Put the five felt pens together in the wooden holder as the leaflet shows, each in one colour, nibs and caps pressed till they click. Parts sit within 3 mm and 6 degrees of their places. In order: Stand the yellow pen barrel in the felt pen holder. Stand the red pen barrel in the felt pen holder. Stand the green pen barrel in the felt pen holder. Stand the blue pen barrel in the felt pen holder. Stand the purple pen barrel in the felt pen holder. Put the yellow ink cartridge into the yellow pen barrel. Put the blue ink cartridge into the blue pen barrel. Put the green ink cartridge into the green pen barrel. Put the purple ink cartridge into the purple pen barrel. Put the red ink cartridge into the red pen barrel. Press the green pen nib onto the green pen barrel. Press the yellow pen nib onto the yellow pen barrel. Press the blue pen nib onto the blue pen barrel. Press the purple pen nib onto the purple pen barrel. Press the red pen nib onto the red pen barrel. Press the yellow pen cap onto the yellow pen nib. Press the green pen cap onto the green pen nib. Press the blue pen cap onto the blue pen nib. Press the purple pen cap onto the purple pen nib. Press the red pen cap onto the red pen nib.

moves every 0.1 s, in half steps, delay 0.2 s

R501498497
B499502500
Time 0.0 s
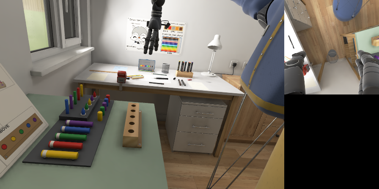C522 R519531509499600500468500405152t500408677i515590678m485590678e601413573

B498506498
R502496495 B496511496
B493517495
B491524493
B489530491
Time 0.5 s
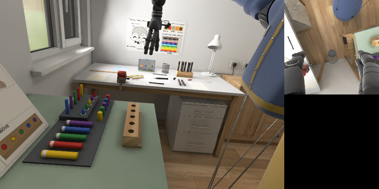C522 R520531506500600499468499405152t500408677i515590678m485590678e603413569

B487535489
B485540488
B484545486
B482549485
B480554484
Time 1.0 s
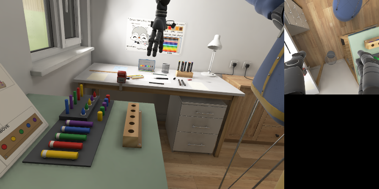C522 R525531491500600500464499407152t500408677i515590678m485590678e611413550

B479558483
B478561481
B477564480
B476566480
B476568479
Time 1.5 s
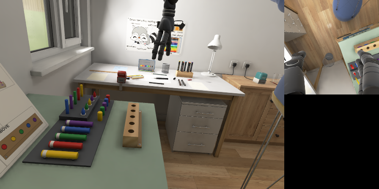C522 R532531465500600500458499409152t500408677i515590678m485590678e621413519

B475570479
B475571479
B475571479
B475570478
B475569479
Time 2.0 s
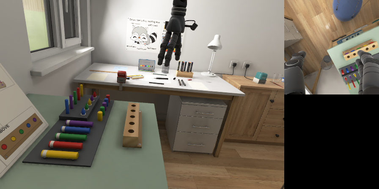C522 R537531438499600500451499413152t500408677i515590678m485590678e629413490

B475568479
B476567480
B477564481
B478561481
B479558482
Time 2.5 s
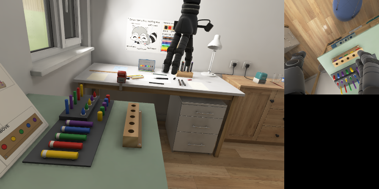C522 R541531405499600500444500417152t500408677i515590678m485590678e637413445

B480555484
B481550485
B483545486
B485541488
B487536489
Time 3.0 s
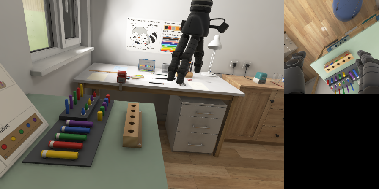C522 R542531382499600500439500421152t500408677i515590678m485590678e641413416

B489530491
B491524493
B493518494
B496512496
B498507498
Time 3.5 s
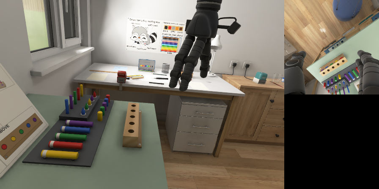C522 R542531370500600500437500423152t500408677i515590678m485590678e642413400

hold
hold
hold
R491500493500498500500t500505500i500495500m500495500
R478504491502496499500t500512500i500488500m500488500
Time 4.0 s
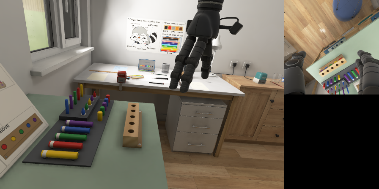C522 R542531368499600500436499423152t500408677i515590678m485590678e642413398

R466510489502494499500t500511500i500489500m500489500
R456514488500492500500t500510499i500490499m500490499
R439522483500488500500t500507499i500490499m500490499
R423528480503484501500t500506500i500489500m500489500e413506488
R411532476503480501500t500506500i500488500m500488500e400506482
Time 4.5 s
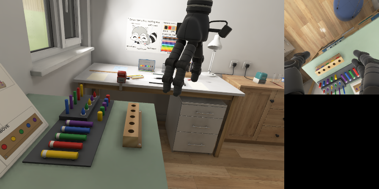C522 R532535366500600500442500419127t500424677i515573678m485573678e629414398

R404534474503480501500t500507500i500488500m500488500e395514480
R400536474503480501500t500508500i500488500m500488500e394520476
R400538474503480501500t500508500i500488500m500488500e395524473
R401538473503480501500t500508500i500488500m500488500e396526469
R400536476503480501500t500509500i500488500m500488500e399526466
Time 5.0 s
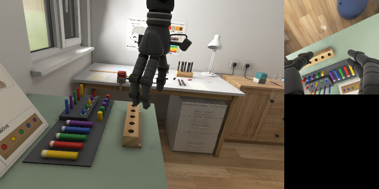C522 R506545361501600502458502409098t500435677i515555678m485555678e600416391

R400536476503480501500t500509500i500488500m500488500e402528463
R400536474503480503500t500510500i500488500m500488500e402532458
R400538474503478503500t500510500i500488500m500488500e406534455
R400538476503478501500t500511500i500488500m500488500e406536450
R400536476504480501500t500512500i500488500m500488500e406538444
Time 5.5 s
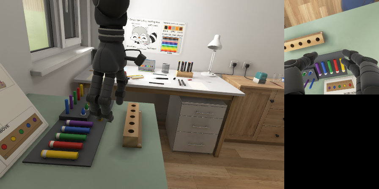C522 R479556354501600504476504403066t500449677i515537678m485537678e573423379

R402536475504480501500t500512500i500488500m500488500e412540442
R405534476503480503500t500512500i500495500m500495500e418540442
R412532478503482503500t500512500i500495500m500495500e425542444
R428532483503484501500t500512500i500497500m500497500e437538448
R444534486503486501500t500502499i500497499m500497499
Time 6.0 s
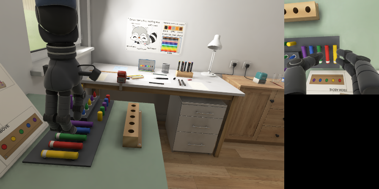C522 R456565349501600506492506400036t500465677i515524678m485524678e554430366

R458536489503490503500t500510496i500490497m500490497
R474540492t500503500i500499500m500499500e473554490
R488538496t500510498i500494499m500494499e485560505
R497530499t500498502i500504502m500504502e493548509
R501520497t500502500i500499500m500499500
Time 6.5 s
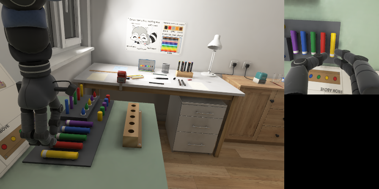C522 R443576347500600507501507400017t500478675i515517677m485517677e541443357

R501510497t500498502i500504501m500504501
R501502496t500500501
R499498498500500500500
R499498498
hold
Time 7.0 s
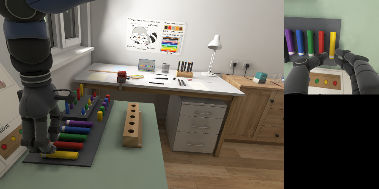C522 R443580347500600507501507400020t500478677i515520678m485520678e541446358

hold
hold
hold
R501496497
R502494495
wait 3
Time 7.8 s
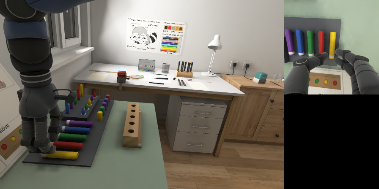C522 R443580346500600507501507400020t500478677i515520678m485520678e541446358

R501506496
R502516495
R502528495
R501532497
R501528497
R501518497
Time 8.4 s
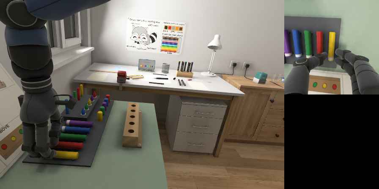C522 R443585346500600507501507400020t500478677i515520678m485520678e540450358

R501508496
hold
hold
hold
R501498497i500495500m500495500
hold
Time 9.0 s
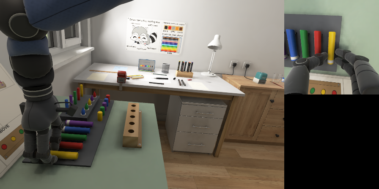C522 R443588346500600507501507400020t500478677i515520678m485520678e540452358

Ri500495500m500495500
Ri500495500m500495500
Rt500503499i500498499m500498499
Rt500508497i500496498m500496498
Rt500513495i500494497m500494497
R501496497i500493497m500493497
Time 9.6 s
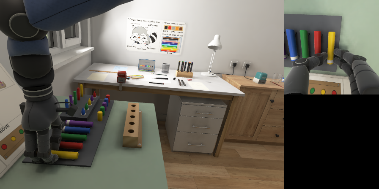C522 R443588346500600507501507400016t500477677i515515678m485515678e540452358

R501494497i500492497m500492497
R501490497
R501486497
R499482498
R499476498499500503500
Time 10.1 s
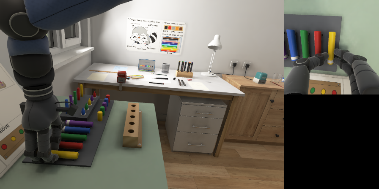C522 R444587346500600507501507400013t500480676i515515678m485515678e540452359

R502466499498500507500
R508442504499500515500e540462537
R513424508499498522500e564450554
R526424519497498527500e585458574
R535440528496498531500e603474587
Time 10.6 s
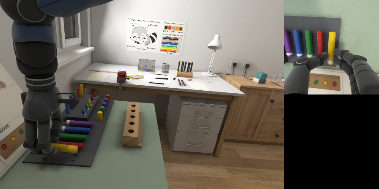C522 R444580346494600506501507400013t500480676i515515678m485515678e546446363

R541456538497496535500
R546466539496496536500
R551470543494496538500e634500586
R557472548494496538500e641506580
R558472550496496537500e646524578
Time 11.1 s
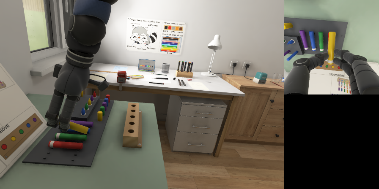C522 R453564356463593503502504400013t500480676i515515678m485515678e581437389

R558472550496498537500e653540573
R558474550496498537500e654552564
R558476550496496537500e655562555
R555476548496496537500e654568545
R554480545495496540500e648576535
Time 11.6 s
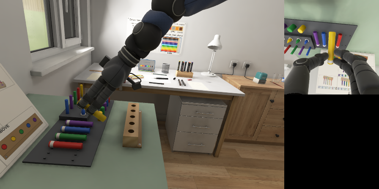C522 R468556369434575500503502400013t500480676i515515678m485515678e620445407

R552484539495496540500e636582524
R549490536495496540500e624586516
R554494532498496541500e617588507
R562500531498496541500e613586501
R565504522496496542500e596582496
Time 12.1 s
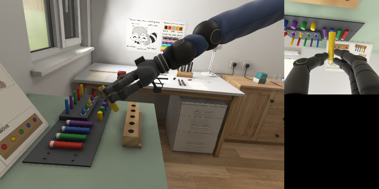C522 R480551379415552495505500400013t500480676i515515678m485515678e648459412

R559514511496496542500
R550520504498496541500
R542524500498496541500
R540526499497498535500
R537532497499498526500e514566493
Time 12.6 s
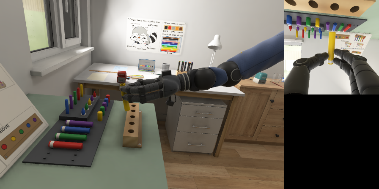C522 R496553385402516491509500400013t500480676i515515678m485515678e672482411

R526530495
R514528497500500506500
R505516496
hold
hold
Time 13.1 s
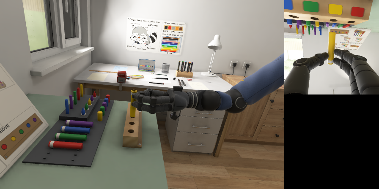C522 R503559385400501491509500400013t500480676i515515678m485515678e674492409

hold
hold
R499498496
hold
R499498496
hold
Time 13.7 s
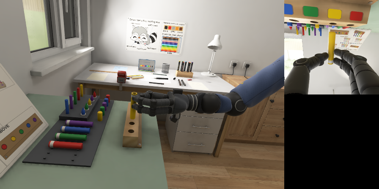C522 R503560385400500491509500400013t500480676i515515678m485515678e673493409

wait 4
R499510498
R499522498
R501524497
R501520497
R501516496t500510497i500491496m500491496
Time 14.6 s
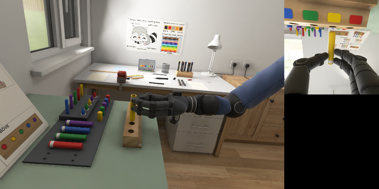C522 R502563385400500491509500400013t500480676i515515678m485515678e672494409

R501514496
R499508498
hold
hold
hold
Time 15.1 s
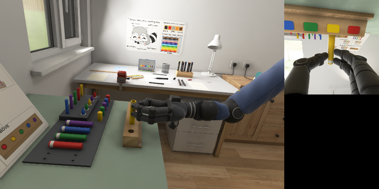C522 R502568385400500491509500400013t500479676i515515677m485515677e670497409

R501508497
R501520497e504528494
R501526497e504534492
R501522497
R499510496
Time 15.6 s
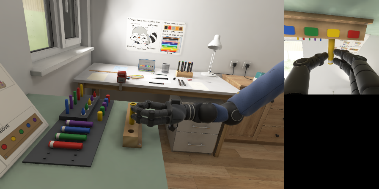C522 R502571385400500491509500400013t500479676i515514677m485514677e671499409

hold
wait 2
R501496497
Rt500511496i500493498m500493498
R501496497
hold
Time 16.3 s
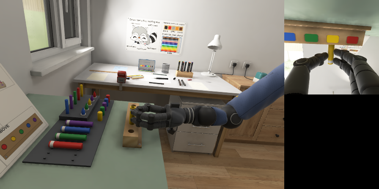C522 R502573385400500491509500400013t500479676i515514677m485514677e670502408

hold
R499498498t500506498i500496498m500496498
R501500497t500499500i500499500m500499500
R504500499t500498500i500501500m500501500
R506498498t500498500i500502500m500502500
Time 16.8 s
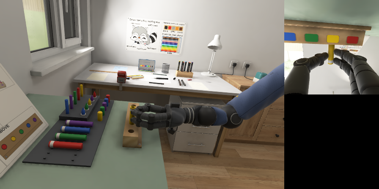C522 R503574385400500491509500400015t500478677i515515678m485515678e670502408

R506490498
R506478498
R508460497t500501500i500503500m500503500
R508446497i500503500m500503500
R502436493501500496500i500503500e524462502
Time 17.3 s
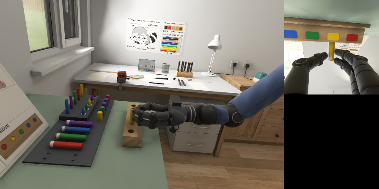C522 R504570385400500491509500400019t500477677i515518678m485518678e673500408

R492432488501500491500e518452504
R478446485503500478500m500501500
R468464482503502467500
R460474476503502461500
R457478475504502458500
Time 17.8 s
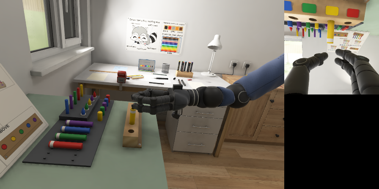C522 R500557382401514492508500400020t500477677i515521678m485520678e677488409

R453478476504502458500
R453478474504502458500
R451478475504502458500e408420509
R451482475504504458500e389414505
R449486476504504458500e379412498
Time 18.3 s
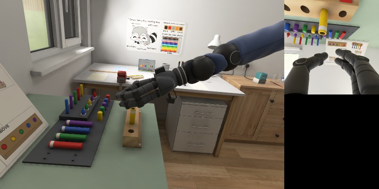C522 R488553376413548495506501400021t500478677i515521678m485521678e661471412

R448490474504504458500e370414491
R448500474504504456500e360422482
R444500473504504458500
R439508471504504458500e346464467
R436516469504504458500e344492462
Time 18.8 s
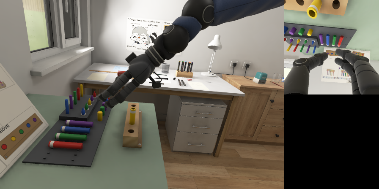C522 R475553371435576499503502400021t500478677i515521678m485521678e627450409

R436524469502504459500e344500453
R438528469503502461500e343490441
R440530468504502463500e346484429
R440532468504504464500
R445532471504504464500
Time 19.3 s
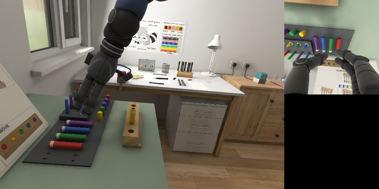C522 R460560364465594503502504400021t500478677i515521678m485521678e588446396

R451534475504502464500
R459528479505502466500
R467522480504502469500
R472524482503502478500
R472534482
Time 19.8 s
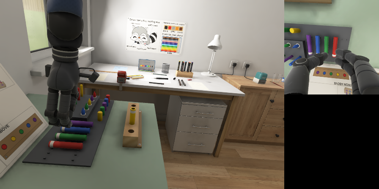C522 R449568359495600506501507400021t500478677i515521678m485521678e555448373

R476540487
R487536492
R494528494
R499516496
R499506498
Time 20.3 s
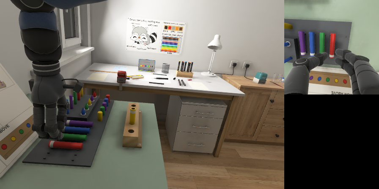C522 R444577357500600507501507400021t500478677i515521678m485521678e546454366

R501502497500500500500
hold
hold
hold
R499506498
R499516498
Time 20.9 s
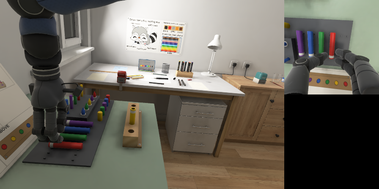C522 R443579357500600507501507400021t500478677i515521678m485521678e546456366

R499530498
R499536498e483530487
R499532498e485524488
R501520497
R503508497
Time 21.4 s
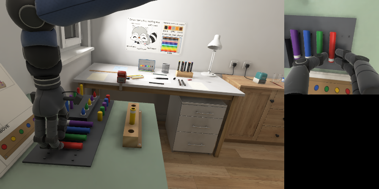C522 R443587357500600507501507400021t500478677i515521678m485521678e544460365

hold
hold
hold
R499498498501500497500t500505500i500496500m500496500
hold
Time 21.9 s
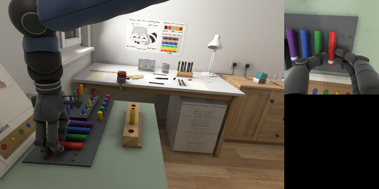C522 R443588357500600507501507400020t500478677i515521678m485520678e544461365

R499498496t500505500i500496500m500496500
Rt500502499i500499500m500499500
Rt500507497i500496498m500496498
Rt500511495i500492497m500493497
Rt500511495i500491497m500492497
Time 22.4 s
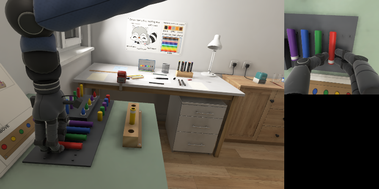C522 R443588357501600507501507400016t500481677i515519678m485519678e543461364

Rt500511496i500491497m500491497
R501496497
R501492497
R501486497
R499480498
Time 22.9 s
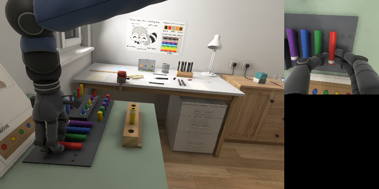C522 R443588357501600507501507400014t500482676i515518678m485518678e543461364

R499474498499500504500
R501466497499500509500
R509444501499500515500
R514424504498498520500
R526424508497498527500
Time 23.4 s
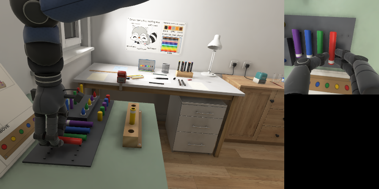C522 R443582357496600507501507400014t500482676i515518678m485518678e546458367

R538436512496498531500e608470583
R543454514497498535500e619486585
R543464513496496537500
R548472515494496538500
R555472519494496538500
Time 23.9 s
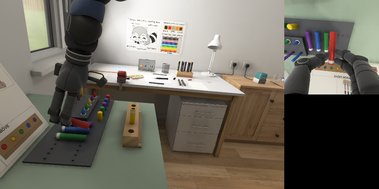C522 R452565361466594505501506400014t500482676i515518678m485518678e578448391

R560472519495496540500
R560470519495496540500
R558472520495496540500e651550550
R555476519495496540500
R555480517495496540500
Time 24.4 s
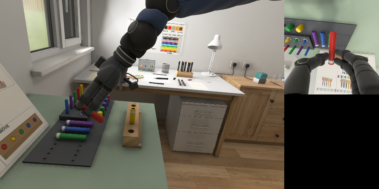C522 R466557366436577500503503400014t500482676i515518678m485518678e616457408

R552484516497496539500
R550486514497496539500
R549490512496496542500
R557494512496496542500e622572497
R563498512496496542500
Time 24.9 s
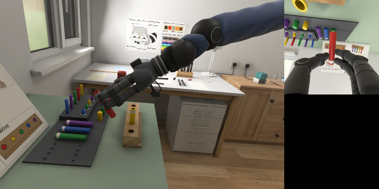C522 R479552370414550496505501400014t500482676i515518678m485518678e651474413

R563504510496496542500
R558514503498496541500
R549520500498496541500
R542524500498496541500
R538530499499498532500
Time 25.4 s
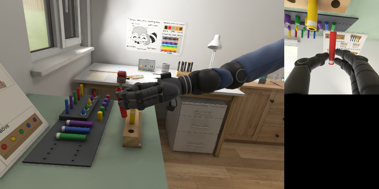C522 R494552372402518492508500400014t500482676i515518678m485518678e673491410

R535532498499500522500
R525530498500500513500e501528496
R512526498
R501514497
hold
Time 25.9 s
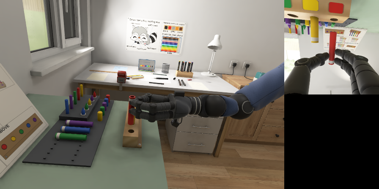C522 R501558373400501491509500400014t500482676i515518678m485518678e676499408

hold
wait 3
R499498496
hold
hold
hold
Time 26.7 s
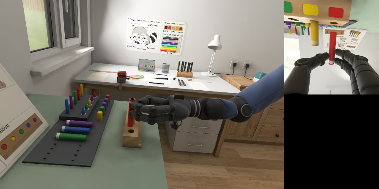C522 R501560373400501491509501400014t500482676i515518678m485518678e675501408

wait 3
R504510499
R508522499t500510496i500490496
R508524497
R503520497
R499518496
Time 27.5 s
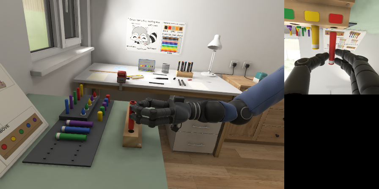C522 R502563373400501491509501400014t500482676i515518678m485518678e675502407

R499516498
R501508497
hold
hold
hold
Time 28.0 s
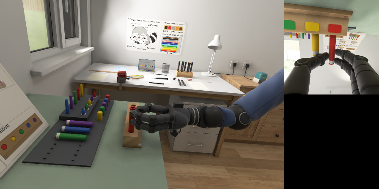C522 R502568373400501491509501400014t500482676i515518678m485518678e674505407

R499510498
R499522498
R499526498
R499520498
R501510496
hold
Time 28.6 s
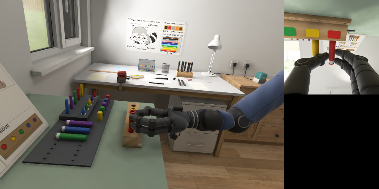C522 R502572373400501491509501400014t500482676i515518678m485518678e672508407

hold
hold
R499500498t500507498i500493498m500493498e494496502
R501502497t500502499i500498499m500498499
R503500497t500499500i500501500m500501500
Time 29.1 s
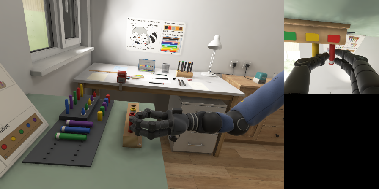C522 R502573373400501491509501400014t500482676i515518678m485518678e672508407

R506498498t500499500i500502500m500502500
R506490498
R505480496
R506462498
R508446499
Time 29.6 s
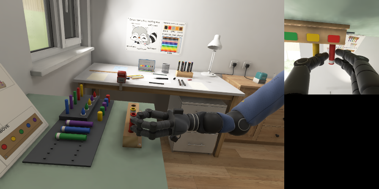C522 R503573373400501491509501400018t500480677i515520678m485520678e672507407

R501434497501500496500
R490432495500500489500t500499500e519450506
R477446495501500478500e505442509
R469466496503502467500t500498500e498436511
R462476494503502461500i500501500e477436512
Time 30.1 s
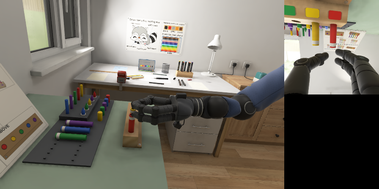C522 R502558373401508491509500400018t500479677i515520678m485520678e678496408

R456476494502502459500
R454478495504502458500
R454478495504502458500
R451478494504502458500
R449482495504504458500
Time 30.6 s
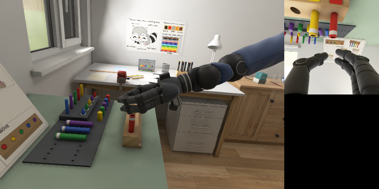C522 R491554372409542494507500400020t500478677i515521678m485520678e666480412

R449488493504504458500e380418502
R449492493504504458500
R447496493504504458500
R444502492504504456500
R440510492504504456500
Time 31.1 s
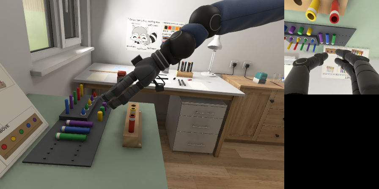C522 R479553371427568498504502400020t500478677i515521678m485520678e642464412

R437516490504504458500e340444455
R435522491505502460500e342464448
R437528488503502461500e344490443
R438534488503504461500e345500434
R439538490504504463500e346510425
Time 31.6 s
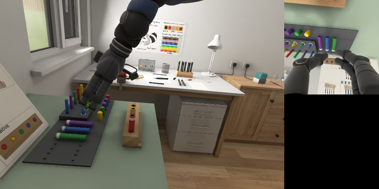C522 R462559370459591502503503400020t500478677i515521678m485520678e596449400

R444536490504502463500e352520418
R452534489504502464500e359524412
R461528491505502466500e371510405
R469524492505502471500e381506402
R471526491503502480500
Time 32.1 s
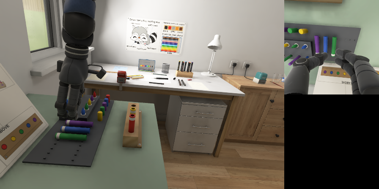C522 R449568369491599505501505400020t500478677i515521678m485520678e561451379

R469536492
R477542495
R489538498
R497524497
R499514496
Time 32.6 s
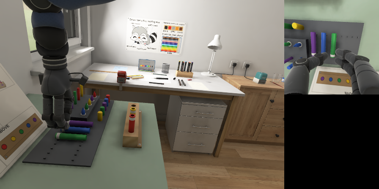C522 R443577369500600506501506400020t500478677i515521678m485520678e547457368

R499506496
R501500496
hold
hold
hold
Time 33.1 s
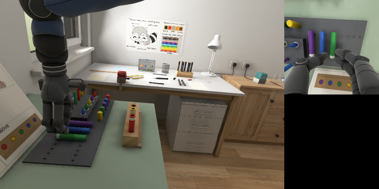C522 R443580369500600507501507400020t500478677i515521678m485520678e547458368

hold
R501506496
R500516494
R500528494
R500534494
R502530495
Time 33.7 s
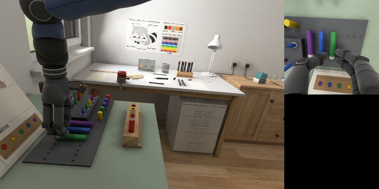C522 R443583368500600507501507400020t500478677i515521678m485520678e546461367

R501520497
hold
hold
R501498497
hold
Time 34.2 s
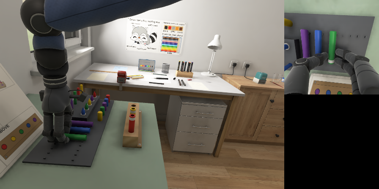C522 R443588368500600507501507400020t500478676i515521678m485520678e545464367

R501498497
hold
Rm500501500
R504498499m500501501
Ri500500501
Rm500501501
hold
Rt500499501
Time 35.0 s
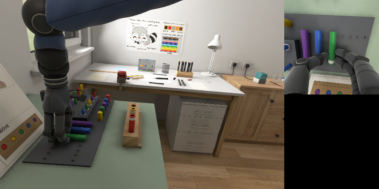C522 R443588368500600507501507400020t500478676i515521678m485520678e546464367

R501500496t500504500i500494500m500495500
R499502496t500505500
R499502496502502499500t500506500i500494500m500494500
Rt500503499i500498499m500498499
Rt500508496i500495497m500495497
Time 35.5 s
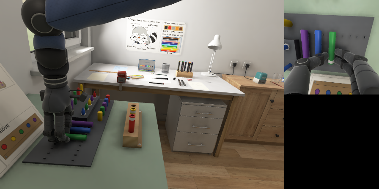C522 R443588368500600507501507400016t500480677i515518679m485518679e546464367

Rt500512494i500492496m500492496
Rm500491497
Ri500491497
R501498497
R501496497
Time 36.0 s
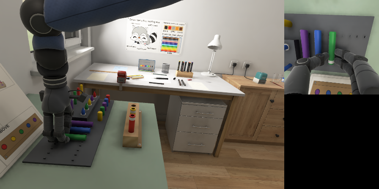C522 R443588368500600507500507400014t500481676i515518678m485518678e545464367

R501490497
R501484497
R501478497501500502500
R501472497499498504500e509484507
R504454501500498511500
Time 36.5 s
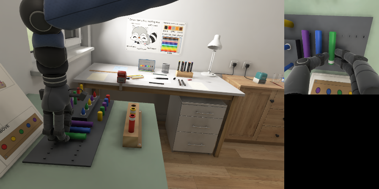C522 R443586368500600507500507400014t500481676i515518678m485518678e546463368

R510430503498498518500
R519422512498498524500
R531430521497498529500
R539448527497498533500e618476583
R542460528496498536500e629486582
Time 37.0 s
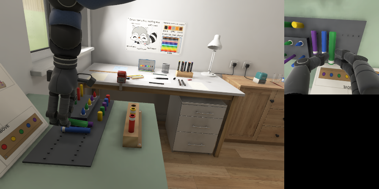C522 R446570370482598506501507400014t500481676i515518678m485518678e564452382

R546468528494496538500e637508581
R551472531494496538500e644522577
R555474536496496536500
R558472537496496537500
R558472539496496537500
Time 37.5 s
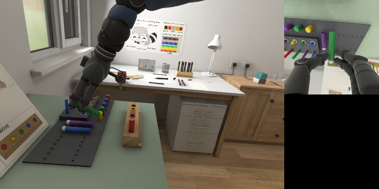C522 R457562378454589503502504400014t500481676i515518678m485518678e593451399

R558474539494496538500
R556474538495496540500e651560531
R557478535496496542500e650560521
R554482532496496542500
R550488527495496540500
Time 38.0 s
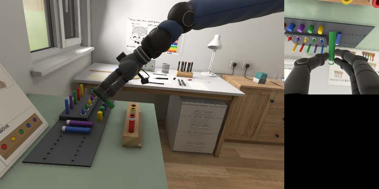C522 R472554389425566498504502400014t500481676i515518678m485518678e639464412

R549492525497496539500
R557496524498496541500
R565498522496496542500e602562487
R564506513496496542500e584562485
R557514505498496541500e560566485
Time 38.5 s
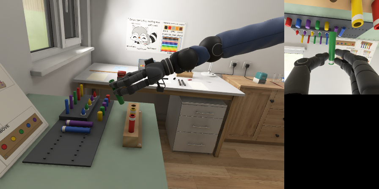C522 R487551396407536494507500400014t500481676i515518678m485518678e669479411

R547524502498496541500e536568487
R540524501497498539500e518564490
R537530497498498530500
R533532497498498520500
R520528495500500511500
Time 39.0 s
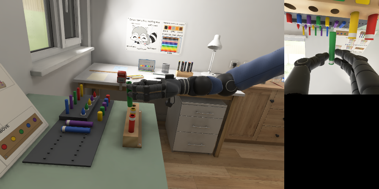C522 R499555398401505491509500400014t500481676i515518678m485518678e679494408

R509522497
R503512497501500502500
hold
hold
hold
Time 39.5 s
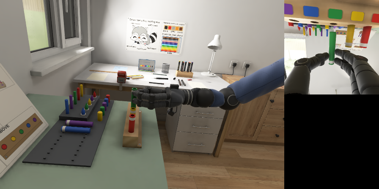C522 R502560398400500491509500400014t500481676i515518678m485518678e679498407

hold
hold
R499496496
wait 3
Rt500510497m500490497
hold
hold
R499510498
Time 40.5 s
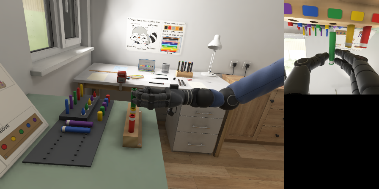C522 R502560397400500491509500400014t500481676i515518678m485518678e679498407

R501520497
R501524497
R501520497
R499516498
R501514497
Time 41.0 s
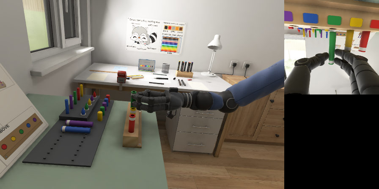C522 R502565398400500491509500400014t500481677i515518678m485518678e677500407

R501508497
hold
hold
R499508498e490504501
R499520498e485510501
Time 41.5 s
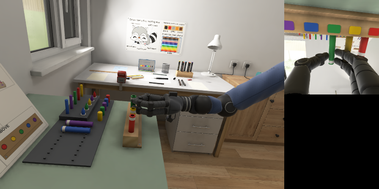C522 R502568398400500491509500400014t500481677i515518678m485518678e676502407

R499524498e485516499
R501522497e487516498
R501510496
hold
hold
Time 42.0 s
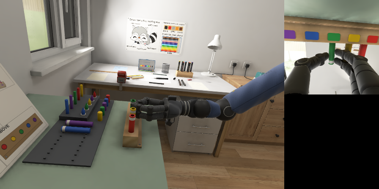C522 R502573398400500491509500400014t500481677i515518678m485518678e673504407

hold
R499500498t500505498i500496499m500495498
R502502499t500501500i500499500m500499500
R504502499t500498500i500501500m500502500
R506498498t500498500i500503500m500503500
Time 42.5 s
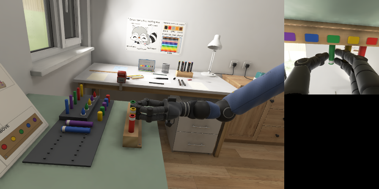C522 R502574398400500491509500400015t500480677i515518678m485518678e673504407

R505488496
R506478498m500501500
R508462497
R507446495
R500434494501500496500
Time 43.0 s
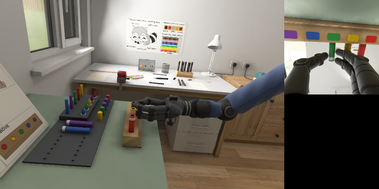C522 R503570398400500491509500400020t500478677i515521678m485521678e676502407

R490432491500500489500e520454503
R479448488503500478500e509442507
R470466487503502467500
R461474484503502461500
R455476482504502458500
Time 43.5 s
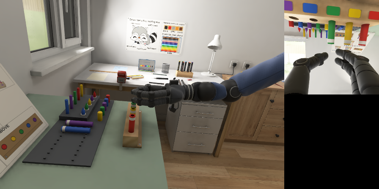C522 R500557396401515492508500400020t500478677i515521678m485521678e680490408

R454476482504502458500
R453478481504502458500
R451480481504504458500
R451484481504504458500e400428510
R449486482504504458500
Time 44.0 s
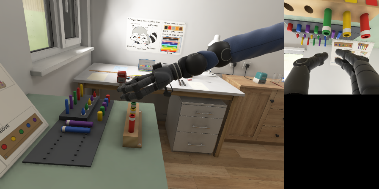C522 R488554392413549495506501400020t500478677i515521678m485521678e665475412

R448490480504502458500
R447498481504502458500
R444502479502504459500
R441508478502504459500
R439514477504504458500
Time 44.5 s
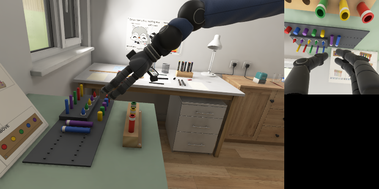C522 R476553388432574499504502400020t500478677i515521678m485521678e640461412

R439522477505504460500
R439526477504504463500
R440532479504504463500e341508440
R437534478505504460500e340534431
R443538478504502463500e341540422
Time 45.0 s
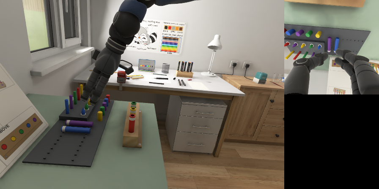C522 R459560384464593503502504400020t500478677i515521678m485521678e593451399

R450534477504502464500e350528413
R461528480503502467500e362506404
R469522483504502469500e373498398
R472522487505502479500e393498408
R470532487503502490500e425512433
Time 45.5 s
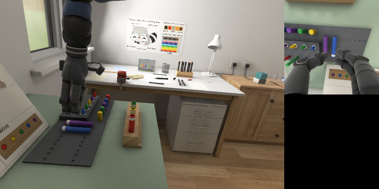C522 R448569380495600506501506400020t500478677i515521678m485521678e558454377

R475538490e451528458
R485536495e470532476
R494528496
R499518496
R500508494
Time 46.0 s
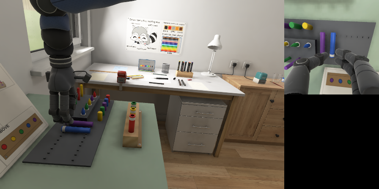C522 R443578379500600507501507400020t500478677i515521678m485521678e547458368

R501500496
hold
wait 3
R502496499
hold
hold
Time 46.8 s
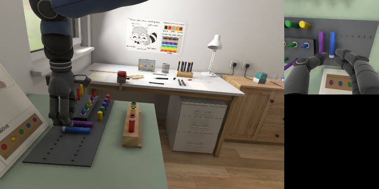C522 R443579378500600507501507400020t500478677i515521678m485521678e547459368

R501498497
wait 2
R501506496
R502516495499500498500
R502528495
R501536497
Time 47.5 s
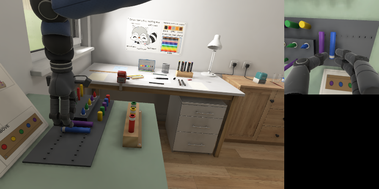C522 R443581378500600507501507400020t500478677i515521678m485521678e547460368

R501532497
R501518497
R501506497
hold
hold
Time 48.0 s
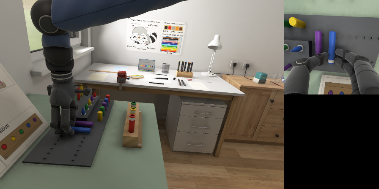C522 R443588378500600507501507400020t500478677i515521678m485520678e546464368

Rm500501500
Rt500505500i500495500m500496500
R501500497502498499500m500495500
Rt500505500i500495500
R501502497503500501500t500503498i500498499m500498499
Rt500508496i500495497m500496497
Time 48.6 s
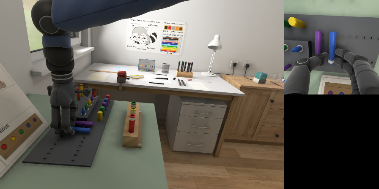C522 R443588378500600507501507400016t500480677i515519679m485519678e546464368

Rt500512495i500492497m500492497
R501500497t500512495i500491497
hold
hold
R501496497m500491497
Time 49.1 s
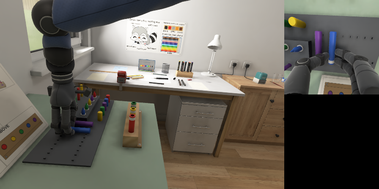C522 R443588378500600507501507400014t500482676i515518678m485518678e546464368

R501494497t500510496
R501488497
R501480496
R501472496499500503500
R501464497498500507500
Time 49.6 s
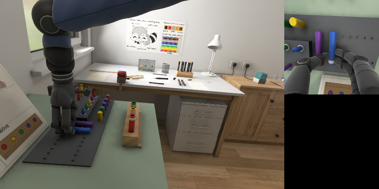C522 R443587378500600508501508400014t500482676i515518678m485518678e547463368

R508444504499498515500
R516426509499498522500
R528424518497498527500e596458574
R534436524496498531500
R539454527495496534500e624484581
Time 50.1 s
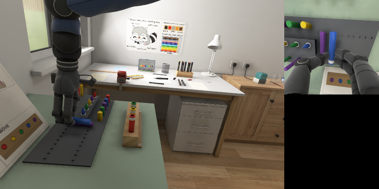C522 R445574380487599507501507400014t500482676i515518678m485518678e563453382

R542468528496496536500e632500579
R547472532496496536500e639514574
R553474536496498536500e645530570
R554472540494498538500e652538563
R557472541494496538500e650544553
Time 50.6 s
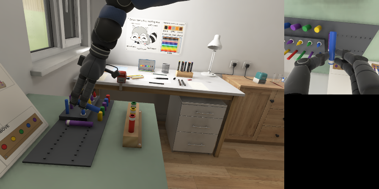C522 R455563388458591503503505400014t500482676i515518678m485518678e598452401

R558472543496496537500e653550543
R558474543495496540500e650558534
R556476539495496540500e647562525
R556478538496496542500e639562515
R552486533496496542500
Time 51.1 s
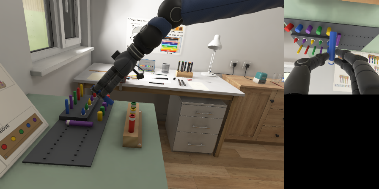C522 R468556398433574500504503400014t500482676i515518678m485518678e630460411

R548490528496496542500
R551492524498496541500
R562494527498496541500
R567502521496496542500
R563512512496496542500
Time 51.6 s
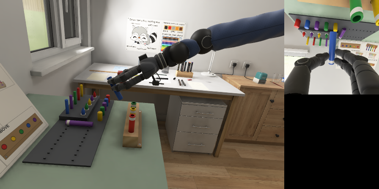C522 R482551407410543495506501400014t500482676i515518678m485518678e666478412

R553520505496496542500e542564487
R545522501498496541500e524562489
R540526499497496535500e509562490
R538530499499498526500e506552492
R529530498499500515500
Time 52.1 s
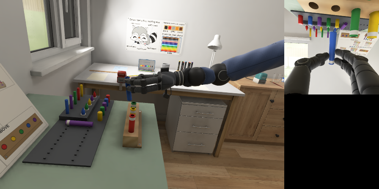C522 R496554410401510491509500400014t500482676i515518678m485518678e678493408

R516530497
R505518496
R501508496501500502500
hold
hold
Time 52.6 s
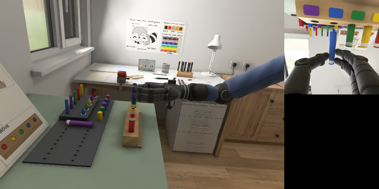C522 R502560410400501490510500400014t500482676i515518678m485518678e679497408

hold
hold
hold
R499498496
hold
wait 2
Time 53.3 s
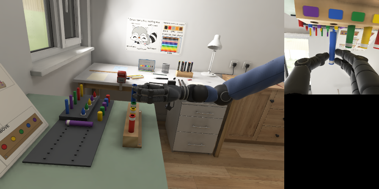C522 R501561410400500490510500400014t500482676i515518678m485518678e678498408

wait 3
R501506497
R504516499
R504522499
R502520499
R501516497
R501514496
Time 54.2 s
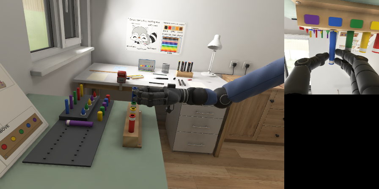C522 R502565410400500490510500400014t500482676i515518678m485518678e677500407

hold
hold
hold
hold
R499510498
R499522498
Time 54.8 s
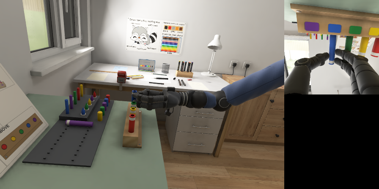C522 R502567410400500490510500400014t500482676i515518678m485518678e676502407

R499524498e483516500
R501520496e485508501
R501510496
hold
hold
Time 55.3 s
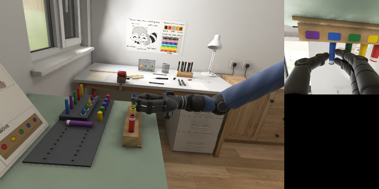C522 R502573410400500490510500400014t500482676i515518678m485518678e674504407

hold
R499498498
Rt500507498i500493498m500493498
R501500497t500502499i500498499m500497499
R501500497t500499500i500501500m500501500
R504500499t500498500i500502500m500502500
R506496498
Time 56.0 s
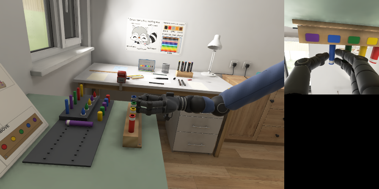C522 R502574410400500490510500400015t500481676i515519678m485519678e673504407

R506488498
R505478496
R508462497t500499500
R507446495
R500434494501498496500t500499500
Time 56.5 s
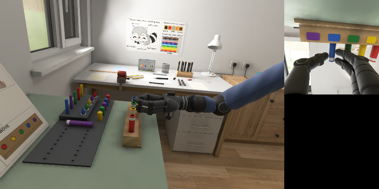C522 R503571410400500490510500400019t500479676i515520678m485520678e676502407

R492434488500500489500
R480448486503502478500e513444506
R473466484503502467500
R464474481503502461500
R460478478504502458500
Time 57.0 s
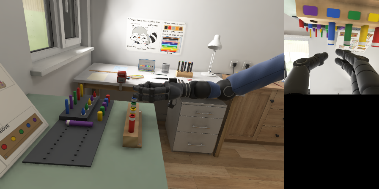C522 R501557409401511492509500400020t500478677i515520678m485520678e681490408

R459478479504502458500
R457478479504502458500
R457480479504502458500
R456482477504504458500e408434511
R454486478504504458500e397430509
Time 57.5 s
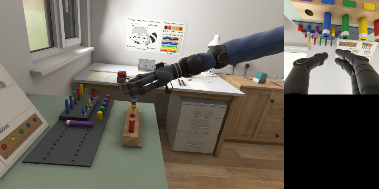C522 R490554404411545495507501400020t500478677i515520678m485520678e668476411

R452490479504502458500e382432503
R452496479502504459500e372438497
R449500476504504458500e358438489
R446508472504504458500e344442479
R441514472504504458500e336452469
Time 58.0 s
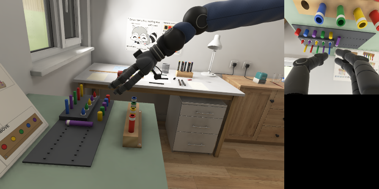C522 R479553399432573499504502400020t500478677i515520678m485520678e638459412

R441522472504504458500e338474462
R442526474502504459500
R444532473503504461500
R445532475504504463500e340516438
R450532473504502463500e346530431
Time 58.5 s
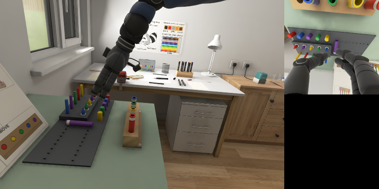C522 R465559394462593502502504400020t500478677i515520678m485520678e598451401

R458534477504502464500e351524421
R463528479505502466500e361514413
R471522483505502471500e373502409
R472526482503502480500e397502420
R471534485503502490500e426520441
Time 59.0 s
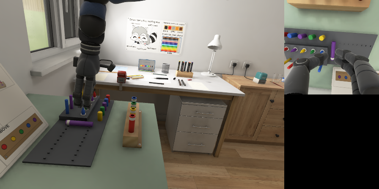C522 R454568389493600506502506400020t500478677i515520678m485520678e563453382

R477538489e453528464
R489536493e472530480
R497526497
R498516494500500500500
hold
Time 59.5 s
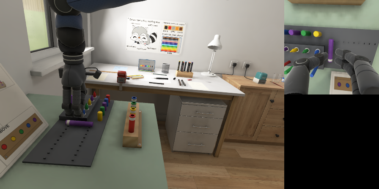C522 R449577387500600507501507400020t500478677i515520678m485520678e553457374

R501500496
hold
hold
hold
hold
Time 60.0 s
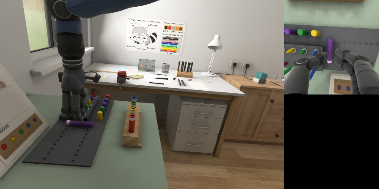C522 R449579387500600507501507400020t500478677i515520678m485520678e553458373

R501506497
R501518497
R501526497
R499526498
R501522497
R502516495
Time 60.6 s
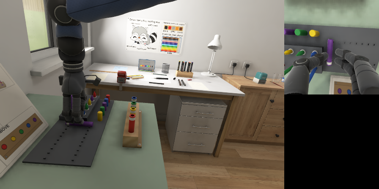C522 R449583387500600507501507400020t500478677i515520678m485520678e552462373

R501502491
R502490487
R502488480
R500488477t500501500
R500490475
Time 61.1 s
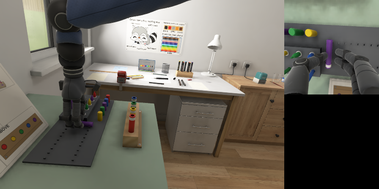C522 R449585386500600507501507400021t500477677i515520678m485520678e552462374

R500494477
R502496480500500500500t500501500
R502496480
R501492485
R500486489
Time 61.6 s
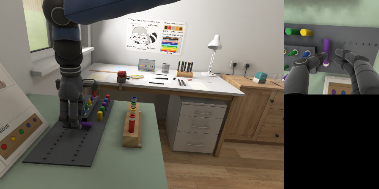C522 R449583380500600507501507400021t500477677i515520678m485520678e552461373

R502486493
hold
hold
hold
hold
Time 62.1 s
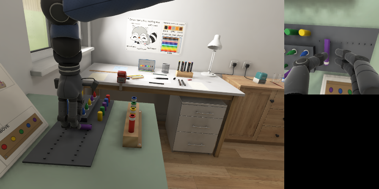C522 R449582379500600507501507400020t500478677i515520678m485520678e552460374

R489500506
R479504514
R474514518
R474522518
R482526510
R495520504
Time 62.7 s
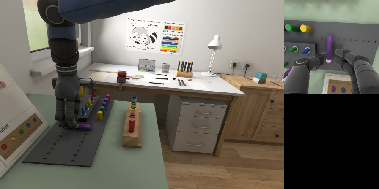C522 R444584382500600507501507400020t500478677i515520678m485520678e547464369

R501512497
hold
hold
R501498497t500505500i500496500m500497500
Ri500495500m500496500
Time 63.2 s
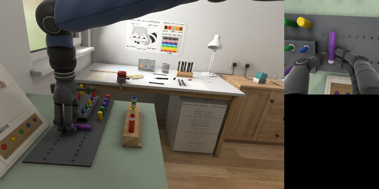C522 R443588383500600507501507400020t500478677i515520678m485520678e546466368

Rt500500499i500495500m500496500
Rt500503499i500499500m500499500
Rt500508497i500496498m500497498
Rt500513496i500493497m500494498
Rt500513495i500491496m500492497
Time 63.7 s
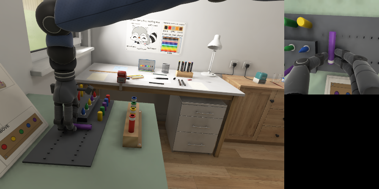C522 R443588383500600507501507400017t500479677i515518678m485518678e546466368

Ri500491497
R501494496
R501490496
R501486497
R501482497
R501476497501500504500
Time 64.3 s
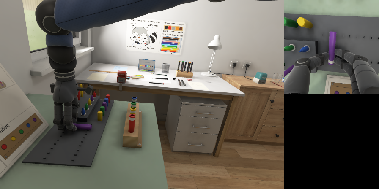C522 R443587383500600507501507400014t500481676i515518678m485518678e547465368

R504466499501500508500e519482519
R510442503499500515500e546462541
R514422510497498522500
R526424520497498527500
R534438530496498531500
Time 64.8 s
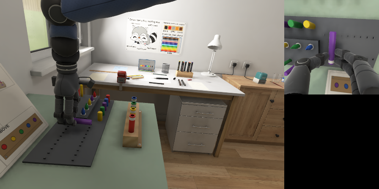C522 R444578384492599507501507400014t500481676i515518678m485518678e558456378

R540456535495496534500e627486583
R543466538496496536500e634496578
R548470540496496537500e641518575
R553472547496498537500e647530569
R556472550494496538500
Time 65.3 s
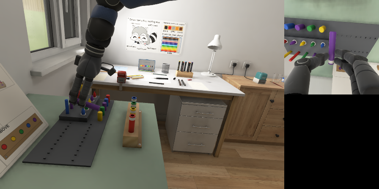C522 R452564392464593504502505400014t500481676i515518678m485518678e592452399

R558472550494496538500
R559474553494496538500
R559472553495496540500e649550530
R558474551498496541500
R556478546498496541500
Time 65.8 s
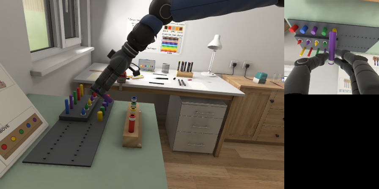C522 R466557406435576500503502400014t500481676i515518678m485518678e631462411

R553482541495496540500
R549486536495496540500
R552492534496498542500
R560498532496498542500e594560490
R564504526498496543500e578562487
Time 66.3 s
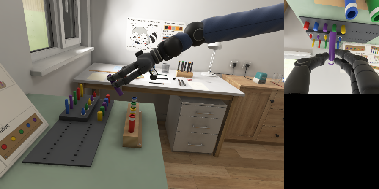C522 R479552417415553496506501400014t500481676i515518678m485518678e656473412

R562510514498496543500e563564486
R555516506498496541500
R544522499498496541500
R538524499497498535500
R538532499499498526500
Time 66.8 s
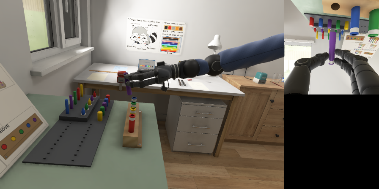C522 R495553422402516492509500400014t500481676i515518678m485518678e677490409

R529528498500498517500
R516526497
R505516496
hold
hold
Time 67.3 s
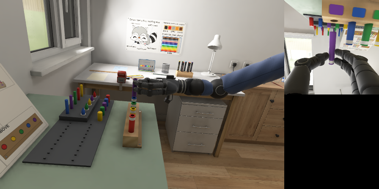C522 R502560423400500490510501400014t500481676i515518678m485518678e678499407

hold
R501498497
hold
hold
hold
R499508498
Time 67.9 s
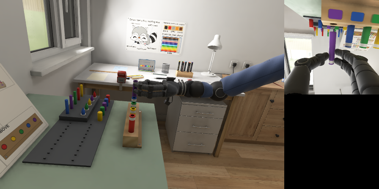C522 R502560423400500490510501400014t500481676i515518678m485518678e678499407

R499520498t500511496i500490496m500491497
R501524497
R501520497
R501516497
R501512497
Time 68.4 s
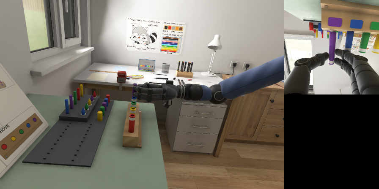C522 R502565423400500490510501401014t500481676i515518678m485518678e676502407

R501508497
hold
hold
hold
R499508496e485508501
R499520496e481514500
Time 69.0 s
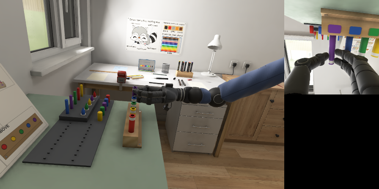C522 R502568423400500490510501400014t500481676i515518678m485518678e676503407

R499524496e485518499
R501522497e489518498
Re491512499
R501500497
hold
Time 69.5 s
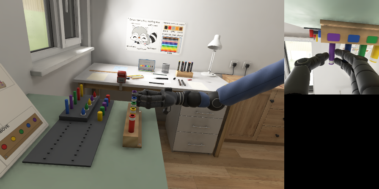C522 R502573423400500490510501400014t500481676i515517678m485518678e673505407

hold
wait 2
R499494498
hold
hold
R501496497
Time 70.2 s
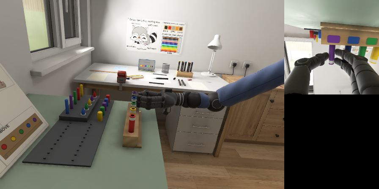C522 R502573423400500490510501400014t500481676i515518678m485518678e673505407

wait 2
R501500497t500505498i500495498m500495498
Rt500499500i500499500m500499500
R504500499t500499500i500501500m500502500
R506496498t500499500i500502500
R506486498m500502500
R503472497
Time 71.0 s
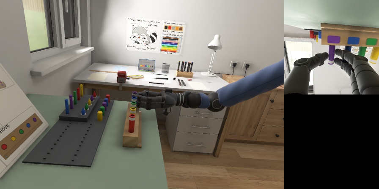C522 R502574423400500490510501400017t500479677i515519678m485519678e673505407

R504450499
R506430498t500499500i500501500
R508412497500500500500e530456502
R510406499
R508414499
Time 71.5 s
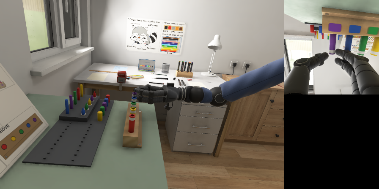C522 R504563423400500490510501400019t500479677i515520678m485520678e680498407

R506432500
R504452499
R501468497
R501482496
R501492497
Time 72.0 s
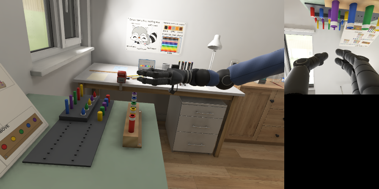C522 R505545423400500491509500400020t500478677i515521678m485520678e686491407

hold
hold
hold
B502497502
B506491507
B510484512
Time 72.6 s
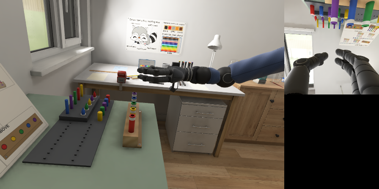C522 R505544423400500490510501400020t500478677i515521678m485520678e686491407

B514477516
B518471520
B521467524
B524463527
B526459530
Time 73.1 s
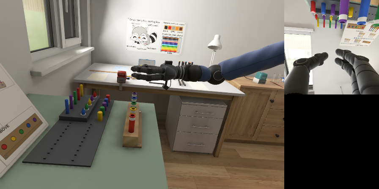C522 R496544430401500485515500401020t500478677i515521678m485520678e675492426

B528456532
B529455532
B529455532
B528457531
B526459530
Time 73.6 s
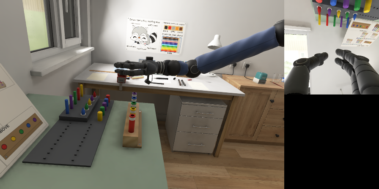C522 R475544440404500474526500404020t500478677i515521678m485520678e653491457

B524462528
B522466524
B518471520
B514477517
B510484512
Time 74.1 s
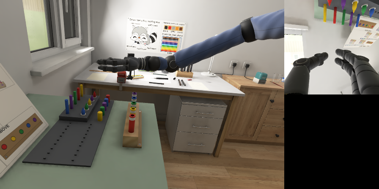C522 R456544447406500465535500406020t500478677i515521678m485520678e636491478

B506490507
hold
hold
hold
hold
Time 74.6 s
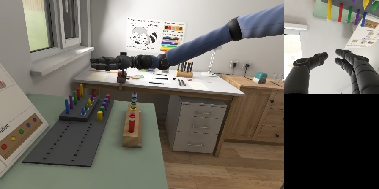C522 R449544449408500461539501408020t500478677i515521678m485520678e627491487

hold
R506498498t500501500
R509498497t500504498i500497499m500498499
R507498495505496496500t500504500i500497500m500497500
R499498496512490492500t500503499i500498499m500498499
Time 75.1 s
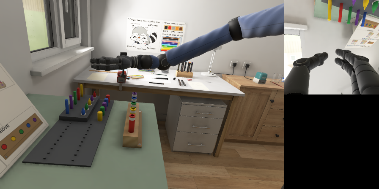C522 R450544449408500461539500408019t500478677i515520678m485520678e628491487

R495496498519486487500t500506498i500496499m500495499
R493496498522484484500t500501500i500499500m500500501
R493496498523482481500t500503499i500497499m500498499
R491496499527480480500t500497502i500500501m500500501
R489496500529478479500t500501500i500499500m500498500
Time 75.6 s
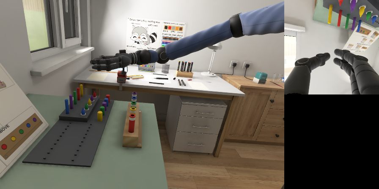C522 R449545449413514453549509413010t500484675i515517677m485517678e626485488

R488496496528478477500t500497501i500502501m500502501
R485498495528478477500i500501501m500501501e441446495
R483498495528480477500t500498501e432438492
R483500495528480477500
R483500495528478477500
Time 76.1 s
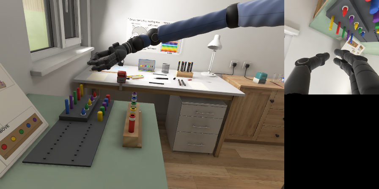C522 R446546449426539445565518426012t500482676i515517678m485517678e617475487

R483500495528478477500
R483500493528480477500
R483502493529480479500
R483504493529478479500
R483504493528478477500
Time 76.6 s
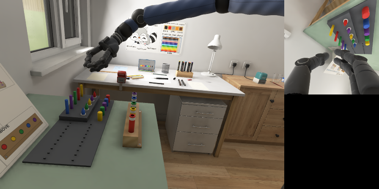C522 R442548448448567446582520446013t500481677i515517678m485517679e594456482

R480506492528480477500e393452451
R480506492531480479500e392466447
R480510492531478479500e388478442
R480508490529478479500e388476436
R481512490528480477500e388482429
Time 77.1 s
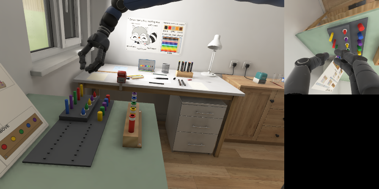C522 R438551448472586458593515467013t500482677i515517678m485517679e569444470

R482510491529480479500e389488425
R484512491529478479500e390500422
R486510490529480479500e395498418
R488510489527482480500e402492414
R490510491524482483500
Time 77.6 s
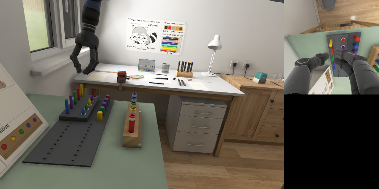C522 R434554448495597477599503488013t500482677i515517678m485517679e544440453

R490510491523484486500
R491516493518488490500
R489526493510494492500
R493532498505498496500
R497532497
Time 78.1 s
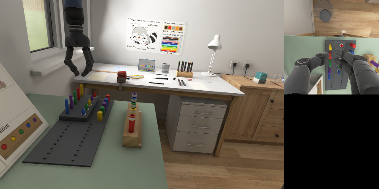C522 R431558447509599495600491500013t500482677i515517678m485517679e529439437

R501522497
R502510495
R501502496
hold
hold
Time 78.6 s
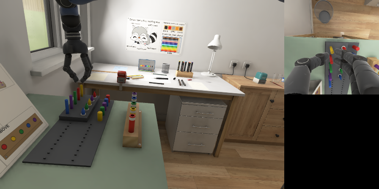C522 R430565447510599496599490501013t500482677i515517678m485517679e527442436

hold
R504512499e492530501
R504528499e491546505
R504536501e491546503
R501528497
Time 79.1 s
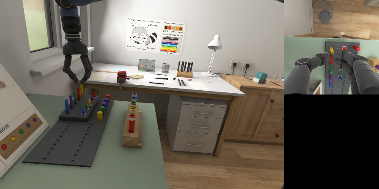C522 R430568447510599496599490501013t500482677i515517678m485517679e527446438

R501514497
R501500496
hold
hold
R502500499500498500500t500505500i500495500m500495500
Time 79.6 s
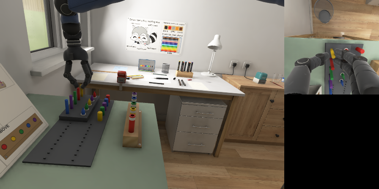C522 R430572447510599496599490501013t500482677i515517678m485517679e526449438

R502502499i500494500m500494500
Rt500505500i500494500m500494500
Rt500505500i500494500m500493500
Rt500505500i500494500
Rt500502499i500498499m500497499
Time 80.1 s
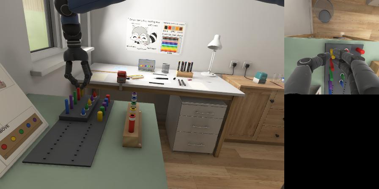C522 R430573447510599496599490501001t500487677i515511679m485511679e526449438

Rt500502498i500498498m500498498
Rt500504498i500497498m500496498
Rt500504499
R503494497i500497500
R503484497
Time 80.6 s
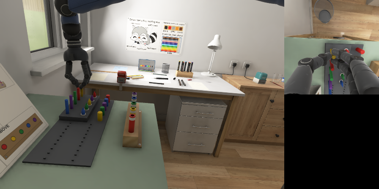C522 R430573447510599496599490501000t500490676i515508678m485507678e526449438

R501468497
R502438495
R509416488
R531416468
R555432445
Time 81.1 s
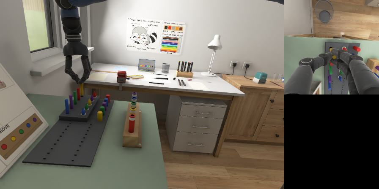C522 R430564447510599496600490501000t500491676i515507678m485506678e527445438

R573452430500500500500
R580466421
R581474418e550476533
R581474416e543478527
R580472414e541482526
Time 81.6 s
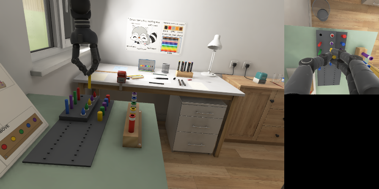C522 R447550431509600497600491501000t500491676i515507678m485506678e542432448

R583472416e538488525
R583474418e535488520
R583474418e531488517
R581474416e529490515
R581476418e527472505
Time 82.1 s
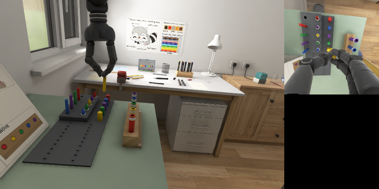C522 R471543408509600497600491501000t500491676i515507678m485506678e556424456

R587480421e527458497
R588482424e526470501
R580496438e520494510
R566510453
R539518473
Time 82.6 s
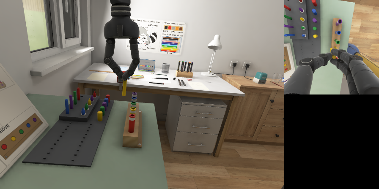C522 R493539388509600497600491501000t500491676i515507678m485506678e564416457

R516520486
R504514494
hold
hold
hold
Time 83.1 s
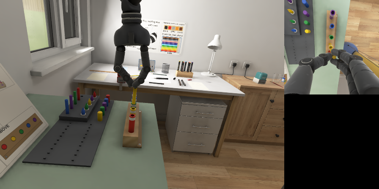C522 R498543385510599496599490501000t500491676i515507678m485506678e563419458

hold
hold
hold
hold
R499508496504500499500
R496518495505500496500
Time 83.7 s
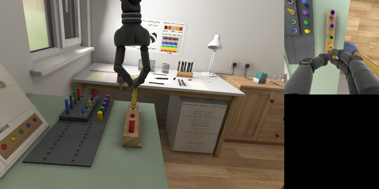C522 R498543385510599496599490501000t500491676i515507678m485506678e564419458

R496520495
R499516496502500499500
R502514499
R503510497
R503504497
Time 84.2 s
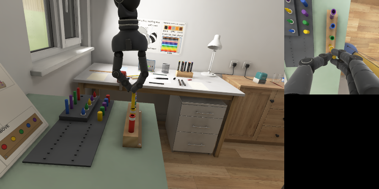C522 R497548385512599498599488501000t500491676i515507678m485506678e559421456

R501500497
hold
hold
R501510497
R501526497e492514501
R501546496
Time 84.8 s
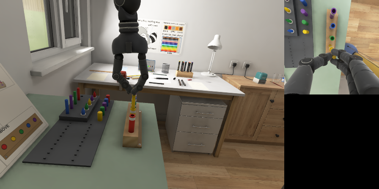C522 R497549385512599498599488501000t500491676i515507678m485506678e558422456

R501556496
R501550496
R499532498
R501512497
hold
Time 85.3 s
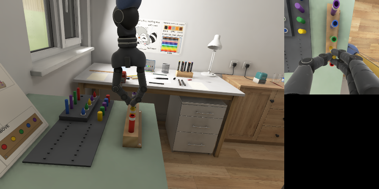C522 R497562385512599498599488501000t500491676i515507678m485506678e554430456

hold
R501498497
hold
hold
hold
R501498497
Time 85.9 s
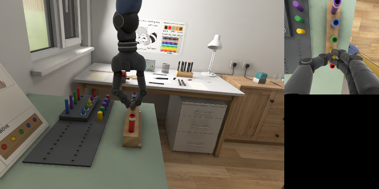C522 R497563385512599498599488501000t500491676i515507678m485506678e554430457

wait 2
R501500497t500501499i500500499m500501500
R501502497t500494500i500507500m500508501
R502502499t500486500i500514500m500515500
R504498499t500484500i500516500m500516500
R506496498t500489500i500514500m500515500
R507496495i500510500m500511500
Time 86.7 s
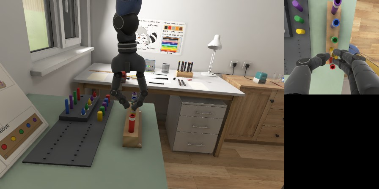C522 R497564385512599498599488501017t500479676i515518678m485518677e554430457

R505490496i500503500m500503500
R499482498i500499500
R490472501m500498500e502484495
R474468505e499482492
R448478510e487492488
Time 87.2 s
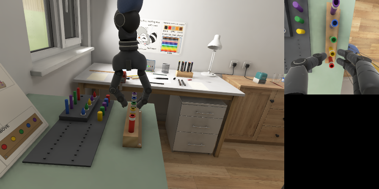C522 R497561385512599498599488501029t500474676i515525678m485526678e555428457

R427494515498500501500e472506482
R410502521e462510477
R402504524e457512473
R400502523e455512469
R400500523e451512462
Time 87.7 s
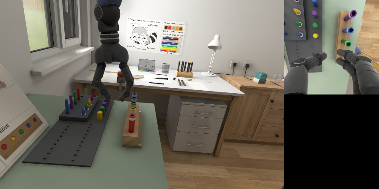C522 R477559391512599497599488501029t500474676i515525678m485525678e547428451

R400498523499500503500e450514460
R400498523e449516459
R406500523e449516457
R414500520
R423500517
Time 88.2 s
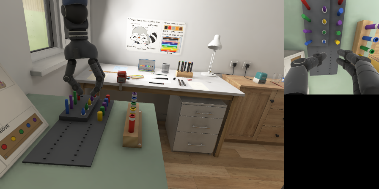C522 R450559397512599496599488501029t500474676i515525678m485525678e534431439

R433500513501502504500
R445504511
R455510510
R470518506
R485520501
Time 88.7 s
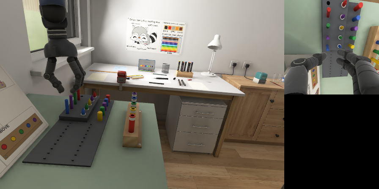C522 R432561402511599496599489500029t500474676i515525678m485525678e524435430

R496516499
R501510497
hold
R501498497
hold
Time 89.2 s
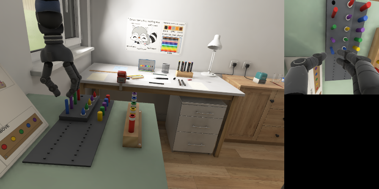C522 R430565402511599496599489500029t500474676i515525678m485525678e522438429

hold
hold
R504512499t500504500i500496500m500496500
R506526498501498502500
R506532498t500504500i500495500m500496500
R503526497t500504500i500495500m500496500
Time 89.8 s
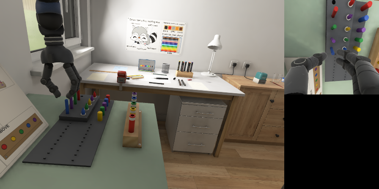C522 R431568402510599496599490501023t500477676i515522678m485522678e522440429

R501514497t500504500i500496500m500496500
Rt500500501i500501500m500500501
R501496497t500501500i500498500m500499500
Rt500501500m500498500
Rt500502499
Rt500502499
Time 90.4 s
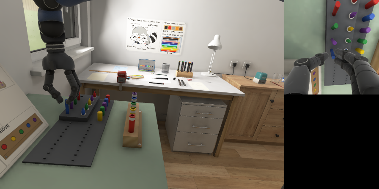C522 R431572402510599496600490501014t500481676i515517678m485518678e521442430

R501498496t500504500i500495500m500496500
R501500496500502500500t500503501m500496500
R501502496t500503501i500495500m500496500
Rt500504500i500495500m500495500
Rt500505500i500495500
Rt500505500i500496500m500495500
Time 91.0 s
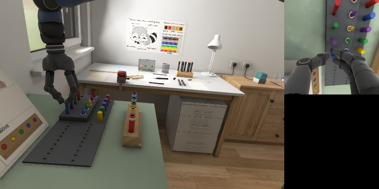C522 R431573402510599496600490500003t500486677i515511678m485513678e521443430

Rt500502500i500499500m500498500
Rt500501499i500499499m500499499
Rm500499499
Rt500503499i500497499m500497499
R501490497
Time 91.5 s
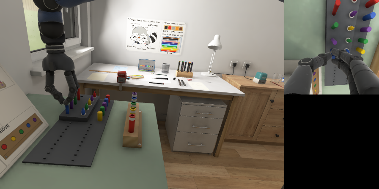C522 R431573402510599496600490500000t500489677i515508678m485510678e521443430

R501480497
R501460497e499480490
R503438497499500498500
R516422498
R539418503500500500500
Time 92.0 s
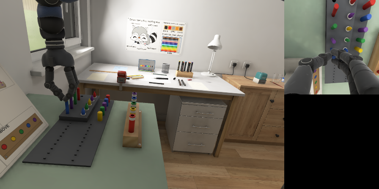C522 R431566402510599496599490500000t500490677i515506677m485510678e522438429

R567430508
R588450509
R599464510e569470556
R601468511
R601466509
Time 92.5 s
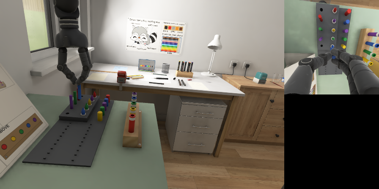C522 R449550404509600496600491500000t500490677i515506677m485510678e539426442

R601466509
R603468510
R603470510e575484545
R601474509e576484541
R601478509e576492541
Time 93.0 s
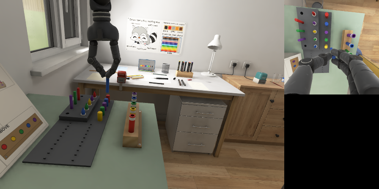C522 R476542408509600496600491500000t500490677i515506677m485510678e561420456

R593490505e568502537
R576504505
R551516501
R523518498
R508514497
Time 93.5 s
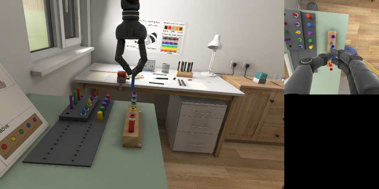C522 R497541410509599496600491500000t500490677i515506677m485510678e577419465

R501506497
hold
hold
hold
hold
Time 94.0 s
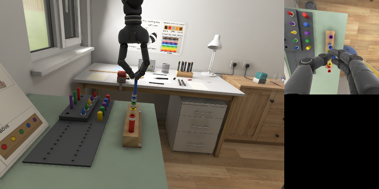C522 R498543410510599496599490500000t500490677i515506677m485510678e577421466

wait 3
R499506496
R497514497
R497518497
R499514498
R501512497
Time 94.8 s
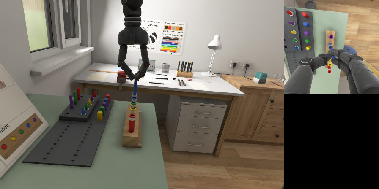C522 R497545410510599496599490500000t500490677i515506677m485510678e576422466

R503510497
hold
R501500497
hold
hold
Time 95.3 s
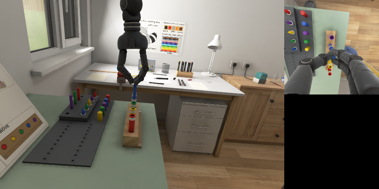C522 R497549410510599496599490500000t500490677i515506677m485510678e575424466

R501510496
R501526496e490514501
R501546497e486524503
R499556498e482532504
R501550497
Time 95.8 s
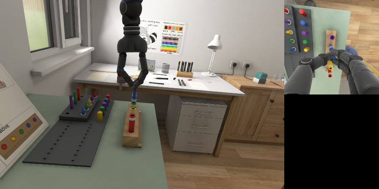C522 R497555410510599496599490500000t500490677i515506677m485510678e573426466

R501530497
R503512497
hold
hold
hold
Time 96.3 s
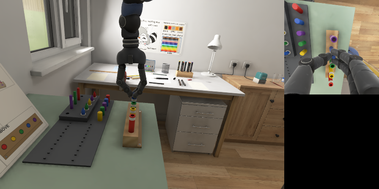C522 R497563410510599496599490500000t500490677i515506677m485510678e571431467

R501500497
R501502497t500498500i500504501m500502500
R504500499t500490500i500512501m500509500
Rt500485500i500516501m500514500
R506496498i500516500m500513500
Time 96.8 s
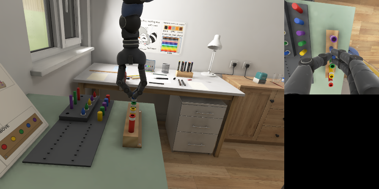C522 R497563410510599496599490500002t500487677i515510678m485512678e571431467

R505496496i500512500m500509500
R503490497i500505500m500503500
R499482498i500501500
R489474500
R473470503
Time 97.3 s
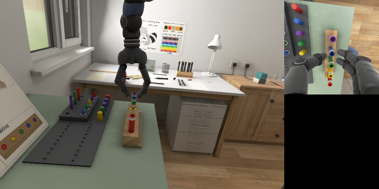C522 R498562410510599496599490500028t500474677i515525678m485525678e572430467

R448480508
R426494513e453498474
R410502517e439502466
R401502520e434506462
R398500519
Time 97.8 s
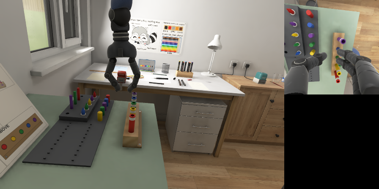C522 R482558413511599495599489500028t500474677i515525678m485525678e562428461

R398498519
R401498520
R403498519
R407500518e433514447
R412498516
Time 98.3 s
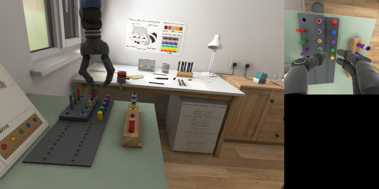C522 R455559419511599495599489500028t500474677i515525678m485525678e544431450

R424498514
R434502513
R445506511
R456510507
R472516504
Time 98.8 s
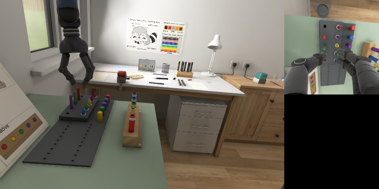C522 R435560424511599495599489500028t500474677i515525678m485525678e530435437

R485520501
R496516499
R499510498
hold
hold
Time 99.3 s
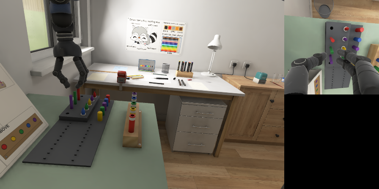C522 R430565425510599496599490501028t500474677i515525678m485525678e526439434

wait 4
R503496497
hold
hold
hold
R503514497t500505500i500495500m500495500
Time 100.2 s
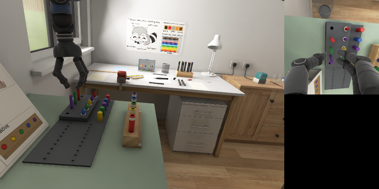C522 R430565425510599496599490500028t500474677i515525678m485525678e526439434

R503530497501498502500
R504534499t500505500i500495500m500495500
R501526497t500504500i500495500m500495500
R503516497t500502499i500498499m500498499e489528498
Rt500502500i500498500m500498500e490522497
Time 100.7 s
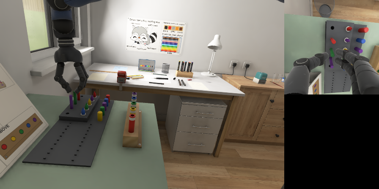C522 R431571425509599496600491501018t500480677i515520678m485520678e526442435

R501496497t500502500i500499500m500498500
Rt500502500i500499500
Rt500501500m500499500
Rt500499500i500499500
R501498497t500504500i500496500m500495500
R501502497501502497500
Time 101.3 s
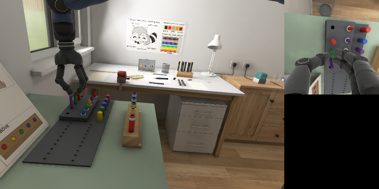C522 R431572424509599496600491501011t500483676i515517678m485516678e526445436

R501502497t500504500i500496500m500495500
R501500497t500504500i500496500m500495500
Rt500504500i500496500m500495500
Rt500504500i500496500
Rt500499500i500495500
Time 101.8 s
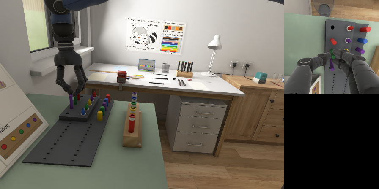C522 R431573425510599496599490500001t500488676i515512678m485510678e525445435

Rt500501499i500499499
Rt500502499m500498499
Rt500504499i500499499m500498499
R501490497
R501480497
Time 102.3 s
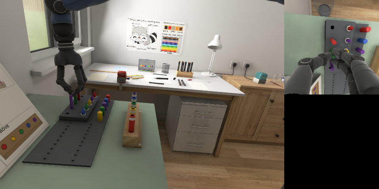C522 R431573425510599496599490500000t500490676i515510678m485507678e525445435

R501458497
R503432497
R518416490
R545418478
R571434466
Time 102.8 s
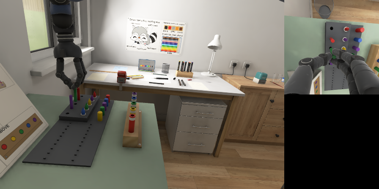C522 R432561424510599497600490500000t500490676i515510678m485507678e528437436

R588452460
R595464458
R597470455e560476543
R598468453e558476539
R598468453e558480537
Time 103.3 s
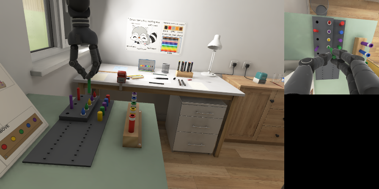C522 R454548414509600497600491500000t500490676i515510678m485507678e545427448

R599468455e557484535
R599470455e556484531
R599474457
R600478458
R594488465
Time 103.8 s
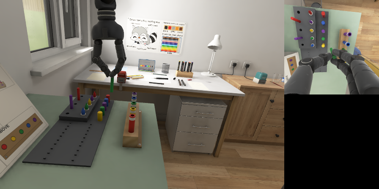C522 R480541403509600497600491500000t500490676i515510678m485507678e562421458

R580502474e538506525
R553514481e523510517
R526520489e506514511
R509516495
R503506497
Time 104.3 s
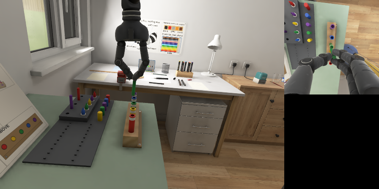C522 R497542398510599497600490500000t500490676i515510678m485507678e570422463

R501500497
hold
hold
hold
hold
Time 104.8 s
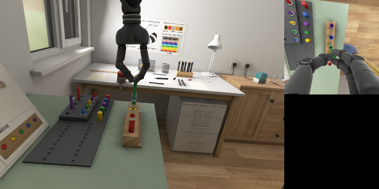C522 R497543398511599496599489500000t500490676i515510678m485507678e570422463

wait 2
R501506497
R499516496501500497500
R499520496
R499516496
R501512497
R502510499
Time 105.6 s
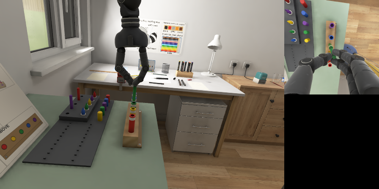C522 R497547397512599497599488500000t500490676i515510678m485507678e567424463

hold
R501500497
hold
hold
R501510496
R501526496
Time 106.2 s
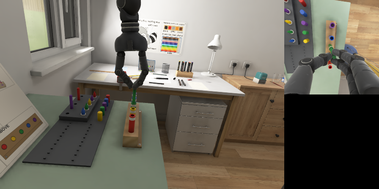C522 R497549398512599497599488500000t500490676i515510678m485507678e567426463

R501546497
R501558497e481532500
R501548497
R501530497
R501512497
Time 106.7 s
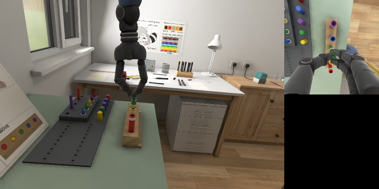C522 R497560397512599497599488500000t500490676i515510678m485507678e563431463

hold
hold
R501500497i500499500
R501502497t500497500i500503500m500503500
R503500497t500489500i500509500m500511500
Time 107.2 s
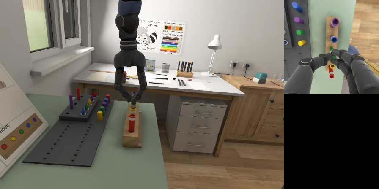C522 R497563397512599497599488500000t500490676i515510678m485507678e563433463

R506498498t500485500i500513500m500516500
R508496497t500487500i500512500m500516500
Ri500509500m500513500
R503490497i500504500m500505500
R499482498i500501500m500500501
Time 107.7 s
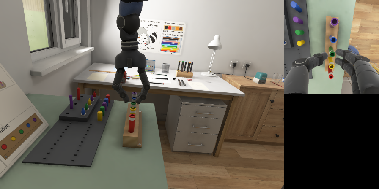C522 R498563397512599497599488500027t500475676i515524678m485525678e563433464

R489472500
R474468505m500498500
R450478509i500499500
R428494513e462500477
R410502517e451502470
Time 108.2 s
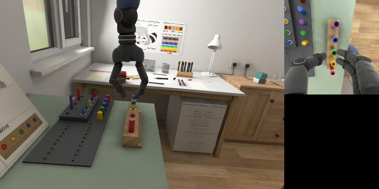C522 R492558399512599497599488500028t500474676i515525678m485525678e562431462

R401502520501500502500e448506467
R400502523e445510464
R400500523e442512461
R399498521501500504500e440512457
R401500520e442514455
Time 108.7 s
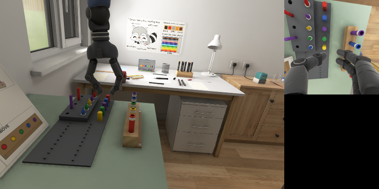C522 R469559404512599496599488500028t500474676i515524678m485524678e550431454

R407500520e444516454
R415500517e446518455
R424500514e449520457
R433502513e454522459
R445506511e459520462
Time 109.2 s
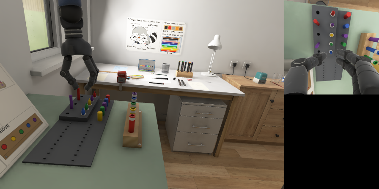C522 R442559411511599496599489501028t500474676i515524678m485524678e532435440

R457510509
R472516504
R485520501
R496516499
R500508500501500502500
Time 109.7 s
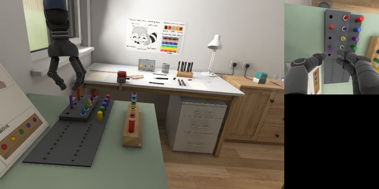C522 R431563413511599496599489501028t500474676i515524678m485524678e525439433

R501502497
hold
hold
hold
R502512499t500504500i500496500m500495500
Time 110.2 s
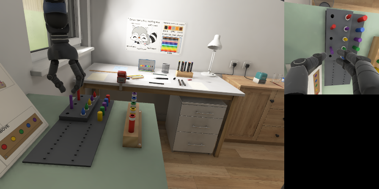C522 R431565413510599497599490501028t500474676i515524678m485524678e524440433

R502528499498500501500
R501534497t500504500i500496500m500495500
R501528497t500504500i500496500m500496500
R501514497t500504500i500496500m500497500
Rt500502500i500499500
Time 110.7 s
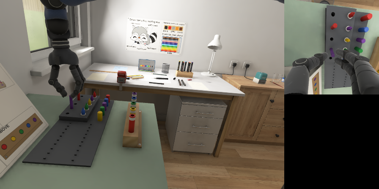C522 R431571413510599495599490501019t500478676i515520678m485519678e524444433

R503496497t500502500i500498500
Rm500498500
R501498497t500503500i500497500m500496500
R501500497t500504500i500496500m500495500
R501502496503498501500t500504500i500496500m500495500
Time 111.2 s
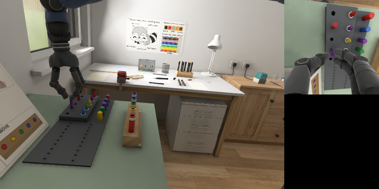C522 R431572413510599496600490501011t500482676i515517678m485516678e524445434

Rt500504500i500496500m500495500
Rt500504500i500496500m500495500
Rt500504500i500496500m500495500
Rt500504500i500495500m500497500
R501498497t500500499i500499500m500499500
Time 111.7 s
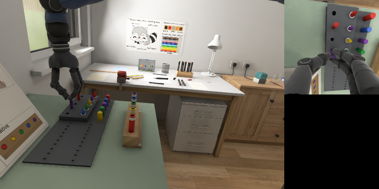C522 R431573413509599497600491502000t500488676i515511678m485508678e524445434

Rt500501499i500499499m500499499
hold
R501496497t500503499i500498499m500498499
R501486497t500503500
R501472497
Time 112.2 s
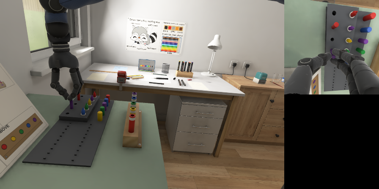C522 R431573413510599497600491502000t500489676i515510678m485507678e523445433

R501446497
R506426498
R528418501
R557424505e545450531
R581440512e561456546
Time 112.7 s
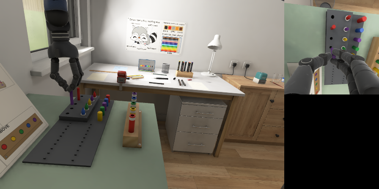C522 R431561413509600497600491501000t500490677i515510678m485506677e526439434

R594456514e571468556
R600468513e574478559
R601468511e575480556
R601468511e578482553
R602466513e579486550
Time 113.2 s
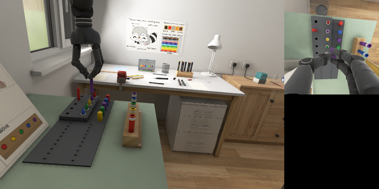C522 R457548417508600497600492501000t500490677i515510678m485506677e549426451

R603468515e581488548
R602472513e582490545
R601476511e583494543
R599482510e580500540
R586496508e567508534
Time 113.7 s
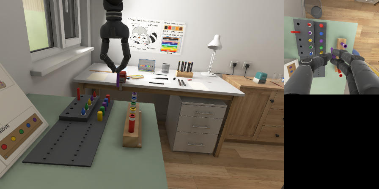C522 R481541421508600497600492501000t500490677i515510678m485506677e568422462

R565510505e547514526
R538520499e521516516
R514518497
R503510497
R501502497
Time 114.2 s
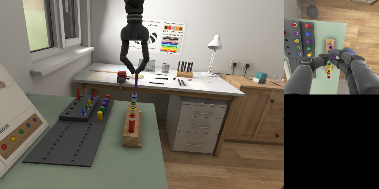C522 R498543423509600497600491501000t500490677i515510678m485506677e583423470

hold
hold
hold
hold
hold
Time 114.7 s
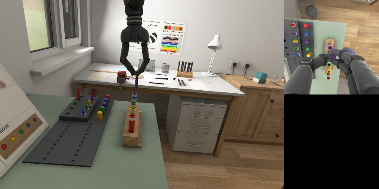C522 R498544423510599497600490501000t500490677i515510678m485506677e583424470

hold
R494504496
R490510495
R492514496
R497512497
R501512497
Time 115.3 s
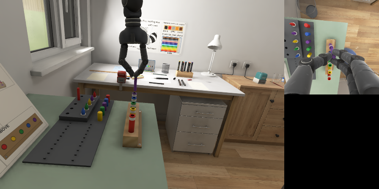C522 R496546423510599497600490501000t500490677i515510678m485506677e581425469

R503510497
R503506497
hold
hold
hold
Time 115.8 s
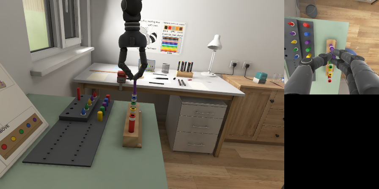C522 R496549423510599497600490501000t500490677i515510678m485506677e580426470

R501510497
R501526497
R501546497
R501556497e484530503
R503548497
R502530495
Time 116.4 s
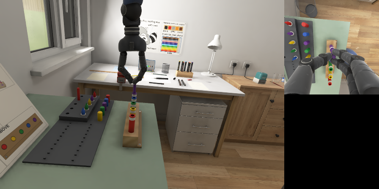C522 R496556423510599497599490501000t500490677i515510678m485506677e578431470

R502512495
hold
hold
R501500497t500500499i500499500m500501500
R501502497t500494500i500505500m500508501
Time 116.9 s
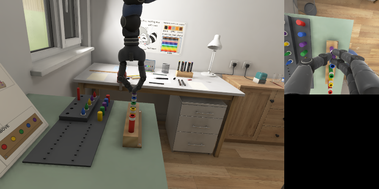C522 R496563422510599497600490501000t500490677i515510678m485506677e577433471

Rt500487500i500512500m500515501
R504498499t500485500i500513500m500517500
R506496498t500490500i500512500m500514500
R508494497m500509500
R505488496i500502500m500503500
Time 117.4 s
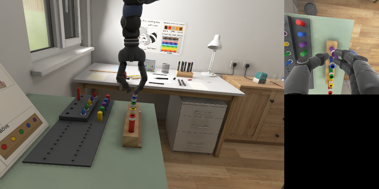C522 R497563423510599497600490501022t500477676i515521678m485521678e577434471

R499480498m500499500
R481472500
R460472506i500499500
R434484511e453492476
R412498516500502500500e436500468
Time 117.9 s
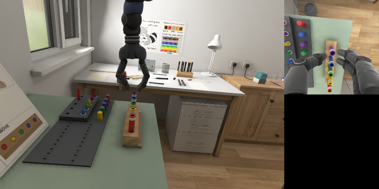C522 R495559423509600497600491501028t500474676i515525678m485525678e576432470

R396502518e423506462
R390500520e419510457
R388498520e415512452
R390500520501500502500e416518449
R394500518e417520446
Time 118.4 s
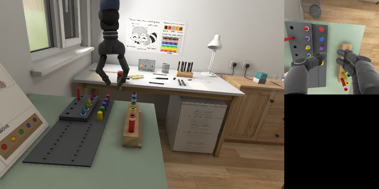C522 R469559428510599496599490501028t500474676i515525678m485525678e556432458

R400500516e418522442
R408498516
R421500515
R433504513
R446510509
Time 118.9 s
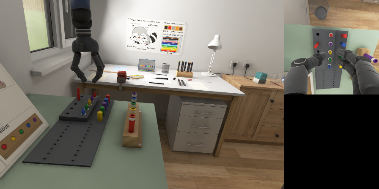C522 R444559433511599495599489501028t500474676i515525678m485525678e539435446

R462516505
R480522503
R494518500
R499510498
hold
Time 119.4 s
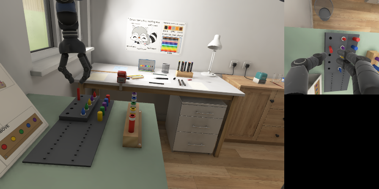C522 R431563436510599496599490501028t500474676i515525678m485525678e528441437

R501500497
hold
hold
hold
R503512497499502498500t500505500i500495500m500495500
R503528497
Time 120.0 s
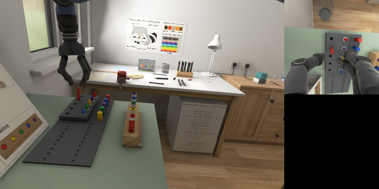C522 R430565436509599496600491501028t500474676i515525678m485525678e527442437

R501534497m500495500
R501526497t500504500i500495500m500495500
R503514497t500502500i500498500m500498500
Rt500502500i500498500m500498500
Rt500502499i500499499m500498499
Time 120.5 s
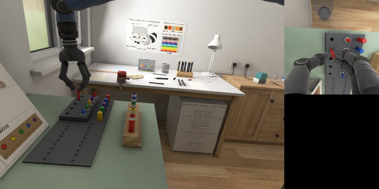C522 R430572436511599495599489500015t500481676i515518678m485518678e526447437

Rt500499500i500501500m500499500
R501498497t500502500i500499500m500499500
R499500498t500503501i500497501m500496501
R499502498503498501500m500496500
Rt500504500i500495500m500495500
Rt500505500i500494500m500494500
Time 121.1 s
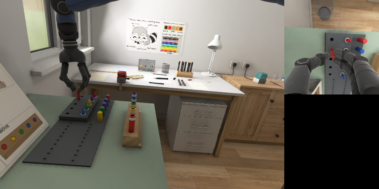C522 R430573436510599496599490500010t500484677i515516678m485515678e526447437

Rt500505500i500494500
Rt500505500i500495500m500495500
Rt500501499i500499499m500498499
Rt500501499i500499499
Rt500503499i500497499m500497499
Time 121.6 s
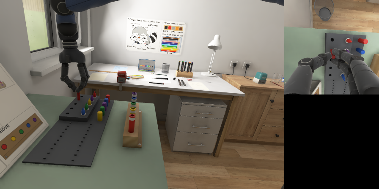C522 R430573436510599497600490501000t500489677i515510679m485508679e526447437

Rt500504499
R503484497
R503466497
R502438495
R509416488
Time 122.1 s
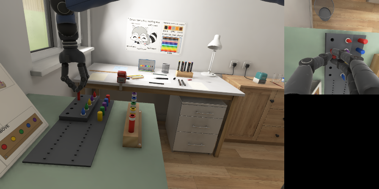C522 R430572436510599497600490501000t500491676i515509678m485507678e526447437

R530416466e524446507
R556434442e537450521
R572452428e544460529
R578466421
R581474416
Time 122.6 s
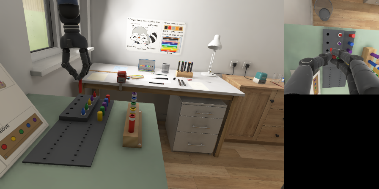C522 R438553428509600497600491501000t500491676i515509678m485507678e537431443

R581476416
R580474414
R582474414e530486519
R582474414e526484514
R583474416e523486511
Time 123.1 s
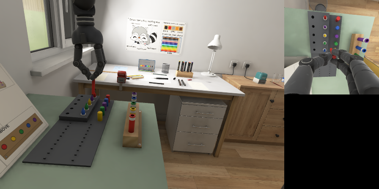C522 R457547409509600497600491501000t500491676i515509678m485507678e546426449

R583476416e520490510
R581476416e519492510
R585480421e516494509
R586486425e516496509
R579498436e512502511
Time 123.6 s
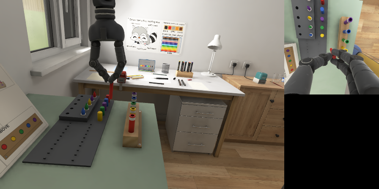C522 R481541385509600497600491501000t500491676i515509678m485507678e554420453

R567508451e508510510
R541516471
R516520486
R502512495
R501504497
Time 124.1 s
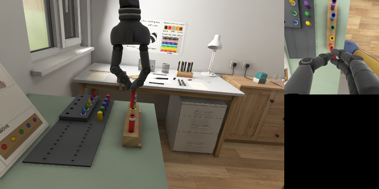C522 R497542373509600497600491501000t500491676i515509678m485507678e556421454

hold
hold
hold
hold
hold
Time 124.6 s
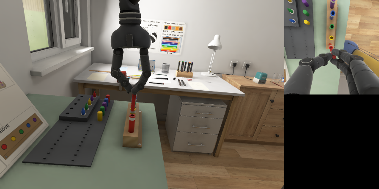C522 R498544373510599497599490501000t500491676i515509678m485507678e555422454

hold
R501506496503500497500
R498514494504500494500
R498516494
R499514496
R502512499
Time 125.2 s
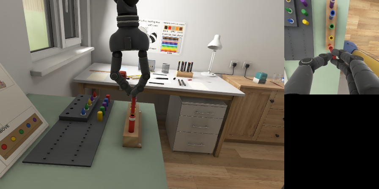C522 R497547373513599498599487501000t500491676i515509678m485507678e552423452

R502510499
R501506497
hold
hold
hold
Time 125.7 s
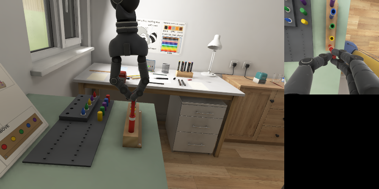C522 R497549373513599498599487501000t500491676i515509678m485507678e551425452

R501510497
R501526497
R501546497e482528498
R501558496
R501550496
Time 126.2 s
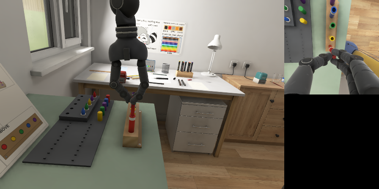C522 R497555373513599498599487500000t500491676i515509678m485507678e549428452

R503532497
R503512497
hold
hold
hold
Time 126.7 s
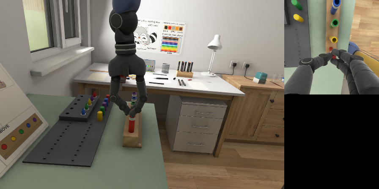C522 R497563373513599498599487500000t500491676i515509678m485507678e546433452

R499500498
Rt500497500i500502500m500503500
R503500497t500489500i500510500m500512500
R505498496t500484500i500515500m500516500
R506498498i500514500m500516500
R506496498i500511500m500513500
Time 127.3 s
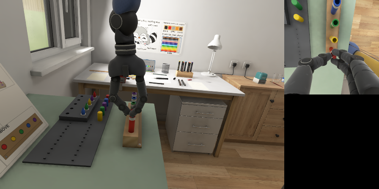C522 R497564373513599498599487500007t500484676i515514678m485513678e546434452

R503488497i500505500m500505500
R499480498i500501500m500501500
R487472507503500501500i500499500m500498500
R475470519
R453480536503500503500i500499500e506488500
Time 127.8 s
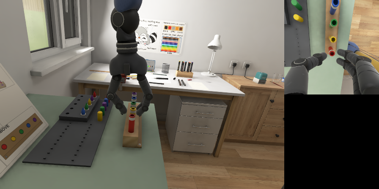C522 R498561373512599498599488501029t500474676i515526678m485526678e547432452

R434496549504498505500e499496498
R421506558504498505500e489506493
R414512562504500505500e485512493
R413516565e483516493
R414518564502500506500e480518490
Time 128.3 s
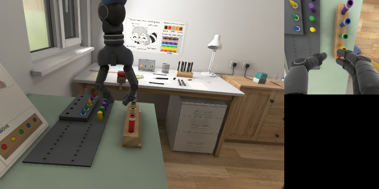C522 R481559385510600501600490501028t500474676i515525678m485524678e546431451

R418518561
R423516557504500505500
R431516550
R439516545504500505500
R450518539
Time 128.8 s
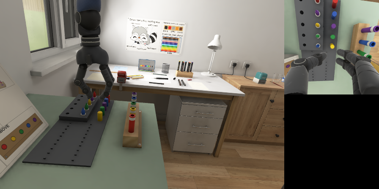C522 R459564402507600502600493501028t500474676i515525678m485524678e540435447

R459518529e478516485
R472522518
R486522507
R497520503
R502512499
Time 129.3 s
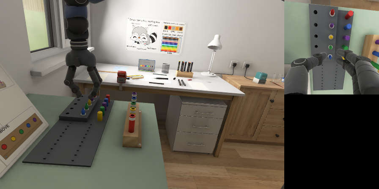C522 R447570411506600503600494500028t500474676i515525678m485524678e535439444

R501504497
hold
hold
hold
R503506497501498502500t500504500i500495500m500496500
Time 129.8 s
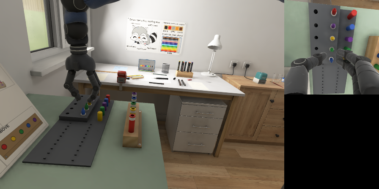C522 R447573411506600503600494500028t500474676i515525678m485524678e535441445

R506518498
R506530498501500502500t500504500m500496500
R502536499m500499500
R501534497m500499500
R501522497t500502500i500498500m500499500
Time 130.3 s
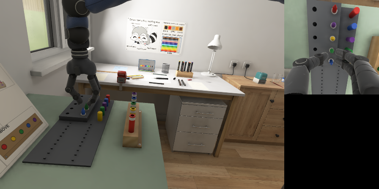C522 R448579411504600503600495501019t500479676i515520678m485520678e534444445

R501508497t500499500i500501500m500501500
R503500497t500500501i500500501m500500501
Rt500499500i500501500
Rm500499500
Rt500505500i500495500m500496500
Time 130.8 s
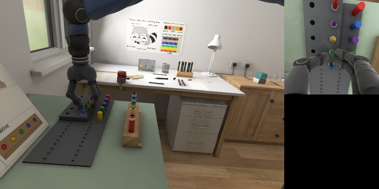C522 R448582411504600503600496501019t500479677i515520678m485520678e534446446

R501500497i500495500m500494500
R501502497499502498500t500505500i500495500
Rt500505500i500494500m500494500
R499498498500500500500t500505500i500498500m500494500
Rt500499500i500500499m500494500
R501498497t500501499i500497499m500497499
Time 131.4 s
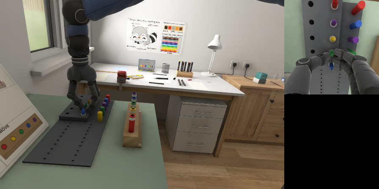C522 R448583411505600503600495500008t500484677i515515679m485514678e534447445

Rt500504498i500494498
R501496497t500508497i500493498m500497498
R501484497t500509497i500492498m500496498
R503470497i500492497
R509444495i500491497
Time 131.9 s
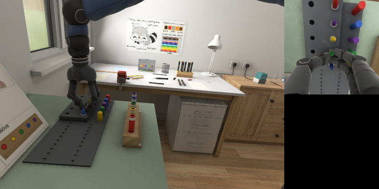C522 R448583411505600503600495500003t500486676i515515679m485508677e534447445

R520424491e521454505
R549424483
R579438472
R594448467
R596452466
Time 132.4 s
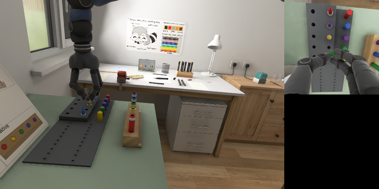C522 R455567409504600503600496500000t500487676i515516679m485505676e543436450

R596454464e552470528
R598456465e552472526
R601460467e554478528
R601472468e552488528
R591490474e543500525
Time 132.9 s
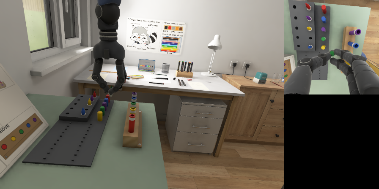C522 R478557401504600503600496500000t500488676i515516679m485505676e555429457

R572506481t500506498i500490496e528508520
R540518488
R514520493
R503512497
R501502497
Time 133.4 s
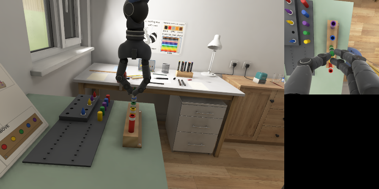C522 R499556396504600503600496500001t500487676i515515679m485505676e565428463

hold
hold
hold
hold
hold
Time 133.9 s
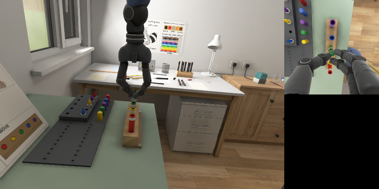C522 R499557396505600503600495500001t500487676i515515679m485505676e565429463

hold
R498504494505500496500t500508497i500489496m500499500
R497510491506500494500t500512495i500485494m500496498
R495514491504500494500m500495498
R499514496t500512495i500484494
R504514499502500499500
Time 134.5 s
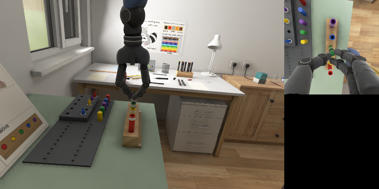C522 R498559395508599506600492500000t500488676i515515679m485503675e560429460

R504512499
R501510497
R501510497
R501510497
R501512497
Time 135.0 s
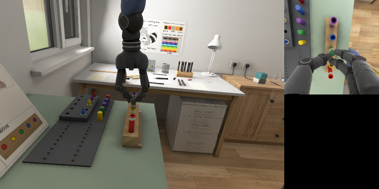C522 R498563395509599506600491500000t500489676i515516679m485502675e558431460

hold
hold
hold
R503506497t500505498i500492498m500499500
R503504497t500499500i500499500m500499500
R503502497t500498500i500501500m500502500
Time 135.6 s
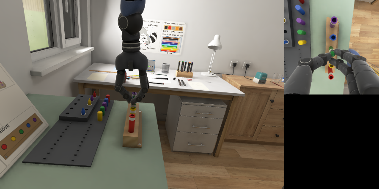C522 R498563395509599507600491500000t500489676i515516679m485502675e557431459

R501498497t500497500i500502500m500503500
R501490497t500497500i500503500m500505500
R501478497t500493500i500506499m500511501
R503464497i500504499m500512502
R499452498i500500499m500510502e517472500
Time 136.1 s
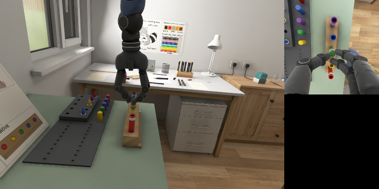C522 R498562395509599506600491500008t500484676i515520679m485508675e558431460

R485442505i500498500m500506502e516468498
R467444514499500503500m500504501e511474494
R440468530t500499501e499492496
R420498543498500501500m500502501e481512494
R411520548498500501500e469522490
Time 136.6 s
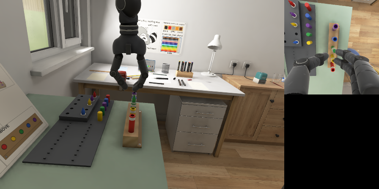C522 R491550399507600506600493500018t500479676i515520678m485519677e561424459

R410530546499500503500e464526487
R414534545e461530486
R417536542501500504500e459534485
R425536539501500504500e461534484
R430534537501500504500e462530482
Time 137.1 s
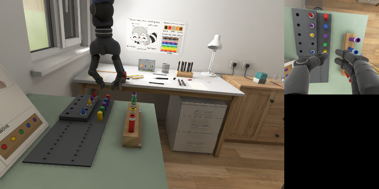C522 R470557411508600503600492500019t500479677i515520678m485520678e553428455

R437530533
R444528528501500504500
R455528522
R465528516
R480528509
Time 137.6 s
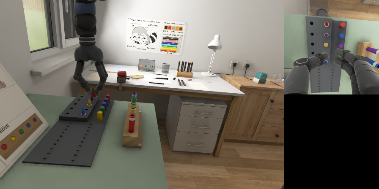C522 R451566421506600503600494500019t500479677i515520678m485520678e541437449

R491524503
R497518499
R501510497
hold
hold
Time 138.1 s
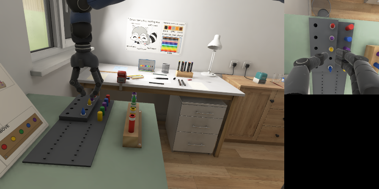C522 R448573422505600504600494500019t500479677i515520678m485520678e538441448

hold
R502508499498500501500
R502520499
R502532499
R499538498501500502500
R501534497
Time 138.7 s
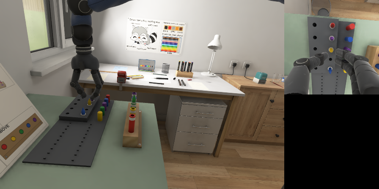C522 R448576423505600503600495500019t500479677i515520678m485520678e538444449

R501520497
R501508497
hold
hold
hold
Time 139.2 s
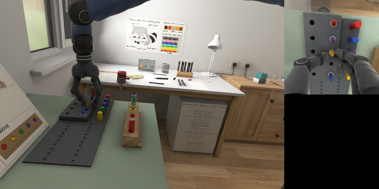C522 R447583423505600503600495500019t500479677i515520678m485520678e537448449

R501500497t500506500i500495500m500494500
R502502499
Rt500506500i500495500m500494500
Rt500506500i500495500m500494500
R503498497t500501500i500499500m500494500
Rm500494499
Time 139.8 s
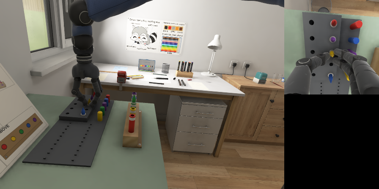C522 R447583423504600503600496500008t500484677i515516678m485514678e537448449

Rt500504499i500496499m500499499
R501498497t500507497i500494498m500498498
R501486497t500510496i500492497m500497498e493494492
R503472497
R506444492
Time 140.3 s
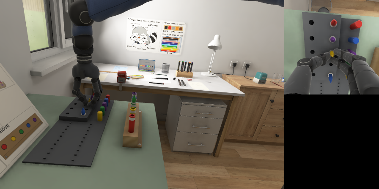C522 R448583423504600503600496500003t500486677i515515679m485508677e537447449

R516426484i500491497
R540428463t500506498
R563442444t500505498i500491497m500501500
R576452433m500501500e531470515
R577458430t500506498m500499500e527470512
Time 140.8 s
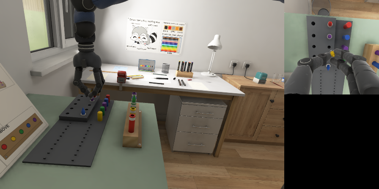C522 R454569418504600503600496500001t500488676i515516679m485506676e545437452

R578460428m500499500
R579460430
R581462429i500490496
R582464431e521480505
R584472432e519482506
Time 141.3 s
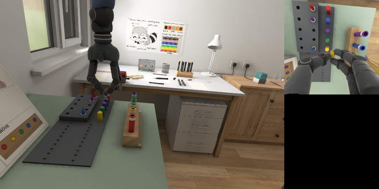C522 R474558400503600503600497500000t500488677i515516679m485505676e553430456

R586480438e517490507
R578494449e514500510
R563508461e507508508
R536518477
R515520488t500505498i500491497m500501500
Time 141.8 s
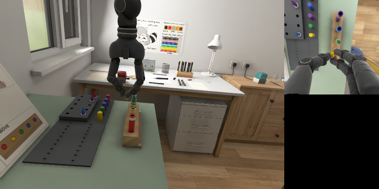C522 R496554385504600503600496500000t500488677i515516679m485505676e557426457

R504512494i500492497
Rt500502499i500494498m500503501
R501498497
hold
hold
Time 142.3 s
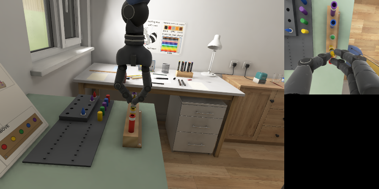C522 R499557383505600503600495500002t500487677i515516679m485507676e556428458

hold
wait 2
R499504498501500496500t500506498i500492497m500499500
R499510498502500493500m500498499
R499514496
R499514496i500491497
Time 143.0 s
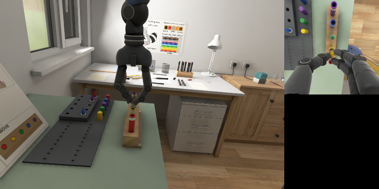C522 R499558383507600503600493500002t500487677i515516679m485508677e555429457

R501512497
R501512497
R501512497
R501510497
R501508497
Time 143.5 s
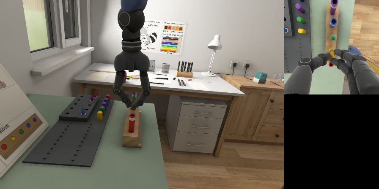C522 R498563383508600503600492500001t500487677i515515679m485507676e553432456

R501510497t500507497i500490496m500498500
R501508497t500508496i500489496m500497499
Rt500509496i500488496m500497499
Rt500510496i500486495m500497498
Rt500511496i500485495m500496499
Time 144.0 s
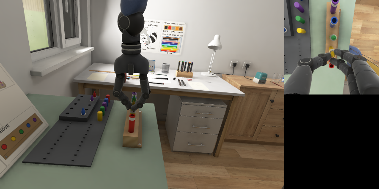C522 R498564383508600504600492500000t500489676i515516678m485504675e552433456

Rt500511495m500496498
Ri500484494
Rt500508497i500488496m500498499
R503502497t500503499i500496499m500499500
R501500497t500499500i500501500m500501500
R501498497t500498500i500502500m500503500
R501494497t500497500i500503500m500504500
R503486497t500496500i500504500m500505501
R503476497t500493500i500505500m500511502
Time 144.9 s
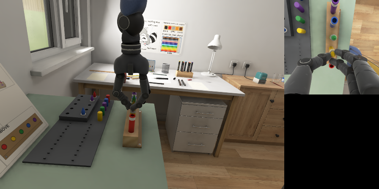C522 R498564383508600504600492500002t500487676i515518678m485504675e552432456

R501460497i500502500m500511503e512478498
R496446499i500498500m500510502e516466497
R475444507t500498501
R450452514
R423480523500500500500
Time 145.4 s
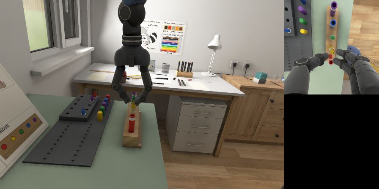C522 R497555383507600503600493500017t500480676i515521678m485517678e555426456

R404508530501500502500e465512480
R399532533e456524477
R402540530e454530478
R408542528501500504500e454536478
R414540528e456536477
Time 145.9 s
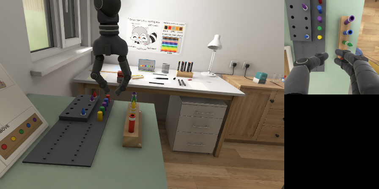C522 R477554390508600503600492500018t500479677i515519678m485519678e548427451

R424538525e458534477
R433536521501500504500e462532477
R444534516
R456534513
R471532508
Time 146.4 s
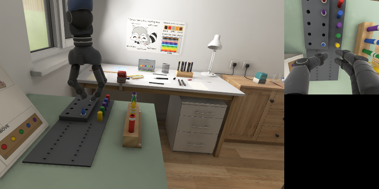C522 R453565398507600503600493500018t500479677i515519678m485519678e535436443

R486528503
R496520499
R499510498
R501504497
hold
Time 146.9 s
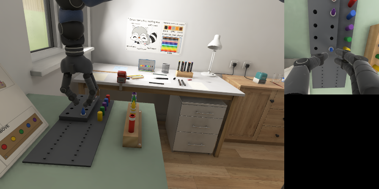C522 R448573400506600503600494500018t500479677i515519678m485519678e532441441

hold
hold
R503506497499500503500
R505516496
R505530496
R501536497
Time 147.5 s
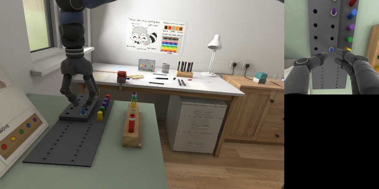C522 R448575400505600503600495500018t500479677i515519678m485519678e532442442

R501532497
R501518497
R503508497
hold
hold
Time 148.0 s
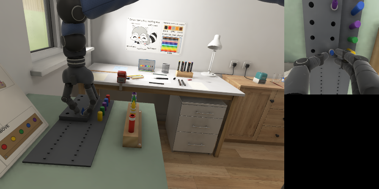C522 R448582400505600503600495500018t500479677i515519678m485519678e531447442

hold
R499500498t500505500i500495500m500497501
R499502498502500499500t500506500m500496501
R499500498t500506500i500494500m500495500
Rt500506500i500494500m500494500
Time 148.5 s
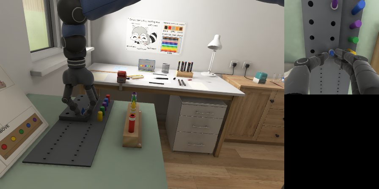C522 R448583400505600503600495500012t500482677i515516678m485517679e530448442

Rt500501500i500499500m500494500
Rm500494500
Rt500503499i500496499m500499500
R501496497t500507498i500494498m500498499
R501486497t500509497i500492498m500497498e499492496
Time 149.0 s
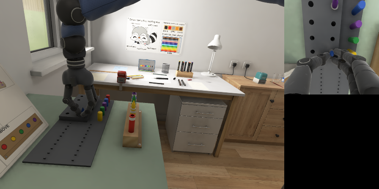C522 R448583400505600503600495500006t500484677i515515679m485510679e530447442

R501470497t500510496i500490496m500495497
R508446497
R519428500i500489496
R547424507m500499500
R577436513
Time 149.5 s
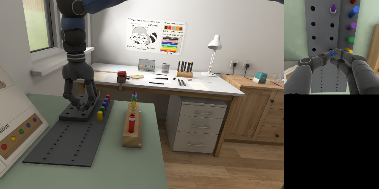C522 R449575400505600504600495500000t500487677i515515679m485505676e531443442

R595446515e570464549
R599450516e574466548
R600452513e576472547
R600456513e578478547
R602462513e580484546
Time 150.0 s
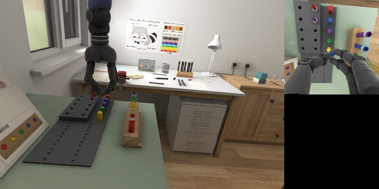C522 R473559404504600504600496500000t500487677i515515679m485505676e553430456

R600472513e579490544
R589490511e564502537
R570506507e546510528
R541518502
R516520498
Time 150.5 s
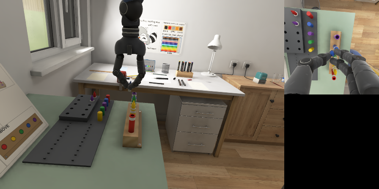C522 R497554408504600503600496500000t500487677i515515679m485505676e572428466

R503512497
hold
hold
hold
hold
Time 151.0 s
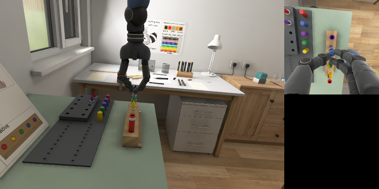C522 R499557408505600503600495500000t500487677i515515679m485505676e572429467

hold
hold
hold
R501500496501500497500t500509497i500487495m500499500
R498504494504500494500t500513494i500483493m500496498
R496506495506500492500m500495498
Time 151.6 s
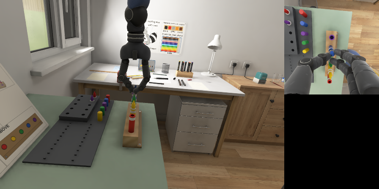C522 R499558408506600503600494500000t500488677i515515679m485505676e571429467

R495506493504498492500t500513494i500482493
R499508496503500497500
R501510497502500499500
R503512497
R501512497
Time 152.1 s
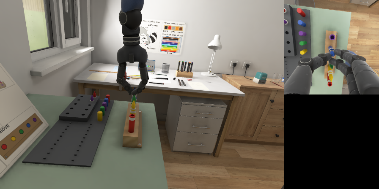C522 R498560408510599506599490500000t500488676i515515679m485502675e565430464

R501512497
R501510497
R501508496
R501508497
R501508497
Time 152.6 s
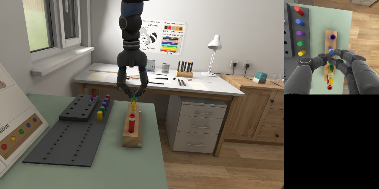C522 R498563408510599507599490500000t500489676i515515679m485502675e564432464

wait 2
R501504497t500506498i500491497m500499499
R501502497t500499500i500499500m500499500
R503498497t500498500i500501500m500502500
R503494497t500497500i500502500m500503500
R503488497t500497500i500503500m500505500
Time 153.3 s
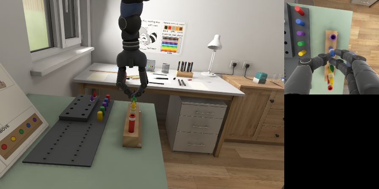C522 R498563408510599507599489500000t500488676i515516679m485502675e564432464

R501476497t500493500i500506499m500511501e508486499
R501458497i500504499m500512502
R497444499i500500499m500511502
R474444511m500507502
R447454525499500503500
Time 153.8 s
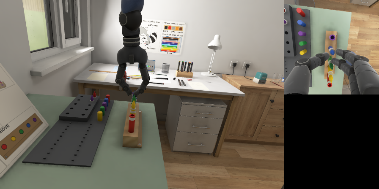C522 R498558408510599506599490501015t500480676i515522679m485514676e567427463

R422482536497500503500m500502501e481498490
R406508546497500503500e465512485
R403530549499500503500e454526482
R407540548499500504500e449534482
R410540546
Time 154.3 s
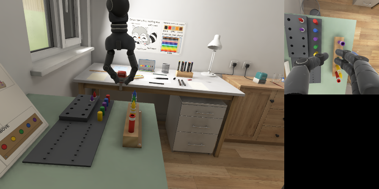C522 R479552417509600504600491501018t500479676i515520678m485519678e560427459

R415540543
R426538537499500504500
R435536532
R446532528502500506500
R457532522
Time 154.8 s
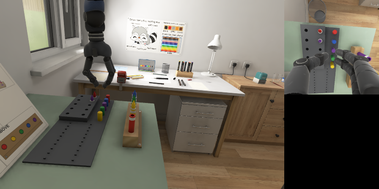C522 R457563429507600502600493501018t500479676i515520678m485519678e547436454

R472532512e474528488
R485530505e482522491
R496520499501500502500
R501512497
R501504497
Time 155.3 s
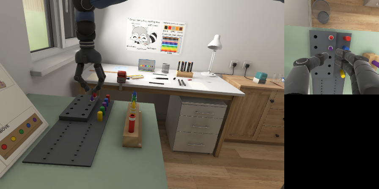C522 R448572433506600503600494501018t500479676i515520678m485519678e541441451

hold
hold
R501506497
R500518500
R500530500
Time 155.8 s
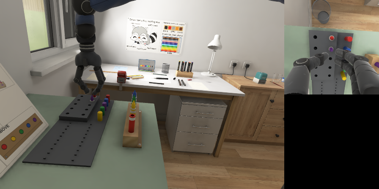C522 R448574433505600503600495501018t500479676i515520678m485519678e541442451

R502536499
R503532497501502502500
R501520497e495532504
R501508497e497524503
R502502499500500500500e496514499
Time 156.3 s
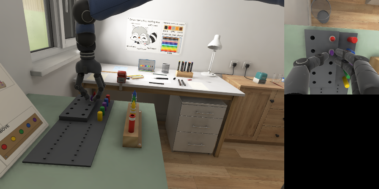C522 R447582434505600503600495500018t500479676i515520678m485519678e540447451

R502496499e495508498
Re495508498
hold
R501496497
Rt500503501i500495500m500497501
R501500497t500504501m500496501
R501502497t500505500i500495500m500495500
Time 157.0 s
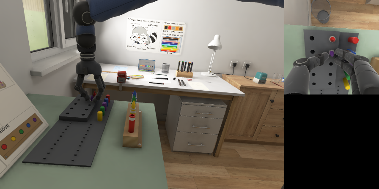C522 R448583434505600503600495500018t500479676i515520678m485519678e540449452

Rt500506500i500494500m500494500
Rt500506500i500494500m500494500
Rt500500499i500499500m500494500
Rt500502499i500497499m500499499
Rt500505498i500494498m500498499
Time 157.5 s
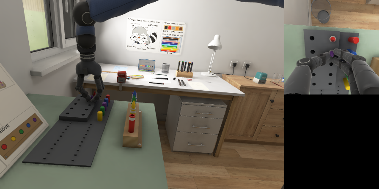C522 R447583434504600503600496500005t500485678i515515679m485511679e540449452

R501496497t500509497i500493497m500497498
R501486497t500510497i500491497m500495498
R503470497
R507444495t500507497i500490496m500498499
R518426491
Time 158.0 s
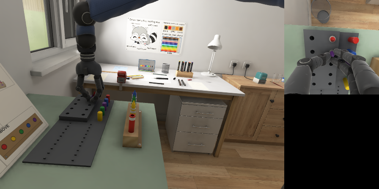C522 R447582434505600503600495500001t500487677i515515679m485506676e541448452

R549424483
R578436475
R594444471e563464535
R598450470
R599452467
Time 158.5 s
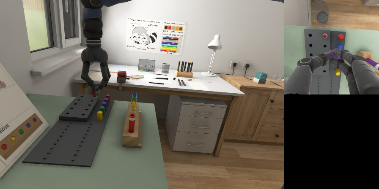C522 R460565430504600503600496500000t500487676i515515679m485505676e555437460

R599456469
R600460471e565482528
R601470473e564486526
R589488477499498496500
R572506483
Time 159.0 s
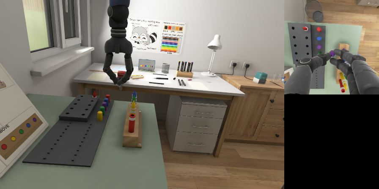C522 R486554423504600504600496500000t500487676i515515679m485505676e574430469

R541518490
R515520495t500505498m500501500
R503512497t500503499i500492497m500503501
Rt500502499i500493497
hold
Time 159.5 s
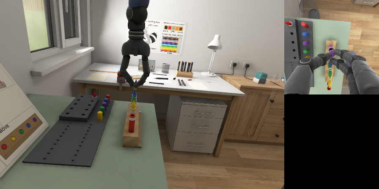C522 R498557421505600503600495501000t500487676i515515679m485505676e580433472

hold
Rt500504499i500494498
hold
hold
hold
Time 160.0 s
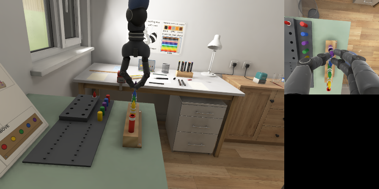C522 R499557421505600503600495501003t500486677i515514679m485508677e580433472

R499504498t500505498i500493498
R497510499t500507497i500492497m500499500
R497514499i500491497
R499512498
R501512497
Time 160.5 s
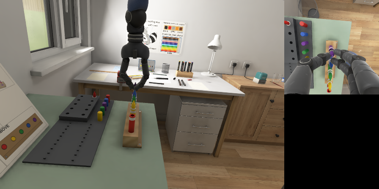C522 R498559421505600503600495501002t500486677i515515679m485507677e579434472

R501512497m500499500
R501512496
R501510496
R501508497
R501508497i500490496m500499499e498504501
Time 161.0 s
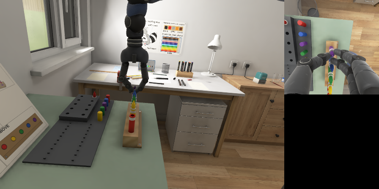C522 R498563421505600503600495501001t500487676i515515679m485506677e577436472

R501508497t500508497i500489496m500498499
Rt500509497i500488496m500497499
Rt500510496i500487495m500497498
Rt500511495i500485494m500497498
Rt500512495i500484494m500496498
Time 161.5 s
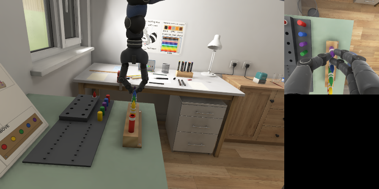C522 R498564421505600503600495501000t500488676i515515678m485503675e577436472

Rm500497499
R503504497t500509497i500488496m500498500
R503502497t500503499i500496499m500500499
R503500497t500499500i500501500m500501500
R503496497t500498500i500502500m500503500
R503492497t500497500i500503500m500504501
R503486497t500496500i500504500m500505501
R501476497t500494500i500504500m500511502
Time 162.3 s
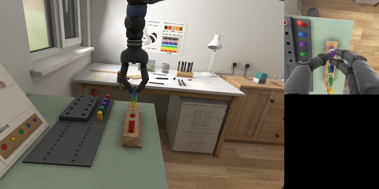C522 R498564421505600503600495501001t500487676i515517678m485503674e577436472

R501458497i500501499m500511502
R496446499i500499500m500509502
R474444509m500506502e496474489
R445454524t500499500i500499500m500503501e479474482
R421482534
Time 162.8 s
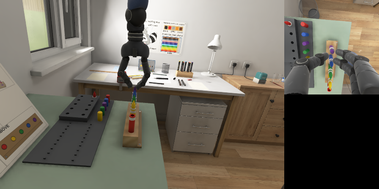C522 R497554421505600503600495501016t500480676i515520678m485517677e579431471

R405510542502502499500m500501500
R401532545
R406540546e431530473
R411540542e435528472
R417538540e434532470
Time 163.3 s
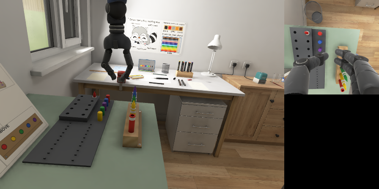C522 R474555432506600503600494500018t500479676i515519678m485519678e563433464

R423538536e439534471
R432536530e446534472
R445532526e453534476
R459532521e461532480
R472532512
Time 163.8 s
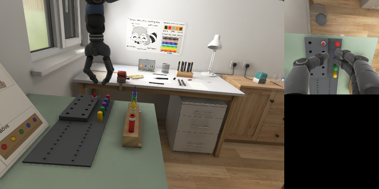C522 R455564442506600502600494500018t500479676i515519678m485519678e550438457

R487530505
R496520499
R499510498
R501504497
hold
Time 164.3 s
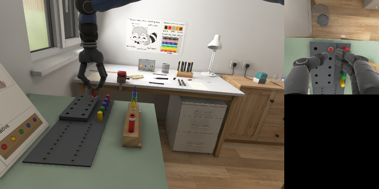C522 R447573445506600503600494500018t500479676i515519678m485519678e544445454

hold
hold
R501506497
R501516496
R501530496499500503500
R501534497
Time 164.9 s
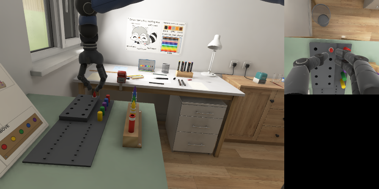C522 R447575445505600503600495500018t500479676i515519678m485519678e543446454

R504528499500500500500
R501518497
R501508497
R501500497
hold
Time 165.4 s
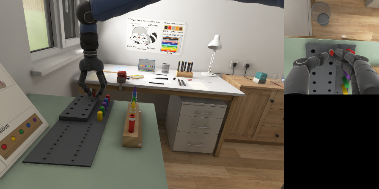C522 R447582445505600503600495500018t500479676i515519678m485519678e542450454

hold
hold
R501500497t500503500i500496500m500496500
R501502496t500504500i500495500m500495500
Ri500495500m500495500
Rt500504501i500495500m500495500
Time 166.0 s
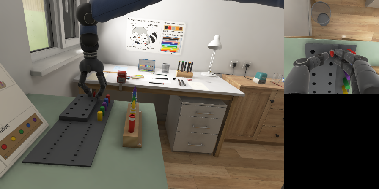C522 R447583445505600503600495500015t500481676i515518678m485518678e542451454

Rt500504501i500495500m500495500
Rt500499500i500500499m500495500
Ri500500499m500495500
R502496499t500504499i500496499m500499500
R501484497t500508498i500494499m500498499
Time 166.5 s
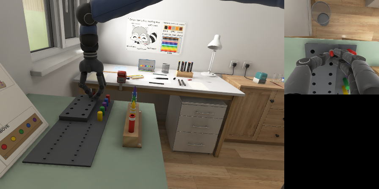C522 R447583445505600503600495500007t500483677i515515678m485509678e542451454

R501468497t500510497i500492498m500497498
R505444490i500491497
R514428478i500490496m500497498e510460499
R531436451i500489496
R547452424
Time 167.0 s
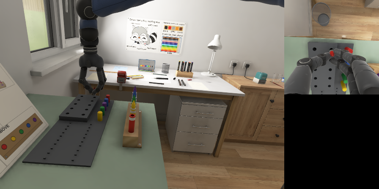C522 R448573443504600503600496500001t500487676i515515679m485506676e545444455

R555466410
R556468406
R558470405e511482502
R557470403499498498500e508480499
R557472403e503484497
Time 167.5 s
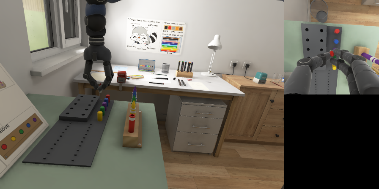C522 R461564424504600504600496500001t500486676i515514679m485505675e551438458

R557472403e501488496
R557472403e498490494
R560472405e497486492
R560474405
R562476406
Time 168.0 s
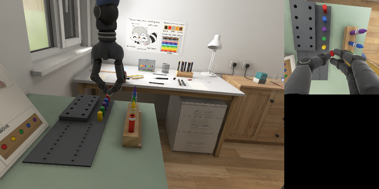C522 R478557397504600504600496501001t500486676i515514679m485505675e553431456

R567482408
R570490416e490492491
R564502429
R550510444
R530518466
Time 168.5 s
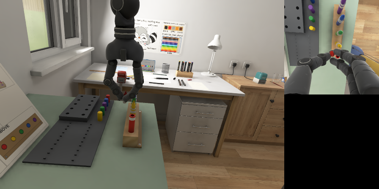C522 R493553376504600504600496501001t500486676i515514679m485505675e551429454

R514520485
R502512495
hold
hold
hold
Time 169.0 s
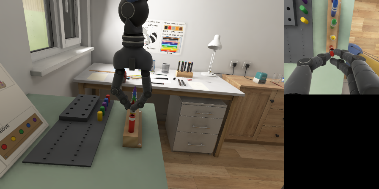C522 R499557371505600503600495501001t500486676i515514679m485505675e547431452

hold
R501498497
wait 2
R501506497501500497500t500510496i500485494m500497499
R503512497504500494500t500512495i500484493m500495498
R502516495i500483493
R501514496t500512495
R502512499
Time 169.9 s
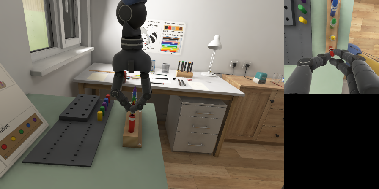C522 R499560371508600505600492501000t500487676i515514679m485502674e545432450

R502512499
R501512497
R501510496
R501508496
R501510497
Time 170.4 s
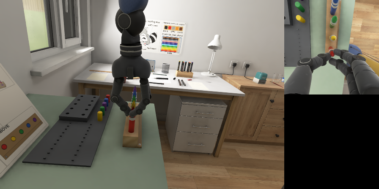C522 R499563371508600505600492501000t500487676i515514679m485502674e544435450

R501510497
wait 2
R504506499t500508497i500488495
R504502499t500503499i500496499m500499500
R503500497t500499500i500501500m500501500e506496504
R501496497t500498500i500501500m500502500e505496502
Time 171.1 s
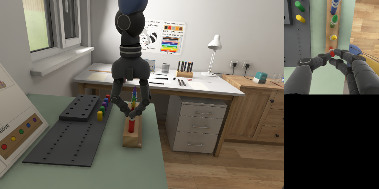C522 R499564371508600505600492501000t500488676i515515678m485502674e543435450

R501488497t500497500i500502500m500504500
R501480497t500496500i500503500m500505500
R501462497t500492500i500506499m500513502e513460495
R499448498t500494500i500504499m500513503e519434487
R485442512i500501500m500511503e525440493
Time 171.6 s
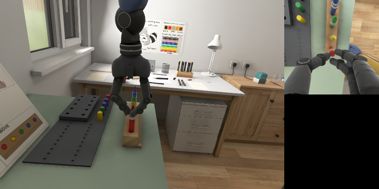C522 R499561371508600505600492501007t500483676i515519679m485506674e545430450

R468448528498500501500m500506502e528468507
R443472550496502501500i500499500m500503501e526494519
R428502566497502503500t500500501m500502501e513516519
R425528569497500503500e502532516
R427540564m500501500e493544515
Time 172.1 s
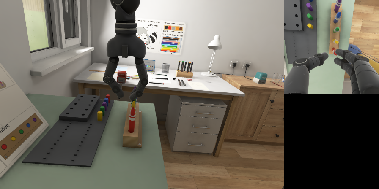C522 R490550379507600503600493500019t500478676i515521678m485519678e550422451

R435550557499500504500e489558517
R444554552
R452552544499500504500
R458546538
R466542529
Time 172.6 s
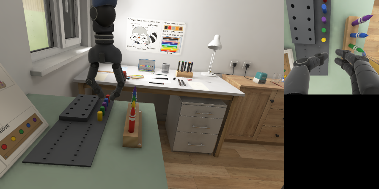C522 R472563395505600501600495501020t500478677i515521678m485520678e547434453

R474538522
R485536512
R491528505
R498520501499500503500
R501512497
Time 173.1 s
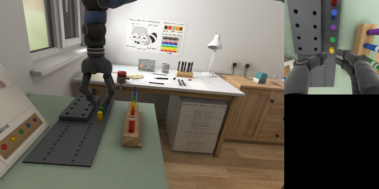C522 R464574402504600500600496501020t500478677i515521678m485520678e544441453

hold
hold
hold
R501506497
R501516497503502501500
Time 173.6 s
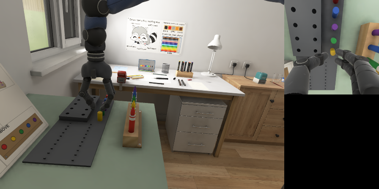C522 R464576402503600500600497501020t500478677i515521678m485520678e544443454

R504526499
R503532497e487516494
R501528497e490518497
R499516496
R502506499500500500500
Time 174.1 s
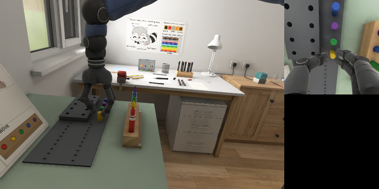C522 R464583402503600500600497500020t500478677i515521678m485520678e542446453

hold
hold
hold
R501502496t500505500i500496500m500496500
R502504495500498500500t500506500i500495500m500495500
Rt500506500i500495500m500495500
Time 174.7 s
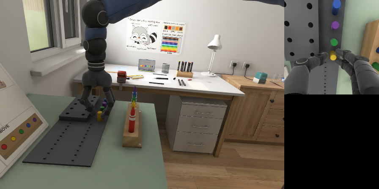C522 R464584402503600500600497500019t500479677i515521678m485520678e542447453

R501498497t500506500i500495500m500495500
R501498497t500502499i500499500m500499500
Rt500505498i500497499m500497499
Rt500508496i500494497m500494497
Rt500510496i500492497m500492497
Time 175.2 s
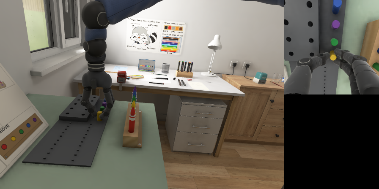C522 R464585402503600500600497501010t500484677i515516679m485516679e542447453

R501490497t500510496i500493497m500493497
R501480497t500510496i500493497
R501466497
R501450497
R504432494m500493498
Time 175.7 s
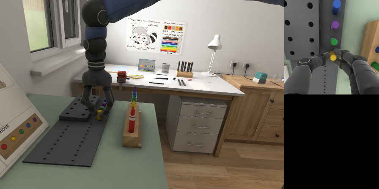C522 R464582402503600500600497501007t500485677i515515678m485515678e543446453

R515420488e520454502
R533414478e527450505
R548414468e532452508
R561418462e535456509
R564424460e535460509
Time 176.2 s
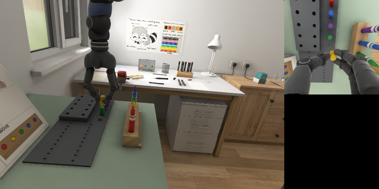C522 R470562398503600500600497501007t500485677i515515678m485515678e550433455

R563434463e536466511
R564444465
R562460465
R561476470
R555490476
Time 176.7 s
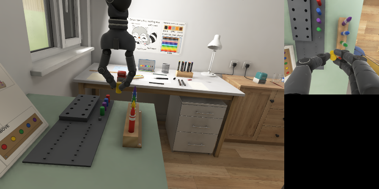C522 R487546389502600501600498501007t500485677i515515678m485515678e560424458

R548500481e517502511
R533512486e506506506
R520518491
R509516495
R505510496
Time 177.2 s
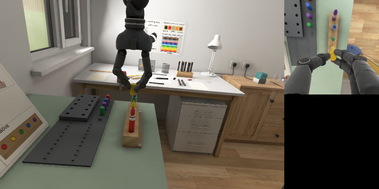C522 R498548385503600501600497501007t500485677i515515678m485515678e563424460

hold
hold
hold
R501504496499500498500t500513495i500490497m500490496
R500512494499500496500t500514494i500489496m500489495
R501520496
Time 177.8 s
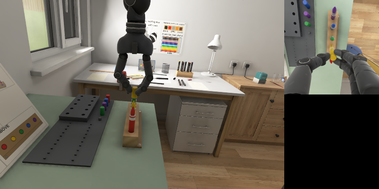C522 R498550385504600500600496501007t500486676i515515678m485515678e562425460

R501526497
R501532497
R501536497
R501530497
R501520497
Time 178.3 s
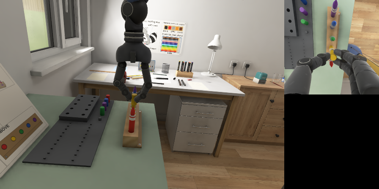C522 R498558385505600500600495501006t500486676i515515678m485514677e559431460

R501514497e499508503
R504516499
R504514499
hold
hold
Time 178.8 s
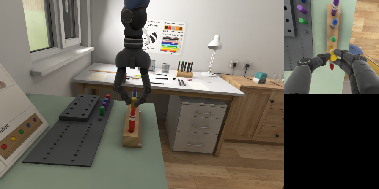C522 R498560385505600500600495501005t500487676i515515677m485514677e558432460

R504508499t500507498i500495499m500495499
R504504499t500499500i500499500m500499500
R505500496t500498500i500501500m500501500
R507496495t500497500i500503500m500502500
R508496497t500497500i500504500m500504500
R508494497t500493500i500507500m500507500
R505488496t500493500i500507500m500509500
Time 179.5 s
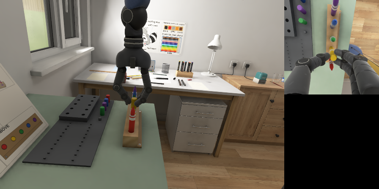C522 R499560385505600500600495501011t500483676i515517677m485516677e559432460

R503480497i500504501m500504501
R501464497i500501501
R498452501
R479450514i500499500e515474499
R458460532e510480499
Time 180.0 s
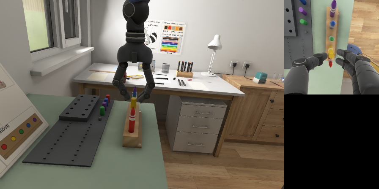C522 R499555385505600500600495501025t500476676i515524678m485523678e561429461

R436482548500500500500e499496498
R425510558e487514498
R424536561501500502500e478528499
R429550557
R439556549
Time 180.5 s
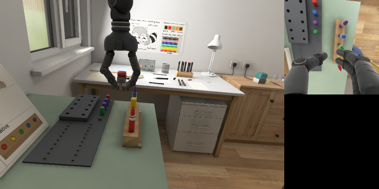C522 R485550397505600499600495501025t500476676i515523678m485523678e561426460

R447558542503500503500
R453556536
R460550531
R468546524e479530495
R476542517e484526497
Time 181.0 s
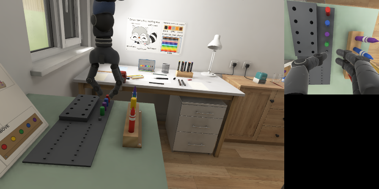C522 R468567410505600499600495501025t500476676i515523678m485523678e552437458

R486534509e487524498
R493528505
R498520501
R502512499
hold
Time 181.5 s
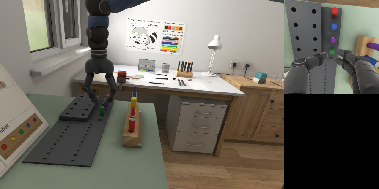C522 R464576413504600500600496501025t500476676i515523678m485523678e548442457

hold
hold
R499514498i500498499m500499500
R500530500t500505499i500495499m500495499
R500536500t500501500i500498500m500499500
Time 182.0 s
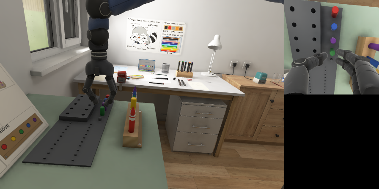C522 R464578413504600500600496501024t500476676i515523678m485523678e548444457

R501528497501500502500t500506498i500495498m500495498
R502514495t500501500i500499500m500499500
R503502497t500505499i500496499m500496499
Rt500499501i500501501m500501501
Rt500497501i500502501m500502501
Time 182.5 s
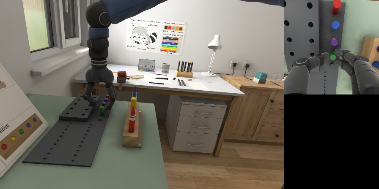C522 R464584414503600500600497501015t500481675i515518677m485519677e547448457

Ri500503501
Rt500503501i500496501m500496501
R501502497t500503500i500496500m500496500
Rt500504500i500495500m500495500
R499500498t500504500i500495500m500494500
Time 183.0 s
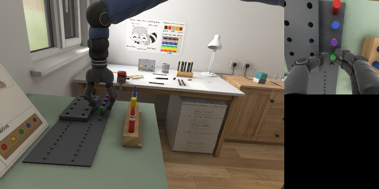C522 R464585414503600500600497501013t500481676i515517678m485517678e547448457

R499498498i500495500m500499500
Rt500501500i500499499m500498499
Rt500503498i500497498m500495497
Rt500507497i500494497m500492497
R501494497t500505498i500495498m500494498
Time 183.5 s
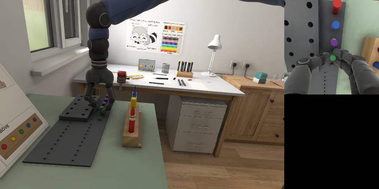C522 R464585414503600500600497501009t500483676i515514678m485516678e547448457

R501488497t500505498m500494498
R501474497
R501458497e503478497
R503442497e508470497
R508426493e515462499
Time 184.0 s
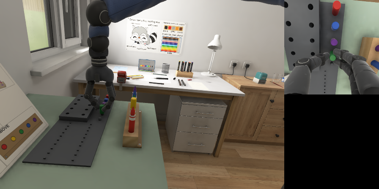C522 R464581414503600500600497501008t500484676i515514678m485515678e548445457

R521418486e525456504
R540414475
R554418466499500498500t500507497i500495498m500493498
R563420463t500508497i500494498
R565428462m500492498
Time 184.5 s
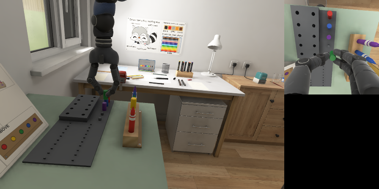C522 R472560409503600500600497500008t500484676i515513678m485515678e556433459

R565438462t500508497m500492497e537468510
R564452465e536474511
R563466469e534484513
R559482475e531496515
R552494479e524502513
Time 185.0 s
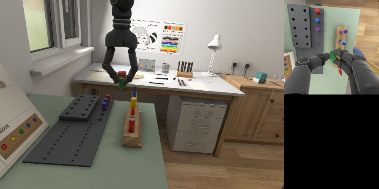C522 R487547401503600500600497500007t500484676i515513678m485514678e566425462

R543506483
R528514488t500505498i500496499m500495498
R516518490
R506514494
R503506497
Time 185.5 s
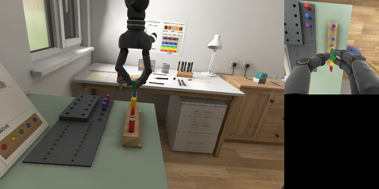C522 R498548398503600500600497500008t500484676i515513678m485515678e571426465

R501500497
R501498497
hold
hold
R499508498t500507497i500495498m500494497
R500518500t500509497i500494498m500492497
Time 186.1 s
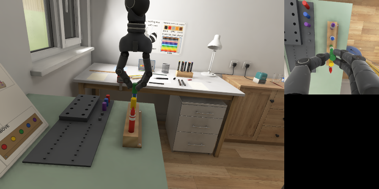C522 R498550397504600500600496500008t500484676i515513678m485515678e571427465

R502532499
R501540497
R501536497e491522503
R501526497e494514502
R501518497
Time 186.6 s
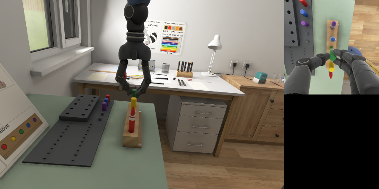C522 R498558398504600500600496500007t500484676i515513678m485515678e568432466

R501514497t500509496i500493497m500491497
R502514499t500510496i500492497m500490497
R502512499t500511495i500491496m500489496
Rt500512495i500490496
hold
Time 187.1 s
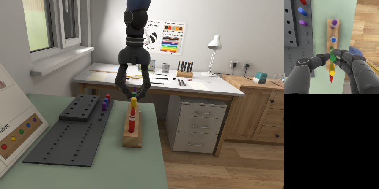C522 R498560398504600500600496500006t500485675i515513677m485514677e567432466

hold
R504506499t500506498i500495498m500494498
R504500499t500499500i500499500m500499500
R506496498t500499500i500501500m500501500
R506494498t500498500i500503500m500503500
R507492495t500497500i500504500m500504500
R507492495t500494500i500508500m500506500
R503486497t500494501i500509500m500506500
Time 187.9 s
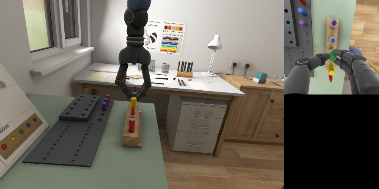C522 R499560398504600500600496500011t500483675i515515677m485517678e568432466

R501478497i500506500
R501462497i500502501
R496450501
R476452523e515476499
R455466548e508484497
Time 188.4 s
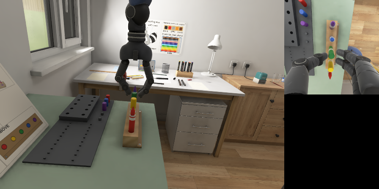C522 R499554398503600500600497500024t500477676i515523678m485523678e571429466

R437488569t500499501e497500499
R430510578e485516499
R429532576e476526498
R434546570e469534496
R440556566e467538497
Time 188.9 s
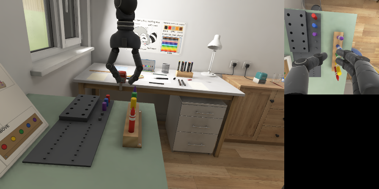C522 R486549412504600499600496501025t500476677i515523678m485523678e570427465

R447556559
R454556550
R460550544
R466544535
R473542526
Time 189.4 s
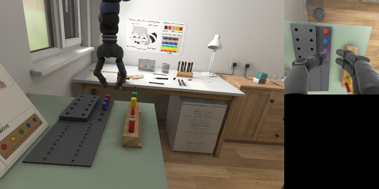C522 R470564429505600499600495501025t500475677i515523678m485523678e561436464

R484536516
R494530508
R499520503
R501514497
hold
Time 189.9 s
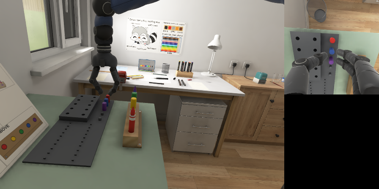C522 R464575436504600500600496500025t500475677i515523678m485523678e556444463

hold
hold
R499504496t500502499i500499499e492502494
R498514494t500507498i500495499m500497500e490510495
R500526494t500502499i500499500m500500501e493538505
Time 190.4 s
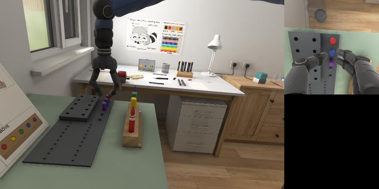C522 R464577436503600500600497500025t500476677i515522678m485523678e556444463

R501532496t500506498i500496499m500496499e498554511
R502528499t500498501i500501501m500498500e499544509
R501516497t500502500i500498500m500497499
R501506497t500497502i500501501m500500501
Rt500498501
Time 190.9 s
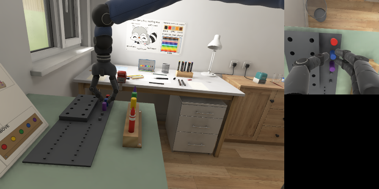C522 R464585436504600500600496500018t500480676i515520678m485520677e555452464

hold
hold
R501498497t500505500i500495500m500494500
R501500496
R501500496t500506500i500494500m500494500
Rt500505500i500494500m500494500
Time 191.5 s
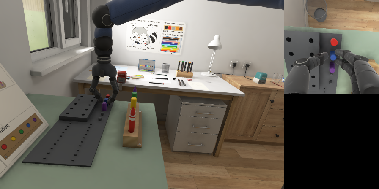C522 R464585436503600500600497500015t500481677i515518678m485518678e555452464

Rt500502499i500498499m500498499
Rt500505498i500496498m500496498
Rt500509496i500493497m500493497
Rt500510496i500492497m500492497
R501490497t500510496i500491497m500492497
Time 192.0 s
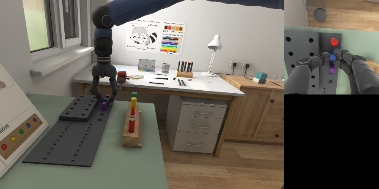C522 R464585436503600500600497500009t500484677i515515678m485515678e555452464

R501478497t500507498i500494498m500494498
R501462497
R501446497t500507497
R507428491
R517416481502500499500e520456502
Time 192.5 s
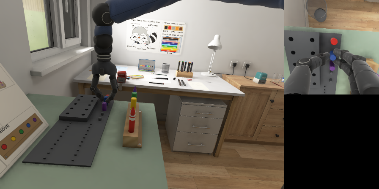C522 R463580436503600500600497500008t500484677i515515678m485514678e557449464

R535414466e527454505
R551418452t500508497i500493498m500493498e535458509
R561424445t500509496i500492497m500493497e540462511
R562428442t500510496m500492497e537466510
R563434444499500498500e534466507
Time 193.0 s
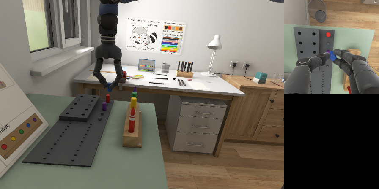C522 R470561430502600501600498500008t500484676i515515678m485514678e564439466

R562444446e531448498
R561460451e528454496
R561476457e529476505
R556492465e525498510
R548502473e521506512
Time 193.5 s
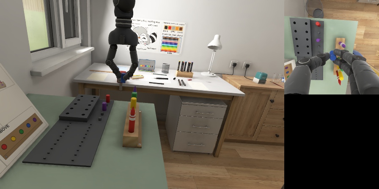C522 R488546415502600501600498500007t500485676i515514678m485514678e575426467

R533510480t500508497i500493497m500494498e512510509
R521516486t500507498i500494498m500495498
R512514492
R504510494
R501504497t500507497
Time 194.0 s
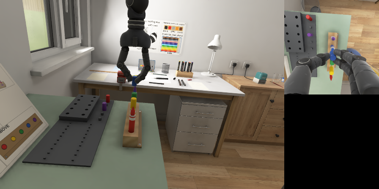C522 R498548410503600501600497500008t500484677i515514678m485514678e578427469

hold
hold
hold
R501508497t500510496i500492497m500493497
R502520499m500492497
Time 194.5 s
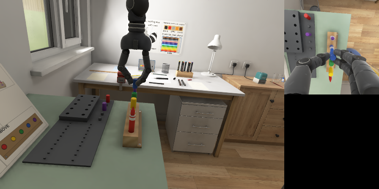C522 R498549410503600501600497500008t500484677i515514678m485514678e578428469

R502534499
R501540497
R501536497
R501526497e495516504
R503518497e497510503
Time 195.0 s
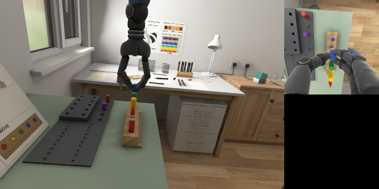C522 R498557410504600500600496500007t500484677i515514678m485514678e575433470

R503514497t500511495i500491496
R501514497t500512495i500490496m500491497
Rt500513495i500489496m500490496
Rt500513495m500489496
hold
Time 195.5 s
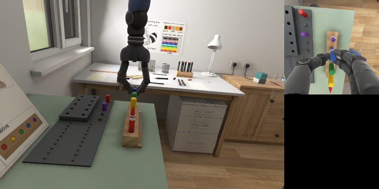C522 R498560410503600501600497500006t500486676i515514677m485514678e574433470

hold
R503506497t500507497i500494498m500495498
R503502497t500500501i500499500m500499500
R504496499t500499500i500501500m500501500
R506492498t500497500i500503500m500503500
R507494495t500497499i500504500m500504500
R507494495t500493500i500507500m500507500
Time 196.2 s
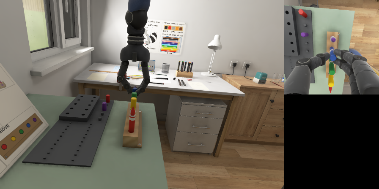C522 R498560410503600500600497500010t500483676i515516678m485515678e575433470

R505486496i500507500m500507500
R501476497i500504500m500505500
R499460498m500502500
R494448500t500499500
R468452511e496476489
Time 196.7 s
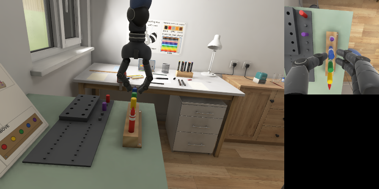C522 R499555410503600500600497500024t500477676i515523678m485523678e577431470

R438470522e474484481
R416502532e452504479
R410534534e440524481
R418556533500500500500e441536483
R432566528e446542485
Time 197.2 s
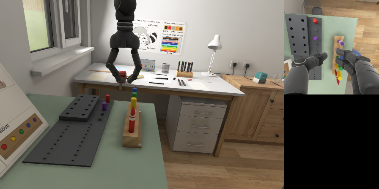C522 R482552417504600500600496501025t500476676i515523678m485523678e569429465

R442566523e453542487
R449558518
R460552514
R470548511
R483540506
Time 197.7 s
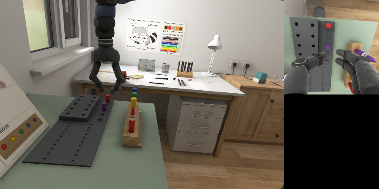C522 R467568423505600500600495501025t500476676i515523678m485523678e555439461

R492532503
R498520501
R501512497
R501504497
hold
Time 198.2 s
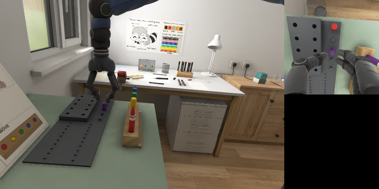C522 R464577425504600500600496501025t500476676i515523678m485523678e552444460

hold
R501512497t500502500i500498500m500498500
R501528497
R502534499
R502528499t500504499i500497499m500497499
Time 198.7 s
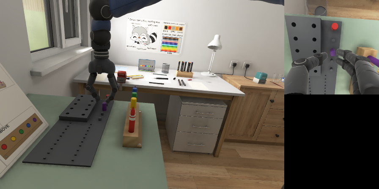C522 R464580425504600500600496501022t500477676i515522678m485522678e552446460

R501514497t500499500i500501500m500501500
Rt500504499i500497499m500497499
Rt500508497i500494498m500494498
Rt500511497i500492498m500492498
Rt500500502i500499502m500499502
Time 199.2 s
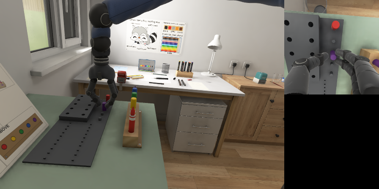C522 R464584425503600500600497501014t500482675i515518677m485518677e551448460

R501500497t500495502i500503501m500503501e497502499
R502504499t500499500i500501500m500500499e497502499
Rt500507497i500494498m500494498
Rt500510497i500493498m500493498
Rt500506498i500495499m500495499
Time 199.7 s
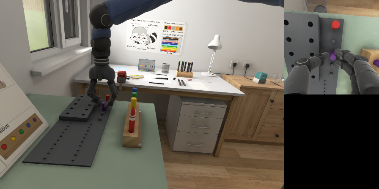C522 R464585425503600500600497501011t500483675i515517677m485517676e551448460

Rt500503500i500498500m500496500
Rt500503499m500496499
R501496497i500497499
R501490497t500505498m500495498
R501478497
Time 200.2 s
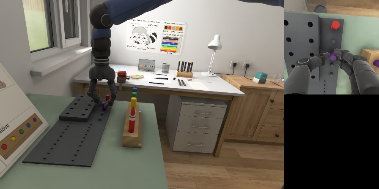C522 R464585425503600500600497501009t500484675i515516677m485516677e551448460

R501460497
R503442497
R511422496
R523408494e532452508
R544404493i500497499e548448515
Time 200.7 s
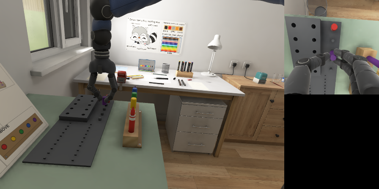C522 R465573425503600500600497500009t500484675i515515677m485516677e555442461

R563406493t500506498i500496499e560452521
R574414493t500507497i500495498m500494498e568460525
R574424493e565466522
R571440492e560476521
R569458492i500496499m500493498e559486522
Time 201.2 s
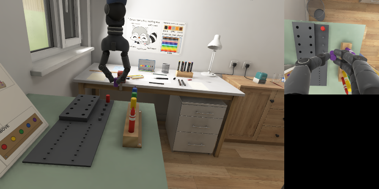C522 R481551424502600500600498501008t500485675i515515677m485516677e572429467

R566478494e550498521
R559494494e543506521
R543508495e529508515
R528518496
R513518495
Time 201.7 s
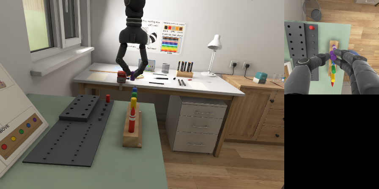C522 R496546423503600500600497500008t500485675i515515677m485516677e585427472

R505512496
R501504497
hold
hold
R499498498499500496500t500508497i500494498m500492497
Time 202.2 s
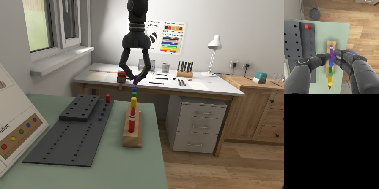C522 R498549423504600500600496501008t500485675i515515677m485516677e585429472

R497502497497500492500t500511496i500492497m500490496
R497512497
R499524496501500497500i500492497m500489496
R501534497
R501538497
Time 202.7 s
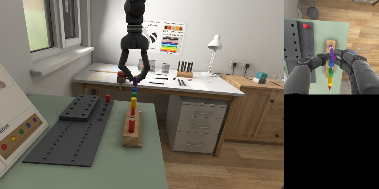C522 R497552423507600499600493501007t500486675i515515677m485515677e581430471

R502532499
R503524497
R501516497
R501516497
R501516497
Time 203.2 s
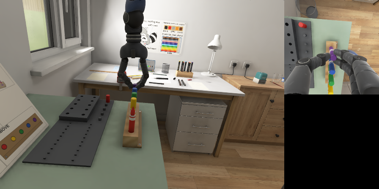C522 R497560423507600499600493501006t500486675i515514677m485515677e579434472

Rt500511495i500492497m500491497
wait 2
R504508499t500505499i500495499m500495499
R504502499t500500501i500499500m500499500e503500501
R506498498t500498500i500501500m500501500e504498501
R507496495500500500500t500497500i500503500m500502500
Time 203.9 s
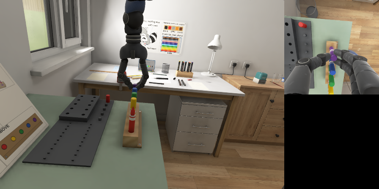C522 R497560423507600499600493500007t500486674i515515677m485516677e579434472

R507494495t500497500i500504500m500504500
R507492495t500497500i500504500m500504500
R505488496i500504500m500504500
R501480497t500497500i500502500m500501500
R499466498t500496501i500502501m500501501
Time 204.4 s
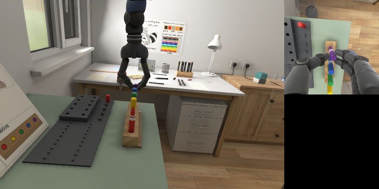C522 R499559423508600499600492500015t500482675i515519677m485520677e580433472

R497452499t500496501i500502501m500501501
R481450511t500496501
R459458527501500502500m500501500e490482491
R438484541t500498501e474492488
R425510552501500502500e461506486
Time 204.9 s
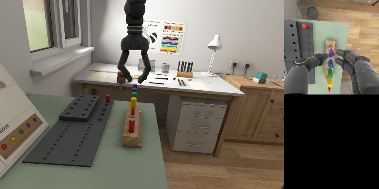C522 R495549425507600499600493501023t500477676i515522678m485522678e581428471

R423536553501500504500
R428550549
R441558542
R447558536
R456554531504500505500
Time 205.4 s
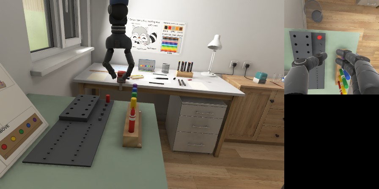C522 R476556438506600499600494501024t500475677i515522678m485523678e569434467

R463548526
R471544521e471526491
R477540514
R486532507
R494528502
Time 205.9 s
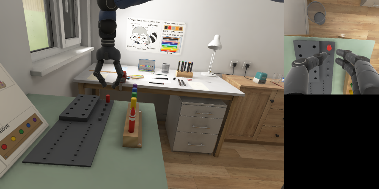C522 R465570446504600500600496501024t500475677i515522678m485523678e560441464

R498518501
R501510497
hold
hold
hold
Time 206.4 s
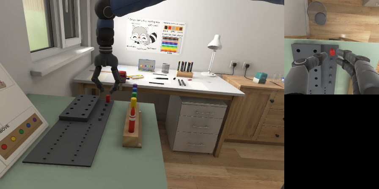C522 R464576447504600500600496501024t500475677i515522678m485523678e558444464

R501506497t500502499m500499500
R501516497498500501500t500507498i500496499m500496499e498534507
R501526497t500502500i500499500m500498500e500548511
R500530500t500506499i500495499m500495499e496546508
R501526497t500500501i500500501m500499500
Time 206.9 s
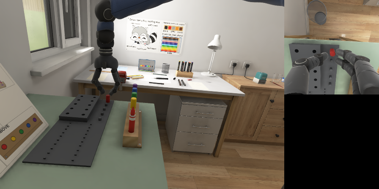C522 R464579447504600499600496501019t500479675i515521677m485521677e558446465

R501516496t500498501m500501501
Rm500502501
R501498497
hold
hold
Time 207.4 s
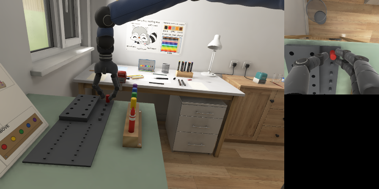C522 R463584447503600499600497501019t500478677i515520678m485520678e558453466

R500500500502500499500t500505500i500495500m500495500
R502502499
R501502497t500505500i500495500m500495500
Rt500505500i500495500m500499500
Rt500500499i500495500
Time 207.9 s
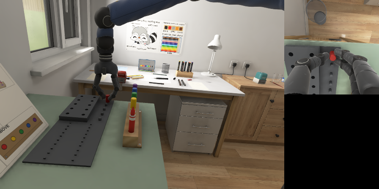C522 R463585447504600500600496501011t500483677i515516678m485517678e558453466

Rt500501499i500499499m500498499
Rt500505498i500497498m500495498
R501496497t500509497i500495497m500492497
R501488497t500511496i500493497m500491497
R501478497
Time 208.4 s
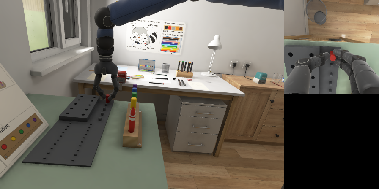C522 R463585447504600500600496501009t500484676i515514678m485516678e558453466

R501462497t500509497i500494498
R502448495
R505432485
R509422471
R521428444e509462497
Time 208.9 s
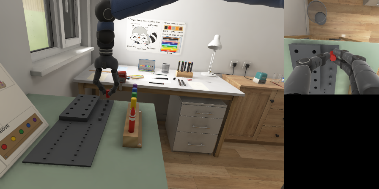C522 R464575447503600500600497500007t500485676i515513678m485516678e560448466

R530442417e507466495
R536452404
R536454403
R536456403500500500500
R536456403
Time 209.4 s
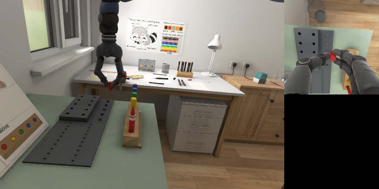C522 R471561429503600501600497501007t500485676i515513678m485516678e563440466

R537456400e488458479
R537458400e485440469
R539460401e486452473
R542464402e487474481
R544474408e486486486
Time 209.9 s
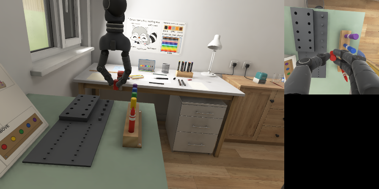C522 R481549401502600501600498500007t500485676i515513678m485516678e562427460

R546482414e485492486
R545492423e485498488
R542496432e486500490
R535500443e487504494
R530504451e485506495
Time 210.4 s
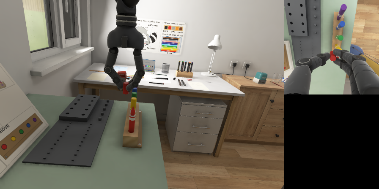C522 R493546380503600501600497500007t500485676i515513678m485516678e558423456

R522512465e486512496
R514518478e489514500
R507516489
R502510495
hold
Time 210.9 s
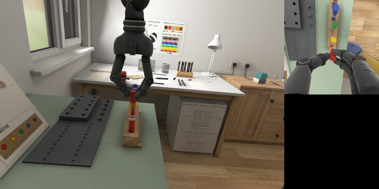C522 R498549373503600501600497500007t500485676i515513678m485516678e554424454

hold
hold
R504500499497500499500t500512495i500491497m500489496
R504504499495500498500t500513494m500488496
R504516499495500498500t500514494
R502526499i500491496
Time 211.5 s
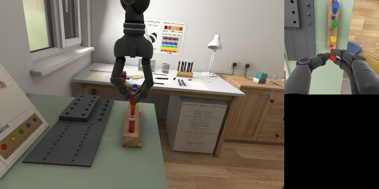C522 R498550373504600499600496501007t500485676i515513678m485515678e554426455

R501534497
R501536497
R501532497
R501520497
R503514497
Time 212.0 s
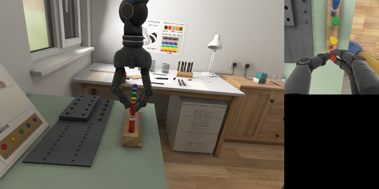C522 R498559373505600498600495501006t500485676i515513677m485516678e552433456

R503516497
hold
hold
hold
hold
R504508499t500506497i500495498m500494498
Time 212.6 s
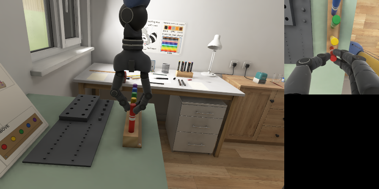C522 R498560373505600497600495501006t500486675i515513677m485516678e552434456

R504504499t500499500i500499500m500499500
R504498499t500499500i500501500m500501500e501498497
R505494496t500498500i500503500m500503500e504492499
R507494495t500497500i500504500m500504500e505498502
R508492497t500492500i500509500m500508500
R506482498t500486501i500517501m500515500
R503464497t500488501i500513501m500511500
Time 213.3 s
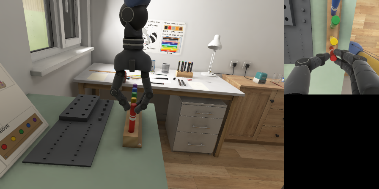C522 R499560373505600498600495501013t500482676i515516677m485519678e553432456

R509434497m500506500
R520410497t500497500e539448503
R537408497
R545422497t500499500
R539446497
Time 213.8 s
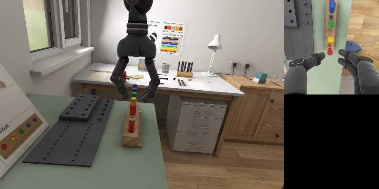C522 R502545373504600498600496501039t500469677i515530678m485531678e561422457

R525468498
R509484497
hold
hold
hold
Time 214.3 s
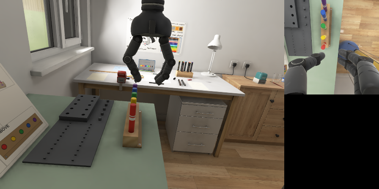C522 R509534373504600498600496501040t500468677i515530678m485531678e566418459

hold
hold
hold
R501498497
hold
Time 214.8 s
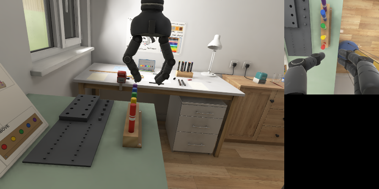C522 R509535373505600498600495501040t500468677i515530678m485531678e566418459

hold
hold
hold
hold
hold
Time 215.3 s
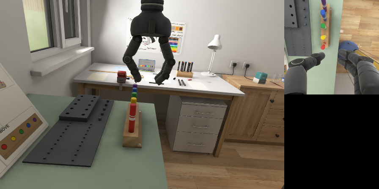C522 R509535373505600498600495501040t500468677i515530678m485531678e566418459

done
